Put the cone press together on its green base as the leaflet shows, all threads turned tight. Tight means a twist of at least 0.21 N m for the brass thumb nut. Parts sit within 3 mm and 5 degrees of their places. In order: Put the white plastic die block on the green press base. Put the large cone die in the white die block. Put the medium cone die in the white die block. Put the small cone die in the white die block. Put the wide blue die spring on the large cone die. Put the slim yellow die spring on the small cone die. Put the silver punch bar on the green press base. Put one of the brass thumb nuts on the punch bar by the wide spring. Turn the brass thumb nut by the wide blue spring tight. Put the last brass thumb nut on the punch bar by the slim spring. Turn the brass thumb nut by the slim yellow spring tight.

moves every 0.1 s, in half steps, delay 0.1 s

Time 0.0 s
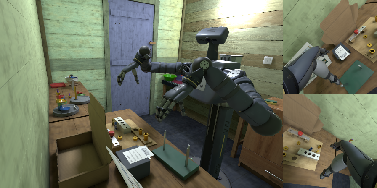C518 R482559488500600500406500467096t515488623i521606624m504606625r487607622l472604602e511543571 L531567390500600500594500533096t515512623i521394624m504394625r487393622l472396602e616566376

hold
B500500494
B500500480
R500500503 L500500503 B500500462
R498500507 L496500505 B500500448
B500500441
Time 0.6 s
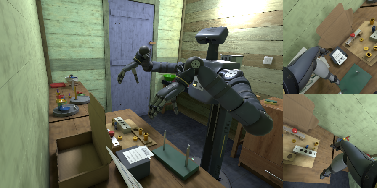C518 R481559496500600500404500472096t515488623i521606624m504606625r487607622l472604602e514543577 L525567395500600500596500527096t515512623i521394624m504394625r487393622l472396602e608566377

L498498504 B500500443
B500500453
B500500469
L504500495
R501500494 L502500493
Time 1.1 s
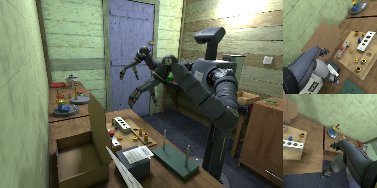C518 R480559525500600500400500491096t515488623i521606624m504606625r487607622l472604602e528543597 L504567418500600500600500509096t515512623i521394624m504394625r488393622l472396602e583566383

hold
L502500499
hold
hold
hold
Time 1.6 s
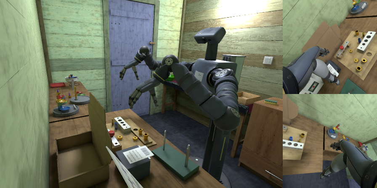C518 R480559524500600500400500491096t515488623i521606624m504606625r487607622l472604602e528543597 L505567417500600500600500509096t515512623i521394624m504394625r487393622l472396602e583565383

hold
hold
Lr500503501
Li501500500m501500500r500525500l501510505
Li502500500m502500500r501555484l504540505
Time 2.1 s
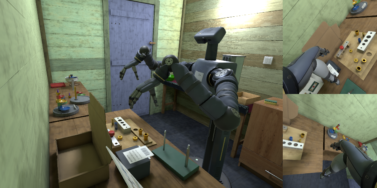C518 R480559524500600500400500491096t515488623i521606624m504606625r487607622l472604602e528543597 L505567417500600500600500509096t515512623i521394624m504394625r488395622l472396602e583565383

Li502500500r502559458l507562483
Lr502537446l506552457
Lr501512463l503524456
Lr501501485l500502475
Lr500500496
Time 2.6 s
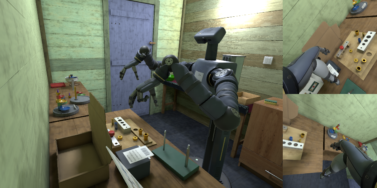C518 R480559524500600500400500491096t515488623i521606624m504606625r487607622l472604602e528543597 L505567417500600500600500509096t515512623i523394624m506394625r490460569l479462566e583565383

L498502504t500495501i501508501m500505500l500499496
L489516516500496500500t500488501i501515501m500512500r500500499
L478534531500492500500t500488501i500514501m500512500l501500498
L468558544500488500500t500487500i500511500m500512500
L462578553500484500500t500490500i500504500m500511500
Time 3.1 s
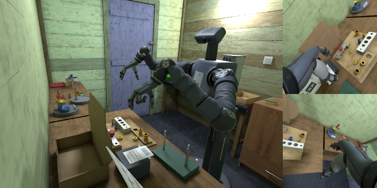C518 R480559524500600500400500491096t515488623i521606624m504606625r487607622l472604602e528543597 L501572421500600500599500513078t515500624i524409626m506406625r490460566l479461560e581568384

L461582564500482500500t500494500i500504500m500505500
L459574573498482501500t500499500i500499500m501500500
L458564581498482501500t500492500i500504500m500503500r500500499l500500499
L458554588500480500500t500499500i500499500m500501500r500500499l500501500
L460546594500480500500t500491500i500504500m500505500r500500499l500500499
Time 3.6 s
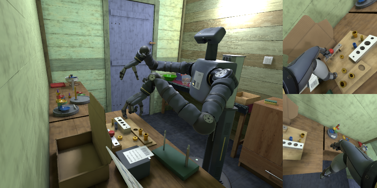C518 R480559524500600500400500491096t515488623i521606624m504606625r487607622l472604602e528543597 L490592440500600500595500530061t515490624i524415626m506414625r490460566l479461559e569579397

L463540597498480501500t500502500i500501500m500501500r500500501l500500501
L462534600498478501500i500501500r500500501
L462530600501480502500
L463532597500486500500e454504586
L466532588498492501500e464500576
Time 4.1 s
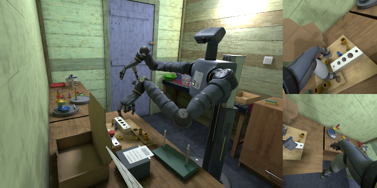C518 R480559524500600500400500491096t515488623i521606624m504606625r487607622l472604602e528543597 L480602467500600500588499547060t515491624i524416626m506415625r490460566l478461560e553585421

L475530566e479502558
L485526544501498502500e490504537
L494514519
hold
hold
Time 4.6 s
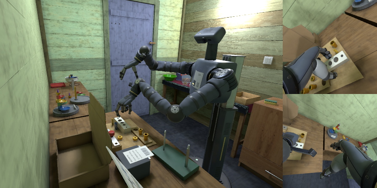C518 R480559524500600500400500491096t515488623i521606624m504606625r487607622l472604602e528543597 L475608480500600500587500550060t515491624i524416626m506415625r490460566l478461560e547585434

hold
hold
L500500500e491476482
Le483452468
Le482442466
Le483440470
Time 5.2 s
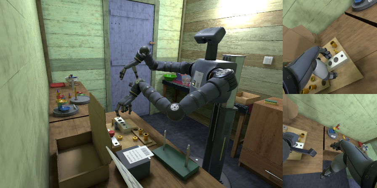C518 R480559524500600500400500491096t515488623i521606624m504606625r487607622l472604602e528543597 L475608480500600500587500550060t515491624i524416626m506415625r490460566l478461560e546580431

Le484438475
Le486438481
Le486436485
Le487436490
Le488434494
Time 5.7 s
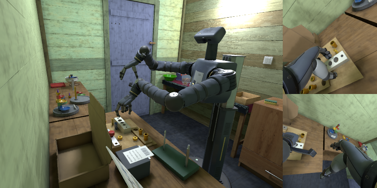C518 R480559524500600500400500491096t515488623i521606624m504606625r487607622l472604602e528543597 L475608480500600500587500550060t515491624i524416626m506415625r490460566l478461560e541564425

Le492446496
hold
hold
hold
L484514489
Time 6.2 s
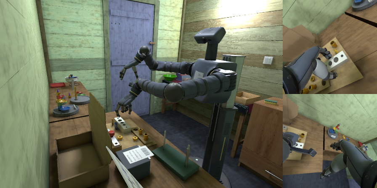C518 R480559524500600500400500491096t515488623i521606624m504606625r487607622l472604602e528543597 L475608480500600500587500550060t515491624i524416626m506415625r490460566l478461560e540553424

L468528481
L471538481
L483542490
L495542496
L499534498
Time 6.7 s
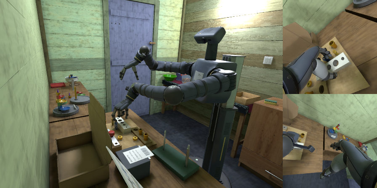C518 R480559524500600500400500491096t515488623i521606624m504606625r487607622l472604602e528543597 L469616476500600500587500550060t515491624i524416626m506415625r490460566l478461560e540557425

L500520500
L500506500500500500500
L501500502
hold
hold
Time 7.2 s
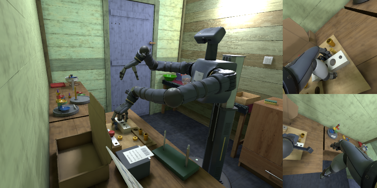C518 R480559524500600500400500491096t515488623i521606624m504606625r487607622l472604602e528543597 L469621476500600500587500550060t515491624i524416626m506415625r490460566l478461560e540560425

L500500500
Lt500495500i500504500m500505500
hold
Lt500495500i500504500m500505500
Lt500496500i500505500m500505500
Lt500496500i500505500m500505500
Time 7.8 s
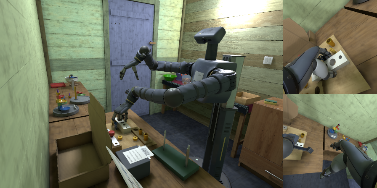C518 R480559524500600500400500491096t515488623i521606624m504606625r487607622l472604602e528543597 L469621476500600500587500550051t515486624i524420626m506421625r490460566l478461560e540560425

Lt500496500i500505500m500505500
Lt500496500i500506500m500505500
Lt500501500i500506500m500500499
Lt500493499i500504499m500503499r500500499l501500499
Lt501478495i499509498m500510497r500500497l501500497
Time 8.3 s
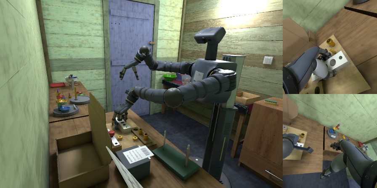C518 R480559524500600500400500491096t515488623i521606624m504606625r487607622l472604602e528543597 L469621476500600500587500550044t515485625i524426626m506425625r490460566l478461560e540560425

Lt503464490i498515496m500516495
Lt504463488i498517495m499517494r500500497l501500497
Lt504463488i498519495m499518494r500500497l501500497
Lm499519494r500500497
Lr500500497l500500498
Lr500500497l500500498
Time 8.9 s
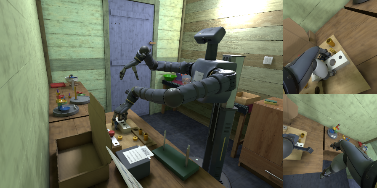C518 R480559524500600500400500491096t515488623i521606624m504606625r487607622l472604602e528543597 L469621476500600500587500550040t515481624i524426625m506426625r490460561l479461555e540560425

hold
R500496500 L500496500r500499498l500499498e497490502
R500488500e500490500 L500488500e498482501
R500478500e500478500 L500476500e500474500
R503466500e500466500 L502464499r499499499l500499499e500466500
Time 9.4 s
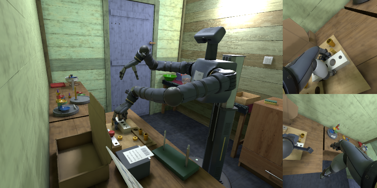C518 R480558524500600500400500491096t515488623i521606624m504606625r487607622l472604602e528542597 L469620476500600500587500550040t516481624i524426625m506426625r490460558l479460552e540558425

R503456500e500456500 L502454499e500456500
R503446500e500450500 L501444502e500450500
R500444500e499448498 L501440502t503463487r500499499l500499499e499448498
R500452500e499456498 L500450500e500454500
R500456500e500458500 L500456500e500456500
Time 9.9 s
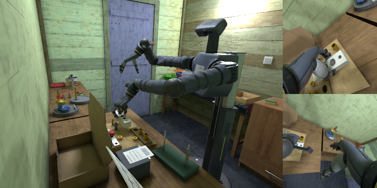C518 R480545524500600500400500491096t515488623i521606624m504606625r487607622l472604602e528530597 L469607477500600500587500550040t516481624i524426625m506426625r490459557l478459551e540546425

R502456499e500456500 L500456500e500456500
R502456499e500456500 L500454500e500456500
R503458500e500458500 L502456499e500458500
R501458502e500458500 L502456499e500458500
R500458500e500458500 L501458502e498458501
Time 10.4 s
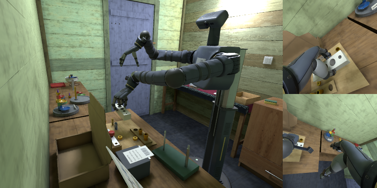C518 R480533524500600500400500491096t515488623i521606624m504606625r487607622l472604602e528518597 L469595476500600500587500550040t516481624i524426625m506426625r490458556l478458551e540535425

R500462500e500462500 L501462502e498462501
R500466500e500468500 L500464500e500466500
R500466500e500466500 L500464500e500466500
R502466499e500466500 L500464500e500466500
R503468500e500468500 L501466502e501466502
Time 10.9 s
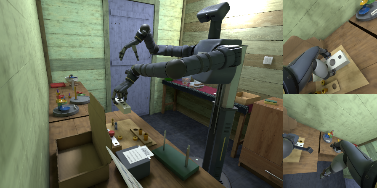C518 R480523524500600500400500491096t515488623i521606624m504606625r487607622l472604602e528508597 L469585476500600500587500550040t516481624i524426625m506426625r490458556l478458551e540525425

R501464502e501464502 L502462499e501462502
R501464502e501460502 L502464499e501458502
R500472500e501468502 L500470500e500464503
R502484499e500484500 L501484502
Re500496500 Lt502463488m500519493r500499499
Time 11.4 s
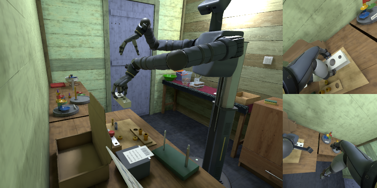C518 R480514524500600500400500491096t515488623i521606624m504606625r487607622l472604602e528499597 L469576476500600500587500550040t516481624i524426625m506426625r490458556l478458551e540515425

R500500500
hold
hold
hold
L502486499500508500500
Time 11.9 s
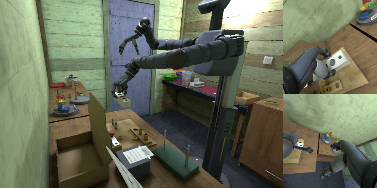C518 R480514524500600500400500491096t515488623i521606624m504606625r487607622l472604602e528498597 L469576476500600500587500550040t515481624i524427625m507426625r490457555l478458551e540514425

L502474499500518500500
L504464495500526500500
L507458492500532500500
L512454489500536500500
L516456485500536500500
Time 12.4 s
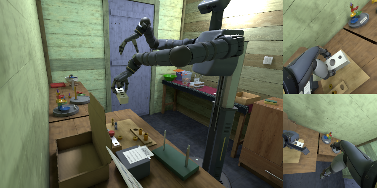C518 R480514524500600500400500491096t515488623i521606624m504606625r487607622l472604602e528498597 L470569476500600500594500533040t515481624i524427625m507426625r490457555l478458551e542511419

L519462478500536500500e526474451
L521464474501536502500e532478446
L524470472501536502500e537482445
L527476470500536500500e537488450
L531480467500536500500e542486449
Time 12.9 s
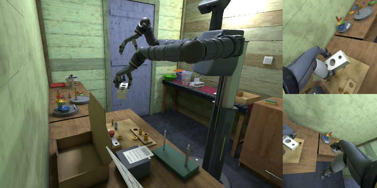C518 R480514524500600500400500491096t515488623i521606624m504606625r487607622l472604602e528498597 L476559469499600500600501496040t515481624i524427625m507426625r490457555l478458551e550505405

L532484466500536500500
L531488465500536500500
L531490465500538500500
L533496463500538500500
L533496463500536500500
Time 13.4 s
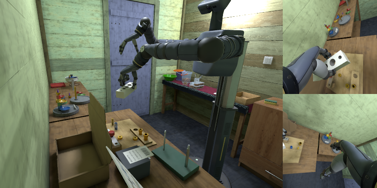C518 R480514524500600500400500491096t515488623i521606624m504606625r487607622l472604602e528498597 L484556459499600500593501462040t515481624i524427625m507426625r490457555l478458551e562503393

L533498463500536500500
L533500463500536500500
L533502463500536500500t504463487m499520492
L531502462500536500500
L531502462500538500500
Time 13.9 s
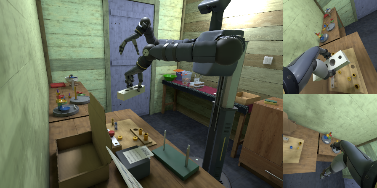C518 R480514524500600500400500491096t515488623i521606624m504606625r487607622l472604602e528498597 L493557449499600501575502434040t515481624i524427625m507426625r490457555l478458551e573503385

L534502462500538500500e531502485
L535504464500536500500e529502486
L534504462498536501500e528502487
L534504462498538501500e520502490
L533502461500538500500
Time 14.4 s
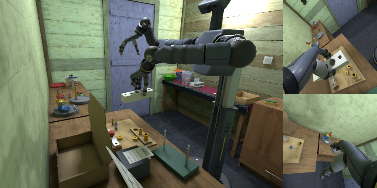C518 R480514524500600500400500491096t515488623i521606624m504606625r487607622l472604602e528498597 L502558439499600501548502412040t516481624i524427625m507427625r490457555l478458551e581505381

L536502461500536500500
L536502461500536500500
L536504461500538503500
L537506460498538501500
L537504460500536500500
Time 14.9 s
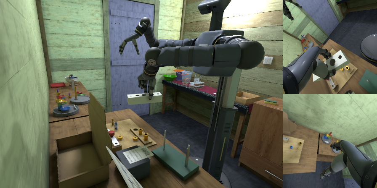C518 R480514524500600500400500491096t515488623i521606624m504606625r487607622l472604602e528498597 L510559429498600502518502402040t516481624i524427625m507427625r490457555l478458551e586505378

L537504460500536500500
L537506460498536501500
L539504459498536501500
L539504459500536500500
L539504459500536500500
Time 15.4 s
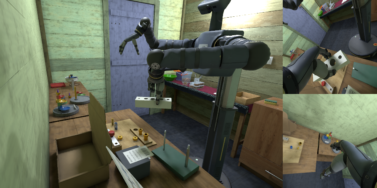C518 R480514524500600500400500491096t515488623i521606624m504606625r487607622l472604602e528498597 L522561417498600502480502402040t516481624i524427625m507427625r490457555l478458551e590506377

L540506460498536501500e512494496
L542506459498536501500e512494496
L541506457498536501500e512494496
L541508457500536500500
L542508459500536500500
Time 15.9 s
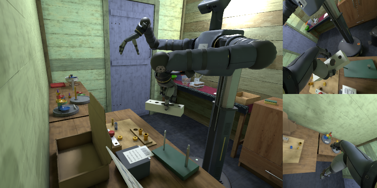C518 R480514524500600500400500491096t515488623i521606624m504606625r487607622l472604602e528498597 L533563405497600503448501414040t516481624i524427625m507427625r490457555l478458551e594505376

L542510459498536501500
L539510461498536501500
L535512464500534500500
L527514473501526502500
L517514482500518503500
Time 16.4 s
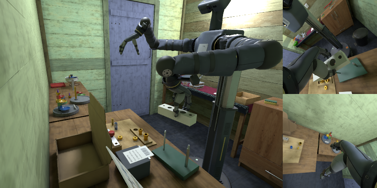C518 R480514524500600500400500491096t515488623i521606624m504606625r487607622l472604602e528498597 L543566395498600504424501435040t516481624i524427625m507427625r490457555l478458551e598505375

L510508493
L503502498500502500500
hold
hold
L501520502
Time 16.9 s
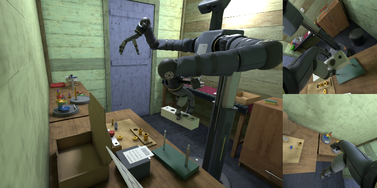C518 R480514524500600500400500491096t515488623i521606624m504606625r487607622l472604602e528498597 L545568393497600504420500440040t516481624i524427625m507427625r490457555l478458551e599505375

L502544503501500502500
L501566504
L500576503502500503500
L501564502
L500544500
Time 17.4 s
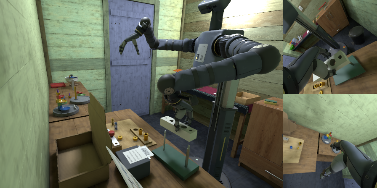C518 R480514524500600500400500491096t515488623i521606624m504606625r487607622l472604602e528498597 L545583394496600505420500440040t516481624i524427625m507427625r490457555l478458551e597508376

L501522502
hold
hold
hold
hold
hold
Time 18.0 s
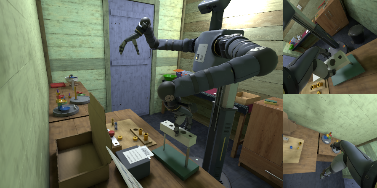C518 R480514524500600500400500491096t515488623i521606624m504606625r487607622l472604602e528498597 L545588394495600505420499440040t516481624i524427625m507427625r490457555l478458551e596510376

L500500500
L500504500
L500508500
L501510502e493496500
L501510502
L500508500
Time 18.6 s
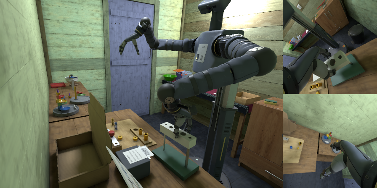C518 R480514524500600500400500491096t515488623i521606624m504606625r487607622l472604602e528498597 L545590394496600505420500440040t516481624i524427625m507427625r490457555l478458551e595510376

L500510500
L500510500
L500510500
L501510502
L501506502
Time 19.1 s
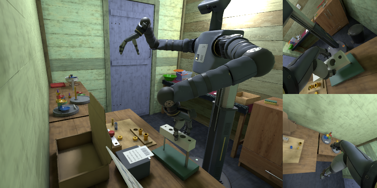C518 R480514524500600500400500491096t515488623i521606624m504606625r487607622l472604602e528498597 L545593394495600505420500440040t516481624i524427625m507427625r490457555l478458551e594511377

hold
hold
L500514500
L500534500
L500544500
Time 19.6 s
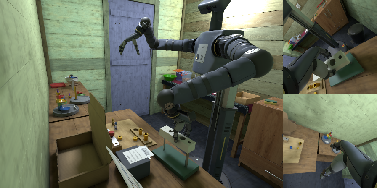C518 R480514524500600500400500491096t515488623i521606624m504606625r487607622l472604602e528498597 L545596394495600505420499440040t516481624i524427625m507427625r490457555l478458551e594512377

L500546500
L500546500
L501546502
L501546502
L500546500
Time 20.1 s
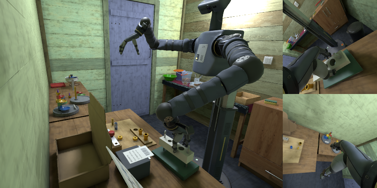C518 R480514524500600500400500491096t515488623i521606624m504606625r487607622l472604602e528498597 L545609394495600505420500440040t516481624i524426625m507427625r490457555l478458551e590518379

L500536500
L501526502t502471492i499514497m499516494
Lt501490498i500505499m500506498
L500502500t500501500i500499500m500499500
L500498500t500502500i500498500m500498500
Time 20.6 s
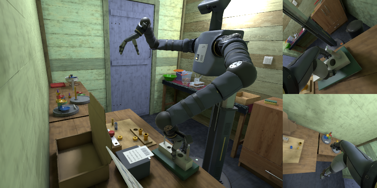C518 R480514524500600500400500491096t515488623i521606624m504606625r487607622l472604602e528498597 L545617394495600505420500440041t516482624i525426625m507426625r490457555l478458551e587523382

Lt500503500i499497500m500497500
Lt500503500i500496500m500496500
Lt500508500i500491500m500491500r500501504l500502504
Lt499506500i500494500m500494500l500501503
Lt499503500r500502507l501502506
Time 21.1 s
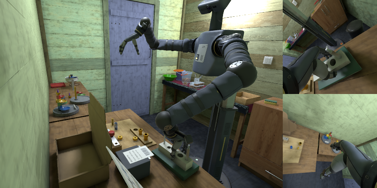C518 R480514524500600500400500491096t515488623i521606624m504606625r487607622l472604602e528498597 L545617394495600505420499440056t516489624i524418625m507418625r490458558l478459553e587522382

Lr500501503
Lr500500502l500500503
Lr500500502l500500502
hold
Lr500500502
Lr500500502l501500501
L500496500
L500480500
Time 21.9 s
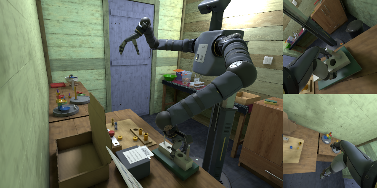C518 R480514524500600500400500491096t515488623i521606624m504606625r487607622l472604602e528498597 L545617394495600505420499440059t515490624i524417625m507417625r490459564l478461559e587522382

L500460500r500500501
L501450502500492500500
L500446503500482500500t500496500i500504500m499504500e524468485
L496440505499472498500t500495500i500505500m499505500e524466485
L490432510499466498500t500495500i500505500m500505500
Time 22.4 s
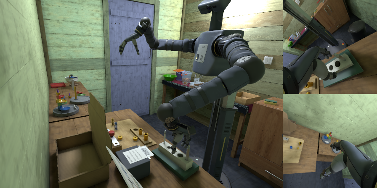C518 R480514524500600500400500491096t515488623i521606624m504606625r487607622l472604602e528498597 L545606394495600505424499435057t515490624i524417625m507417625r490459566l479461559e591517379

L485430516502464499500t500499500i500501500m500501500
L480432520502464499500t500492499i499504500m500504499r500500499
L476436525500464500500t500498500i500501500m500501500r500501500
L473440530500464500500t500494499i500504499m500504499r500500499
L466444535500464500500t500502500i500499500m500499500r500500501
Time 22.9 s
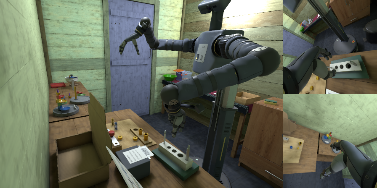C518 R480514524500600500400500491096t515488623i521606624m504606625r487607622l472604602e528498597 L540588398494600503449499414043t515482624i524424625m506424625r490460566l479461559e598510375

L463450540500464497500
L456456545500464497500
L453460547500464500500
L451464551500464500500
L452470553500464500500
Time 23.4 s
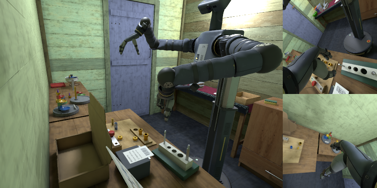C518 R480514524500600500400500491096t515488623i521606624m504606625r487607622l472604602e528498597 L529575409495600500481499402046t515483624i524423625m506423625r490460566l479461559e598508375

L448474554500464500500e476492505
L445476556500464500500
L443480557502464499500
L444484559502464499500
L443484560500464500500
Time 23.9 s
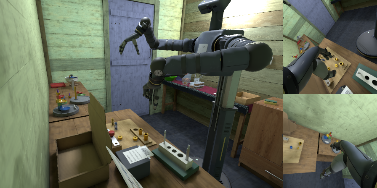C518 R480514524500600500400500491096t515488623i521606624m504606625r487607622l472604602e528498597 L515568424497600499515499401046t515483624i524423625m506423625r490460566l479461559e591507377

L441486561500464500500
L439486563500464500500
L437488562501464502500
L434488562501464502500e444494529
L431490561500464500500e441490534
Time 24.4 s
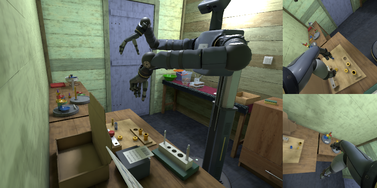C518 R480514524500600500400500491096t515488623i521606624m504606625r487607622l472604602e528498597 L498564441498600498547500412046t515483624i524423625m506423625r490460566l479461559e578508383

L428490561500464500500e434488542
L424494562500464500500
L419498558500464500500
L416502555501464502500
L413508547501462502500
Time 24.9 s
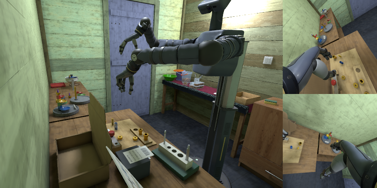C518 R480514524500600500400500491096t515488623i521606624m504606625r487607622l472604602e528498597 L478562458499600498574499432046t515483624i524423625m506423625r490460566l479461559e559505395

L410514540500462500500
L408522534500464500500e442506583
L414530529500468500500e449510585
L434530519501474502500e466514568
L458528511501480502500e477510547
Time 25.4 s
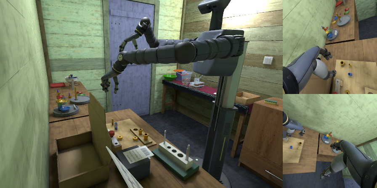C518 R480514524500600500400500491096t515488623i521606624m504606625r487607622l472604602e528498597 L454567469500600500592500460046t515483624i524423625m506423625r490460566l479461559e543507416

L481518502e488506524
L496506498498496501500e498504507
hold
hold
L500502500
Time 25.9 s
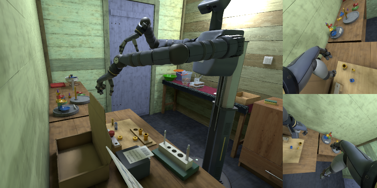C518 R480514524500600500400500491096t515488623i521606624m504606625r487607622l472604602e528498597 L449571470500600500595500469046t515483624i524423625m506423625r490460566l479461559e540509423

R500508503e501506502 L500508500e500508500
R500520500e501518502 L500520500e500520500
R502532499e500532500 L502534499e499534498
R500542500e500544500 L500544500e500544500
R500552500e501550502 L500552500e498550501
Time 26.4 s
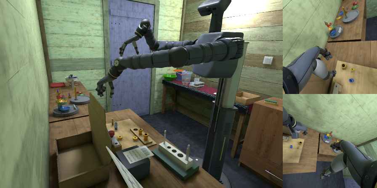C518 R480518524500600500400500491096t515488623i521606624m504606625r487607622l472604602e528502597 L449575470500600500595500468046t515483624i524423625m506423625r490460566l479461559e540513423

R500558500e501552502 L500558500e500554503
R500552500e501548502 L500550500e501548502
R500540500e500540500 L500538500e500538500
R500534500e500538500 L500536500e500538500
R501536502e500538500 L502538499e500540500
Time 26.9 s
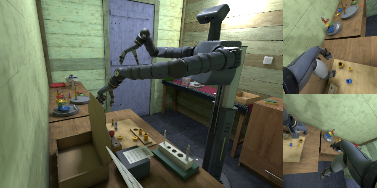C518 R480532524500600500400500491096t515488623i521606624m504606625r487607622l472604602e528515597 L449589470500600500595500468046t515483624i524423625m506423625r490460566l479461559e540526423

R500534500e500534500 L500534500e500534500
R500536500e500536500 L500536500e500534500
R500538500e500538500 L500536500e500538500
R502536499e500538500 L500534500e500538500
R502532499e500534500 L502534499e499534498
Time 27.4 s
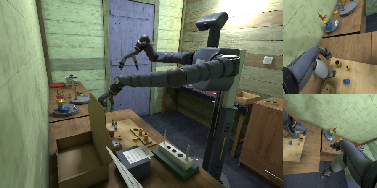C518 R480542524500600500400500491096t515488623i521606624m504606625r487607622l472604602e528525597 L449599470500600500595500468046t515483624i524423625m506423625r490460566l479461559e540536423

R500526500e499532498 L502528499e500532497
R500514500e499520498 L500514500e500520497
hold
hold
hold
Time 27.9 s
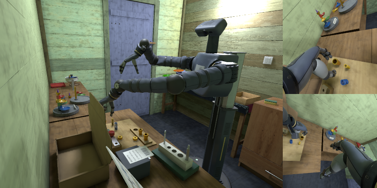C518 R480547524500600500400500491096t515488623i521606624m504606625r487607622l472604602e528531597 L448604470500600500595500468046t515483624i524423625m506423625r490460566l479461559e540542423

hold
L484516505
L467532509
L473542510
L485542506
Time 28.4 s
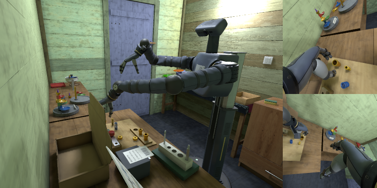C518 R480547524500600500400500491096t515488623i521606624m504606625r487607622l472604602e528531597 L445607471500600500595500468046t515483624i524423625m506423625r490460566l479461559e538545428

L493540500
L499536498
L500520500500502500500
L500508500
hold
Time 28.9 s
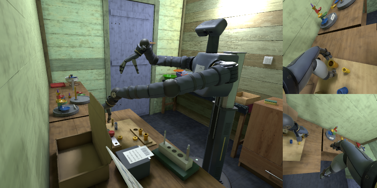C518 R480547524500600500400500491096t515488623i521606624m504606625r487607622l472604602e528531597 L443617472500600500595500468046t515483624i524423625m506423625r490460566l479461559e538551434

R501500502
Lt500496500i500504500m500503500
Lt500495500i500505500m500504500
Li500505500m500504500
Lt500496500i500505500m500504500
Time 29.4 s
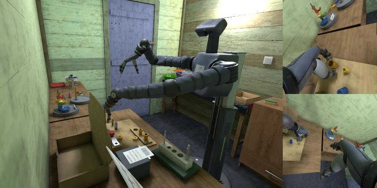C518 R480547524500600500400500491096t515488623i521606624m504606625r487607622l472604602e528531597 L443617472500600500595500468039t515480624i524427625m506426625r490460566l479461559e538551434

Lt500497500i500505500m500504500
Lt500497500i500505500m500504500
Lt500497500i500505500m500504500
Lt500497500i500501500m500504500
Lt500497501i500499500m500504501
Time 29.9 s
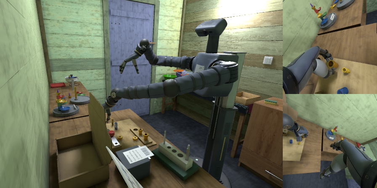C518 R480547524500600500400500491096t515488623i521606624m504606625r487607622l472604602e528531597 L443617472500600500595500468028t515476624i524433626m506432625r490460566l479461559e538551434

Lt500496500m500504500
Lt500498500m500499500
Lt500496498i500504499m500502498r500500499
Lt500492498i499507499m500505498r500500497l500500498
Lt500494499i499506499
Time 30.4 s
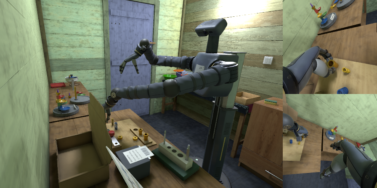C518 R480547524500600500400500491096t515488623i521606624m504606625r487607622l472604602e528531597 L443617472500600500595500468025t516473624i524432625m506433625r490460566l479461559e538551434

Lt500492498r500500497l501500497
Lt501489498i500505499m500505499r500500497
Lt501488497r500500497l501500498
Lt501489497i499506498m500505498r500500497l500500498
Lr500500497l500500498
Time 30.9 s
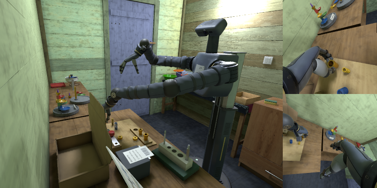C518 R480547524500600500400500491096t515488623i521606624m504606625r487607622l472604602e528531597 L443617472500600500595500468024t515473624i524434626m506434625r490460561l479460555e538551434

L500496500l500500498
L500478500r500499497l500499498
L502458499
L513444488t501488497m500505498l500499498
L529442471500498500500r499499499e515460436
L547446450t501487497i499507499m500506498l500499499e532460412
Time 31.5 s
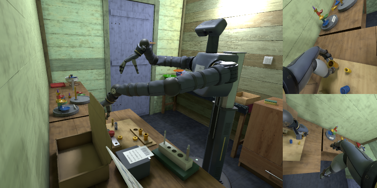C518 R480547524500600500400500491096t515488623i521606624m504606625r487607622l472604602e528531597 L444610471500600500595500468024t515473624i524434625m506435625r491459557l479459552e538547430

L563452433500498500500t501485496i499508498m500507497r499499499e546466398
L571458425500496500500t501484496r500498499e556472398
L574464425502496499500e562476406
L572466426502496499500e568478414
L574468425500494497500e572480422
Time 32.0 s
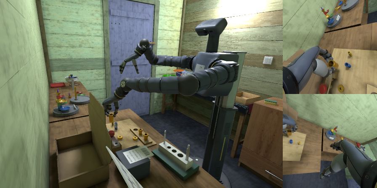C518 R480547524500600500400500491096t515488623i521606624m504606625r487607622l472604602e528531597 L460598454499600500596501471023t515472624i524434625m506435625r490457556l478458551e551538404

L574470425500492497500e576482428
L576472424500494497500e577484436
L577474426500494500500e581482442
L580478426500494500500
L581480428499494498500
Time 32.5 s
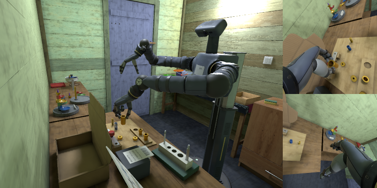C518 R480548524500600500400500491096t515488623i521606624m504606625r487607622l472604602e528532597 L478591435500600500597500476023t515472624i524434625m506435625r490457556l478458551e572534385

L585486430500494497500
L584490432502496499500
L587494433500496500500
L591500438499496498500
L591504442500496497500
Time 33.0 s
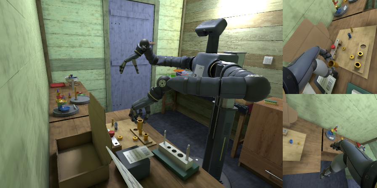C518 R480547524500600500400500491096t515488623i521606624m504606625r487607622l472604602e528531597 L503587415499600500598501482023t515472624i524434625m506435625r490457556l478458551e599533374

L592510446502496499500
L595516450500496500500
L596524451499496498500
L594528455500496497500
L588536457e593496521
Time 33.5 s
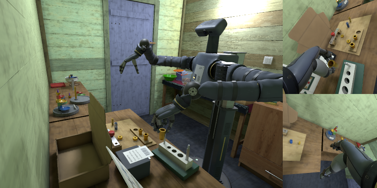C518 R480547524500600500400500491096t515488623i521606624m504606625r487607622l472604602e528531597 L529591400500600500599500486023t515472624i524434625m506435625r490457556l478458551e629532374

L577542463e578498522
L554542472
L529536486500502500500
L512524493
hold
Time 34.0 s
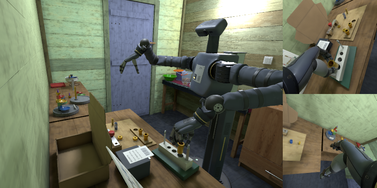C518 R480547524500600500400500491096t515488623i521606624m504606625r487607622l472604602e528531597 L546602391500600500599500486023t515472624i524434625m506435625r490457556l478458551e646531379

hold
hold
hold
hold
L498500501502500499500
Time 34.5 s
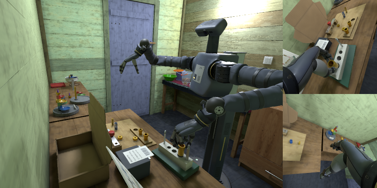C518 R480547524500600500400500491096t515488623i521606624m504606625r487607622l472604602e528531597 L547603391500600500599500486023t515472624i524434625m506435625r490457556l478458551e646531379

L498502501503500498500
L500502500
L500502500
hold
L501502502
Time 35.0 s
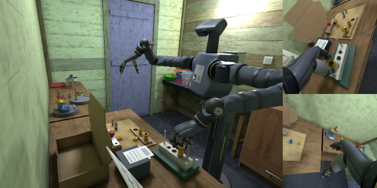C518 R480547524500600500400500491096t515488623i521606624m504606625r487607622l472604602e528531597 L546603391501600502599499486023t515472624i524434625m506435625r490457556l478458551e645531378

L501506502
L500508500
L500508500
hold
hold
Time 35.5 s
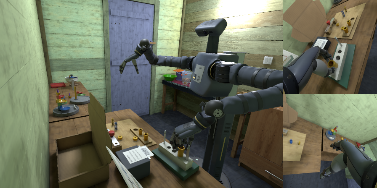C518 R480547524500600500400500491096t515488623i521606624m504606625r487607622l472604602e528531597 L546606391501600502599499486023t515472624i524434625m506435625r490457556l478458551e644531378

L500502500
L500516500
L500530500
L500532500
L500524500t501488497i499506499m500505499
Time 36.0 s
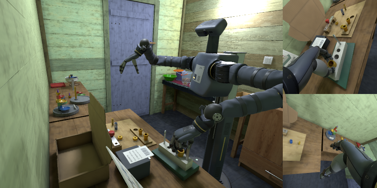C518 R480547524500600500400500491096t515488623i521606624m504606625r487607622l472604602e528531597 L546610391502600502599499486023t515472624i524434625m506435625r490457556l478458551e643531378

L501512502t500496499i500502499m500502499
L501502502t500501500i500499500m500499500
Lt500502500i500498500m500498500
Lt500503500i500497500m500497500
Lt500504500i500495500m500496500
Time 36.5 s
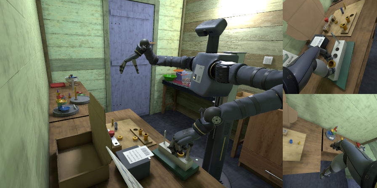C518 R480547524500600500400500491096t515488623i521606624m504606625r487607622l472604602e528531597 L546612391501600502599499486027t515475624i524432625m506433625r490457556l478458551e641531377

Lt500505500i500493500m500493500r500502504l500500503
Li500493500m500495500r500501503l500501503
Lr500502507l501502506
Li500498500r500501504l500501503
Li500501500r500500504l500500503
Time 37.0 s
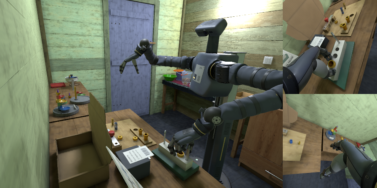C518 R480547524500600500400500491096t515488623i521606624m504606625r487607622l472604602e528531597 L546612391501600502599499486040t515480624i524424625m506427625r490459561l479460556e641531377

Li500502500r500500502l500500502
Lr500500502
Li500502500r500500502
Lr500500502l500500501
L500498500r500501501
L500482500l500501501
L498462501t500502500i500498500m500498500
L491444512
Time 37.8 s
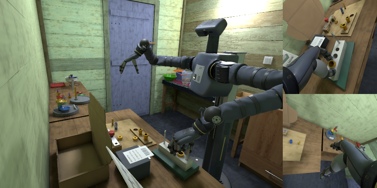C518 R480547524500600500400500491096t515488623i521606624m504606625r487607622l472604602e528531597 L546611391501600502599499486039t515480624i524427625m506426625r490460566l478460559e642531377

L482436526l501500500e502508499
L469430538
L459426548500498500500
L453438560500496500500
L448458571498494501500
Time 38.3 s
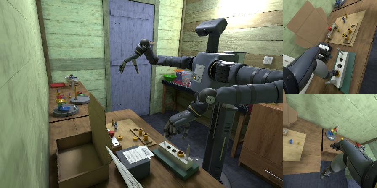C518 R480547524500600500400500491096t515488623i521606624m504606625r487607622l472604602e528531597 L540594399501600501599499486042t515482624i524425625m506425625r490460566l479461559e640532377

L444486579498494501500
L442510580498494501500
L447532579498494501500
L450546577498494501500
L454550572
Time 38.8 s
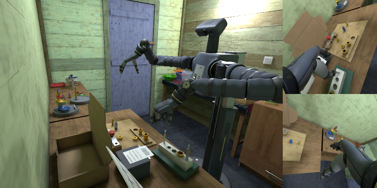C518 R480547524500600500400500491096t515488623i521606624m504606625r487607622l472604602e528531597 L525592419501600500600499492042t515482624i524425625m506424625r490460566l479461559e616533373

L459548563501498502500e410512512
L470542547
L481532529
L494520512
hold
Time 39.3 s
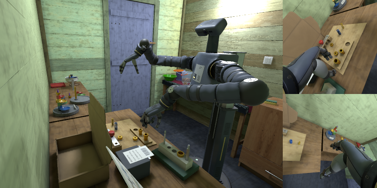C518 R480547524500600500400500491096t515488623i521606624m504606625r487607622l472604602e528531597 L516604434500600500600500494042t515482624i524425625m506424625r490460566l479461559e595537376

L500500500
hold
L497502500
L483514500
L467528502
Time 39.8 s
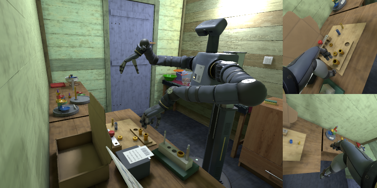C518 R480547524500600500400500491096t515488623i521606624m504606625r487607622l472604602e528531597 L515605434500600500600500494042t515482624i524425625m506424625r490460566l479461559e595537376

L470538503
L481542502
L494540499
L500534500
L501520502
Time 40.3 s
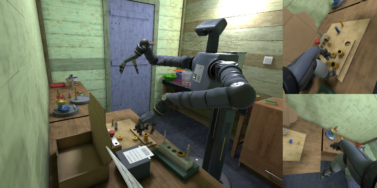C518 R480547524500600500400500491096t515488623i521606624m504606625r487607622l472604602e528531597 L509614435500600500600500494042t515482624i524425625m506424625r490460566l479461559e588541378

L501508502
L500500500
hold
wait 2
Lt500495500i500505500m500504500
hold
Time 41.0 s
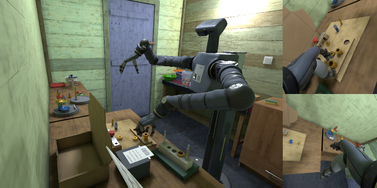C518 R480547524500600500400500491096t515488623i521606624m504606625r487607622l472604602e528531597 L510617435500600500600500494042t515482624i524425625m506424625r490460566l479461559e588542378

Lt500495500i500505500m500504500
Lt500496500i500505500m500504500
Lt500496500i500505500m500504500
Lt500496500i500505500m500504500
Lt500496500i500505500m500504500
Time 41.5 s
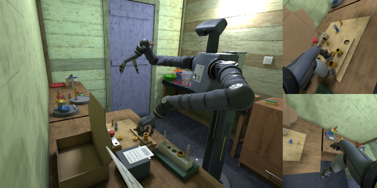C518 R480547524500600500400500491096t515488623i521606624m504606625r487607622l472604602e528531597 L510617435500600500600500494028t515475624i524433625m506431625r490460566l479461559e588542378

Lt500496500i500505500m500504500
Lt500496500i499500500m500504500
Lt500501500i500499500m500504501
Lt500498499i500503499m499500500
Lt500492498i499507499m500503499r500500499l500500499
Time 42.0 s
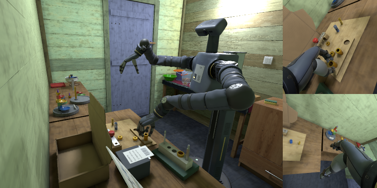C518 R480547524500600500400500491096t515488623i521606624m504606625r487607622l472604602e528531597 L509617435500600500600500494022t515472625i524435626m506436626r490460566l479461559e588542378

Lt501486496i499508498m500504497r500500497l500500497
Lm500505497
Li499507498m500505498r500500497l501500497
Lt501488497r500500497l501499498
Ll501499498
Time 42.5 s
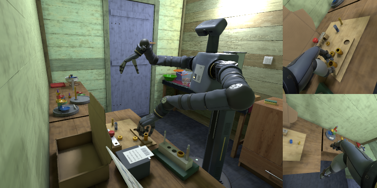C518 R480547524500600500400500491096t515488623i521606624m504606625r487607622l472604602e528531597 L510617435500600500600500494019t515470624i524437626m506436625r490460563l479461556e588542378

Lr500500497l500500498
hold
L500488500t502487497i498508498m500506498r500499497l500500498
L500470500l500499498
L502454493t502486496
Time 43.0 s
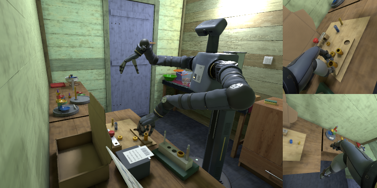C518 R480547524500600500400500491096t515488623i521606624m504606625r487607622l472604602e528531597 L509615435500600500600500494019t515471624i524437626m506436625r491460558l479460553e588542378

L506446481i499509497r499499499l500499499
L509440461500498500500t501484495i499510497m500507497r499499499l500499499
L515436439500496500500t501483495
L520436426500492500500r500499499
L523438420500490500500t502483495
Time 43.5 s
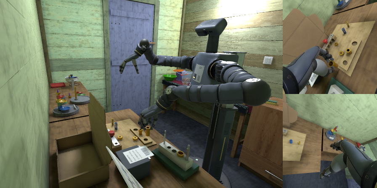C518 R480547524500600500400500491096t515488623i521606624m504606625r487607622l472604602e528531597 L512600424499600500600501496018t515470624i525437626m507437625r490459557l478459551e598536375

L530446420500490500500r500498499
L546458421500488500500
L563482431500488500500
L578508447499488498500e595498507
Re497502500 L583530464499490498500e591502512
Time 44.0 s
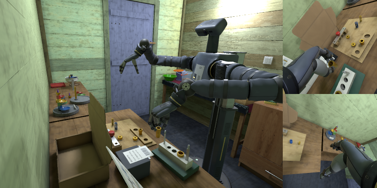C518 R480547524500600500400500491096t515488623i521606624m504606625r487607622l472604602e528531597 L522590405499600500600501506018t515470624i525437626m507437625r490457556l478459551e620532373

L578544474500492500500e582500514
L562548483e561496515
L541544492e533496508
L519530496e511498502
L506514498e503500500
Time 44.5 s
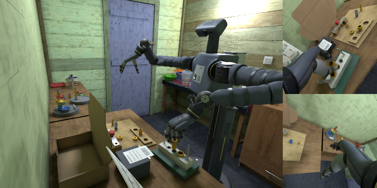C518 R480547524500600500400500491096t515488623i521606624m504606625r487607622l472604602e528531597 L541601399499600500599501512018t515470624i525437626m507437625r490457556l478459551e639532376

L500502500500498500500
hold
L501498502
hold
L500500500502500499500
L499502498504500499500
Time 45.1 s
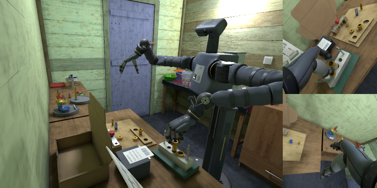C518 R480547524500600500400500491096t515488623i521606624m504606625r487607622l472604602e528531597 L541602399499600500599501512018t515470624i525437626m507437625r490457556l478459551e639532376

L499502498t503483495i498510497m499508497
L500502500
L501502502
L501502502
L500504500
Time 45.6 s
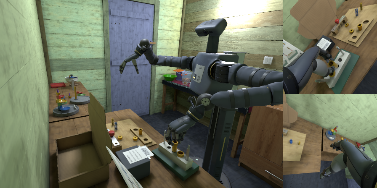C518 R480547524500600500400500491096t515488623i521606624m504606625r487607622l472604602e528531597 L541603398500600502599500512018t516470624i525437626m506437625r490457556l478459551e639532376

L500508500
L500510500
L501506502
hold
hold
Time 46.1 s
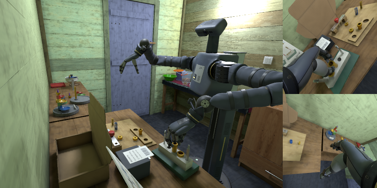C518 R480547524500600500400500491096t515488623i521606624m504606625r487607622l472604602e528531597 L541605398500600502599500512018t516470624i525437626m506437625r490457556l478459551e638532376

L500502500
L500516500
L500532500
L500532500
L500524500t501487497i498508498m500505498
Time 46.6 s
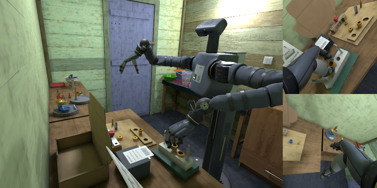C518 R480547524500600500400500491096t515488623i521606624m504606625r487607622l472604602e528531597 L541609398500600502599500512018t516470624i525437626m506437625r490457556l478459551e637532376

L501512502t500496499i499503499m500502499
Lt500501500i500499500m500499500
Lt500502500i500498500m500498500
L500500500t500503500i500497500m500497500
Lt500504500i500496500m500496500
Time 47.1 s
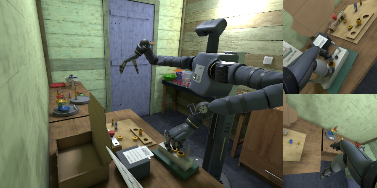C518 R480547524500600500400500491096t515488623i521606624m504606625r487607622l472604602e528531597 L541612399500600502599500512022t515473625i524436626m506435625r490457556l478459551e635532375

Lt500506500i500491500m500493500r500502504l500500503
Lt500504500i499491499m500495500r500501503l500501503
Li499492499r500502507l501502506
Li500499500r500501504l500501503
Li500502500r500500504l500500503
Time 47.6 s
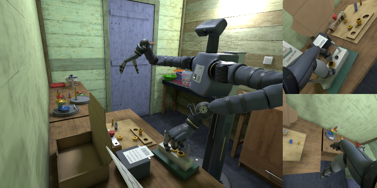C518 R480547524500600500400500491096t515488623i521606624m504606625r487607622l472604602e528531597 L541612398500600502599500512036t515478625i524426625m506429625r490458560l478460555e635532375

Lr500500502l500500502
Li500502500r500500502
hold
Lr500500501l501500501
L500496500r500501501
L500480500
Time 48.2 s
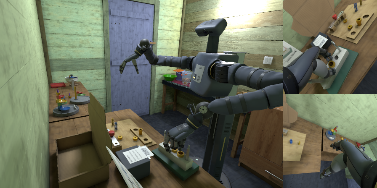C518 R480547524500600500400500491096t515488623i521606624m504606625r487607622l472604602e528531597 L541612398500600502599500512035t515479625i524428625m506429625r490459565l479460559e635532375

L498458501t500501500i500499500m500498500r500501501l500501501
L490438510500502500500
L478426521
L465422536502502499500i500499500
L453428550502504499500
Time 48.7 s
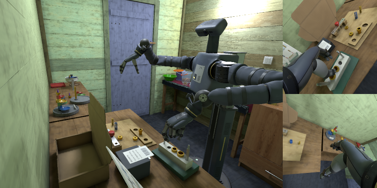C518 R480547524500600500400500491096t515488623i521606624m504606625r487607622l472604602e528531597 L538598401500600502599500512037t515479625i524427625m506427625r490460566l479461560e637532376

L444452569500504500500
L440482584497504500500
L442506590497506500500
L445522591497506500500e381504504
L447532589e380504512
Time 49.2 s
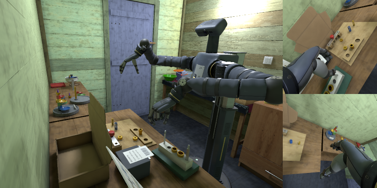C518 R480547524500600500400500491096t515488623i521606624m504606625r487607622l472604602e528531597 L523591422500600501600500507038t515479625i524427625m506427625r490460566l479461560e614533373

L450538590498502501500e379512525
L454540586e390516530
L457540579
L467536559500498500500
L481530539
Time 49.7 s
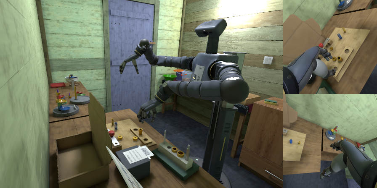C518 R480547524500600500400500491096t515488623i521606624m504606625r487607622l472604602e528532597 L510601445501600500600499506038t515479625i524427625m506427625r490460566l479461560e583536380

L493516518501498502500
L498506504
hold
hold
L482514499
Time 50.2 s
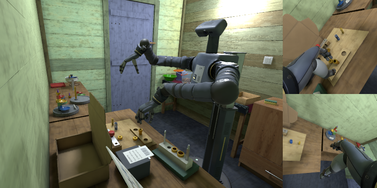C518 R480547524500600500400500491096t515488623i521606624m504606625r487607622l472604602e528531597 L508605448500600500600500507038t515479625i524427625m506427625r490460566l479461560e576539383

L466528498
L470538497
L482540499498500501500
L493540500
L500534500
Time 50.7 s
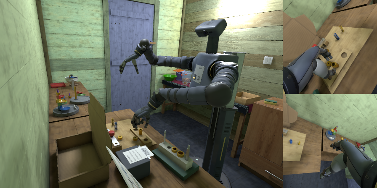C518 R480547524500600500400500491096t515488623i521606624m504606625r487607622l472604602e528531597 L502613448500600499600500507038t515479625i524427625m506427625r490460566l479461560e573542385

L502522499
hold
hold
hold
Lt500494500i500505500m500505500
hold
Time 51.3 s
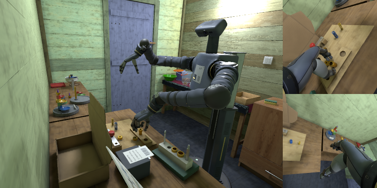C518 R480547524500600500400500491096t515488623i521606624m504606625r487607622l472604602e528531597 L502617448500600499600500507038t515479625i524427625m506427625r490460566l479461560e572545386

Li500505500
Lt500495500i500505500m500505500
Lt500496500i500505500
Lt500495500i500505500m501505500
Lt500496500i500505500m501505500
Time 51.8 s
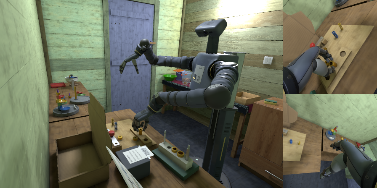C518 R480547524500600500400500491096t515488623i521606624m504606625r487607622l472604602e528531597 L502617447500600499600500507021t515471625i524435625m506435625r490460566l479461560e572545386

Lt500498500i500505500m500505500
Lt500500499i499500500m500505500
Lt500494498i499503499m500501499
Lt501486496i499505498m500503498r500499498l500499498
Lt501482495i499508497m499505497r500500497l501500497
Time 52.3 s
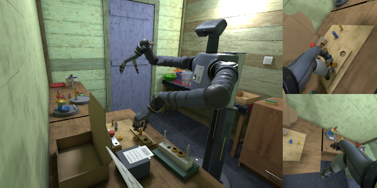C518 R480547524500600500400500491096t515488623i521606624m504606625r487607622l472604602e528531597 L502617447500600499600500507017t515470624i524437626m507439625r490460566l479461560e572545386

Lt501487497i499507498m499505498r500500497l501500497
Lr500500497l501499497
Lr500500497l501500497
Lt501488496r500500497l500500498
Lt501487496i499508498m500506498r500500497l500500498
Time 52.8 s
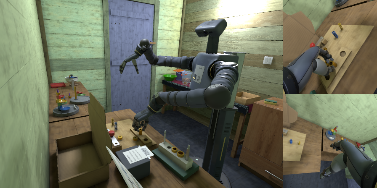C518 R480547524500600500400500491096t515488623i521606624m504606625r487607622l472604602e528531597 L502617448500600499600500507015t515468624i524438626m506438625r490460561l479461555e572545386

L500488500l500500498
L500470500t501487496m500506497r500499497l500499498
L504454495t501486496i498508497m500507497l500499498e510472490
L509446486
L517444465500498500500t501484495i498509497m500507497r499499499l500499499
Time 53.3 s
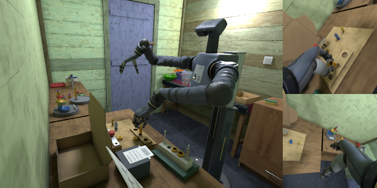C518 R480547524500600500400500491096t515488623i521606624m504606625r487607622l472604602e528531597 L502610447500600499600500507014t515468624i524438626m506439625r490459557l479460552e573542385

L529448441500496500500
L537450423500496500500r500498499l500499499
L541456415500496500500
L542462412500496500500
L543466413
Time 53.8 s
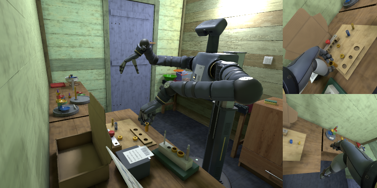C518 R480547524500600500400500491096t515488623i521606624m504606625r487607622l472604602e528531597 L511597428499600499599501510014t515468624i524438625m506439625r490457556l478458551e591535377

L544468415500498500500
L550468416500496500500
L558476424
L571488442
L571514467
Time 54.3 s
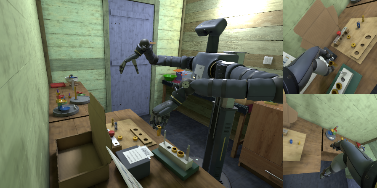C518 R480547524500600500400500491096t515488623i521606624m504606625r487607622l472604602e528531597 L525589406499600499599501513014t515468624i524438625m506439625r490457556l478458551e619533373

Re498500501 L558548494e556504508
L536562508
L516554508
L506536501
L503516500500502500500
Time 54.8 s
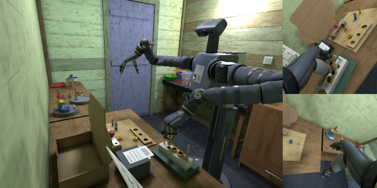C518 R480547524500600500400500491096t515488623i521606624m504606625r487607622l472604602e528531597 L536601405499600499599501513014t515468624i524438625m506439625r490457556l478458551e632533375

hold
hold
hold
hold
L500502500503500500500
L500504500504500499500
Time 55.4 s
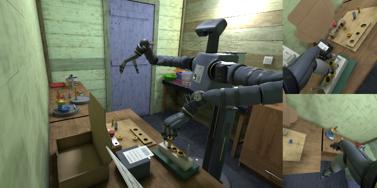C518 R480547524500600500400500491096t515488623i521606624m504606625r487607622l472604602e528531597 L537602405499600499599501512014t515468624i524438625m506439625r490457556l478458551e632533375

L502504499
L500502500
L500502500
L500504503
L501508502
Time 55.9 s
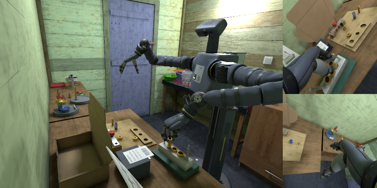C518 R480547524500600500400500491096t515488623i521606624m504606625r487607622l472604602e528531597 L537603405499600501599500512014t515468624i524438625m506439625r490457556l478458551e632533375

L500510500
L500506500
hold
L501500502
hold
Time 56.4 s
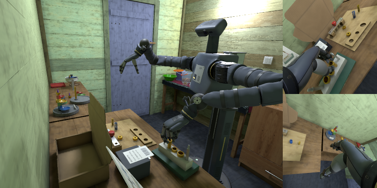C518 R480547524500600500400500491096t515488623i521606624m504606625r487607622l472604602e528531597 L537605405499600501599500512014t515468624i524438625m506439625r490457556l478458551e631533374

hold
L500510500
L500526500
L500534500
L500528500t500485495
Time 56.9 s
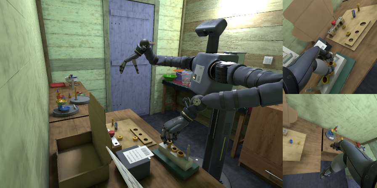C518 R480547524500600500400500491096t515488623i521606624m504606625r487607622l472604602e528531597 L537608405499600501599500512014t515468624i524438625m506439625r490457556l478458551e630533374

L500516500t500493498i499504499m500503499
Lt501500500i500499500m500499500
Lt500502500i500498500m500498500
L501500502t500503500i500497500m500497500
Lt500504500i500497500m500497500
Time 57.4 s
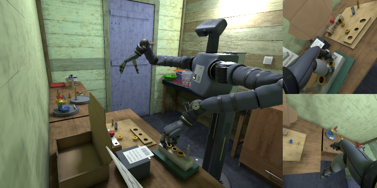C518 R480547524500600500400500491096t515488623i521606624m504606625r487607622l472604602e528531597 L537612405499600501599500512018t515469624i524436626m506437625r490457556l478458551e628533374

L500500500t500506500i500494500m500494500r500501502l500501502
Lt500506500r500501504l500501503
Lr500503505l501502506
Lt500501500r500501506l500501504
Ll500500502
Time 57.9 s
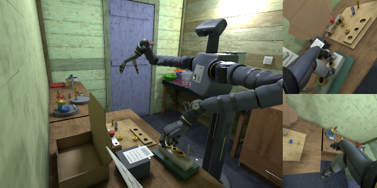C518 R480547524500600500400500491096t515488623i521606624m504606625r487607622l472604602e528531597 L537612405499600501599500512031t515476624i524430626m506431625r491459560l478460554e628533374

Lr499499503l500500502
Lr500500502
Lm501500500r500500502
Ll500500502
Lr500500501
L500488500
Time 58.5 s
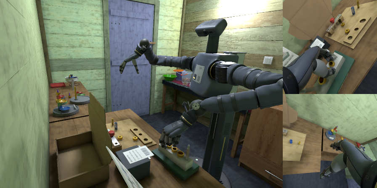C518 R480547524500600500400500491096t515488623i521606624m504606625r487607622l472604602e528531597 L537612405499600501599500512031t515476624i524430626m507430625r490459566l478460559e628533374

L500468500t500501500m500499500l501501501
L488454497500498500500
L466448491
L440448487500498500500
L422454488500496500500
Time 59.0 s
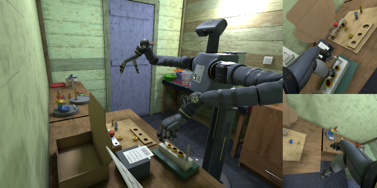C518 R480547524500600500400500491096t515488623i521606624m504606625r487607622l472604602e528531597 L532602403499600501599501513032t515477624i524430626m507430625r490460566l479461560e628533374

L412466508
L413480537e399500498
L420492560498498501500e394496504
L427498572e394498514
L431504579e394500522
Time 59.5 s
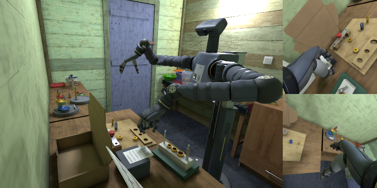C518 R480547524500600500400500491096t515488623i521606624m504606625r487607622l472604602e528530597 L509596412499600501599500515032t515477624i524430626m507429625r490460566l479461560e605533374

L432508580e397502529
L436510582500502500500e402506536
L440510584500504500500
L440510584498504501500
L442512583498504501500
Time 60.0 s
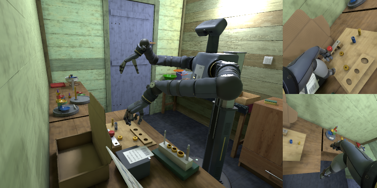C518 R480547524500600500400500491096t515488623i521606624m504606625r487607622l472604602e528531597 L492598434500600501599500514032t515477624i524430626m507429625r490460566l479461560e578534382

L440514584500504500500
L443516585500504500500e424508562
L444516582498506501500e429504565
L446516578498506501500
L456518565500504500500
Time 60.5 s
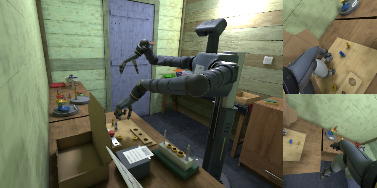C518 R480547524500600500400500491096t515488623i521606624m504606625r487607622l472604602e528531597 L475603456500600500600500509032t515477624i524430626m507429625r490460566l479461560e556537398

L469518545500504500500
L482512523
L494506509
hold
hold
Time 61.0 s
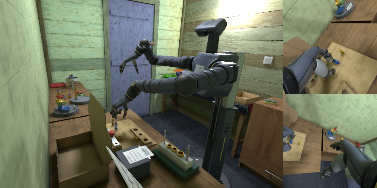C518 R480547524500600500400500491096t515488623i521606624m504606625r487607622l472604602e528531597 L470606465501600500600499507032t515477624i524430626m507429625r490460566l479461560e548540408

L497502500
L480514497
L468528497
L472538499
L483542498
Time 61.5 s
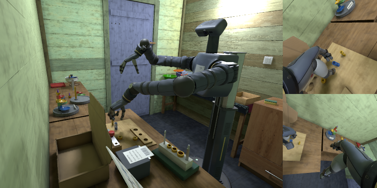C518 R480547524500600500400500491096t515488623i521606624m504606625r487607622l472604602e528531597 L465610464501600500600499507032t515477624i524430626m507429625r490460566l479461560e547542411

L493540500
L499534498
L500520500
Le500500503
hold
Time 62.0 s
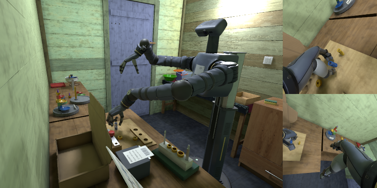C518 R480547524500600500400500491096t515488623i521606624m504606625r487607622l472604602e528531597 L463618464500600500600500507032t515477624i524430626m507429625r490460566l479461560e546547414

hold
Lt500495500i500505500m500504500
Li500506500m500505500
Lt500495500i500506500m500505500
Lt500495500i500506500m500505500
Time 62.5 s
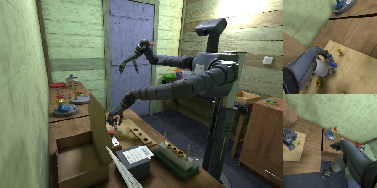C518 R480547524500600500400500491096t515488623i521606624m504606625r487607622l472604602e528531597 L463618464500600500600500507024t515473624i524435626m507433625r490460566l479461560e546547414

Lt500496500i500506500m500505500
Lt500496500i500506500m500505500
Lt500495500i500506500m500505500
Lt500495500i499507500m500505500
Lt500498499i499503499m500501499
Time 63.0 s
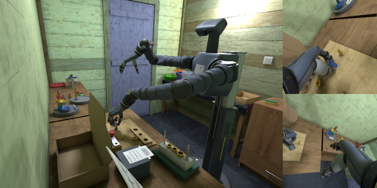C518 R480547524500600500400500491096t515488623i521606624m504606625r487607622l472604602e528531597 L463618464500600500600500507013t515468625i524442626m507440625r490460566l479461560e546547414

Lt501494498i499504498m499502499r500500499l500500499
L502502499t501489496i499505497m499503498r500500497l500500497
Lt502487496m499505498l501500497
Li498506498m500505498r500500497
Lt501489497i498507498r500500497l501499497
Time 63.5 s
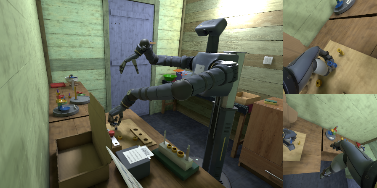C518 R480547524500600500400500491096t515488623i521606624m504606625r487607622l472604602e528531597 L464618464500600500600500507010t515467624i524443626m506441625r490460563l479461557e546547414

hold
Lr500500497l500500498
Lr500500497l500500498
L500496500
L500480500m500505498r499499497l500499498
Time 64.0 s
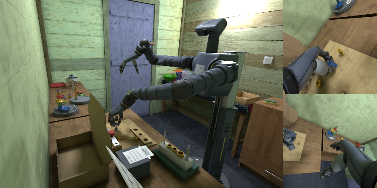C518 R480547524500600500400500491096t515488623i521606624m504606625r487607622l472604602e528531597 L464618464500600500600500507010t515467624i524443626m506441625r491460559l479461554e546547414

L502460499
L514448489
L531446475501502502500r500499499l500499499e522468459
Re499506498 L551448457501506502500e541466437
L567452443498508501500e557466425
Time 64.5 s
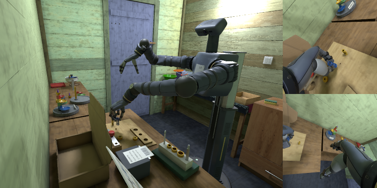C518 R480547524500600500400500491096t515488623i521606624m504606625r487607622l472604602e528531597 L468607461499600500600501506010t515467624i524443626m506441625r490459557l478459552e548541408

L575458434500508500500r500499499l500499499
L577458433500510500500
L578460434499510498500
L578462434499510498500
L577466433499510498500
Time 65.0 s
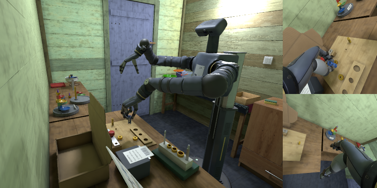C518 R480547524500600500400500491096t515488623i521606624m504606625r487607622l472604602e528531597 L488595443498600499600502497010t515467624i524443626m506441625r490458556l478458551e568534388

L577468433500510497500
L579468432502508499500
L579468432500508500500
L577470430500506500500
L577472430499506498500
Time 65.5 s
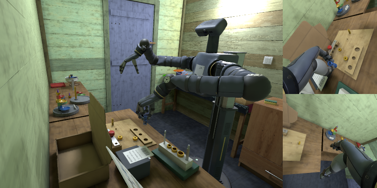C518 R480547524500600500400500491096t515488623i521606624m504606625r487607622l472604602e528531597 L509587425498600499599502489010t515467624i524443626m506441625r490458556l478458551e596532375

L579476429
L579478429500504500500
L578480427500504500500
L575482427e606514518
L577488426e601520525
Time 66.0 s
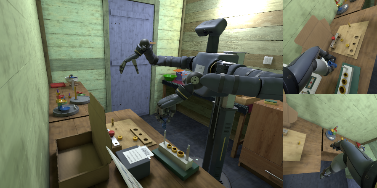C518 R480547524500600500400500491096t515488623i521606624m504606625r487607622l472604602e528531597 L531580405497600499599502486010t515467624i524443626m506441625r490458556l478458551e628533374

L578494427500502500500
L575506430
L567516435
L547526455
L527532475500498500500
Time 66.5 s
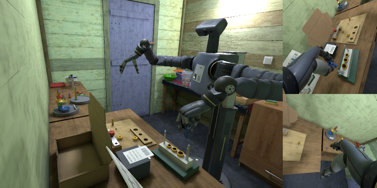C518 R480547524500600500400500491096t515488623i521606624m504606625r487607622l472604602e528531597 L550582387497600499599503485010t515467624i524443626m506441625r490458556l478458551e653537382

L510522490
hold
L500500500499500498500
hold
hold
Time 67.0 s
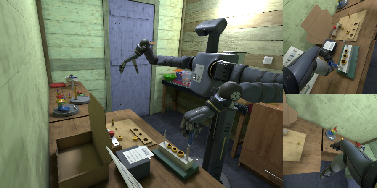C518 R480547524500600500400500491096t515488623i521606624m504606625r487607622l472604602e528531597 L552585385497600499599503486010t515467624i524443626m506441625r490458556l478458551e656537384

L498504501
L500508500e500506500
L501512502501500502500e504506502
L501512502e504504502
L500510500e503500500
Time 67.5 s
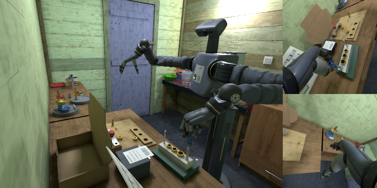C518 R480547524500600500400500491096t515488623i521606624m504606625r487607622l472604602e528532597 L552587385497600499599503486010t515467624i524443626m506441625r490458556l478458551e656538384

L500510500e500500500
L500512500e500500500
L500512500e503500500
L500510500e500502500
L500508500
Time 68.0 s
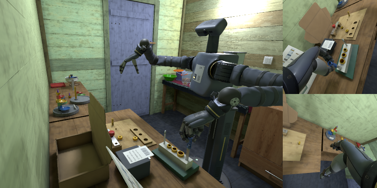C518 R480547524500600500400500491096t515488623i521606624m504606625r487607622l472604602e528531597 L552590385497600499599503486010t515467624i524443626m506441625r490458556l478458551e656538384

hold
hold
hold
L501520502
L501540502
L500550500
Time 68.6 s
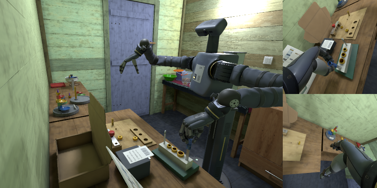C518 R480547524500600500400500491096t515488623i521606624m504606625r487607622l472604602e528531597 L552592385496600499599503486010t515467624i524443626m506441625r490458556l478458551e656538384

L500550500
L500542500501500502500
L503532500t501492498i499506498m500504498e497508500
L503516500t500497499i500502499m500501499e500504500
Lt500501500i500499500m500499500
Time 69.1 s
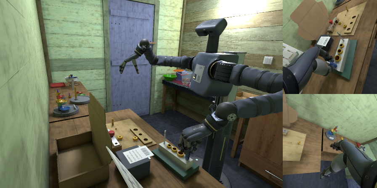C518 R480547524500600500400500491096t515488623i521606624m504606625r487607622l472604602e528531597 L552605385496600500599504486010t514467624i524443626m506441625r490458556l478458551e654538383

Lt500502500i500498500m500498500
Lt500503500i499497500m500497500
Lt500504500i499496500m500496500
Lt501505500i500491500m500494500r500500503l500502504
Lm500496500r500501503l500501503
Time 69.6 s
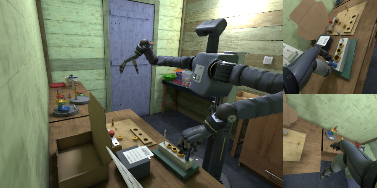C518 R480547524500600500400500491096t515488623i521606624m504606625r487607622l472604602e528531597 L552605385496600500599504486017t514470624i524439626m506437625r490458556l478458551e654538383

Li500496499r500502507l501502506
Lr500500504l501500503
Lr500501503l500500503
Lr500500502l500500502
hold
Lr500500502
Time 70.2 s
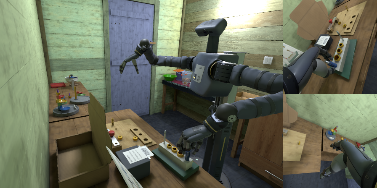C518 R480547524500600500400500491096t515488623i521606624m504606625r487607622l472604602e528531597 L552605385496600500599504486026t515474624i524433625m506433625r490459563l478460558e654538383

Lr500500502l500500501
L500496500
L500480500
L500460500l501501501
L500450500
L496448505t500501500i500498500m500498500e505506504
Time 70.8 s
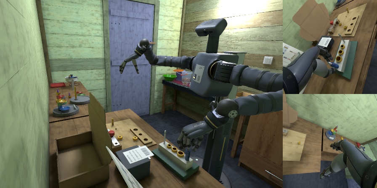C518 R480547524500600500400500491096t515488623i521606624m504606625r487607622l472604602e528531597 L552600385496600500599504486026t515474624i524433625m506433625r490459565l479461559e655537383

L479452518
L455456533m500499500
L435464551t500501500
L422470563
L416478568
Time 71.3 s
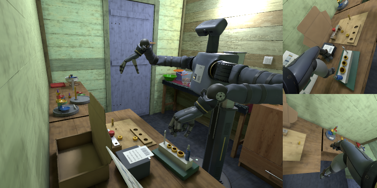C518 R480547524500600500400500491096t515488623i521606624m504606625r487607622l472604602e528531597 L542588393496600500599504486029t515475624i524431625m506431625r490459566l479461560e648537380

L415482570
L418490571
L419498572
L420506574
L422510576500502500500
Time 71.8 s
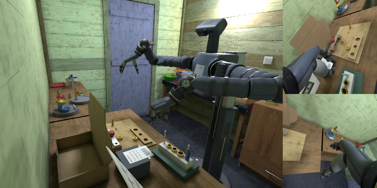C518 R480547524500600500400500491096t515488623i521606624m504606625r487607622l472604602e528531597 L519585412496600500599503486029t515475624i524431625m506431625r490459566l479461560e620533373

L422514576500512500500e386488515
L423516577500522500500e391488521
L424518576500530500500e394492529
L424522576500536500500
L424524576500536500500
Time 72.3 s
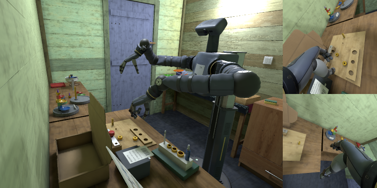C518 R480547524500600500400500491096t515488623i521606624m504606625r487607622l472604602e528531597 L498590433498600500595502468029t515475624i524431625m506431625r490459566l479461560e589530377

L426526575500536500500
L426526575500536500500e409508555
L426526575500536500500e411512564
L425526573498536501500
L425528573498536501500
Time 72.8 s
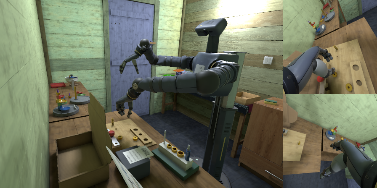C518 R480547524500600500400500491096t515488623i521606624m504606625r487607622l472604602e528531597 L477597454500600500579501438029t515475624i524431625m506431625r490459566l479461560e563532392

L428530571500534500500
L435532566500532500500
L451528551500526500500
L466524535501518502500
L484514515500508503500
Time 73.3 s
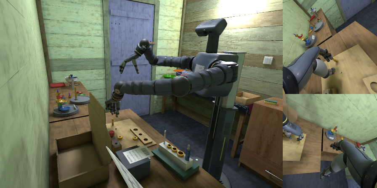C518 R480547524500600500400500491096t515488623i521606624m504606625r487607622l472604602e528531597 L461605471501600500558500419029t515475624i524431625m506431625r490459566l479461560e544543416

hold
hold
L500498500
L498502504500500500500
L489514516
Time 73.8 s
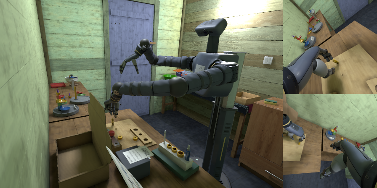C518 R480547524500600500400500491096t515488623i521606624m504606625r487607622l472604602e528531597 L459606472500600500556500417029t515475624i524431625m506431625r490459566l479461560e542545419

L482528526
L483536525
L489542516
L495540506
L501536502e498514514
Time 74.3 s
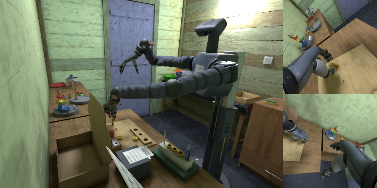C518 R480547524500600500400500491096t515488623i521606624m504606625r487607622l472604602e528531597 L456615477500600500556500417029t515475624i524431625m506431625r490459566l479461560e539550428

L502520499
hold
hold
hold
Lt500496500i500503500m500504500
Li500504500m500505500
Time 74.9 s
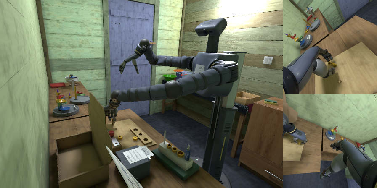C518 R480547524500600500400500491096t515488623i521606624m504606625r487607622l472604602e528531597 L456618477500600500556500417029t515475624i524431625m506431625r490459566l479461560e539552430

Lt500496500m500505500
Lt500496500i500504500m500505500
Li500504500m500505500
L500500500t500497500i500504500m500505500
Lt500497500i500504500m500505500
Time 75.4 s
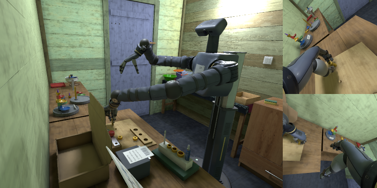C518 R480547524500600500400500491096t515488623i521606624m504606625r487607622l472604602e528531597 L456618477500600500556500417015t515469624i524438625m506440625r490459566l479461560e539552430

Lt500496500i500504500m500505500
Lt500496500i500504500m500506500
Lt500496500i500504500m500506500
Lt500498499i500501500m500501499
L500500500t501494498i499502499m500501498r500500499l500500499
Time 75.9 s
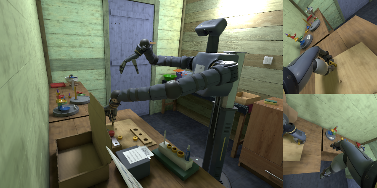C518 R480547524500600500400500491096t515488623i521606624m504606625r487607622l472604602e528531597 L456618477500600500556500417007t515466625i524442626m507447626r490459566l479461560e539552430

Lt501491497i499503498m499502498r500500497l500500497
Li499504498l501500497
Lt501492498i499506499m500503499r500500497
Li499506498r500500497l501499497
Li499507498
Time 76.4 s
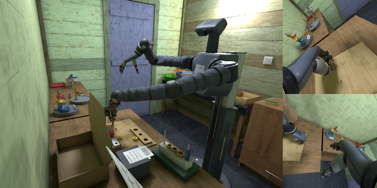C518 R480547524500600500400500491096t515488623i521606624m504606625r487607622l472604602e528531597 L456618477500600500556500417004t515464624i524441626m506448624r490459562l479461556e539552430

Lt501494498i499505498l500500499
Lt500498499i500501500m499500500r500500501l500501501
Lt500501500i500499500m500499500
Lt500502500i500497500m500497500l500500501
Lt500503500i500496500m500496500r500500501
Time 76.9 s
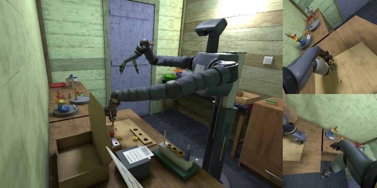C518 R480547524500600500400500491096t515488623i521606624m504606625r487607622l472604602e528531597 L456618477500600500556500417006t515465624i524440626m506447625r491460561l479461555e539552430

Lt500504500i500495500m500495500
Lt500509500i499492500m500487501r500500502l500500502
Li499494500m500488501
Lr500500502
Lr500500502l500500502
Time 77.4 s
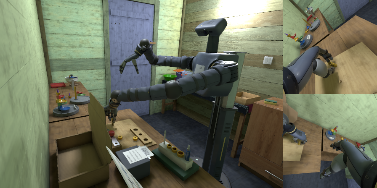C518 R480547524500600500400500491096t515488623i521606624m504606625r487607622l472604602e528531597 L456618477500600500556500417027t515474624i523431626m506433625r491460564l479461558e539552430

Lm500499500
Li500501500r499500502
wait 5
Lt500497501i500506500m500505500
hold
Lt500496501i500506500m500505500
Lt500495500i500506500m500505500
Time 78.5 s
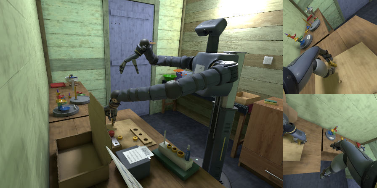C518 R480547524500600500400500491096t515488623i521606624m504606625r487607622l472604602e528531597 L456618477500600500556500417023t515473625i523436626m506435625r490460566l478461559e539552430

Lt500494500i500506500m500505500
Lt500494500i500506500m500505500
Lt500494500i500507500m500505500
Lt500494500i500507500m500505500
Lt500497499i500503499m500501499
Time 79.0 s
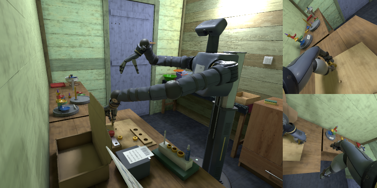C518 R480547524500600500400500491096t515488623i521606624m504606625r487607622l472604602e528531597 L456618477500600500556500417008t515466625i524444626m506442626r490460566l478461559e539552430

Lt501493497i499503498m500502498r500500499
Lt501488496i498504497m500504497r500500497l501500497
Lt502487496i499502498m500505498
Lt502491498i500502498m500504499r500500497
Lm500504498r500500497l501500498
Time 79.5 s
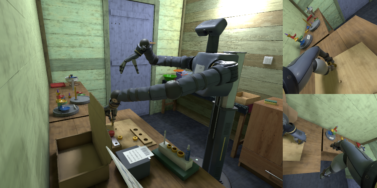C518 R480547524500600500400500491096t515488623i521606624m504606625r487607622l472604602e528531597 L456619477500600500556500417005t515464624i524446626m506442625r490460564l479461557e539552430

Lt501493498m500505498l501500498
Lr500500497l500500498
Ll500500498
L500488500
L500468500i498504499r500499498l500499498
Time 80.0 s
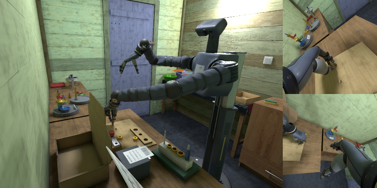C518 R480547524500600500400500491096t515488623i521606624m504606625r487607622l472604602e528531597 L456619477500600500556500417005t516464625i525446626m506442626r490460560l479461554e539552430

L508452491500496500500
L523448480500490500500
L545450464500482500500i499504498r500499499l500499499
L566456448500476500500e551444395
L579462439502472499500t500491497r500499499e558444397
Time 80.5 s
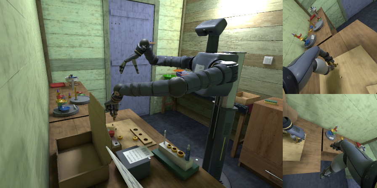C518 R480547524500600500400500491096t515488623i521606624m504606625r487607622l472604602e528531597 L461607473500600500562500422005t515464625i524446626m506442626r490459558l478459552e543544417

L585468437502472499500t500490496i499505498m499506497r500499499e570450406
L585470437500472497500l500499499e574458415
L583468438500474497500t501490497r500499499e578464424
Re500500503 L585474434500474497500e584478432
L581470432500474497500e589478439
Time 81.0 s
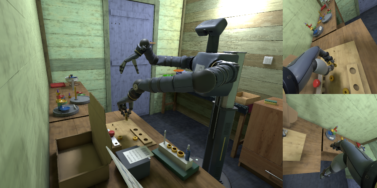C518 R480547524500600500400500491096t515488623i521606624m504606625r487607622l472604602e528531597 L483598456500600500580500440004t515464624i524446625m506443625r490458557l478458551e562531392

L581472432500476497500
L580470433499478498500
L579468432499478498500
L579470429499478498500e604500465
L575470427499480498500
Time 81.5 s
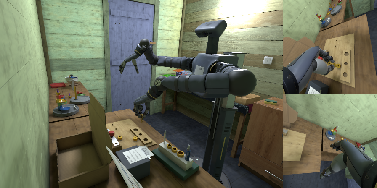C518 R480547524500600500400500491096t515488623i521606624m504606625r487607622l472604602e528532597 L505590438500600501592500460004t515464624i524446625m506443625r490457556l478458551e589529377

L574470425499480498500
L574476425499486496500
L572480426
L562494439
L543508458
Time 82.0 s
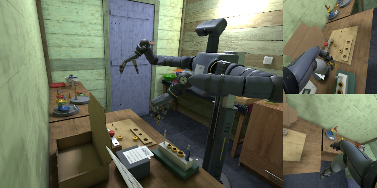C518 R480547524500600500400500491096t515488623i521606624m504606625r487607622l472604602e528531597 L526583418501600501596500474004t515464624i524446625m506443625r490457556l478458551e619533373

L523516478
hold
L500502497
hold
hold
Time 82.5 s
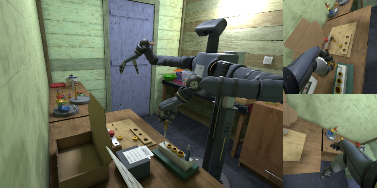C518 R480547524500600500400500491096t515488623i521606624m504606625r487607622l472604602e528531597 L532585412501600500596499473004t515464624i524446625m506443625r490457556l478458551e628535374

hold
L498500501
L498504501
L498510501497500500500t500491497
L500512500
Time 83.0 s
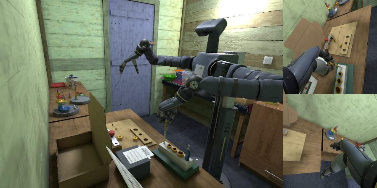C518 R480547524500600500400500491096t515488623i521606624m504606625r487607622l472604602e528531597 L532586412501600500596499473004t515464624i524446625m506443625r490457556l478458551e628535374

L500512500497502502500
L500510500
L500506500
hold
hold
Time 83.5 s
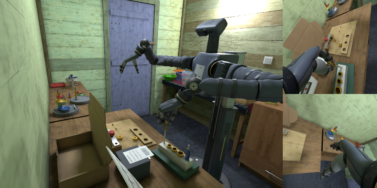C518 R480547524500600500400500491096t515488623i521606624m504606625r487607622l472604602e528531597 L532588412500600498596499473004t515464624i524447625m506443625r490457556l478458551e628534374

L499500498
L500492500
L500488500
L500486500
hold
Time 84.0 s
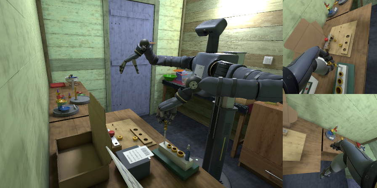C518 R480547524500600500400500491096t515488623i521606624m504606625r487607622l472604602e528531597 L531586412501600498596499473004t515464624i524447625m506443625r490457556l478458551e628534374

hold
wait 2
L500504500
L500508500498500501500
L501512502500500503500
L501512502500500503500
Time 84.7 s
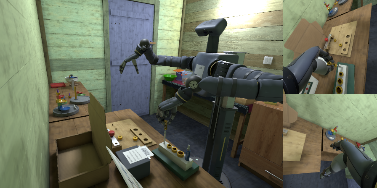C518 R480547524500600500400500491096t515488623i521606624m504606625r487607622l472604602e528531597 L531586412500600498596499473004t515464624i524447625m506443625r490457556l478458551e628534374

L503510500
hold
L500502500t499493498i499502499m501504498
Ll501501501
Lr500500501
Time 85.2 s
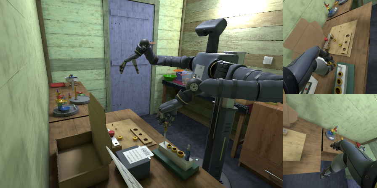C518 R480547524500600500400500491096t515488623i521606624m504606625r487607622l472604602e528531597 L532588412499600497596500473005t515464624i524447625m506443625r490457556l478458551e628534374

L500502500
L500518500
L500534500
L501542502
L500546500
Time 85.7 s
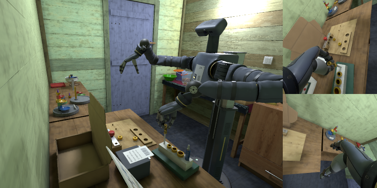C518 R480547524500600500400500491096t515488623i521606624m504606625r487607622l472604602e528531597 L531592412499600498596500473005t514465624i524447625m507442625r490457557l478459552e628534374

L500546500
L503544500
L500534500
L500524500t501495499i499502500m499504499
Lt500499500i500501500m500501500
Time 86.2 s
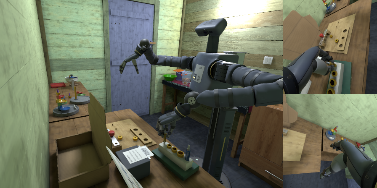C518 R480547524500600500400500491096t515488623i521606624m504606625r487607622l472604602e528531597 L532604412499600498596500473005t514465624i524447625m507442625r490457557l478459552e625534374

Lt500501500i500499500m500499500
L500500500t500502500i500498500m501497500
Lt500503500i500496500m500496500
Lt500504500i500494500m500495500
Lt500505500i500491500m500495500r500502503l500500503
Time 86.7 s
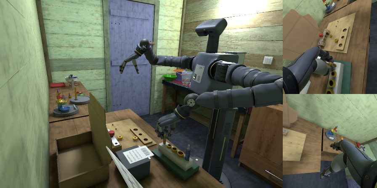C518 R480547524500600500400500491096t515488623i521606624m504606625r487607622l472604602e528531597 L531605412499600497596500473011t514467625i524444625m507439625r490457557l478459552e625534373

Lt501503500m500497500r500503504l500501503
Lr500503504
Lr500500505l501502503
Ll501501503
Lr500499503l501501503
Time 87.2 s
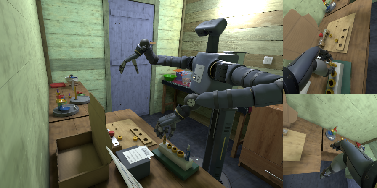C518 R480547524500600500400500491096t515488623i521606624m504606625r487607622l472604602e528531597 L531605412499600497596500473021t515471625i524435625m507435625r490461562l479460555e625534373

Lr500500502l500500502
Ll500500502
hold
L501496502
L501478502
L500460500
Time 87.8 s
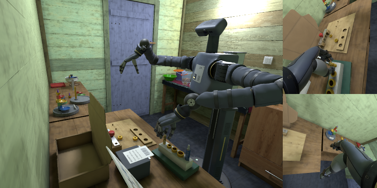C518 R480547524500600500400500491096t515488623i521606624m504606625r487607622l472604602e528531597 L532604412499600498596500473022t515472625i524435625m507435625r490460566l479461559e625534373

L500452500
L496452501t500504500i500495500m500495500
L479454506500498500500t500513500i500487500m500487500
L457462509500496500500t500513500i500487500m500487500
L428476517500494500500
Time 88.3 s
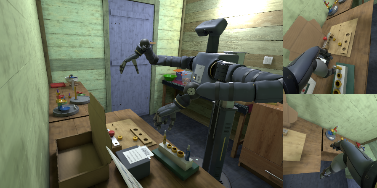C518 R480547524500600500400500491096t515488623i521606624m504606625r487607622l472604602e528531597 L530593412499600498596501473031t515476625i524430626m507429625r490460566l479461559e625534374

L407488519500492500500
L400498522500490500500
L400506522502490499500
L400508522
L400510522501496502500
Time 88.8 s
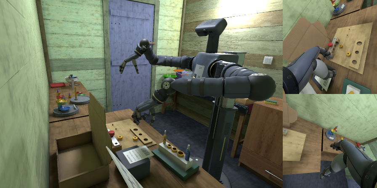C518 R480547524500600500400500491096t515488623i521606624m504606625r487607622l472604602e528531597 L503591418500600498598499481049t515485625i524421625m507421625r490460566l479461559e600531374

L400514522501496502500
L402518523
L406520520
L414520519501500502500
L438522514
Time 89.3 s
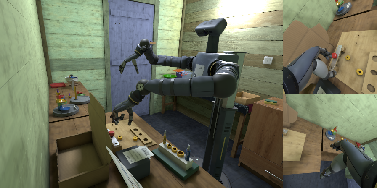C518 R480547524500600500400500491096t515488623i521606624m504606625r487607622l472604602e528531597 L477595424501600499598499483049t515485625i524421625m507421625r490460566l479461559e574533384

L460522507
L483512500
L496502498
hold
hold
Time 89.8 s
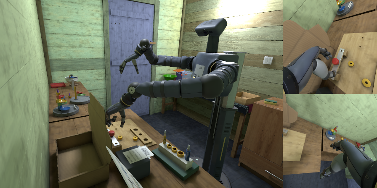C518 R480547524500600500400500491096t515488623i521606624m504606625r487607622l472604602e528531597 L469598426500600500598500483049t515485625i524421625m507421625r490460566l479461559e566536390

L482516503
L465532506
L468540507
L481540504
L494540502
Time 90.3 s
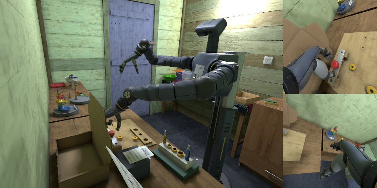C518 R480547524500600500400500491096t515488623i521606624m504606625r487607622l472604602e528531597 L464605427500600500598500483049t515485625i524421625m507421625r490460566l479461559e561539394

L500534500
L502522499
hold
hold
hold
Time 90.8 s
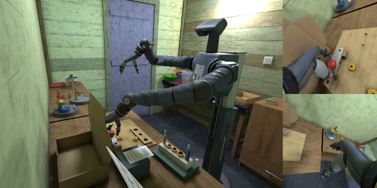C518 R480547524500600500400500491096t515488623i521606624m504606625r487607622l472604602e528531597 L463611427500600500598500483049t515485625i524421625m507421625r490460566l479461559e560542395

Lt500494500i500504500m500504500
Li500505500m500505500
Lt500494500i500505500m500505500
Lt500495500i500505500m500505500
Lt500495500i500505500m500505500
Lt500496500i500505500m500505500
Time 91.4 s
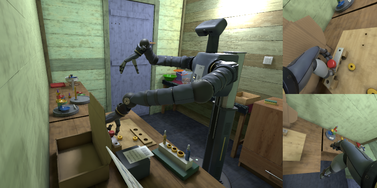C518 R480547524500600500400500491096t515488623i521606624m504606625r487607622l472604602e528531597 L463611427500600500598500483037t515479625i524427625m507427625r490460566l479461559e560542395

Lt500495500i500505500m500505500
Lt500498500i500505500m500505500
Lt500500499i500501500m500505500
Lt500494498i499503499m500502499
Lt501486497i499506499m499504498r500500498l500500498
Lt501483496i499507498m499505497r500500497
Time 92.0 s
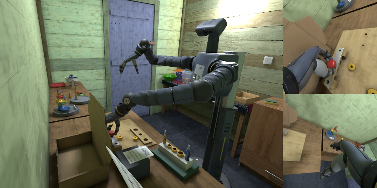C518 R480547524500600500400500491096t515488623i521606624m504606625r487607622l472604602e528531597 L463611427500600500598500483027t515475624i524433625m507433625r490460566l479461559e560542395

Ll501500497
Li499508498m500506498r500500497
Lr500500497l501499497
Lt502484496
Lr500500497l500500498
L500496500t502483496i499509498m500506498l500500498
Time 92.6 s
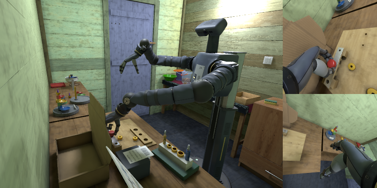C518 R480547524500600500400500491096t515488623i521606624m504606625r487607622l472604602e528531597 L463611427500600500598500483025t515473624i524433626m506434625r491460561l479460555e560542395

L500480500r499500497l500500498
L501460502t501483495i498510497m500507497r499499498
L504436502500496500500t501482495i498511497m500508497l500499499e506466491
L513420498500492500500t502480494i498512496m500509497r500499499l500499499
L530412493500492500500r500499499
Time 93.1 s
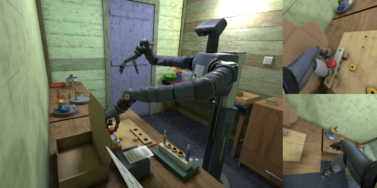C518 R480547524500600500400500491096t515488623i521606624m504606625r487607622l472604602e528531597 L464604427500600500599500484024t515473624i524433626m506434625r490460558l479460552e561539394

L549414489500492500500r500499499l500499499
L568424484500490500500i498511497r500499499
L581436482500490500500
L590448480502490499500e578476457
L594460480502490499500r500498499
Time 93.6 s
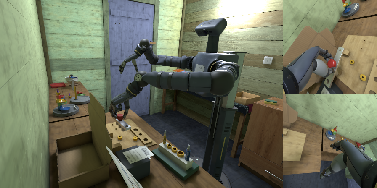C518 R480547524500600500400500491096t515488623i521606624m504606625r487607622l472604602e528531597 L476585424499600499600501492024t515473624i524433625m506434625r490458556l478458551e574530384

L599470479499490498500
L600476478499492498500
L600482478502494499500
L602484476502496499500
L601484475
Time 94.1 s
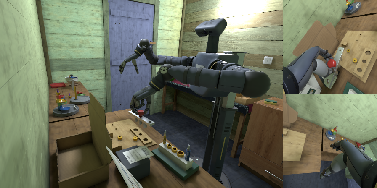C518 R480547524500600500400500491096t515488623i521606624m504606625r487607622l472604602e528531597 L504576417499600500600501501024t515473624i524433626m506434625r490457556l478458551e598529375

L600484473499498498500
L599484469
L596486461
L585492450500504497500
L570506440502506499500e595524524
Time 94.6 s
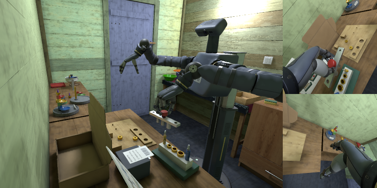C518 R480547524500600500400500491096t515488623i521606624m504606625r487607622l472604602e528531597 L531572409499600499600501503024t515473624i524433626m506434625r490457556l478458551e627533374

L545538449502508499500e570520520
L522566466500508500500e541508515
L508566484499508498500e519498506
L502548493e507500502
L502524499500502500500
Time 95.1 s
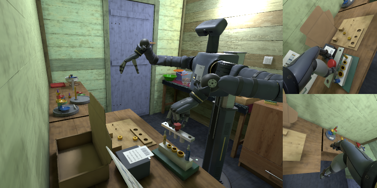C518 R480547524500600500400500491096t515488623i521606624m504606625r487607622l472604602e528531597 L541583398500600499600500496024t515473624i524433626m506434625r490457556l478458551e644536378

hold
hold
hold
hold
L501502502
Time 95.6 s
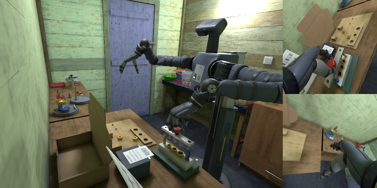C518 R480547524500600500400500491096t515488623i521606624m504606625r487607622l472604602e528531597 L542587398500600499600500495024t515473624i524433626m506434625r490457556l478458551e644537378

L501506502498500501500
L501510502
L501510502
L500508500498498501500
L501508502
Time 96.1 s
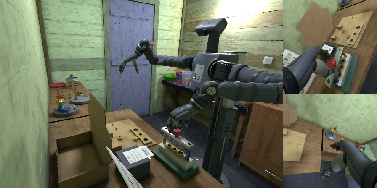C518 R480547524500600500400500491096t515488623i521606624m504606625r487607622l472604602e528531597 L542589397499600499600501495024t515473624i524433625m506434625r490457556l478458551e644536378

L500510503
L500512503
L498498501500500500500
L497490500
hold
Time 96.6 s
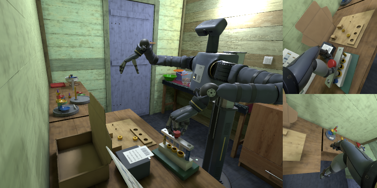C518 R480547524500600500400500491096t515488623i521606624m504606625r487607622l472604602e528531597 L541590397498600498600502496024t515473624i524433625m506434625r490457556l478458551e644536378

hold
hold
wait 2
L501500502
L501504502
L503508500
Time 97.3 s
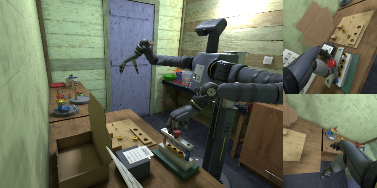C518 R480547524500600500400500491096t515488623i521606624m504606625r487607622l472604602e528531597 L541590397498600498600502496024t515473624i524433625m506434625r490457556l478458551e644536378

L503510500
L501508502
hold
hold
hold
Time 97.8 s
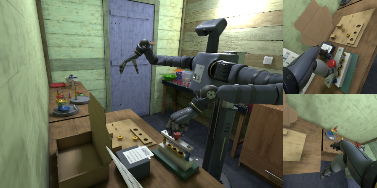C518 R480547524500600500400500491096t515488623i521606624m504606625r487607622l472604602e528531597 L542593397498600498600502496024t515473624i524433625m506434625r490457556l478458551e644536378

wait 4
L501500502500500497500
L501504502t501485496i498509498m500506498
L501504502t500495499i499503499m500502499
Lt500501500i500499500m500499500
Lt500502500i500498500m500498500
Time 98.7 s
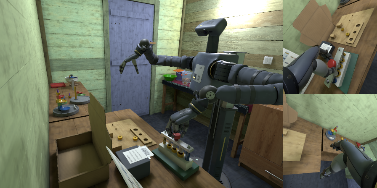C518 R480547524500600500400500491096t515488623i521606624m504606625r487607622l472604602e528531597 L542594398499600498600501496026t515474625i524432626m506434625r490457556l478458551e644536378

Lt500503500i500497500m500497500
Lt500504500i500496500m500496500
Lt500507500i500493500m500493500r500502504l500501504
Li500495500l500501503
Lr500502507l501502506
Lr500501504l500501503
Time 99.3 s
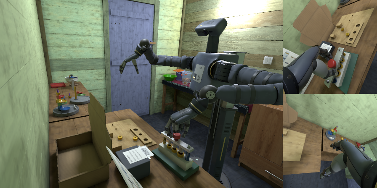C518 R480547524500600500400500491096t515488623i521606624m504606625r487607622l472604602e528531597 L542593398499600498600501496041t514481625i524425626m506426625r490458559l478459554e644536378

Lt501500500r500500504l500500503
Lr500500502l500500502
Lr500500502l501501502
Lr500500502l500500501
Ll500500501
L500498500r500501501
L500480500
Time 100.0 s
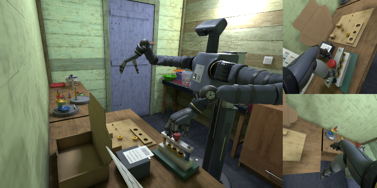C518 R480547524500600500400500491096t515488623i521606624m504606625r487607622l472604602e528531597 L542594398499600498600501496042t515482625i524424626m506425625r490459565l478461559e644536378

L498464504500504500500t500498500i500501500m500501500
L481460522500512500500t500499500
L460466540500522500500
L440480557500530500500i500501500
L430494567502534499500
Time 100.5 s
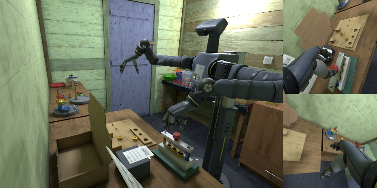C518 R480547524500600500400500491096t515488623i521606624m504606625r487607622l472604602e528531597 L538586402499600498599501487041t515481625i524425626m506425625r490460566l478461559e639535376

L426510568502534499500
L426522565500534500500
L425536560500534500500
L429548555500534500500
L430556550500534500500
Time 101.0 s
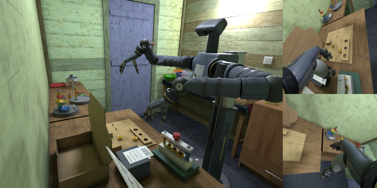C518 R480547524500600500400500491096t515488623i521606624m504606625r487607622l472604602e528531597 L518589420500600499590500456040t515481625i524426626m506426625r490460566l478461559e610532373

L432562546501534502500e400502520
L441566541501534502500
L449566533500532500500
L468560521500524500500
L486544511501516502500
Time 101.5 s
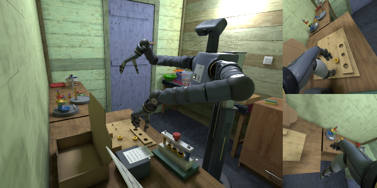C518 R480547524500600500400500491096t515488623i521606624m504606625r487607622l472604602e528531597 L501607432501600499572499430040t515481625i524426626m506426625r490460566l478461559e584534379

L497524502501508502500
hold
hold
hold
hold
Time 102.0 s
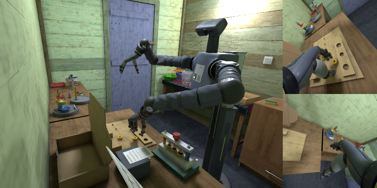C518 R480547524500600500400500491096t515488623i521606624m504606625r487607622l472604602e528531597 L499613433500600500566500425040t515481625i524426626m506426625r490460566l478461559e580538381

hold
hold
L500500497
hold
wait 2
L486514515
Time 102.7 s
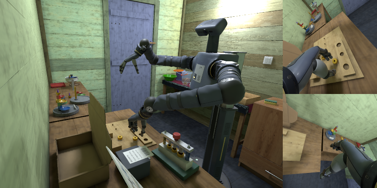C518 R480547524500600500400500491096t515488623i521606624m504606625r487607622l472604602e528531597 L499613433500600500566500425040t515481625i524426626m506426625r490460566l478461559e580538381

L476528528
L478538524
L487542512e478512514
L496542505
L498534501
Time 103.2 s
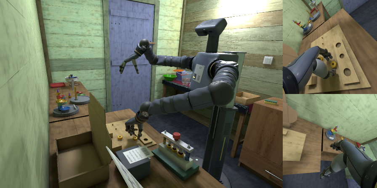C518 R480547524500600500400500491096t515488623i521606624m504606625r487607622l472604602e528531597 L495622437501600500566499425040t515481625i524426626m506426625r490460566l478461559e574541385

L500520500
hold
hold
hold
Lt500496500i500505500m500504500
Lt500495500i500506500m500505500
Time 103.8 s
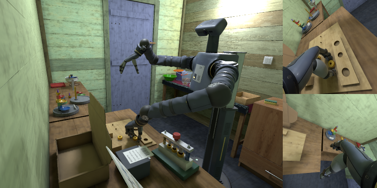C518 R480547524500600500400500491096t515488623i521606624m504606625r487607622l472604602e528531597 L495625437500600500566500425040t515481625i524426626m506426625r490460566l478461559e573543386

Lt500495500i500506500m500505500
Lt500495500i500506500m500505500
Lt500495500i500506500m500505500
Lt500495500i500506500m500505500
Lt500498500i500502500m500505500
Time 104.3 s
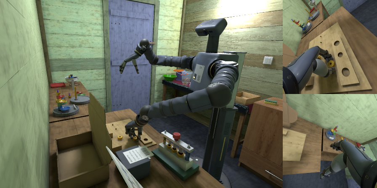C518 R480547524500600500400500491096t515488623i521606624m504606625r487607622l472604602e528531597 L495625437500600500566500425025t515474625i524435626m506433625r490460566l478461559e573543386

Lt500500499m500505500
Lt500495499i499505499m500501499
Lt501488497i499507498m500503498r500499498l501500499
Lt501486497i499507498r500500497l501500497
Lm500504498
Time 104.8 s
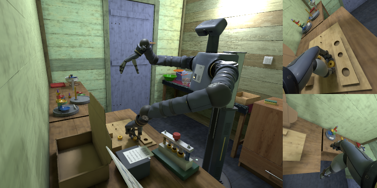C518 R480547524500600500400500491096t515488623i521606624m504606625r487607622l472604602e528531597 L495625437500600500566500425021t515473624i524437626m506436625r490460565l479461559e573543386

Lr500500497l501500497
Lm500505498r500500497
Li499507498l500500498
L500496500t502487497r499500497l500500498
L500476500500494500500l500500498
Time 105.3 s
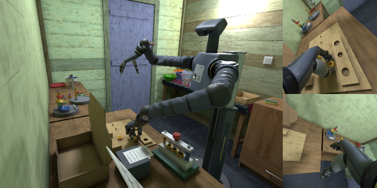C518 R480547524500600500400500491096t515488623i521606624m504606625r487607622l472604602e528531597 L495625437500600500566500425021t514473624i525437626m506436625r491460561l479461555e573543386

L502448499500488500500r500499497l500499498
L506420495500478500500t503487497i498508498r500499498l500499498
L511402492500470500500t503486496
L518394484500464500500t503485496m500506498r500499499l500499499
L525396477500462500500i498509497
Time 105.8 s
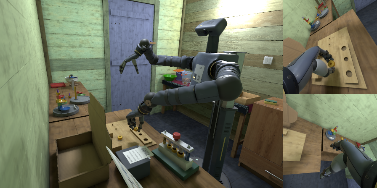C518 R480547524500600500400500491096t515488623i521606624m504606625r487607622l472604602e528531597 L496606436500600500579500439020t515472624i524437626m506436625r490459557l479459552e578535382

L536402468500462500500i498510497r500499499l500499499e562464476
L546410458500464500500r499499499e572472476
L558424447502464499500t502485496
L568440437500462497500
L574452432500462497500
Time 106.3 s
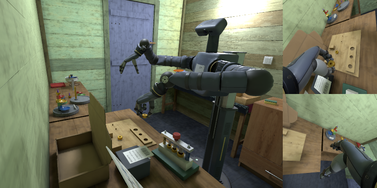C518 R480547524500600500400500491096t515488623i521606624m504606625r487607622l472604602e528531597 L508583424499600500595501470020t515472624i524437626m506436625r490458556l478458551e597527375

L576462428500464497500
L578470427499464498500
L580478426499462498500
L581490425500462497500
L581502425500464497500e597540520
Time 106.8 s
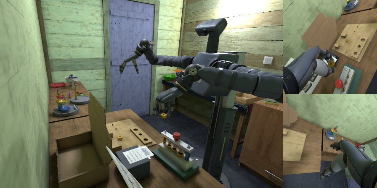C518 R480547524500600500400500491096t515488623i521606624m504606625r487607622l472604602e528531597 L529574405499600500600501505020t515472624i524437626m506436625r490458556l478458551e625533373

L580520426499464498500
L576536431500462500500
L566556441500464497500
L551570455500466497500e556516525
L530566473499474498500e526512515
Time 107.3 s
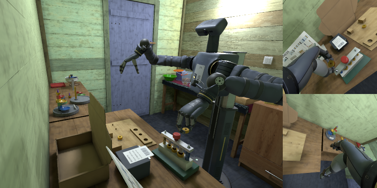C518 R480547524500600500400500491096t515488623i521606624m504606625r487607622l472604602e528531597 L549583387500600500592500538020t515472624i524437626m506436625r490458556l478458551e649542381

L512550489499482498500
L502526496500490500500
hold
hold
L501500502
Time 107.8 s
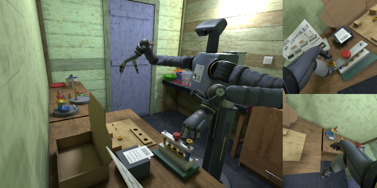C518 R480547524500600500400500491096t515488623i521606624m504606625r487607622l472604602e528531597 L551592384500600500587500549020t515472624i524437626m506436625r490458556l478458551e653543383

hold
L500504500
L500508500
L501512502
L503512500
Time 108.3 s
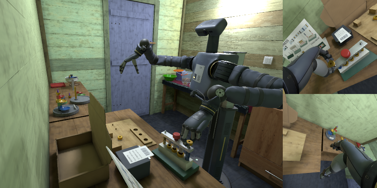C518 R480547524500600500400500491096t515488623i521606624m504606625r487607622l472604602e528531597 L552594384500600500587500549020t515472624i524437626m506436625r490458556l478458551e653543383

L502510499
L502508499
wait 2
Lt502489497i499508497m500504498r500499500
Lt501496499i500503499m500502499
Lt500501500i500499500m500499500r500501500
Lt500502500i499498500m500498500r500501500
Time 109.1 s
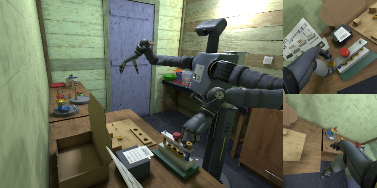C518 R480547524500600500400500491096t515488623i521606624m504606625r487607622l472604602e528531597 L552596384500600500587500549021t516473624i525436626m507436625r490457556l478458551e653543383

Lt500503500i499497500m500497500
Lt500504500i499496500m500496500
Lt500504500i500493499m500495500r500500503l500501504
Lt500502500i500495499r500501503l500501503
Li500498500r500501507l501502506
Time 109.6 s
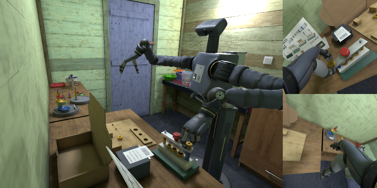C518 R480547524500600500400500491096t515488623i521606624m504606625r487607622l472604602e528531597 L552596384500600500587500549032t515477624i524429625m507430625r490459558l478459553e653543383

Ll501501503
Ll500500503
L510498490r500500502l500500502
L521496482r500500502
L529498489r500500502
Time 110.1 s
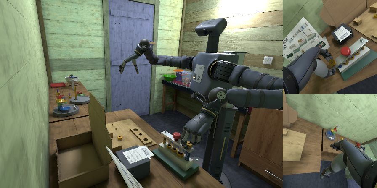C518 R480547524500600500400500491096t515488623i521606624m504606625r487607622l472604602e528531597 L553595383500600500587500549034t515478624i524429626m507429625r490460564l478460558e654543384

L526500505l501500501
L500500537i500502499e499506498
L473500560i499506499e463502477
L460500547i500512498
L462500519i499510499m501507499
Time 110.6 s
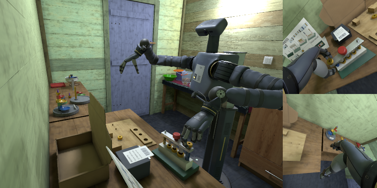C518 R480547524500600500400500491096t515488623i521606624m504606625r487607622l472604602e528531597 L553595388500600500587500550038t515478624i524427626m506422626r490460566l479460559e655544384

L467498489i500501500m500507499
L476500471501500502500m500502500
L500502453i500497500m500499500
L525502444m500499500e534514519
L541500457t493496499i500499500
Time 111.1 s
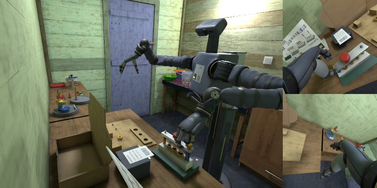C518 R480547524500600500400500491096t515488623i521606624m504606625r487607622l472604602e528531597 L548595383500600501587499549039t523483625i523430625m506430625r490460566l479460559e649542381

L542500483t491490499
L536502511t497495499
L526500528t500499500
L500498550
L472500566e462496476
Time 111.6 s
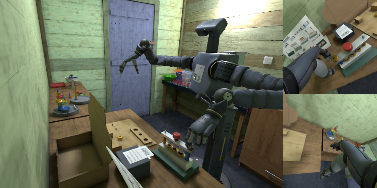C518 R480547524500600500400500491096t515488623i521606624m504606625r487607622l472604602e528531597 L557595382499600500587500550034t514476624i523424626m506429625r490460566l479460559e659544387

L460500550i501510499e446496471
L462500519i500509499e452494476
L467498489i500502500m500507499e467494482
L476500471i500499500m500502500
L500502450m500499500
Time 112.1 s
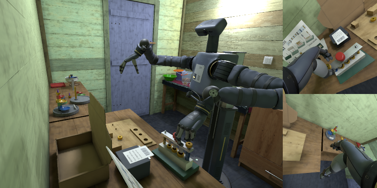C518 R480547525500600500400500491096t515488623i521606624m504606625r487607622l472604602e528531597 L548595388500600501587500549031t515477624i523431625m506430625r490460566l479460559e649543381

L525502444m500499500
L541500457
L541500482t491491499e545516527
L537502510t497496499
L526500528t500499500
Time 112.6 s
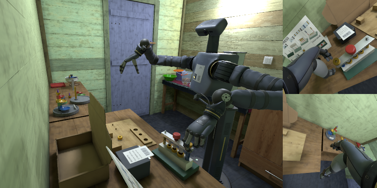C518 R480547524500600500400500491096t515488623i521606624m504606625r487607622l472604602e528531597 L555596379500600501587500549033t514477624i524429625m506429625r490460566l479460559e656544385

L498498551
L472500566
L460502550i501510499
L462500519i500508499
L467498489i500502500m501507498e465498483
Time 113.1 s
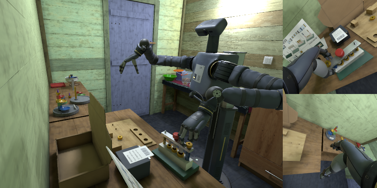C518 R480547524500600500400500491096t515488623i521606624m504606625r487607622l472604602e528531597 L551596389500600500587500549034t515477624i524429625m506427626r490460566l479460559e653543383

L476500471i500499501m500501500
L500502450
L527502443i500499500
L541500457
L541500482t491491499e545516527
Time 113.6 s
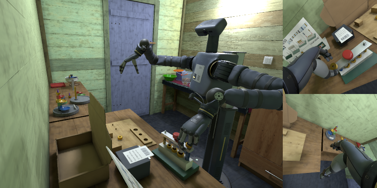C518 R480547525500600500400500491096t515488623i521606624m504606625r487607622l472604602e528531598 L551596380500600501587500549039t519483625i524429626m506429625r490460566l479460559e651543382

L537502510
L526500528t500499500
L498498551
L472500566t501501500
L460500550i501510499
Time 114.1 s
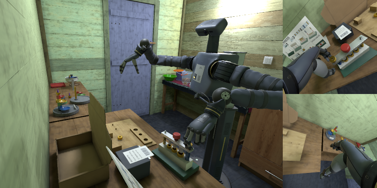C518 R480547524500600500400500491096t515488623i521606624m504606625r487607622l472604602e528531597 L555596385499600500587501550038t514477624i523420626m506427626r490460566l479460559e658545386

L462500519i500508499
L467498489i500502500m501507498e465498483
L476500471i500499500m500502499
L501502452
L525502444m500499500
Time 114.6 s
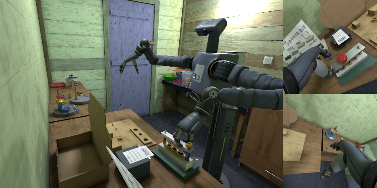C518 R480547524500600500400500491096t515488623i521606624m504606625r487607622l472604602e528531597 L547596386500600501587500549034t517479625i524430625m506430625r490460566l479460559e648543380

L541500457
L541500482t492490499e545516527
L537502510t498496499
L526500528t500499500
L500498550
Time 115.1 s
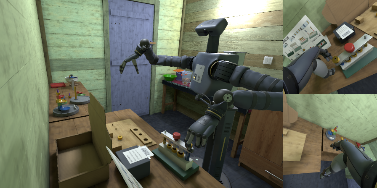C518 R480547524500600500400500491096t515488623i521606624m504606625r487607622l472604602e528531597 L556596380499600501587500549032t514477624i524429625m507429625r490460566l479460559e658546386

L472500566
L460500550i501510499
L460500520i500509499m501507499e454494475
L467498489i500502500m500507499e465500483
L476500471m500502500
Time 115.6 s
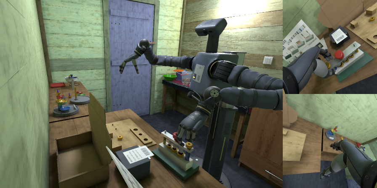C518 R480547524500600500400500491096t515488623i521606624m504606625r487607622l472604602e528531597 L549596389500600500587500549032t515477624i524431625m507429625r490460566l479460559e651544382

L501502452i500498500
L525500444i500499500m500499500
L541500457
L540502483t492491499
L537504510t498496499e538510524
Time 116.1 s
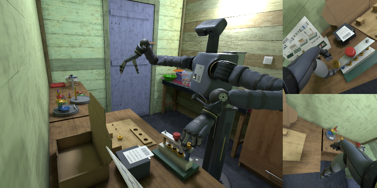C518 R480547524500600500400500491096t515488623i521606624m504606625r487607622l472604602e528531597 L553596379500600501587500549034t515479625i524429625m506429625r490460566l479460559e654545384

L526500528t500499500e529510519
L498498551e493504498
L472498566e459496475
L460500550i501510499e447492469
L462500519i500509499m501507499
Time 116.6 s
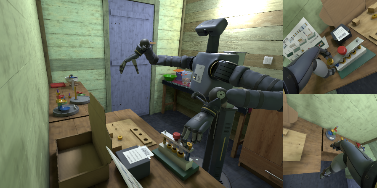C518 R480547523500600500400500491096t515488623i521606624m504606625r487607622l472604602e528531597 L553596388499600500587500550038t515477624i524427626m506422626r490460566l479460559e656546385

L467498489i500502500m500507499
L477500470i500499500m500502500
L500502450m500499500
L525500444m500499500
L542500459e547516527
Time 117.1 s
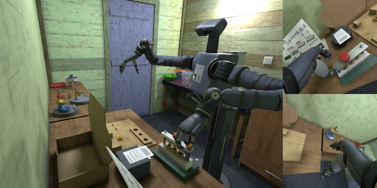C518 R480547524500600500400500491096t515488623i521606624m504606625r487607622l472604602e528531597 L548596383500600501587499549039t523483625i524429625m506429625r490460566l479460559e649544381

L538502481t491491498e543514525
L523502498t498496499e524506515
Lt500499500e506502505
hold
Lt501501500
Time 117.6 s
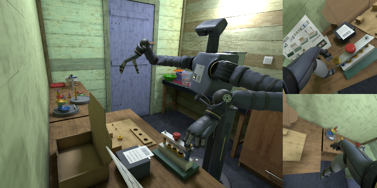C518 R480547524500600500400500491096t515488623i521606624m504606625r487607622l472604602e528531597 L555596379500600501587500549032t514476624i524429625m506429625r490460566l479460559e657546386

L504500502
L512502513
L517502527
L497500550
L472500566e458500477
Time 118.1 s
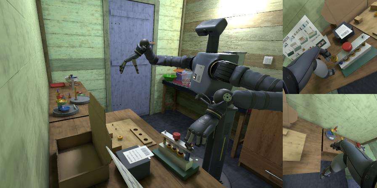C518 R480547524500600500400500491096t515488623i521606624m504606625r487607622l472604602e528531597 L557596382499600500587500550036t515477624i523423626m506429625r490460566l479460559e659546387

L460500550i501511499
L462498519
L469498488i500501500m500506499
L477500470m500501499
L500502450m501500500
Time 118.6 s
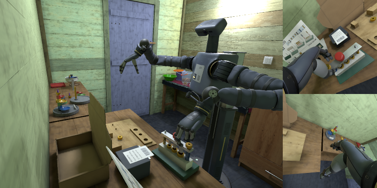C518 R480547525500600500400500491096t515488623i521606624m504606625r487607622l472604602e528531597 L547596388500600501587500549032t515477624i524430625m506430625r490460566l479460559e649544381

L524500442i500499500m500499500
L540500460e546514525
L541500485t491490499e545516527
L537502510t497495500e538510524
L527500527t500499500e526506518
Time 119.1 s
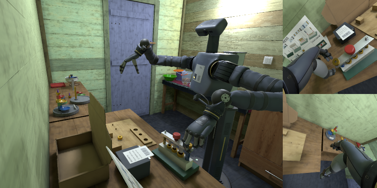C518 R480547524500600500400500491096t515488623i521606624m504606625r487607622l472604602e528531597 L555596380499600501587500549033t514477624i524429625m506429625r490460566l479460559e656546385

L498498551e495500496
L472500566e458498477
L461500549i500511499
L462500519i500507499m501508499
L466498488i500501500m501507499
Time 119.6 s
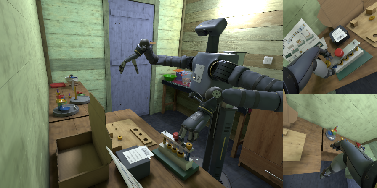C518 R480547524500600500400500491096t515488623i521606624m504606625r487607622l472604602e528531597 L551596390500600501587500549034t515477624i524429625m506427626r490460566l479460559e653546383

L476500471m500502500
L501500452m500499500
L525500444m500499500e534512519
L540500460e546516525
L542502483t491491499e542510526
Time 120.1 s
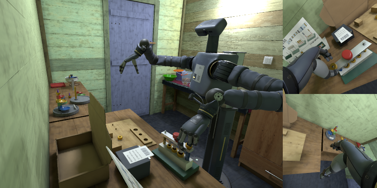C518 R480547525500600500400500491096t515488623i521606624m504606625r487607622l472604602e528531597 L550596381500600501587500549039t520484625i524430625m506429625r490460566l479460559e651545382

L536502508e538510524
L526500525t499499500
L498498551t501501500
L473500567
L461500549i501511499
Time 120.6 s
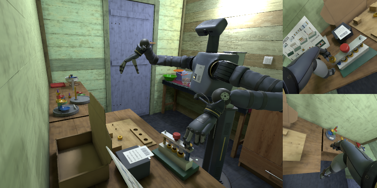C518 R480547524500600500400500491096t515488623i521606624m504606625r487607622l472604602e528531597 L555596385499600500587501550039t515477624i524421626m506426626r490460566l479460559e658547387

L462500519i500507499e454494475
L466498488i500501500m500507499
L476500471m500501500
L501502452
L525500444i500499500
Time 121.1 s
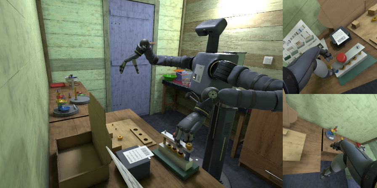C518 R480547524500600500400500491096t515488623i521606624m504606625r487607622l472604602e528531597 L547596386500600501587500549033t516478624i524430625m506430625r490460566l479460559e648545381

L540500460t494497500e546514525
L542500483e543518528
L536502508t496494500
L526500525t499499500
L500498550
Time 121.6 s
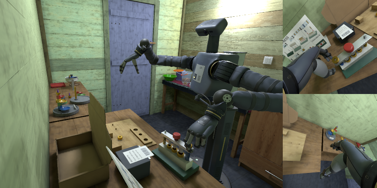C518 R480547524500600500400500491096t515488623i521606624m504606625r487607622l472604602e528531597 L556596381499600501587500549032t514476625i524429625m507429625r490460566l479460559e658548386

L473500567t501501500
L460500550i501510499e447494469
L459500525i500510499m501505499
L466498491i500502500m500507498
L476500471m500502499
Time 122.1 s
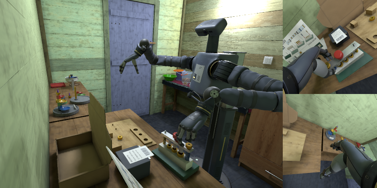C518 R480547524500600500400500491096t515488623i521606624m504606625r487607622l472604602e528531597 L549596389500600500587500549032t515477625i524431625m506429626r490460566l479460559e650546382

L501502452i500498500m501500500
L525500444
L540500460e545518527
L542500483t490493499
L539502509t495495499
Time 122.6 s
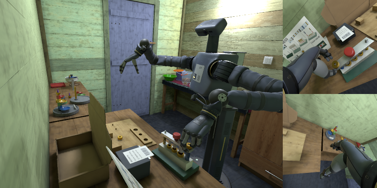C518 R480547525500600500400500491096t515488623i521606624m504606625r487607622l472604602e528531598 L553596380500600501587500549035t516479625i524429625m507429625r490460566l479460559e654547384

L526502525t499498500
L497498550t501500500
L472498566e459496475
L460500550i501511499e447494469
L461500521i499509499
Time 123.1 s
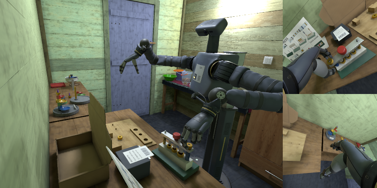C518 R480547523500600500400500491096t515488623i521606624m504606625r487607622l472604602e528531597 L553596388499600500587500550038t515477624i524427626m506422627r490460566l479460559e656548385

L467498489i500502500m500507498
L476500471i500499500m500502500
L501502452m499500500
L524500445e534514519
L532500469t494497499m500499500
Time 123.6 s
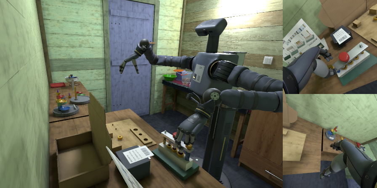C518 R480547524500600500400500491096t515488623i521606624m504606625r487607622l472604602e528531597 L548597383500600501587499549037t524482625i524430625m506430625r490460566l479460559e649545381

L525500497t490492499
L512502519t494493499
L501500524t499498500
L496498518t501500500
hold
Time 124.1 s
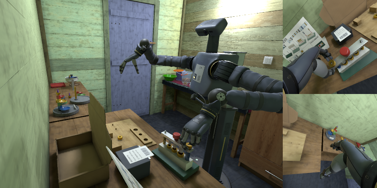C518 R480547524500600500400500491096t515488623i521606624m504606625r487607622l472604602e528531597 L552596384500600501587500549032t514476624i524430625m506429625r490460566l479460559e654547384

L501500502t501501500
hold
hold
hold
L500500503
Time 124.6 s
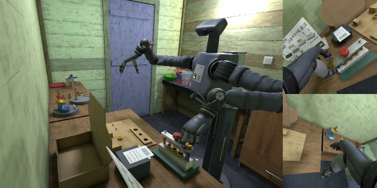C518 R480547524500600500400500491096t515488623i521606624m504606625r487607622l472604602e528531597 L552596385500600501587500549033t515477624i524430625m506429625r490460566l479460559e654547384

hold
hold
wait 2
L499502498t500497500i500503500m500504500
Lt500496500i500504500m500505500
L500500500t500496500i500504500m500505500
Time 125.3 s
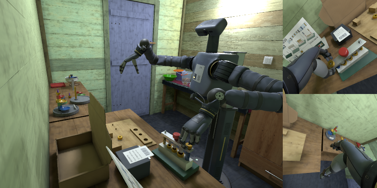C518 R480547524500600500400500491096t515488623i521606624m504606625r487607622l472604602e528531597 L552597385500600501587500549031t515476624i524430625m506430625r490460566l479460559e654547384

Lt500496500i500504500m500505500
Li500504500m500502500
Lt500501500i500504500m500500499
Lt500493498i499503499m500505498
Lt502478493i498509497m499512495r500500498l500500498
Lt503472490i498512495m499515494r500500497
Lt503474491i498512496l501500497
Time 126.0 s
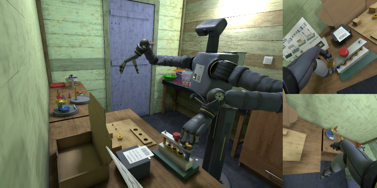C518 R480547524500600500400500491096t515488623i521606624m504606625r487607622l472604602e528531597 L552597385500600501587500549021t515472624i524436625m506435625r490460565l479460559e653547384

L502498499500502500500r500500497
L502498499500516500500t502475491r500500497l501500498
L502500499500530500500l500500498e512500506
L500498500500538500500t501473490i498513496m500515494r500500497l500500498
L500498500500540500500t500475491i499512496m500513495l500500498
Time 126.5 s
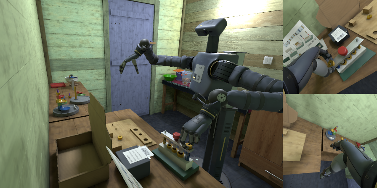C518 R480547524500600500400500491096t515488623i521606624m504606625r487607622l472604602e528531597 L552597385500600501592500539019t517470624i523436625m506436625r490460561l479460555e655547384

L498500501500540500500r500499497l500499498
L500500503500538500500t498471488i498515495m499514494l500499498e503498500
L501498504500540500500t498467485i497516494m499515493r500499498
L501498504500540500500t498465483i497518493m500516492r500499498l500499499
L500498503500540500500t497466484m501516493l500499499
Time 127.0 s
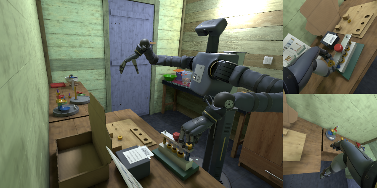C518 R480547524500600500400500491096t515488623i521606624m504606625r487607622l472604602e528531597 L552597384500600500600500504018t519469624i524436625m505438624r490459557l479459552e655545385

L500498503500538500500r499499499
L499498506500524500500t495466484i497519493r499498499
hold
hold
L501498502500500500500
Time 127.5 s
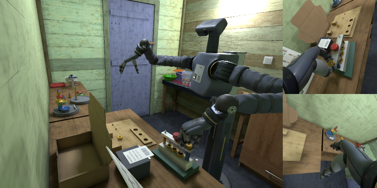C518 R480547524500600500400500491096t515488623i521606624m504606625r487607622l472604602e528531597 L552597384500600500598500479018t520469624i524436625m506438625r490457556l478458551e654544383

Lt493466484m500515493
hold
hold
L500500500500500500500
Lt492466484
hold
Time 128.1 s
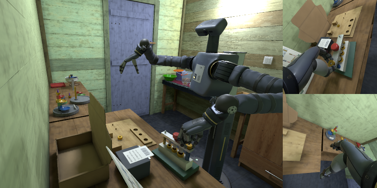C518 R480547524500600500400500491096t515488623i521606624m504606625r487607622l472604602e528531597 L552597384500600500598500481018t520469624i524436625m506438625r490457556l478458551e654544383

hold
Lt493467485i498518494m500514494
Lt495484494i499509497m500507497
Lt500501500i499500500m500501500
Lt500502500i499498500m500498500
Lt500502500i500497500m500497500
Lt499503500i500497500m500496500
Lt498506500i500494500m500493500r500502502l500501502
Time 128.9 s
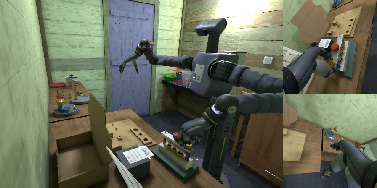C518 R480547524500600500400500491096t515488623i521606624m504606625r487607622l472604602e528531597 L552597384500600500598500480023t520472624i524433625m505436625r490457556l478458551e654544383

Lt496506500i500497500m501493500r500501504l500501503
Lt496503500m501496500r500502507l501502506
hold
Lr500500504l500500503
L501498502500492500500r500500502l500500502
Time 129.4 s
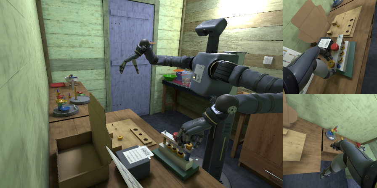C518 R480547524500600500400500491096t515488623i521606624m504606625r487607622l472604602e528531597 L552597384500600500598500480034t516478624i524429625m506428625r490459562l479460556e654544383

L501498504500478500500r500500502
L501500504500466500500l501501502
L500500503500462500500t499500500r500500502
L500500500500460500500r500501501e505504504
L500500500500460500500
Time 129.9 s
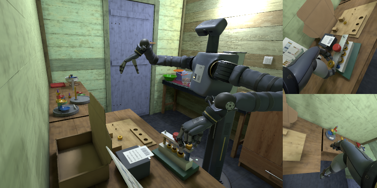C518 R480547524500600500400500491096t515488623i521606624m504606625r487607622l472604602e528531597 L552597385500600500600500498034t516478624i524429625m506428625r490459565l479461559e655543384

L500500500500462500500
L500500500500462500500
L501500502500462500500e493508498
L500498503500462500500
L500498500500470500500
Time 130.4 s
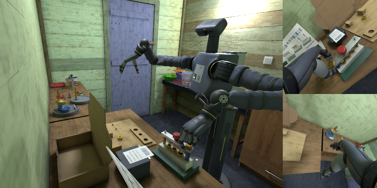C518 R480547524500600500400500491096t515488623i521606624m504606625r487607622l472604602e528531597 L552597385500600501593500537034t515478624i524429625m506428625r490460566l479461559e655544384

hold
hold
Li500501500
Lt500496500i500505500m500505500
hold
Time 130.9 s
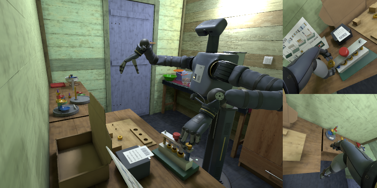C518 R480547524500600500400500491096t515488623i521606624m504606625r487607622l472604602e528531597 L552597385500600501587500549034t515478624i524430625m506429625r490460566l479461559e653545383

Li500505500m500505500
Lt500497500i500505500m500505500
Lt500497500i500505500m500505500
Li499500500m500499500
Lt500501500i499502499m500501499
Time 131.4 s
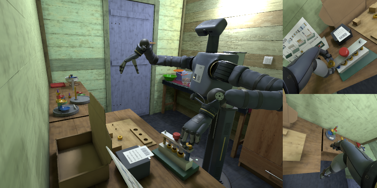C518 R480547524500600500400500491096t515488623i521606624m504606625r487607622l472604602e528531597 L552597384500600501587500549023t515473624i524435626m506434626r490460566l479461559e653544383

L501500502t501486496i499509497m500508496r500500499l500500499
Lt503472490i498517495m499516494r500500497l501500497
Lt504464484i497521492m499520491
L501500502500510500500m499518492r500500497l501499497
L501500502500526500500t504465484i496520492m499518492r500500497l501500497e509500506
L501500502500536500500l500500498
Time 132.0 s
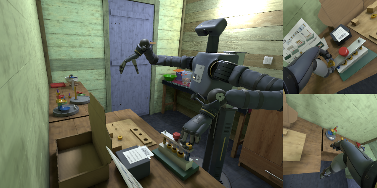C518 R480547524500600500400500491096t515488623i521606624m504606625r487607622l472604602e528531597 L552597384500600501590500544018t516470624i524437625m506437625r490460562l479461556e654544383

L501500502500538500500r500499497l500500498
L501500502500540500500e505498504
L501500502500540500500t499465484i498522492m501516493r500499497l500499498
L501500504500540500500
L502500506500540500500t495465484i499523491m500514493r500499498l500499498
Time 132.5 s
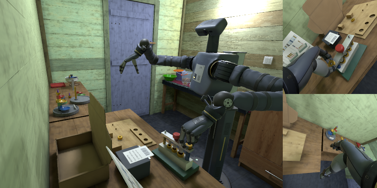C518 R480547524500600500400500491096t515488623i521606624m504606625r487607622l472604602e528531597 L552597384500600500599500511018t522470624i522436626m506439625r490459558l479460553e656543384

L502500503500542500500t493466484l500499499
L503500500502540499500t493466484i498519492m499516492r500499499l500499499e491502494
L502500499500530500500
Lt492468485i495515494m501518491r500499499
L500498497500504500500
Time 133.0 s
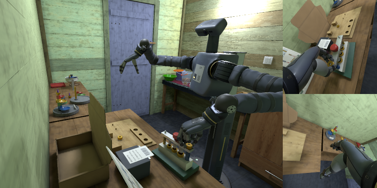C518 R480547524500600500400500491096t515488623i521606624m504606625r487607622l472604602e528531597 L552597385500600501598500479013t522467623i525442624m504436625r490458556l478459551e654543383

Lt491469485m501520490l500499500
L500502497
Lt491470485
L501500494
Lt491470485i499511495
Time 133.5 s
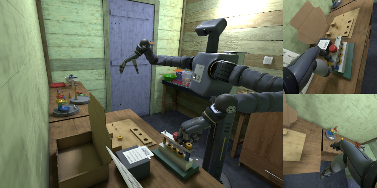C518 R480547525500600500400500491096t515488623i521606624m504606625r487607622l472604602e528531597 L552597386500600501598500478012t519466623i522444624m507436625r490457556l478458551e654542383

Lt492472486i500506497
Lt493473487i501500500m497521489
hold
Lt496480492i500499501m498517493
Lt498493498i499500500m500507498
Lt500501500i500500499m501500500
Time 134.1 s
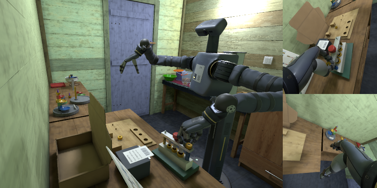C518 R480547525500600500400500491096t515488623i521606624m504606625r487607622l472604602e528531597 L552597387500600501597500478006t517464622i522450622m508435626r490457556l478458551e654542383

Lt499502499i500499499m500499499
Lt498503499i500498499m500498499
Lt498504499i500497500m500497499
Lt497510501i501485503m499494500r500500503l501502503
Lt496511502i502480504m498494500r500501504l500501503
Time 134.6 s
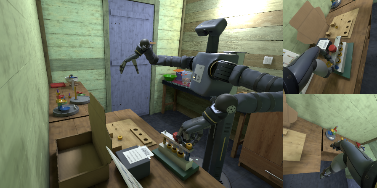C518 R480547524500600500400500491096t515488623i521606624m504606625r487607622l472604602e528531597 L552597387500600501598500478015t518469622i523446621m508431625r490457556l478458551e654542383

Lt497509502i501479503m498498500r500502507l500501504
Lt499503502i500491502m499501500r500501504l500501502
L501498502500498500500t500500501i499500501r500499503l501502504
L502498499500484500500r500500502l501501504
L499498496500468500500i500503500l501501503
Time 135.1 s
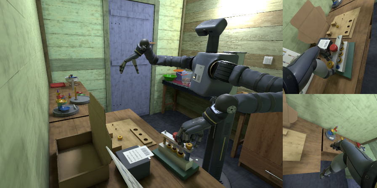C518 R480547524500600500400500491096t515488623i521606624m504606625r487607622l472604602e528531597 L552597385500600501598500480036t515478625i524427626m506428625r490458563l478461557e654542383

L499500496500462500500r500500502l500500502
L500500497500460500500r500500502l500500501e508500504
L500498500500460500500r500501501
L500498500500462500500r500501501e501506502
L500500500500462500500
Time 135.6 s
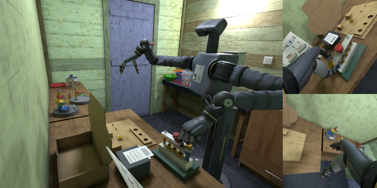C518 R480547524500600500400500491096t515488623i521606624m504606625r487607622l472604602e528531597 L552597385500600501599500516035t515478625i524428626m506428625r490459566l478461560e656542384

L500500500500460500500
L500500500500460500500e490512497
L498500501500464500500
L500500503500478500500
hold
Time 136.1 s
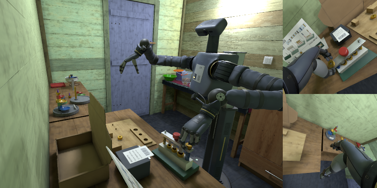C518 R480547524500600500400500491096t515488623i521606624m504606625r487607622l472604602e528531597 L552597385499600501588500548035t515478625i524429626m506428625r490460566l479461560e654544384

hold
Lt500495500i500505500m500504500
Lt500494500i500506500m500505500
Li500506500m500505500
Lt500495500i500506500m500505500
Lt500495500i500506500m500502500
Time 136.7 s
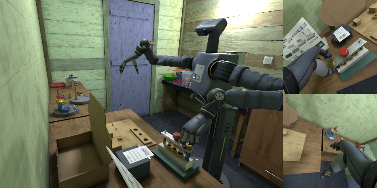C518 R480547524500600500400500491096t515488623i521606624m504606625r487607622l472604602e528531597 L552597385500600501587500549025t515473625i524434626m506433625r490460566l479461560e653544383

Lt500499499i500502499
Lt501485495i498508497m499507497r500500498l500500499
Lt503471488i497515494m499514493r500500497l501500497
L500500500500502500500t505463482i497520492m499518491
L500498500500516500500t505464483r500500497l501499497
L500498500500530500500m500517493r500500497l501500497
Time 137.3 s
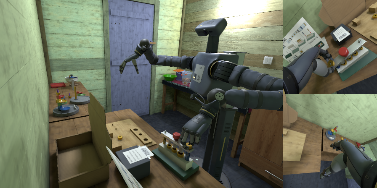C518 R480547524500600500400500491096t515488623i521606624m504606625r487607622l472604602e528531597 L552597385500600501587500549019t515469624i524437625m506435624r490460564l479461557e653544383

L500498500500538500500t503465484l500500498
L500498500500540500500r500500497l500500498
L500498503500540500500e504498502
L500498503498540501500t498465484r499499497l500499498
L500498500500540500500
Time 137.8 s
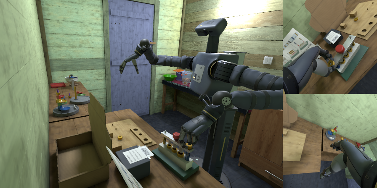C518 R480547524500600500400500491096t515488623i521606624m504606625r487607622l472604602e528531597 L552597385500600501598499518017t520469624i525438625m506436625r491460559l479460554e655542384

L500498497500540500500
L502500499500540500500t496466483r500499498l500499499
L500498500500536500500e489508496
L500498500500524500500t492466484r500499499l500499499
Li497513495m499518491r500498499
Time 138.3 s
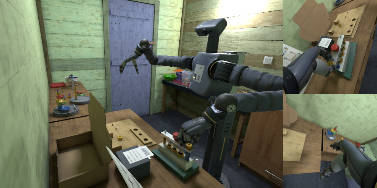C518 R480547524500600500400500491096t515488623i521606624m504606625r487607622l472604602e528531597 L552597385501600501598500482013t523466623i524441624m506436625r490459557l478459552e654541383

hold
Lt491469485i497511496
L499502498500500500500
hold
Lt491470485i498510496m501519491
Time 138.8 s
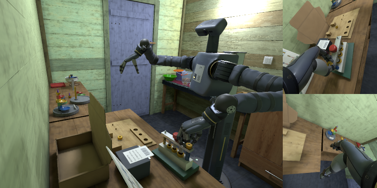C518 R480547524500600500400500491096t515488623i521606624m504606625r487607622l472604602e528531597 L552597386500600501597500478010t520465623i523444623m505435625r490457556l478458551e654542383

Li499507497m501520490
L498500491
Lt493471485i500501499m497519491
hold
Lt494476488i500499500m496517492
Lt497490496i500501500m499507497
Lt500501500i500501500m501500500
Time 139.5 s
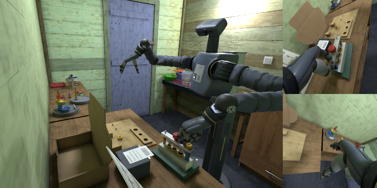C518 R480547525500600500400500491096t515488623i521606624m504606625r487607622l472604602e528531597 L553597387501600502597500477007t517463622i522448621m509435625r490457556l478458551e654542383

Lt500502500i500499500m501499500
Lt499503500i500497500m501498500
Lt498503499i500496500m501497499
Lt497510501i501487503m499493500r500502504l501502502
Lt496511501i501483503m497495500l501502503
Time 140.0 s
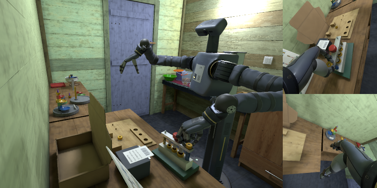C518 R480547524500600500400500491096t515488623i521606624m504606625r487607622l472604602e528531597 L552597386500600501597500478016t519469622i523445622m510431624r490457556l478458551e654542383

Lt496511502i500482503m497499501r500502507l500502505
Lt498504501i500491501m498501500l500501504
L501500502500498500500i500499500
L502498499500486500500t500498500i500503500r500500502l501500502
L501498494499470498500m499500500r500500502
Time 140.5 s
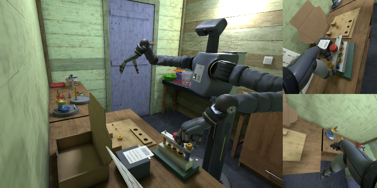C518 R480547524500600500400500491096t515488623i521606624m504606625r487607622l472604602e528531597 L552597385500600501598500480036t515479624i524427625m507428625r490459563l478461557e653542383

L499500496497462500500r500500502l500500502
L499500498498462501500e509504506
L500498500501462502500
L501498502500460500500
L501502502500460500500
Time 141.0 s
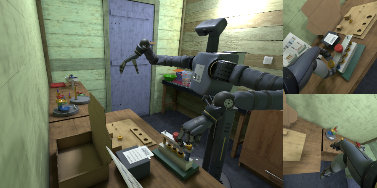C518 R480547524500600500400500491096t515488623i521606624m504606625r487607622l472604602e528531597 L552597384500600501599500514034t515478624i524429625m506428625r490459565l478461559e656542384

L500500500500462500500
L500500500500462500500e488512497
L498498501500462500500
L500498500500474500500
hold
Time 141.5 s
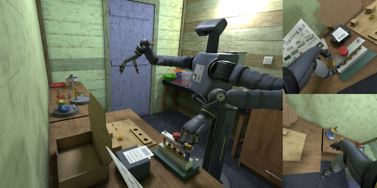C518 R480547524500600500400500491096t515488623i521606624m504606625r487607622l472604602e528531597 L552597385499600501588500548034t515478624i524429625m506428625r490459566l478461559e654543383

hold
Lt500498500i500502500m500502500
Lt500495500i500505500m500504500
Lm500504500
Lt500496500i500505500m500504500
Lt500496500i500505500m500504500
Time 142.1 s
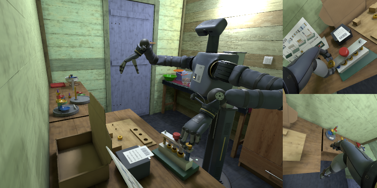C518 R480547524500600500400500491096t515488623i521606624m504606625r487607622l472604602e528531597 L552597384500600501587500549028t515475624i524432625m506431625r490459566l478461559e653543383

Lt500496500i500502500m500504500
Lt500501500i500499500m500502500
Lt501489497i499507498m500504498
Lt503475491i498514495m500511495r500500497l501499498
Lt503473490i498515495m500512495
Lt503474490m499512495r500500497l501499497
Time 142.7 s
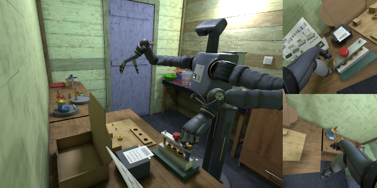C518 R480547524500600500400500491096t515488623i521606624m504606625r487607622l472604602e528531597 L552597384500600501587500549020t515470624i524436625m506435624r490459564l479461558e653543383

L500500500500512500500r500500497
L500500500500528500500l500500498
L500500500500538500500r500500497l500500498
L500500503500540500500t501473489i498516495l500500498e508496504
L500500503500540500500t500470487i497518494m500513495r500499497l500499498
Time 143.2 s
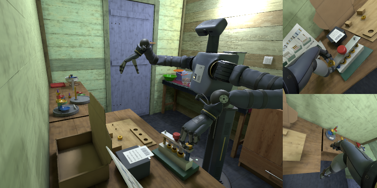C518 R480547524500600500400500491096t515488623i521606624m504606625r487607622l472604602e528531597 L552597384500600501595500530019t519470624i524435625m505437624r490459560l479460554e655542384

L500500503500540500500t499466485i497520493m501514494l500499498
L500500503500538500500t498465484i496520492m501515493r500499498l500499498
L500500500500538500500t497466484m501516492r499499498l500499498
L502500499500540500500t496466484e492502496
L502500499500540500500
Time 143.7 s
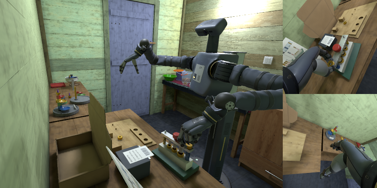C518 R480547524500600500400500491096t515488623i521606624m504606625r487607622l472604602e528531597 L552597385500600501600500494017t522468624i522437625m506436624r490458557l478458551e655540383

L500498500500528500500
Lt492466484i499519493r500499500
hold
Lt491468484i499512495m498517492
L500502497500500500500i498509496
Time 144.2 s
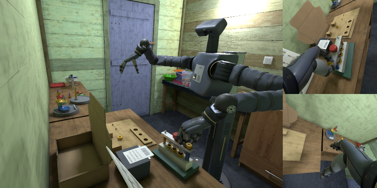C518 R480547525500600500400500491096t515488623i521606624m504606625r487607622l472604602e528531597 L552597386500600501598500478012t521466623i524443623m507436624r490457556l478458551e653540383

hold
Lt493469485i498507497m501519491
L497500492t493470485i499505498m501521490
hold
Lt497478490i499503499m498516493
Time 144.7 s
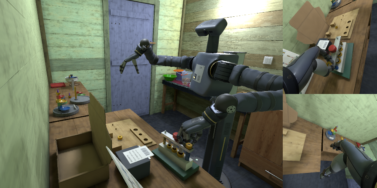C518 R480547525500600500400500491096t515488623i521606624m504606625r487607622l472604602e528531597 L552597387501600502597500478009t517465623i523448622m507435625r490457556l478458551e654540383

Lt499493497i500499500m499506498
Lt501502500i500496501m500499500
Lt501503500i501495501m500498500
Lt500503500i501494501m500497500
Lt499503500i500494501m500496500
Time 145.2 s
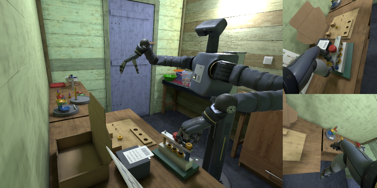C518 R480547524500600500400500491096t515488623i521606624m504606625r487607622l472604602e528531597 L552597387500600501597500478015t519468623i523444622m506432625r490457556l478458551e653540383

Lt497509501i500489502m500494500r500501502l501502502
Lt495510501i500487502m500498500r500502506l501503503
Lt495510501i500489502r500501504l500501504
Lt498503501i500496501l500501503
L500500500500496500500t500499500r500500502
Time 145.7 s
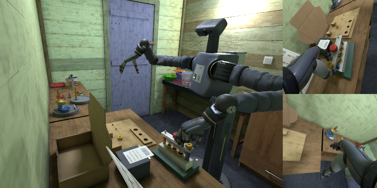C518 R480547524500600500400500491096t515488623i521606624m504606625r487607622l472604602e528531597 L552597385500600501598500478037t515480624i523428625m506428625r490459561l478460555e653540383

L500500497500484500500l500500502
L501498494500470500500r500500502l501500502
L502498496500462500500t500499500r500500502
L502498499498460501500r500500502l501500502e506500505
L500500500498460501500r500500502
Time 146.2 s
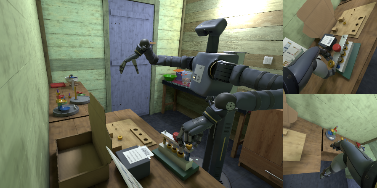C518 R480547524500600500400500491096t515488623i521606624m504606625r487607622l472604602e528531597 L552597385500600501600500501034t515478624i523429625m506428625r490459564l479461557e655539383

L498500501500462500500l500500502
L500500500500462500500r500501501e494506499
L500500500500460500500r500501501
L500500500500460500500
L498500501500464500500e485510494
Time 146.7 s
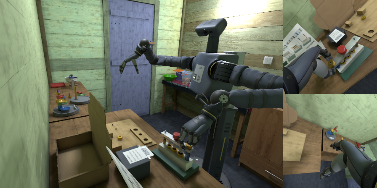C518 R480547524500600500400500491096t515488623i521606624m504606625r487607622l472604602e528531597 L552597384500600501593500537034t515477624i523429625m506428625r490460566l479461560e655540384

L498498501500478500500
hold
hold
Lt500497500i500504500m500503500
Lt500496500i500505500m500504500
Li500505500m500504500
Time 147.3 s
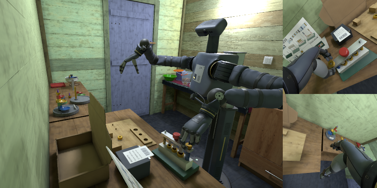C518 R480547524500600500400500491096t515488623i521606624m504606625r487607622l472604602e528531597 L552597385499600501587500549033t515477624i523430625m506429625r490460566l479461560e653542383

Lt500497500i500505500m500504500
Lt500497500i500505500m500504500
Lt500497500i500503500m500504500
Lt500501500i500501500m500499500
Lt501487496i499508497m500506497r500500499l500500499
Lt502472490i498515495m499513495r500500497l501500497
Lt504463484i497520492m499518492
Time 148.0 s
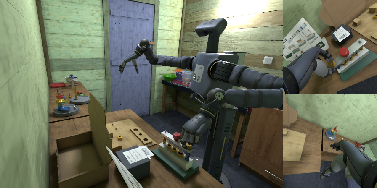C518 R480547524500600500400500491096t515488623i521606624m504606625r487607622l472604602e528531597 L552597384499600501587500549022t515472624i524436626m506435625r490460566l479461559e653541383

L501500502500502500500m499516493r500500497l501499497
L501500502500516500500t504464484i497520493m499517493r500500497l501500497
L500500500500530500500t504468486i498519493m500516493l500500498
L500500500500538500500t502475491i498515495m500512495r500500497l500500498
L501500502500540500500t501473490i497516494l500500498
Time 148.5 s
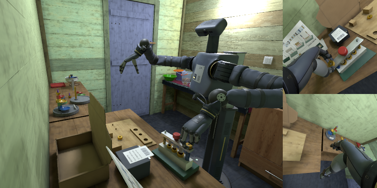C518 R480547524500600500400500491096t515488623i521606624m504606625r487607622l472604602e528531597 L552597385500600501592500539018t517470624i524437625m505437624r490460561l479461555e654541383

L500500503500540500500t499470487i496518493m500513494r500499497l500499498e504496502
L500500503500540500500t498466485i497521492m500514494l500499498
L501500504500540500500t497465483i497522491m500515493r500499498
L502500503500540500500t495465484r500499498l500499499
L502500499500540500500i497519492m501516492l500499499e492502496
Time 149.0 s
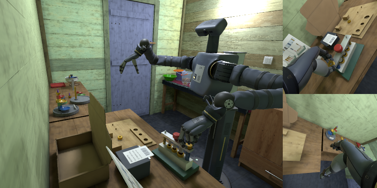C518 R480547524500600500400500491096t515488623i521606624m504606625r487607622l472604602e528531597 L552597385500600500600500503016t521469624i524438625m504437625r490459557l478460552e655539383

L502500499500538500500
L502500499500524500500t493467484r499498499
hold
L500500497t490468485i497516494m500518492
hold
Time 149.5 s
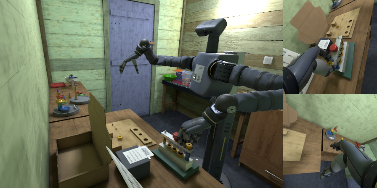C518 R480547524500600500400500491096t515488623i521606624m504606625r487607622l472604602e528531597 L552597386500600501598500478013t522467623i524442624m506436625r490457556l478459551e653539383

L500502497500500500500t492469485i497511496m499519491
hold
hold
Lt493470485m500520490
Lt494474488i499509496m501518491
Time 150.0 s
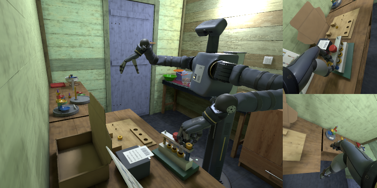C518 R480547524500600500400500491096t515488623i521606624m504606625r487607622l472604602e528531597 L552597386500600501598501478012t519466623i522444624m505435625r490457556l478459551e654539383

Lt497489496i500504498m501508497
Lt500501500i500499500m500499500
Lt500502500i500498500m499498500
Lt499502500i499497500m499497500
Lt499503500i499497500m499497500
Lt497511501i500487501m500491500r500502504l500500502
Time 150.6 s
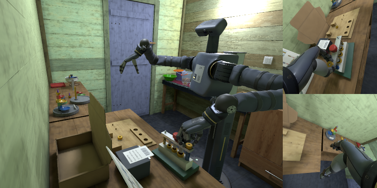C518 R480547524500600500400500491096t515488623i521606624m504606625r487607622l472604602e528531597 L552597386500600501598500478019t520470623i522440624m505432625r490457556l478459551e654539383

Lt495513501i501485501m501493500l500501503
Li501486501m502496500r500502507l501502506
Lt498503500i501496500r500500504
Lr500500504l500500503
Ll500500502
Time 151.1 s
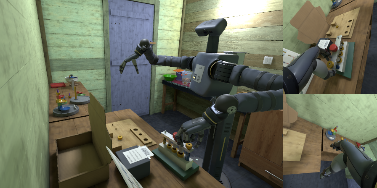C518 R480547524500600500400500491096t515488623i521606624m504606625r487607622l472604602e528531597 L552597385500600501598500478042t515482624i523424625m506425625r490459563l479461557e654539383

Lr500500502
Lr500500502
Ll501500501
Lt499498500i500501500m500502500r500501501
L500498497500496500500t500497500
L498498494500490500500t501486497i499506499m500507498r500500499l500500499
L499498496500482500500t500499500i500500501m500501500r500500501l500500501
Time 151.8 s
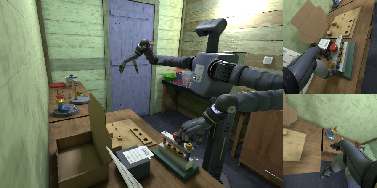C518 R480547524500600500400500491096t515488623i521606624m504606625r487607622l472604602e528531597 L552597385500600501598500480037t515479624i524426625m506427625r490460566l479461559e654539383

L500498500500476500500t500489498i500505500m500506499r500500499l500500499
L500500500500470500500t501482495i499509498m499509497r500500497l500500497
L500500500500468500500t499504501i500501500m500499501r500500501l500500501
L498500501500468500500t500509502m500495502r500500502l500500501
L498500501500466500500t500510502i501495501m501494502r500500502e501506502
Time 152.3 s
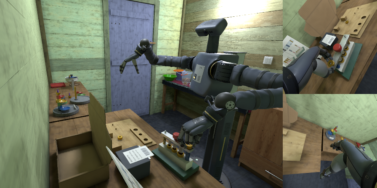C518 R480547524500600500400500491096t515488623i521606624m504606625r487607622l472604602e528531597 L552597385500600501600500506025t515472623i523432625m506432624r490460565l478461558e655537383

L500500500499466498500t500505501m500498501l501500501
L500500500500466500500t500501500i500499500m500500499
L500500500500468500500t500499500m500501500
L500500500500468500500
L500500500500474500500t500499500
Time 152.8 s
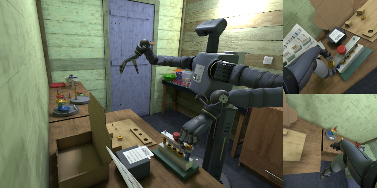C518 R480547524500600500400500491096t515488623i521606624m504606625r487607622l472604602e528531597 L552597385500600501593500536035t515479625i524428625m506429625r490460566l479461560e655538383

L500500500500480500500
L500498500500486500500e496508498
L500500500500492500500
L501500502
hold
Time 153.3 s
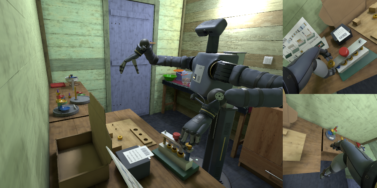C518 R480547524500600500400500491096t515488623i521606624m504606625r487607622l472604602e528531597 L552597384500600501587500549035t515478625i524428625m506429626r490460566l479461560e653540382

hold
L500500500t500497500i500502500m500504500
Lt500494500i500505500m500506500
Lm500506500
Lt500495500i500505500m500506499
Lt500495500i500505500m500501499
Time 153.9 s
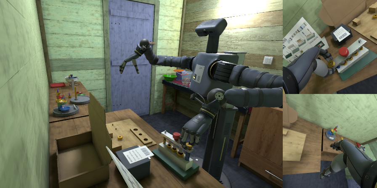C518 R480547524500600500400500491096t515488623i521606624m504606625r487607622l472604602e528531597 L552597385500600501587500549026t515474625i524432625m506433626r490460566l479461560e653540382

Lt500498500i500505500
Lt500496499i500502500m500503499
Lt502482494i499508497m499511496r500500498l500500498
Lt503471489i498513495m499516494r500500497
Ll501500497
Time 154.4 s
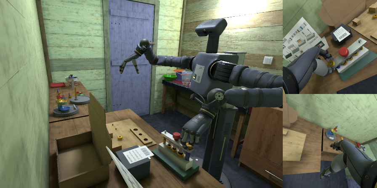C518 R480547524500600500400500491096t515488623i521606624m504606625r487607622l472604602e528531597 L552597385500600501587500549020t515470624i524436625m506435625r490460565l479461559e653540382

Li498513496r500500497
Lr500500497l501500498
Ll500500498
Lr500500497l500500498
L500500500500508500500
L500500500500520500500r500499497l500499498
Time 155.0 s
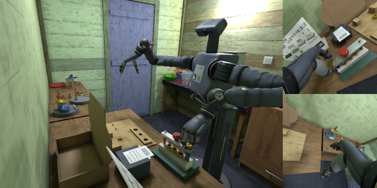C518 R480547524500600500400500491096t515488623i521606624m504606625r487607622l472604602e528531597 L552597385500600501587500549019t515470624i524436625m506436625r490460561l479460555e653540382

L500498500500526500500
L500498500500526500500
L500500503500518500500t500470487i497516494m500515493r500499498l500499498
L500500503500508500500t500466485i497518494m500516493
Lt500463482i497520492m500518492
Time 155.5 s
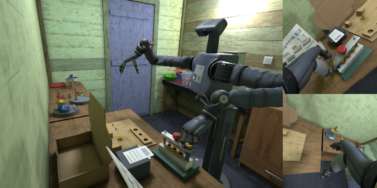C518 R480547524500600500400500491096t515488623i521606624m504606625r487607622l472604602e528531597 L552597384500600501595500532018t519470624i524436625m506437625r490459558l479459552e655538383

Lt499463482r499499499
L500498503500502500500
L500498503500510500500r500498499
L500500503500522500500
L498500504500528500500e503500500
L499498506500528500500t496463482m499517492
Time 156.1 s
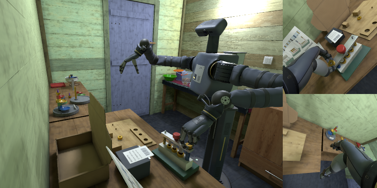C518 R480547524500600500400500491096t515488623i521606624m504606625r487607622l472604602e528531597 L552597384500600500597500524018t520469624i523435625m507437625r490457556l478459551e655537383

L499498506500520500500
Lt493464482
hold
hold
L500500507502518499500t492463482
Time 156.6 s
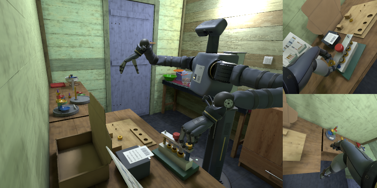C518 R480547524500600500400500491096t515488623i521606624m504606625r487607622l472604602e528531597 L552597384500600500599500511018t521469624i523435625m506438625r490457556l478459551e655537383

L500500507502532499500
L500500507500524500500t491464482
L500498507500510500500
Lt490463482m499516492
Lt492464483i498516494m499519491
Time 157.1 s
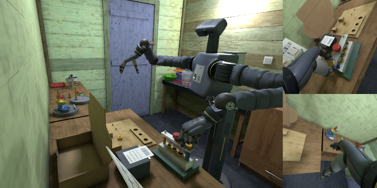C518 R480547524500600500400500491096t515488623i521606624m504606625r487607622l472604602e528531597 L552597385500600500600500496017t519469624i523438625m507436626r490457556l478459551e654536383

Lt497473489i499511496m500515493
L499500496t498490497i500504499m501506498
Lt501501500i500499500m500499500
Lt500502500i499498500m500498500
Lt499502500i499497500m500497500
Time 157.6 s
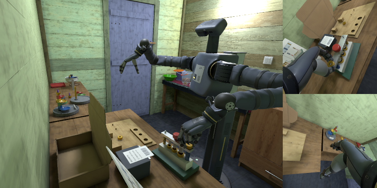C518 R480547524500600500400500491096t515488623i521606624m504606625r487607622l472604602e528531597 L552597385500600500600500496020t519471624i524437625m507435626r490457556l478459551e654536383

Lt499503500i499496500m500496500
Lt497510499i500488500m500491499r500502504l500500503
Lt497510500i501488501m500493500l500501503
Lt497506500i501494501m500496500r500502507l501502506
Li501500500r500501504
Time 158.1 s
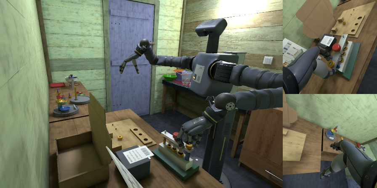C518 R480547524500600500400500491096t515488623i521606624m504606625r487607622l472604602e528531597 L552597385500600500600500496039t517480624i523425625m507426625r490458559l478459553e654536383

Lt499499500r500500504l500500503
Lr500500502l500500502
Lr500500502l500500502
Lr500500502
hold
L500496500r500501501
L500478500
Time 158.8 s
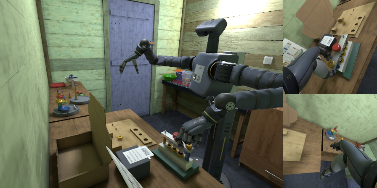C518 R480547524500600500400500491096t515488623i521606624m504606625r487607622l472604602e528531597 L552597385500600500600500496041t515481624i524425625m507425626r490459565l479461559e654536383

L495460504
L476452518500492500500
L452450533500484500500e454504479
L432458546500478500500
L419472552500474500500
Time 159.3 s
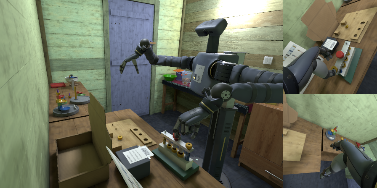C518 R480547524500600500400500491096t515488623i521606624m504606625r487607622l472604602e528531597 L547587388500600500600500502041t515481624i524425625m507425626r490460566l479461559e650536381

L416490558500472500500
L415504563500472500500
L419516565500470500500
L421522564500470500500
L421528564500470500500
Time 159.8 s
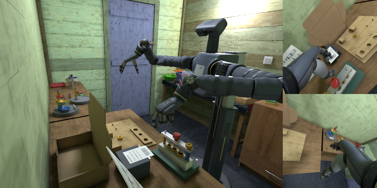C518 R480547524500600500400500491096t515488623i521606624m504606625r487607622l472604602e528531597 L524585404500600501596499527041t515481624i524425625m507425626r490460566l479461559e620533373

L423534564498468501500
L426538565498468501500e364500531
L425538563500468500500e368502543
L427540562500468500500e375508556
L428542564498466501500
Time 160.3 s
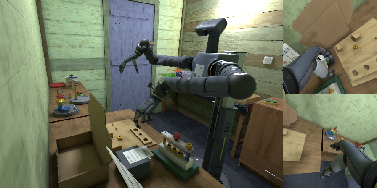C518 R480547524500600500400500491096t515488623i521606624m504606625r487607622l472604602e528531597 L503594421501600500584499554041t515481624i524425625m507425626r490460566l479461559e583532380

L429542563498466501500
L429544563500466500500
L433544560501466502500
L439544555500470503500
L454538542498480501500e450522567
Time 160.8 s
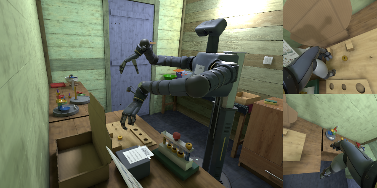C518 R480547524500600500400500491096t515488623i521606624m504606625r487607622l472604602e528531597 L484606438501600501563499578041t515481624i524425625m507425626r490460566l479461559e554539400

L469530525500490500500e471512544
L486516511
hold
hold
hold
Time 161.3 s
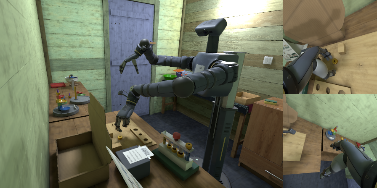C518 R480547524500600500400500491096t515488623i521606624m504606625r487607622l472604602e528531597 L476613444501600500555499584041t515481624i524425625m507425626r490460566l479461559e546543411

L489514486
L481528472
L484538472
L491542484
L496540495
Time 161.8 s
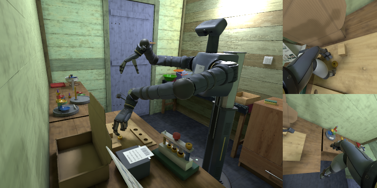C518 R480547524500600500400500491096t515488623i521606624m504606625r487607622l472604602e528531597 L474618440501600500555499584041t515481624i524425625m507425626r490460566l479461559e547545411

L500534500
L500520500
hold
hold
hold
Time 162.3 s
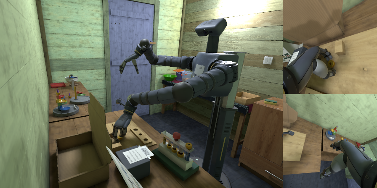C518 R480547524500600500400500491096t515488623i521606624m504606625r487607622l472604602e528531597 L473625439501600500555499583040t515481624i524425625m507425626r490460566l479461559e547549413

Lt500496500i500504500m500505500
Lt500495500m500506500
Li500504500
Lt500496500i500504500m500506500
Lt500496500i500504500m500506500
Lt500496500i500504500m500506500
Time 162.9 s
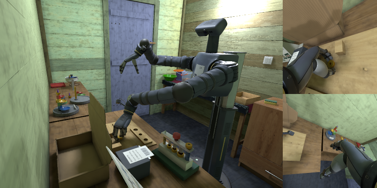C518 R480547524500600500400500491096t515488623i521606624m504606625r487607622l472604602e528531597 L473625439500600500555499583030t515476624i524430625m507432626r490460566l479461559e547549413

Lt500496500i500504500m500506499
Lt500501500i500504500m500501499
Li500504500
Li500504500
Lt500496500i499500500m500501500
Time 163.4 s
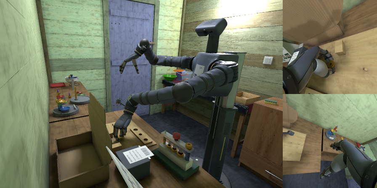C518 R480547524500600500400500491096t515488623i521606624m504606625r487607622l472604602e528531597 L473625439500600500555500583024t515475625i524436625m507436625r490460566l479461559e547549413

Lt501490498i499502499m499504499r500500499l500500499
Lt501490498r500500497l501500497
Lt501491498i499504499
Lt500491498i499505499m500505498r500500497
Lr500500497l500500498
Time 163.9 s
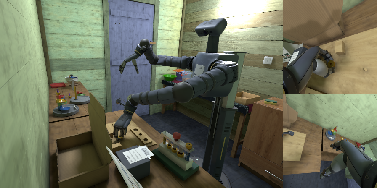C518 R480547524500600500400500491096t515488623i521606624m504606625r487607622l472604602e528531597 L473625439500600500555499583021t515473624i523436625m506437625r491460563l479461557e547549413

Lt500490497i500506498m500506498l500500498
L502496499r500500497l500500498
L508480497r500500497l500499498
L517462490e509474476
L540452477i499504499m500505498r499499498l500499498e525466454
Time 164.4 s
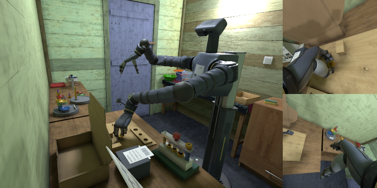C518 R480547524500600500400500491096t515488623i521606624m504606625r487607622l472604602e528531597 L474623439500600500555500583020t515473624i524437625m506437625r491460559l479460554e547549412

L563446468e542466436
L577446460e555468429
L582450456t501488498i499506499m500506498r500499499l500499499e560472433
L582450456500498500500t501486497e565474437
L583452458i499507498m500507497r500499499l500499499e569474441
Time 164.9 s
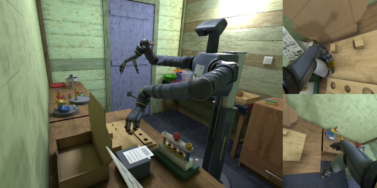C518 R480547524500600500400500491096t515488623i521606624m504606625r487607622l472604602e528531597 L492609429500600500555500584020t515473624i524437625m506437625r490459557l478459552e559540396

L583452458499496498500t501486496r500499499e571478447
L586452458499494498500r500498499e574480452
L586452458e581480455
L585454460502496499500e586482458
L585458464
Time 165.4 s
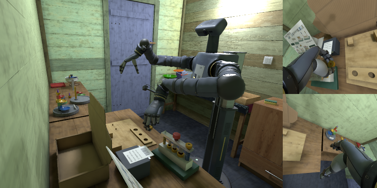C518 R480547524500600500400500491096t515488623i521606624m504606625r487607622l472604602e528531597 L515596418499600500552501585020t515472624i524438625m506437625r490457556l478458551e580534381

L580464470499498498500
L559488479
L535512487
L515516494
hold
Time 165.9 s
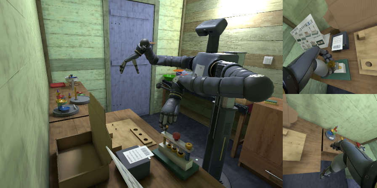C518 R480547524500600500400500491096t515488623i521606624m504606625r487607622l472604602e528531597 L531592411500600500551500586020t515472624i524438625m506437625r490457556l478458551e598533375

Lt501490498i499504499m500505499
hold
Lm500505498
L500504500
L500510500
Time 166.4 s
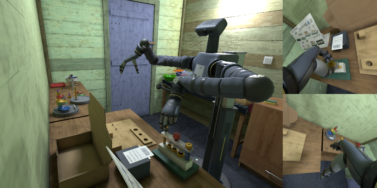C518 R480547524500600500400500491096t515488623i521606624m504606625r487607622l472604602e528531597 L531593411500600500551500586021t515473624i524437625m507437625r490457556l478458551e599533375

L500512500
L500510500
L500510500
hold
hold
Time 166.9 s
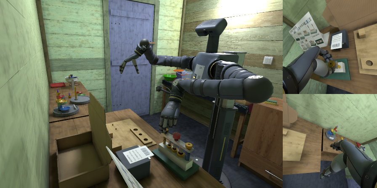C518 R480547524500600500400500491096t515488623i521606624m504606625r487607622l472604602e528531597 L531596411500600500551500586021t515473624i524437625m507437625r490457556l478458551e598534375

L501500502
hold
Lt501493499i499504499m500504499
Lt500498500i500501500m500502500
Lt500501500i500499500m500499500
Lt500502500i500498500m500498500
Lt500503500i500497500m500497500
Lt500504500i500496500m500496500
Li500494500m500494500r500502504l501502502
Li500496500m500496500r500501504l500501503
Lr500502507l501502505
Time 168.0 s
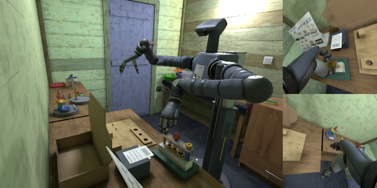C518 R480547524500600500400500491096t515488623i521606624m504606625r487607622l472604602e528531597 L531596412500600500551500586031t515477625i524431626m507431626r490458557l478458551e598534375

Ll500501503
L502500499t500499500r500500503l501502503
L515498496i499500500r500500502l500501503
L528496494r500500502
L531496505
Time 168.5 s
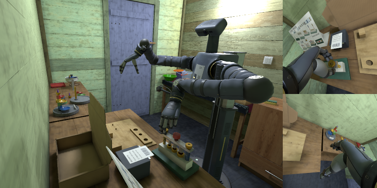C518 R480547524500600500400500491096t515488623i521606624m504606625r487607622l472604602e528531597 L532596411500600500551500586033t515477625i524429626m507429626r490459564l479461557e599534374

L520500517r500500502l500500501
L482502533i500502499
L447500539499502498500i500506499
L444500522i501510499e441494514
L459500498i500508499m500507498
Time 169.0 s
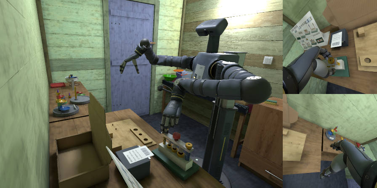C518 R481547523500600500400500491096t515488623i521606624m504606625r487607622l472604602e528531597 L532595415500600499550501587038t515477625i524425626m506423627r490459566l478461559e594534376

L478498474i500501500m500506498
R504496499 L496498461i500499500m500501499
L527500455
L550500463
L554502485t494496499i500499500
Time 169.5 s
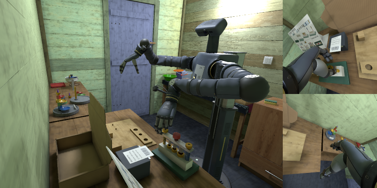C518 R480547524500600500400500491096t515488623i521606624m504606625r487607622l472604602e528531598 L528595409500600500551500586036t521481625i524430625m506430625r490459566l478461559e597533375

L542502506t492491498
L526502525t498496499
L510502537t500499500
L473500545t501501500
L445500543
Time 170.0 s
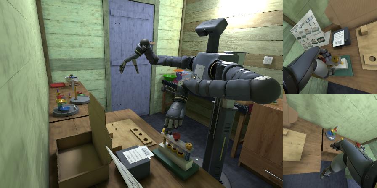C518 R480547524500600500400500491096t515488623i521606624m504606625r487607622l472604602e528531597 L537595411500600499551501586033t514476624i524427626m506429625r490459566l478461559e602534374

L444500522i501510499
L457500499i500507499e478490504
L477498475i500502500m500506499e508490497
L494496462i500499500m500501500
L527500455
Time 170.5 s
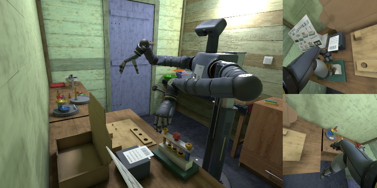C518 R480547525500600500400500491096t515488623i521606624m504606625r487607622l472604602e528531597 L526596415501600499551501586032t515477624i524431625m506429625r490459566l478461559e592533376

L551500462
L555502484t494497500
L542502506t491491499
L525502527t497496500
L509500538t500499500
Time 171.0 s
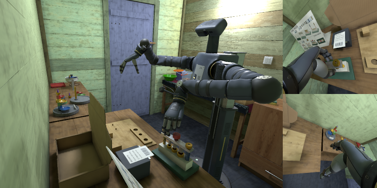C518 R481547524500600500400500491096t515488623i521606624m504606625r487607622l472604602e528531597 L536595408500600499551501586034t515478624i524429625m506429625r490459566l478461559e605534374

L475500543
L445500543i500503500
L444500522i500510499
L459500498i499507499
L477498475i500501500m500507499
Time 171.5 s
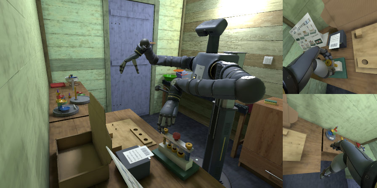C518 R480547524500600500400500491096t515488623i521606624m504606625r487607622l472604602e528531597 L529596416500600499551501586035t514477624i524429625m506424626r490459566l478461559e592534376

L494498462m500501500
L527500455
L551500462
L555502484
L545502507t492491499
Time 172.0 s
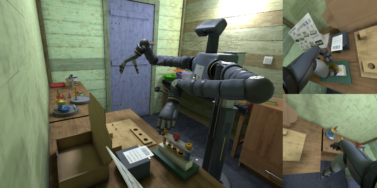C518 R480547525500600500400500491096t515488623i521606624m504606625r487607622l472604602e528531598 L531595408500600499551500586040t522485625i524430625m506429625r490459566l478461559e601534374

L527502527
L507500537t500499500e470494503
L472500543
L443500545t501501500
L443500525i501509499
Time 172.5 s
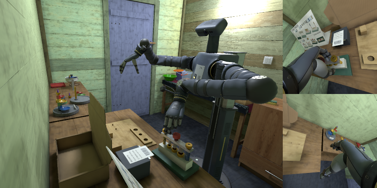C518 R480547524500600500400500491096t515488623i521606624m504606625r487607622l472604602e528531597 L535596413500600499550501587036t514477624i523421626m506429625r490459566l478461559e599533375

L459500498i500507499
L478498474i500501500m500507499
L496498461m500502500
L527500455
R500500497 L551500462m500499500
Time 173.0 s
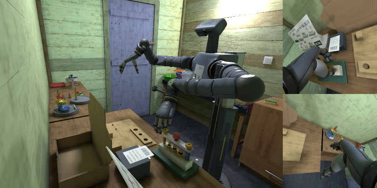C518 R480547525500600500400500491096t515488623i521606624m504606625r487607622l472604602e528531598 L526596413501600499551501586032t515477624i524430625m506430625r490459566l478461559e594533376

L554500485
L540502507t493491499
L525502527t498496500
L510502537t500499500
L475500543
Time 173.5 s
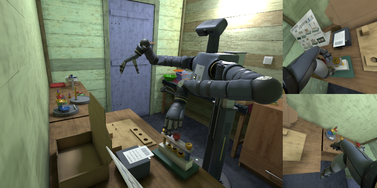C518 R480547524500600500400500491096t515488623i521606624m504606625r487607622l472604602e528531597 L537596410500600499551501586032t514477624i524430626m506429625r490459566l478461559e604534374

L445500543e416494518
L442500523i500509499
R498502507 L457498499i499508499
L477498475i500502499m501507498
L496498461i500499500m500502500
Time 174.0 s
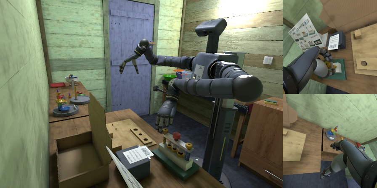C518 R480547524500600500400500491096t515488623i521606624m504606625r487607622l472604602e528531597 L527596415501600499551501586033t515477624i523430625m506428626r490459566l478461559e591533377

R504498495 L527500455
L551500462m500499500
L555502484m500499500
L542502506t492491499
R500498497 L526502528t498496499
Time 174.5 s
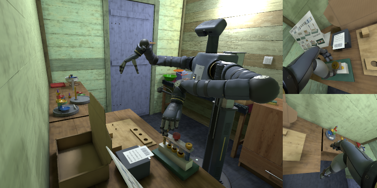C518 R480547525500600500400500491096t515488623i521606624m504606625r487607622l472604602e528531597 L534596407500600499551501586036t516480625i524429625m506429625r490459566l478461559e604534374

L509500538t500499500
L472500543
L444500542
L444500522502502499500i501509499
R498502507 L459500498i500508499m501507499e479492506
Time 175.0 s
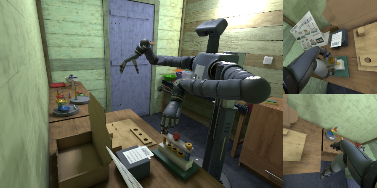C518 R481547523500600500400500491096t515488623i521606624m504606625r487607622l472604602e528531597 L532596415500600499550501587038t515477624i524424626m505423627r490459566l478461559e594534376

L478498477i500502500m500507498
L494498462m500502499
R504498495 L527500455i500498500m500499500
L551500462i500499500
L555502484
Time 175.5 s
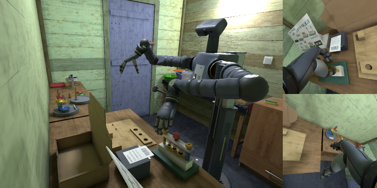C518 R480547524500600500400500491096t515488623i521606624m504606625r487607622l472604602e528531598 L528596410500600500551500586035t520480625i524430625m506430625r490459566l478461559e597533375

L542502503t492492499
R500500497 L521502512t498497499
Lt500499500
Lt501500500
hold
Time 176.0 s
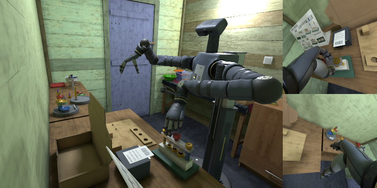C518 R480547524500600500400500491096t515488623i521606624m504606625r487607622l472604602e528531597 L537596409500600499551500586033t514477624i524429625m506429625r490459566l478461559e605534374

L501498502
L505500514
L501500532
L472500543
L443500545
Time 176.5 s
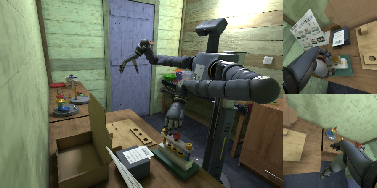C518 R480547524500600500400500491096t515488623i521606624m504606625r487607622l472604602e528531597 L537596412500600499551501586034t515477624i523427626m506429625r490459566l478461559e602534374

L442500523i501510499
R498502507 L459498498i500507499m501507499e481492504
L478498474i500501500m500506499
L495498459m500502500
L525500454
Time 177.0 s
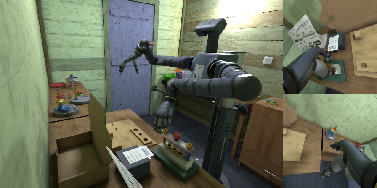C518 R480547525500600500400500491096t515488623i521606624m504606625r487607622l472604602e528531598 L526596414501600499551500586032t515477624i524431625m506429625r490459566l478461559e591533376

L551500462i500499500m500499500
R500500500 L556500485
L545500507t490491499
L526502525
L509502536t500499500
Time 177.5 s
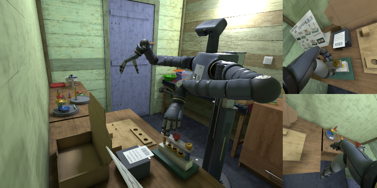C518 R480547524500600500400500491096t515488623i521606624m504606625r487607622l472604602e528531598 L536596408500600499551501586034t515478624i524429625m506429625r490459566l478461559e604533374

L473500545
L443500545t501501500
L442500523i501509499
R499500506 L459500498i500506499m501507498e479494506
L478498474i500501500m500506499e509490496
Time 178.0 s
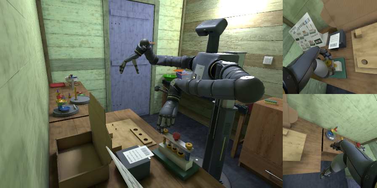C518 R480547524500600500400500491096t515488623i521606624m504606625r487607622l472604602e528531597 L529596416501600499551500586035t515477624i524428625m506425626r490459566l478461559e591534377

L496498461m500501500
R502498496 L527500455
L551500462
L555500484
L542500506t491491499
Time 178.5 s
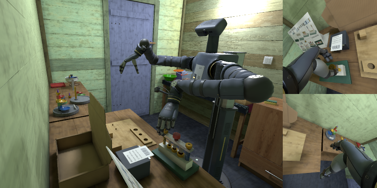C518 R480547525500600500400500491096t515488623i521606624m504606625r487607622l472604602e528531598 L530596408500600500551500586040t522485625i524429625m506429625r490459566l478461559e601533374

L525500527t497496500
L507502537t500499500
L475500543
L445500543
L444500522i500509499
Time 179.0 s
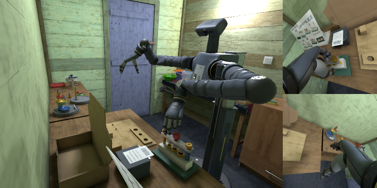C518 R480547524500600500400500491096t515488623i521606624m504606625r487607622l472604602e528531597 L535596413500600499550501587036t514477624i523421626m506429625r490459566l478461559e598534375

L459500498i500506499
R501500504 L478500474i500501500m500506499
L494500462m500501500
L527500455i500499500
R500500497 L551500462
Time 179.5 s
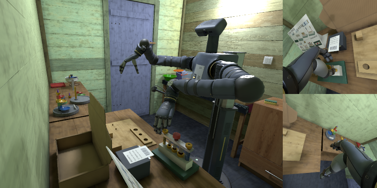C518 R480547525500600500400500491096t515488623i521606624m504606625r487607622l472604602e528531598 L526596411501600499551500586032t515477624i524430625m506430625r490459566l478461559e594534376

L555500484
L544500505t491491499
L526502525
L509502536t500499500
L473500545
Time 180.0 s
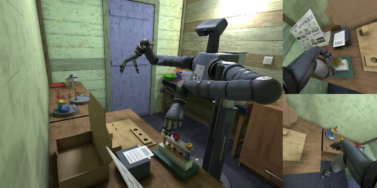C518 R481547524500600500400500491096t515488623i521606624m504606625r487607622l472604602e528531597 L537596410500600499551500586032t514477624i524429625m506429626r490459566l478461559e604534374

L443500545e414494519
L445500523i500509499e439488515
R499500506 L459498498i500506499m501507498
L477498475i500501500m501506498
L493498460m500501499
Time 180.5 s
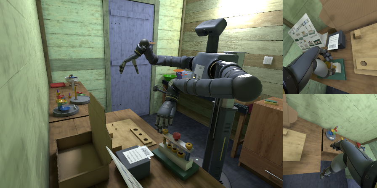C518 R480547524500600500400500491096t515488623i521606624m504606625r487607622l472604602e528531597 L527597415501600499551500586033t515477624i524430625m506428626r490459566l478461559e591533377

R502498496 L525500454
L551500462m500499501
R500500500 L556500485
L549502506t490495499
R504498495 L530502523t493494499
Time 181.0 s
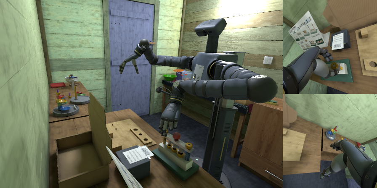C518 R480547525500600500400500491096t515488623i521606624m504606625r487607622l472604602e528531598 L533596408501600499551500586037t519482625i524430625m506429625r490459566l478461559e603533374

L509502536t498498500
L472500543t499500500
L443500545
L442500526
R499500506 L457498499i500506499
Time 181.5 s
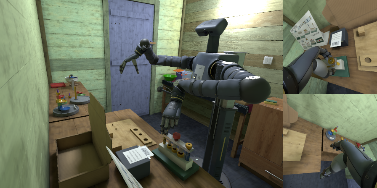C518 R480547523500600500400500491096t515488623i521606624m504606625r487607622l472604602e528531597 L532597415501600499550501587038t515477624i524425626m505423627r490459566l478461559e594534376

L478498474i500501500m500506498
L495498459m500501499
R502498496 L527500455
R500500497 L550500463
L543502488
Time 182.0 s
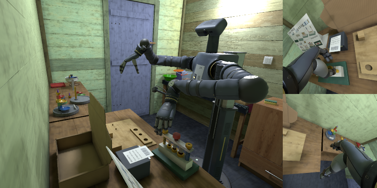C518 R480547524500600500400500491096t515488623i521606624m504606625r487607622l472604602e528531598 L527596409500600500551500586035t521479625i524430625m507430625r490459566l478461559e597534375

L527502510t486495500
L502502519t492492499e477494502
L487502520t498497500
L486500515t501500500
hold
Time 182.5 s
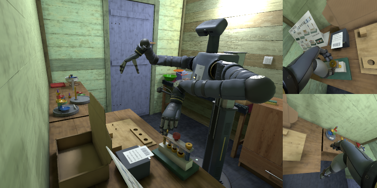C518 R480547524500600500400500491096t515488623i521606624m504606625r487607622l472604602e528531597 L532597411500600499551500586032t513476624i524430625m507429625r490459566l478461559e598533375

hold
hold
hold
hold
L498500501
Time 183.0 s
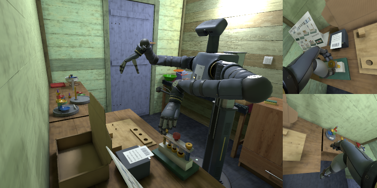C518 R480547524500600500400500491096t515488623i521606624m504606625r487607622l472604602e528531597 L531597412500600499551500586033t515477624i524430625m507429625r490459566l478461559e597533375

hold
hold
hold
hold
hold
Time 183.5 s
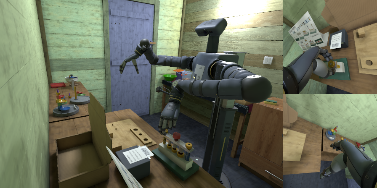C518 R480547524500600500400500491096t515488623i521606624m504606625r487607622l472604602e528531597 L531597412500600499551500586033t515477624i524430625m507429625r490459566l478461559e597533375

hold
L501498502t500495500i500504500m500503500
Li500505500m500504500
Lt500495500i500505500m500504500
Lt500495500i500505500m500504500
Lt500500499i500505500m500504500
R500500500 Lt500499500i500501500m499500500
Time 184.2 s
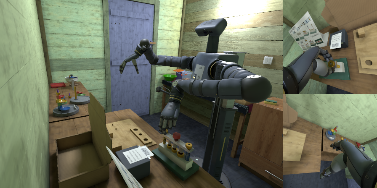C518 R480547524500600500400500491096t515488623i521606624m504606625r487607622l472604602e528531597 L531597412500600499551500586023t515472625i524435626m507433625r490459566l478461559e597533375

Lt501484495i499507497m499506497r500500498l501499499
Lt503470489i498513495m499512495r500500497l501499498
L500500500500502500500t505462482i497518492m500517492l501499497
L500500500500516500500t505464483i497518493r500500497
L499500498500530500500t505464483i496519493r500500497l500500498
L499498498500538500500t504464483l500500498
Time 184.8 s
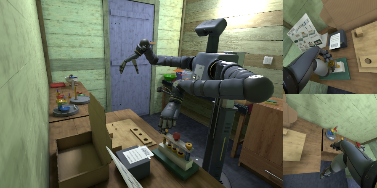C518 R480547524500600500400500491096t515488623i521606624m504606625r487607622l472604602e528531597 L531597412501600499558500582018t516470624i524437625m506436624r490459563l479460556e599533375

L498498501500540500500t503464483m499516493r500500497l500500498
L498500501501540502500
L498500501501540502500t501464483r500500497l500499498
L498498501500540500500
L498500501500540500500
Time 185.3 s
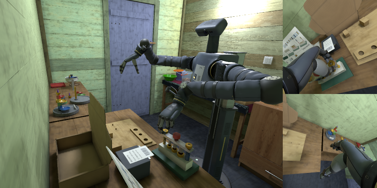C518 R480547524500600500400500491096t515488623i521606624m504606625r487607622l472604602e528531597 L531597412500600499583500556018t518469624i523436625m506437624r491459559l479460553e611533373

L498500501501540502500t499464483m500515494r499499498l500499498
L498498501501536502500
L498498501500522500500
L497500502t497464483r500498499
L497500502500502500500
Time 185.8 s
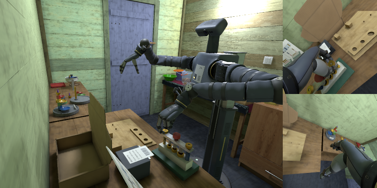C518 R480547524500600500400500491096t515488623i521606624m504606625r487607622l472604602e528531597 L531597412500600499595500531018t519470624i522436625m505437624r490459556l478458551e620533373

hold
L498500501500500500500
hold
Lt495464483
hold
Lt495468486i499517494m500512495
Lt498486496i500507498m500505498
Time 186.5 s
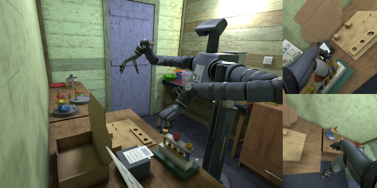C518 R480547524500600500400500491096t515488623i521606624m504606625r487607622l472604602e528531597 L531597412500600499595500531018t518470624i522436625m505437624r490457556l478458551e620533373

Lt501500500i500499500m500499500
Lt501502500i499498500m500498500
Lt500502500i499497500m500497500
Lt500503500i499496500m500497500
Lt498506500i500495500m501494500r500501504l500501503
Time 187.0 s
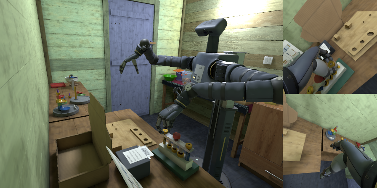C518 R480547524500600500400500491096t515488623i521606624m504606625r487607622l472604602e528531597 L531597412500600499595500530025t519474624i522433625m505434625r490457556l478458551e620533373

Lt497505500i501496500
Lt497503500r500502507l501502506
Lt498500500i501499500
L502500499500498500500r500499503l500500503
L500500500500488500500r500500502l500500502
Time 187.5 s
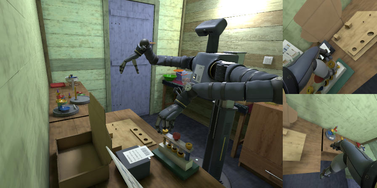C518 R480547524500600500400500491096t515488623i521606624m504606625r487607622l472604602e528531597 L531597412500600499595500530035t515478624i523429625m506429625r490459563l479461557e620533373

L500500503500474500500r500500502l500500502
L500500503500464500500r500501502
L498500501500460500500
L498498501500460500500
L500498500500462500500
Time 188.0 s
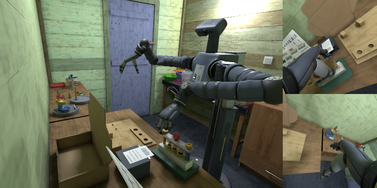C518 R480547524500600500400500491096t515488623i521606624m504606625r487607622l472604602e528531597 L531597412500600499583500556034t515478624i523429625m506429625r490459566l478461559e613534373

L500500500500462500500
L500500500500462500500
L500500500499462498500
L500500500499462498500
L500500503500474500500
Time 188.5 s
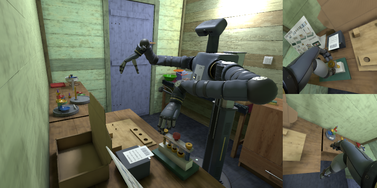C518 R480547524500600500400500491096t515488623i521606624m504606625r487607622l472604602e528531597 L531597412500600500558500582034t515478624i523429625m506429625r490459566l478461559e602534374

hold
hold
Lt500497500i500502500m500501501
Lt500495500i500505500m500504501
Lt500495500
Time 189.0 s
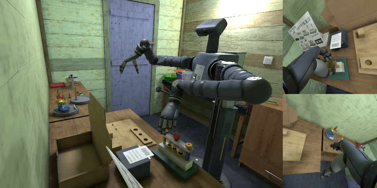C518 R480547524500600500400500491096t515488623i521606624m504606625r487607622l472604602e528531597 L531597412500600500551500586032t515477624i523430625m506429625r490459566l478461559e598535375

Lt500495500i500505500m500506500
Lt500495500i500505500m500506500
Li500505500m500501499
Lt500497499i500502499m500503498
L500500500t501482494i499508497m500510496r500500498l500500499
Lt502472489i498513495m499515494r500500497l501500497
hold
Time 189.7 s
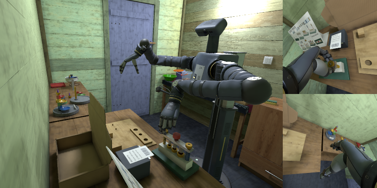C518 R480547524500600500400500491096t515488623i521606624m504606625r487607622l472604602e528531597 L531597412500600500551500586021t516471624i524436625m506434625r490459565l478461559e598535375

Lr500500497
L502498499500512500500r500500497l500500498
L502498499500528500500l500500498
L502498499500538500500i498513496r500500497l500499498
L500498500498540501500t501470488i498515495m501515494l501499498
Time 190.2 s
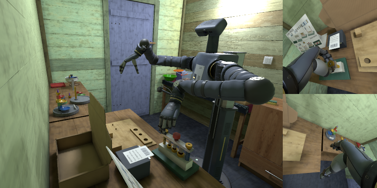C518 R480547524500600500400500491096t515488623i521606624m504606625r487607622l472604602e528531597 L531597412500600500559500581019t517470624i524436625m505435625r490460561l479460555e601535374

L500498500498540501500t500467485i498517494m501516493r500499497l500499498
L500500500500538500500t500464483i497518493m500518492l500499498
L502500499500538500500t499464483
L500498497500540500500t497465483i497516494r499499499l500499499
L500498497500540500500l500499499
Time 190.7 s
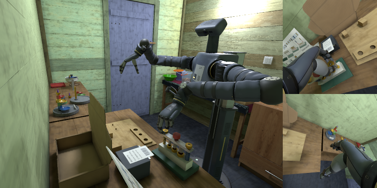C518 R480547524500600500400500491096t515488623i521606624m504606625r487607622l472604602e528531597 L531597412500600499584501554016t521468624i523438625m504437625r490459557l479459552e612534373

L502500499503538500500
L500498500501526502500t492466483i498517493r500499499
L500498497
Lt490468484i497515494m502517492
hold
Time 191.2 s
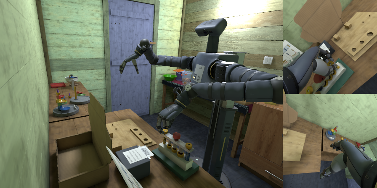C518 R480547524500600500400500491096t515488623i521606624m504606625r487607622l472604602e528531597 L531597413499600499595501530012t523466623i524442624m504437625r490457556l478458551e619533373

L502500499500500500500t490468484i498510496m501519491
hold
hold
Lt493470485i499504499m499522490
Li500499501m498522489
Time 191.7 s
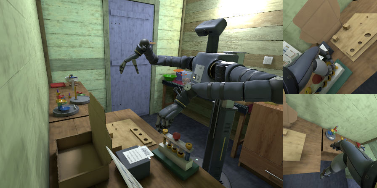C518 R480547525500600500400500491096t515488623i521606624m504606625r487607622l472604602e528531597 L531597414499600499596501529006t518463622i522449621m507435626r490457556l478458551e619533373

Lt493475487i499504498m498521490
hold
Lt496483493i499503499m499515494
Lt499496499i500499501m499504499
Lt500501500i501497501m499499500
Lt499502500i501496501m500498500
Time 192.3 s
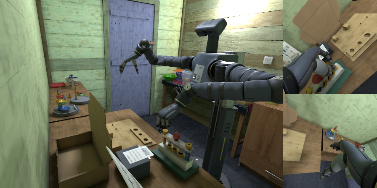C518 R480547525500600500400500491096t515488623i521606624m504606625r487607622l472604602e528531597 L531597414499600499596501528006t518463623i522450621m508434626r490457556l478458551e619533373

Lt499502499i500495500m500497499
Lt498506500i500493501m500496499r500500501l500500501
Lt496515501i502481503m499489499r500500503l500502503
Lt495517501i501478503m499493500r500501503l501503504
Lt496515501i500480502m499498500r500502506l500501504
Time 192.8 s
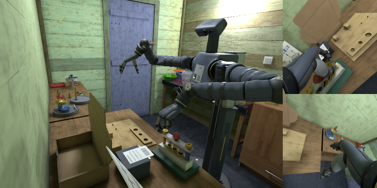C518 R480547524500600500400500491096t515488623i521606624m504606625r487607622l472604602e528531597 L531597413499600499596501529023t518472623i523439623m507427625r490457557l478458552e619533373

L500500500t499504501i499494501r500501504l500500502
R500500503 Lt500498501i500502501r500500504l500500502
R500500503 Lr500500502
Lr500500502l500500502
L500500500r500500502
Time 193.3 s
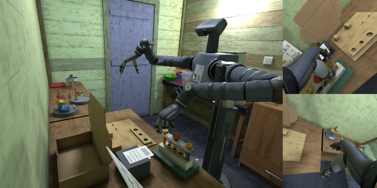C518 R480547524500600500400500491096t515488623i521606624m504606625r487607622l472604602e528531597 L531597413499600499596501530041t515482625i524425626m506425625r490459564l478460557e619533373

Lr500500502l501500502
Lr500501501
R500500500 Lr500501501
L502500499l500501501
hold
L503498500
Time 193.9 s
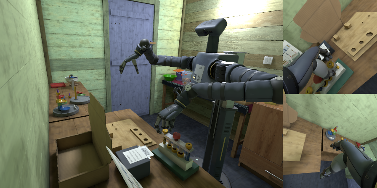C518 R480547524500600500400500491096t515488623i521606624m504606625r487607622l472604602e528531597 L531597413499600499596501530040t515481625i524426626m506425625r490460566l479461559e619533373

L501498502
hold
Lt500498500i500503500m500502500
L500500497502494499500t500495499i500503499
L501500494500488500500t500498500m500501500
L501498494500482500500t500496499i500503499m500502499
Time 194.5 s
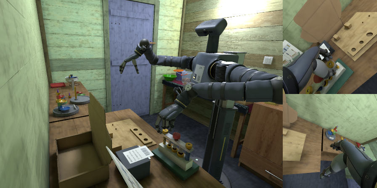C518 R480547524500600500400500491096t515488623i521606624m504606625r487607622l472604602e528531597 L531597413500600500595501531037t515479625i524428626m506427625r490460566l478461560e619533373

L502500499500474500500t500501500i500500501m500501500
L501500502500470500500t500496499i500501500m500502499r500500499
R500500500 L500500500499468498500t500501500i500499500m500501500r500499500
L500500500499470498500r500499500
L500500500500474500500m500500501r500500501
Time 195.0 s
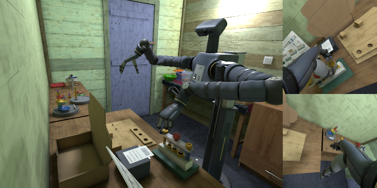C518 R480547524500600500400500491096t515488623i521606624m504606625r487607622l472604602e528531597 L531596412500600499585501553031t515476624i524430625m506429624r490460566l478461560e614534373

L501500502500480500500r500501500
L501500502500488500500
L500500500500494500500
hold
hold
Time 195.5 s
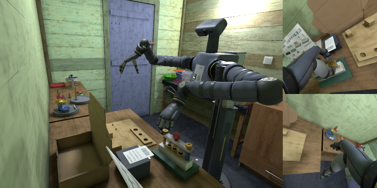C518 R480547524500600500400500491096t515488623i521606624m504606625r487607622l472604602e528531597 L531597412500600499575501566034t515477624i524429625m506429625r490460566l478461560e609535373

Lt500500501m500502500
Lt500496501i500504501m500505500
Li500504500m500505500
Lt500494500i500505500m500505500
Lt500494500i500506500m500505500
Lt500494500m500506500
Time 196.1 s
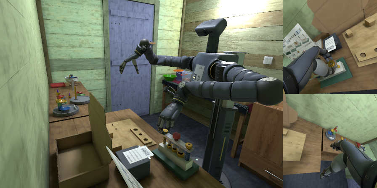C518 R480547524500600500400500491096t515488623i521606624m504606625r487607622l472604602e528531597 L531597412500600499575501566025t515473625i524433625m506434626r490460566l478461560e608535373

Lt500497499i500501500m500502499
Lt502482494i498508497m500508496r500499498l501500498
Lt504468486i497515494m499515492r500500497
Lt505461481i497519492m499519490r500500497l501499497
Lt505462482i497518493m499519491r500500497
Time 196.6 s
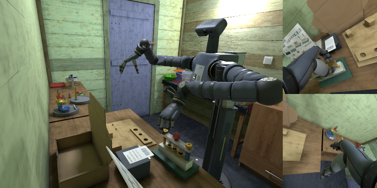C518 R480547524500600500400500491096t515488623i521606624m504606625r487607622l472604602e528531597 L531597412500600499575500566020t515471624i524436625m506436625r490460564l479461558e608535373

Li497518493r500500497l501500497
Lr500500497l500500498
L500498500500508500500r500500497l500500498
L500498500500518500500r500500497l500500498
L500498500500526500500
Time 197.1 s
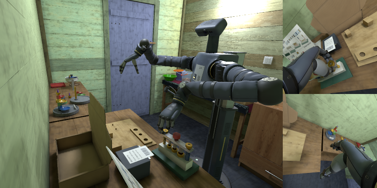C518 R480547524500600500400500491096t515488623i521606624m504606625r487607622l472604602e528531597 L531597412500600499578500562019t514470624i523436625m506436625r490460560l479460554e609535373

L500498500500528500500r500499498l500499498
L500498500500528500500
L500498500500528500500
L498498501500528500500t501463482i498519493m500517492r499499499l500499499
L500498503500528500500
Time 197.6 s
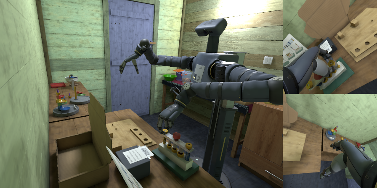C518 R480547524500600500400500491096t515488623i521606624m504606625r487607622l472604602e528531597 L532597411500600499591500541018t520470624i523436625m505438625r490459557l479459552e617534373

L500498503501520502500t498463483i498520493r500499499l500499499
hold
Lt495463483r500498499
hold
L500500503500500500500t493463483m500515493
hold
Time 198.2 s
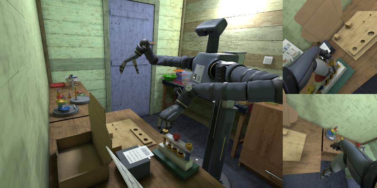C518 R480547524500600500400500491096t515488623i521606624m504606625r487607622l472604602e528531597 L532597411500600499595501531017t522469624i524436625m506439624r490457556l478458551e621533373

hold
Lt492463482
hold
Lt495480493i498510497m500508497
Lt501500500i500501500m500501500
Lt501501500i500499500m500499500
L500500503t500502500i500497500m500497500
Lt499502500i500496500m500496500
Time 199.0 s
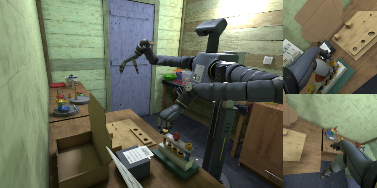C518 R480547524500600500400500491096t515488623i521606624m504606625r487607622l472604602e528531597 L531597411499600499595501531021t522472625i524435626m506437625r490457556l478458551e621533373

Lt498507500i500492500m500492500r500501502l500501501
Lt496510500i500493500m500489500r500503503l501503503
Lt495507500m500492500r500501505l500501504
Lt496503500m500497500r500501503l500501503
Lr500499505l500499504
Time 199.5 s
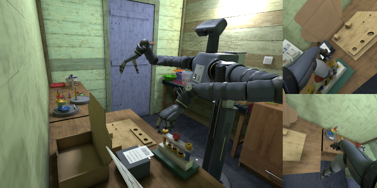C518 R480547524500600500400500491096t515488623i521606624m504606625r487607622l472604602e528531597 L531597411500600499595501530040t518481625i524426626m506425625r490459559l478460554e621533373

Lt499499500r500501505l501501504
Lt499499500r500501505l501501504
Lr500500502
Lr500500501
hold
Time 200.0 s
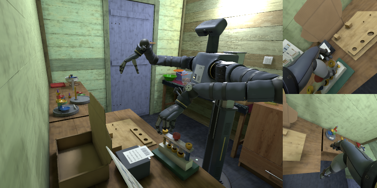C518 R480547524500600500400500491096t515488623i521606624m504606625r487607622l472604602e528531597 L531597411500600499595501530040t515481625i524426626m506426625r490460566l479461559e621533373

hold
hold
L502500499
L502500499500502500500
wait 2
L500478503
L498458507t500504500i499497500m500497500
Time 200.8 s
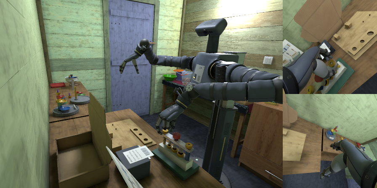C518 R480547524500600500400500491096t515488623i521606624m504606625r487607622l472604602e528531597 L532596411500600499595500530040t515481625i524426626m506426625r490460566l479461559e621533373

L492448513t500512500i499488500m500488500
L482446523t500520500i500481500m500480500
L468442541t500525499i500476500m500475500
L456438558t500521498m500479499
L450438567i500490498m500488499
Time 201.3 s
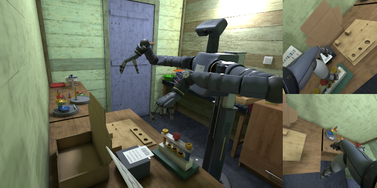C518 R480547524500600500400500491096t515488623i521606624m504606625r487607622l472604602e528531597 L528583417499600499595501530080t515500625i524405626m506406626r490460566l479461559e615533373

L453442565i500496499
L464454552
L475468533
L488484517
hold
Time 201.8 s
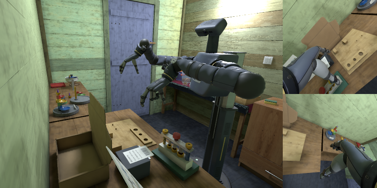C518 R480547524500600500400500491096t515488623i521606624m504606625r487607622l472604602e528531597 L517569432500600499595500530096t515512623i524395624m506394625r490460566l479461559e592531376

hold
hold
hold
hold
hold
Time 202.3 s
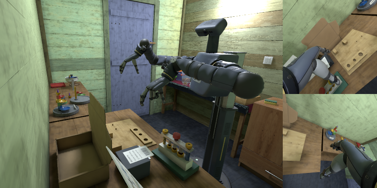C518 R480547524500600500400500491096t515488623i521606624m504606625r487607622l472604602e528531597 L516569432500600499595501530096t515512623i524394624m506394625r490460566l479461559e591531377

hold
hold
hold
hold
hold
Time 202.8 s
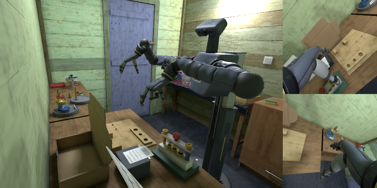C518 R480547524500600500400500491096t515488623i521606624m504606625r487607622l472604602e528531597 L516569432500600499596500530096t515512623i524394624m506394625r490460566l479461559e591531377

done
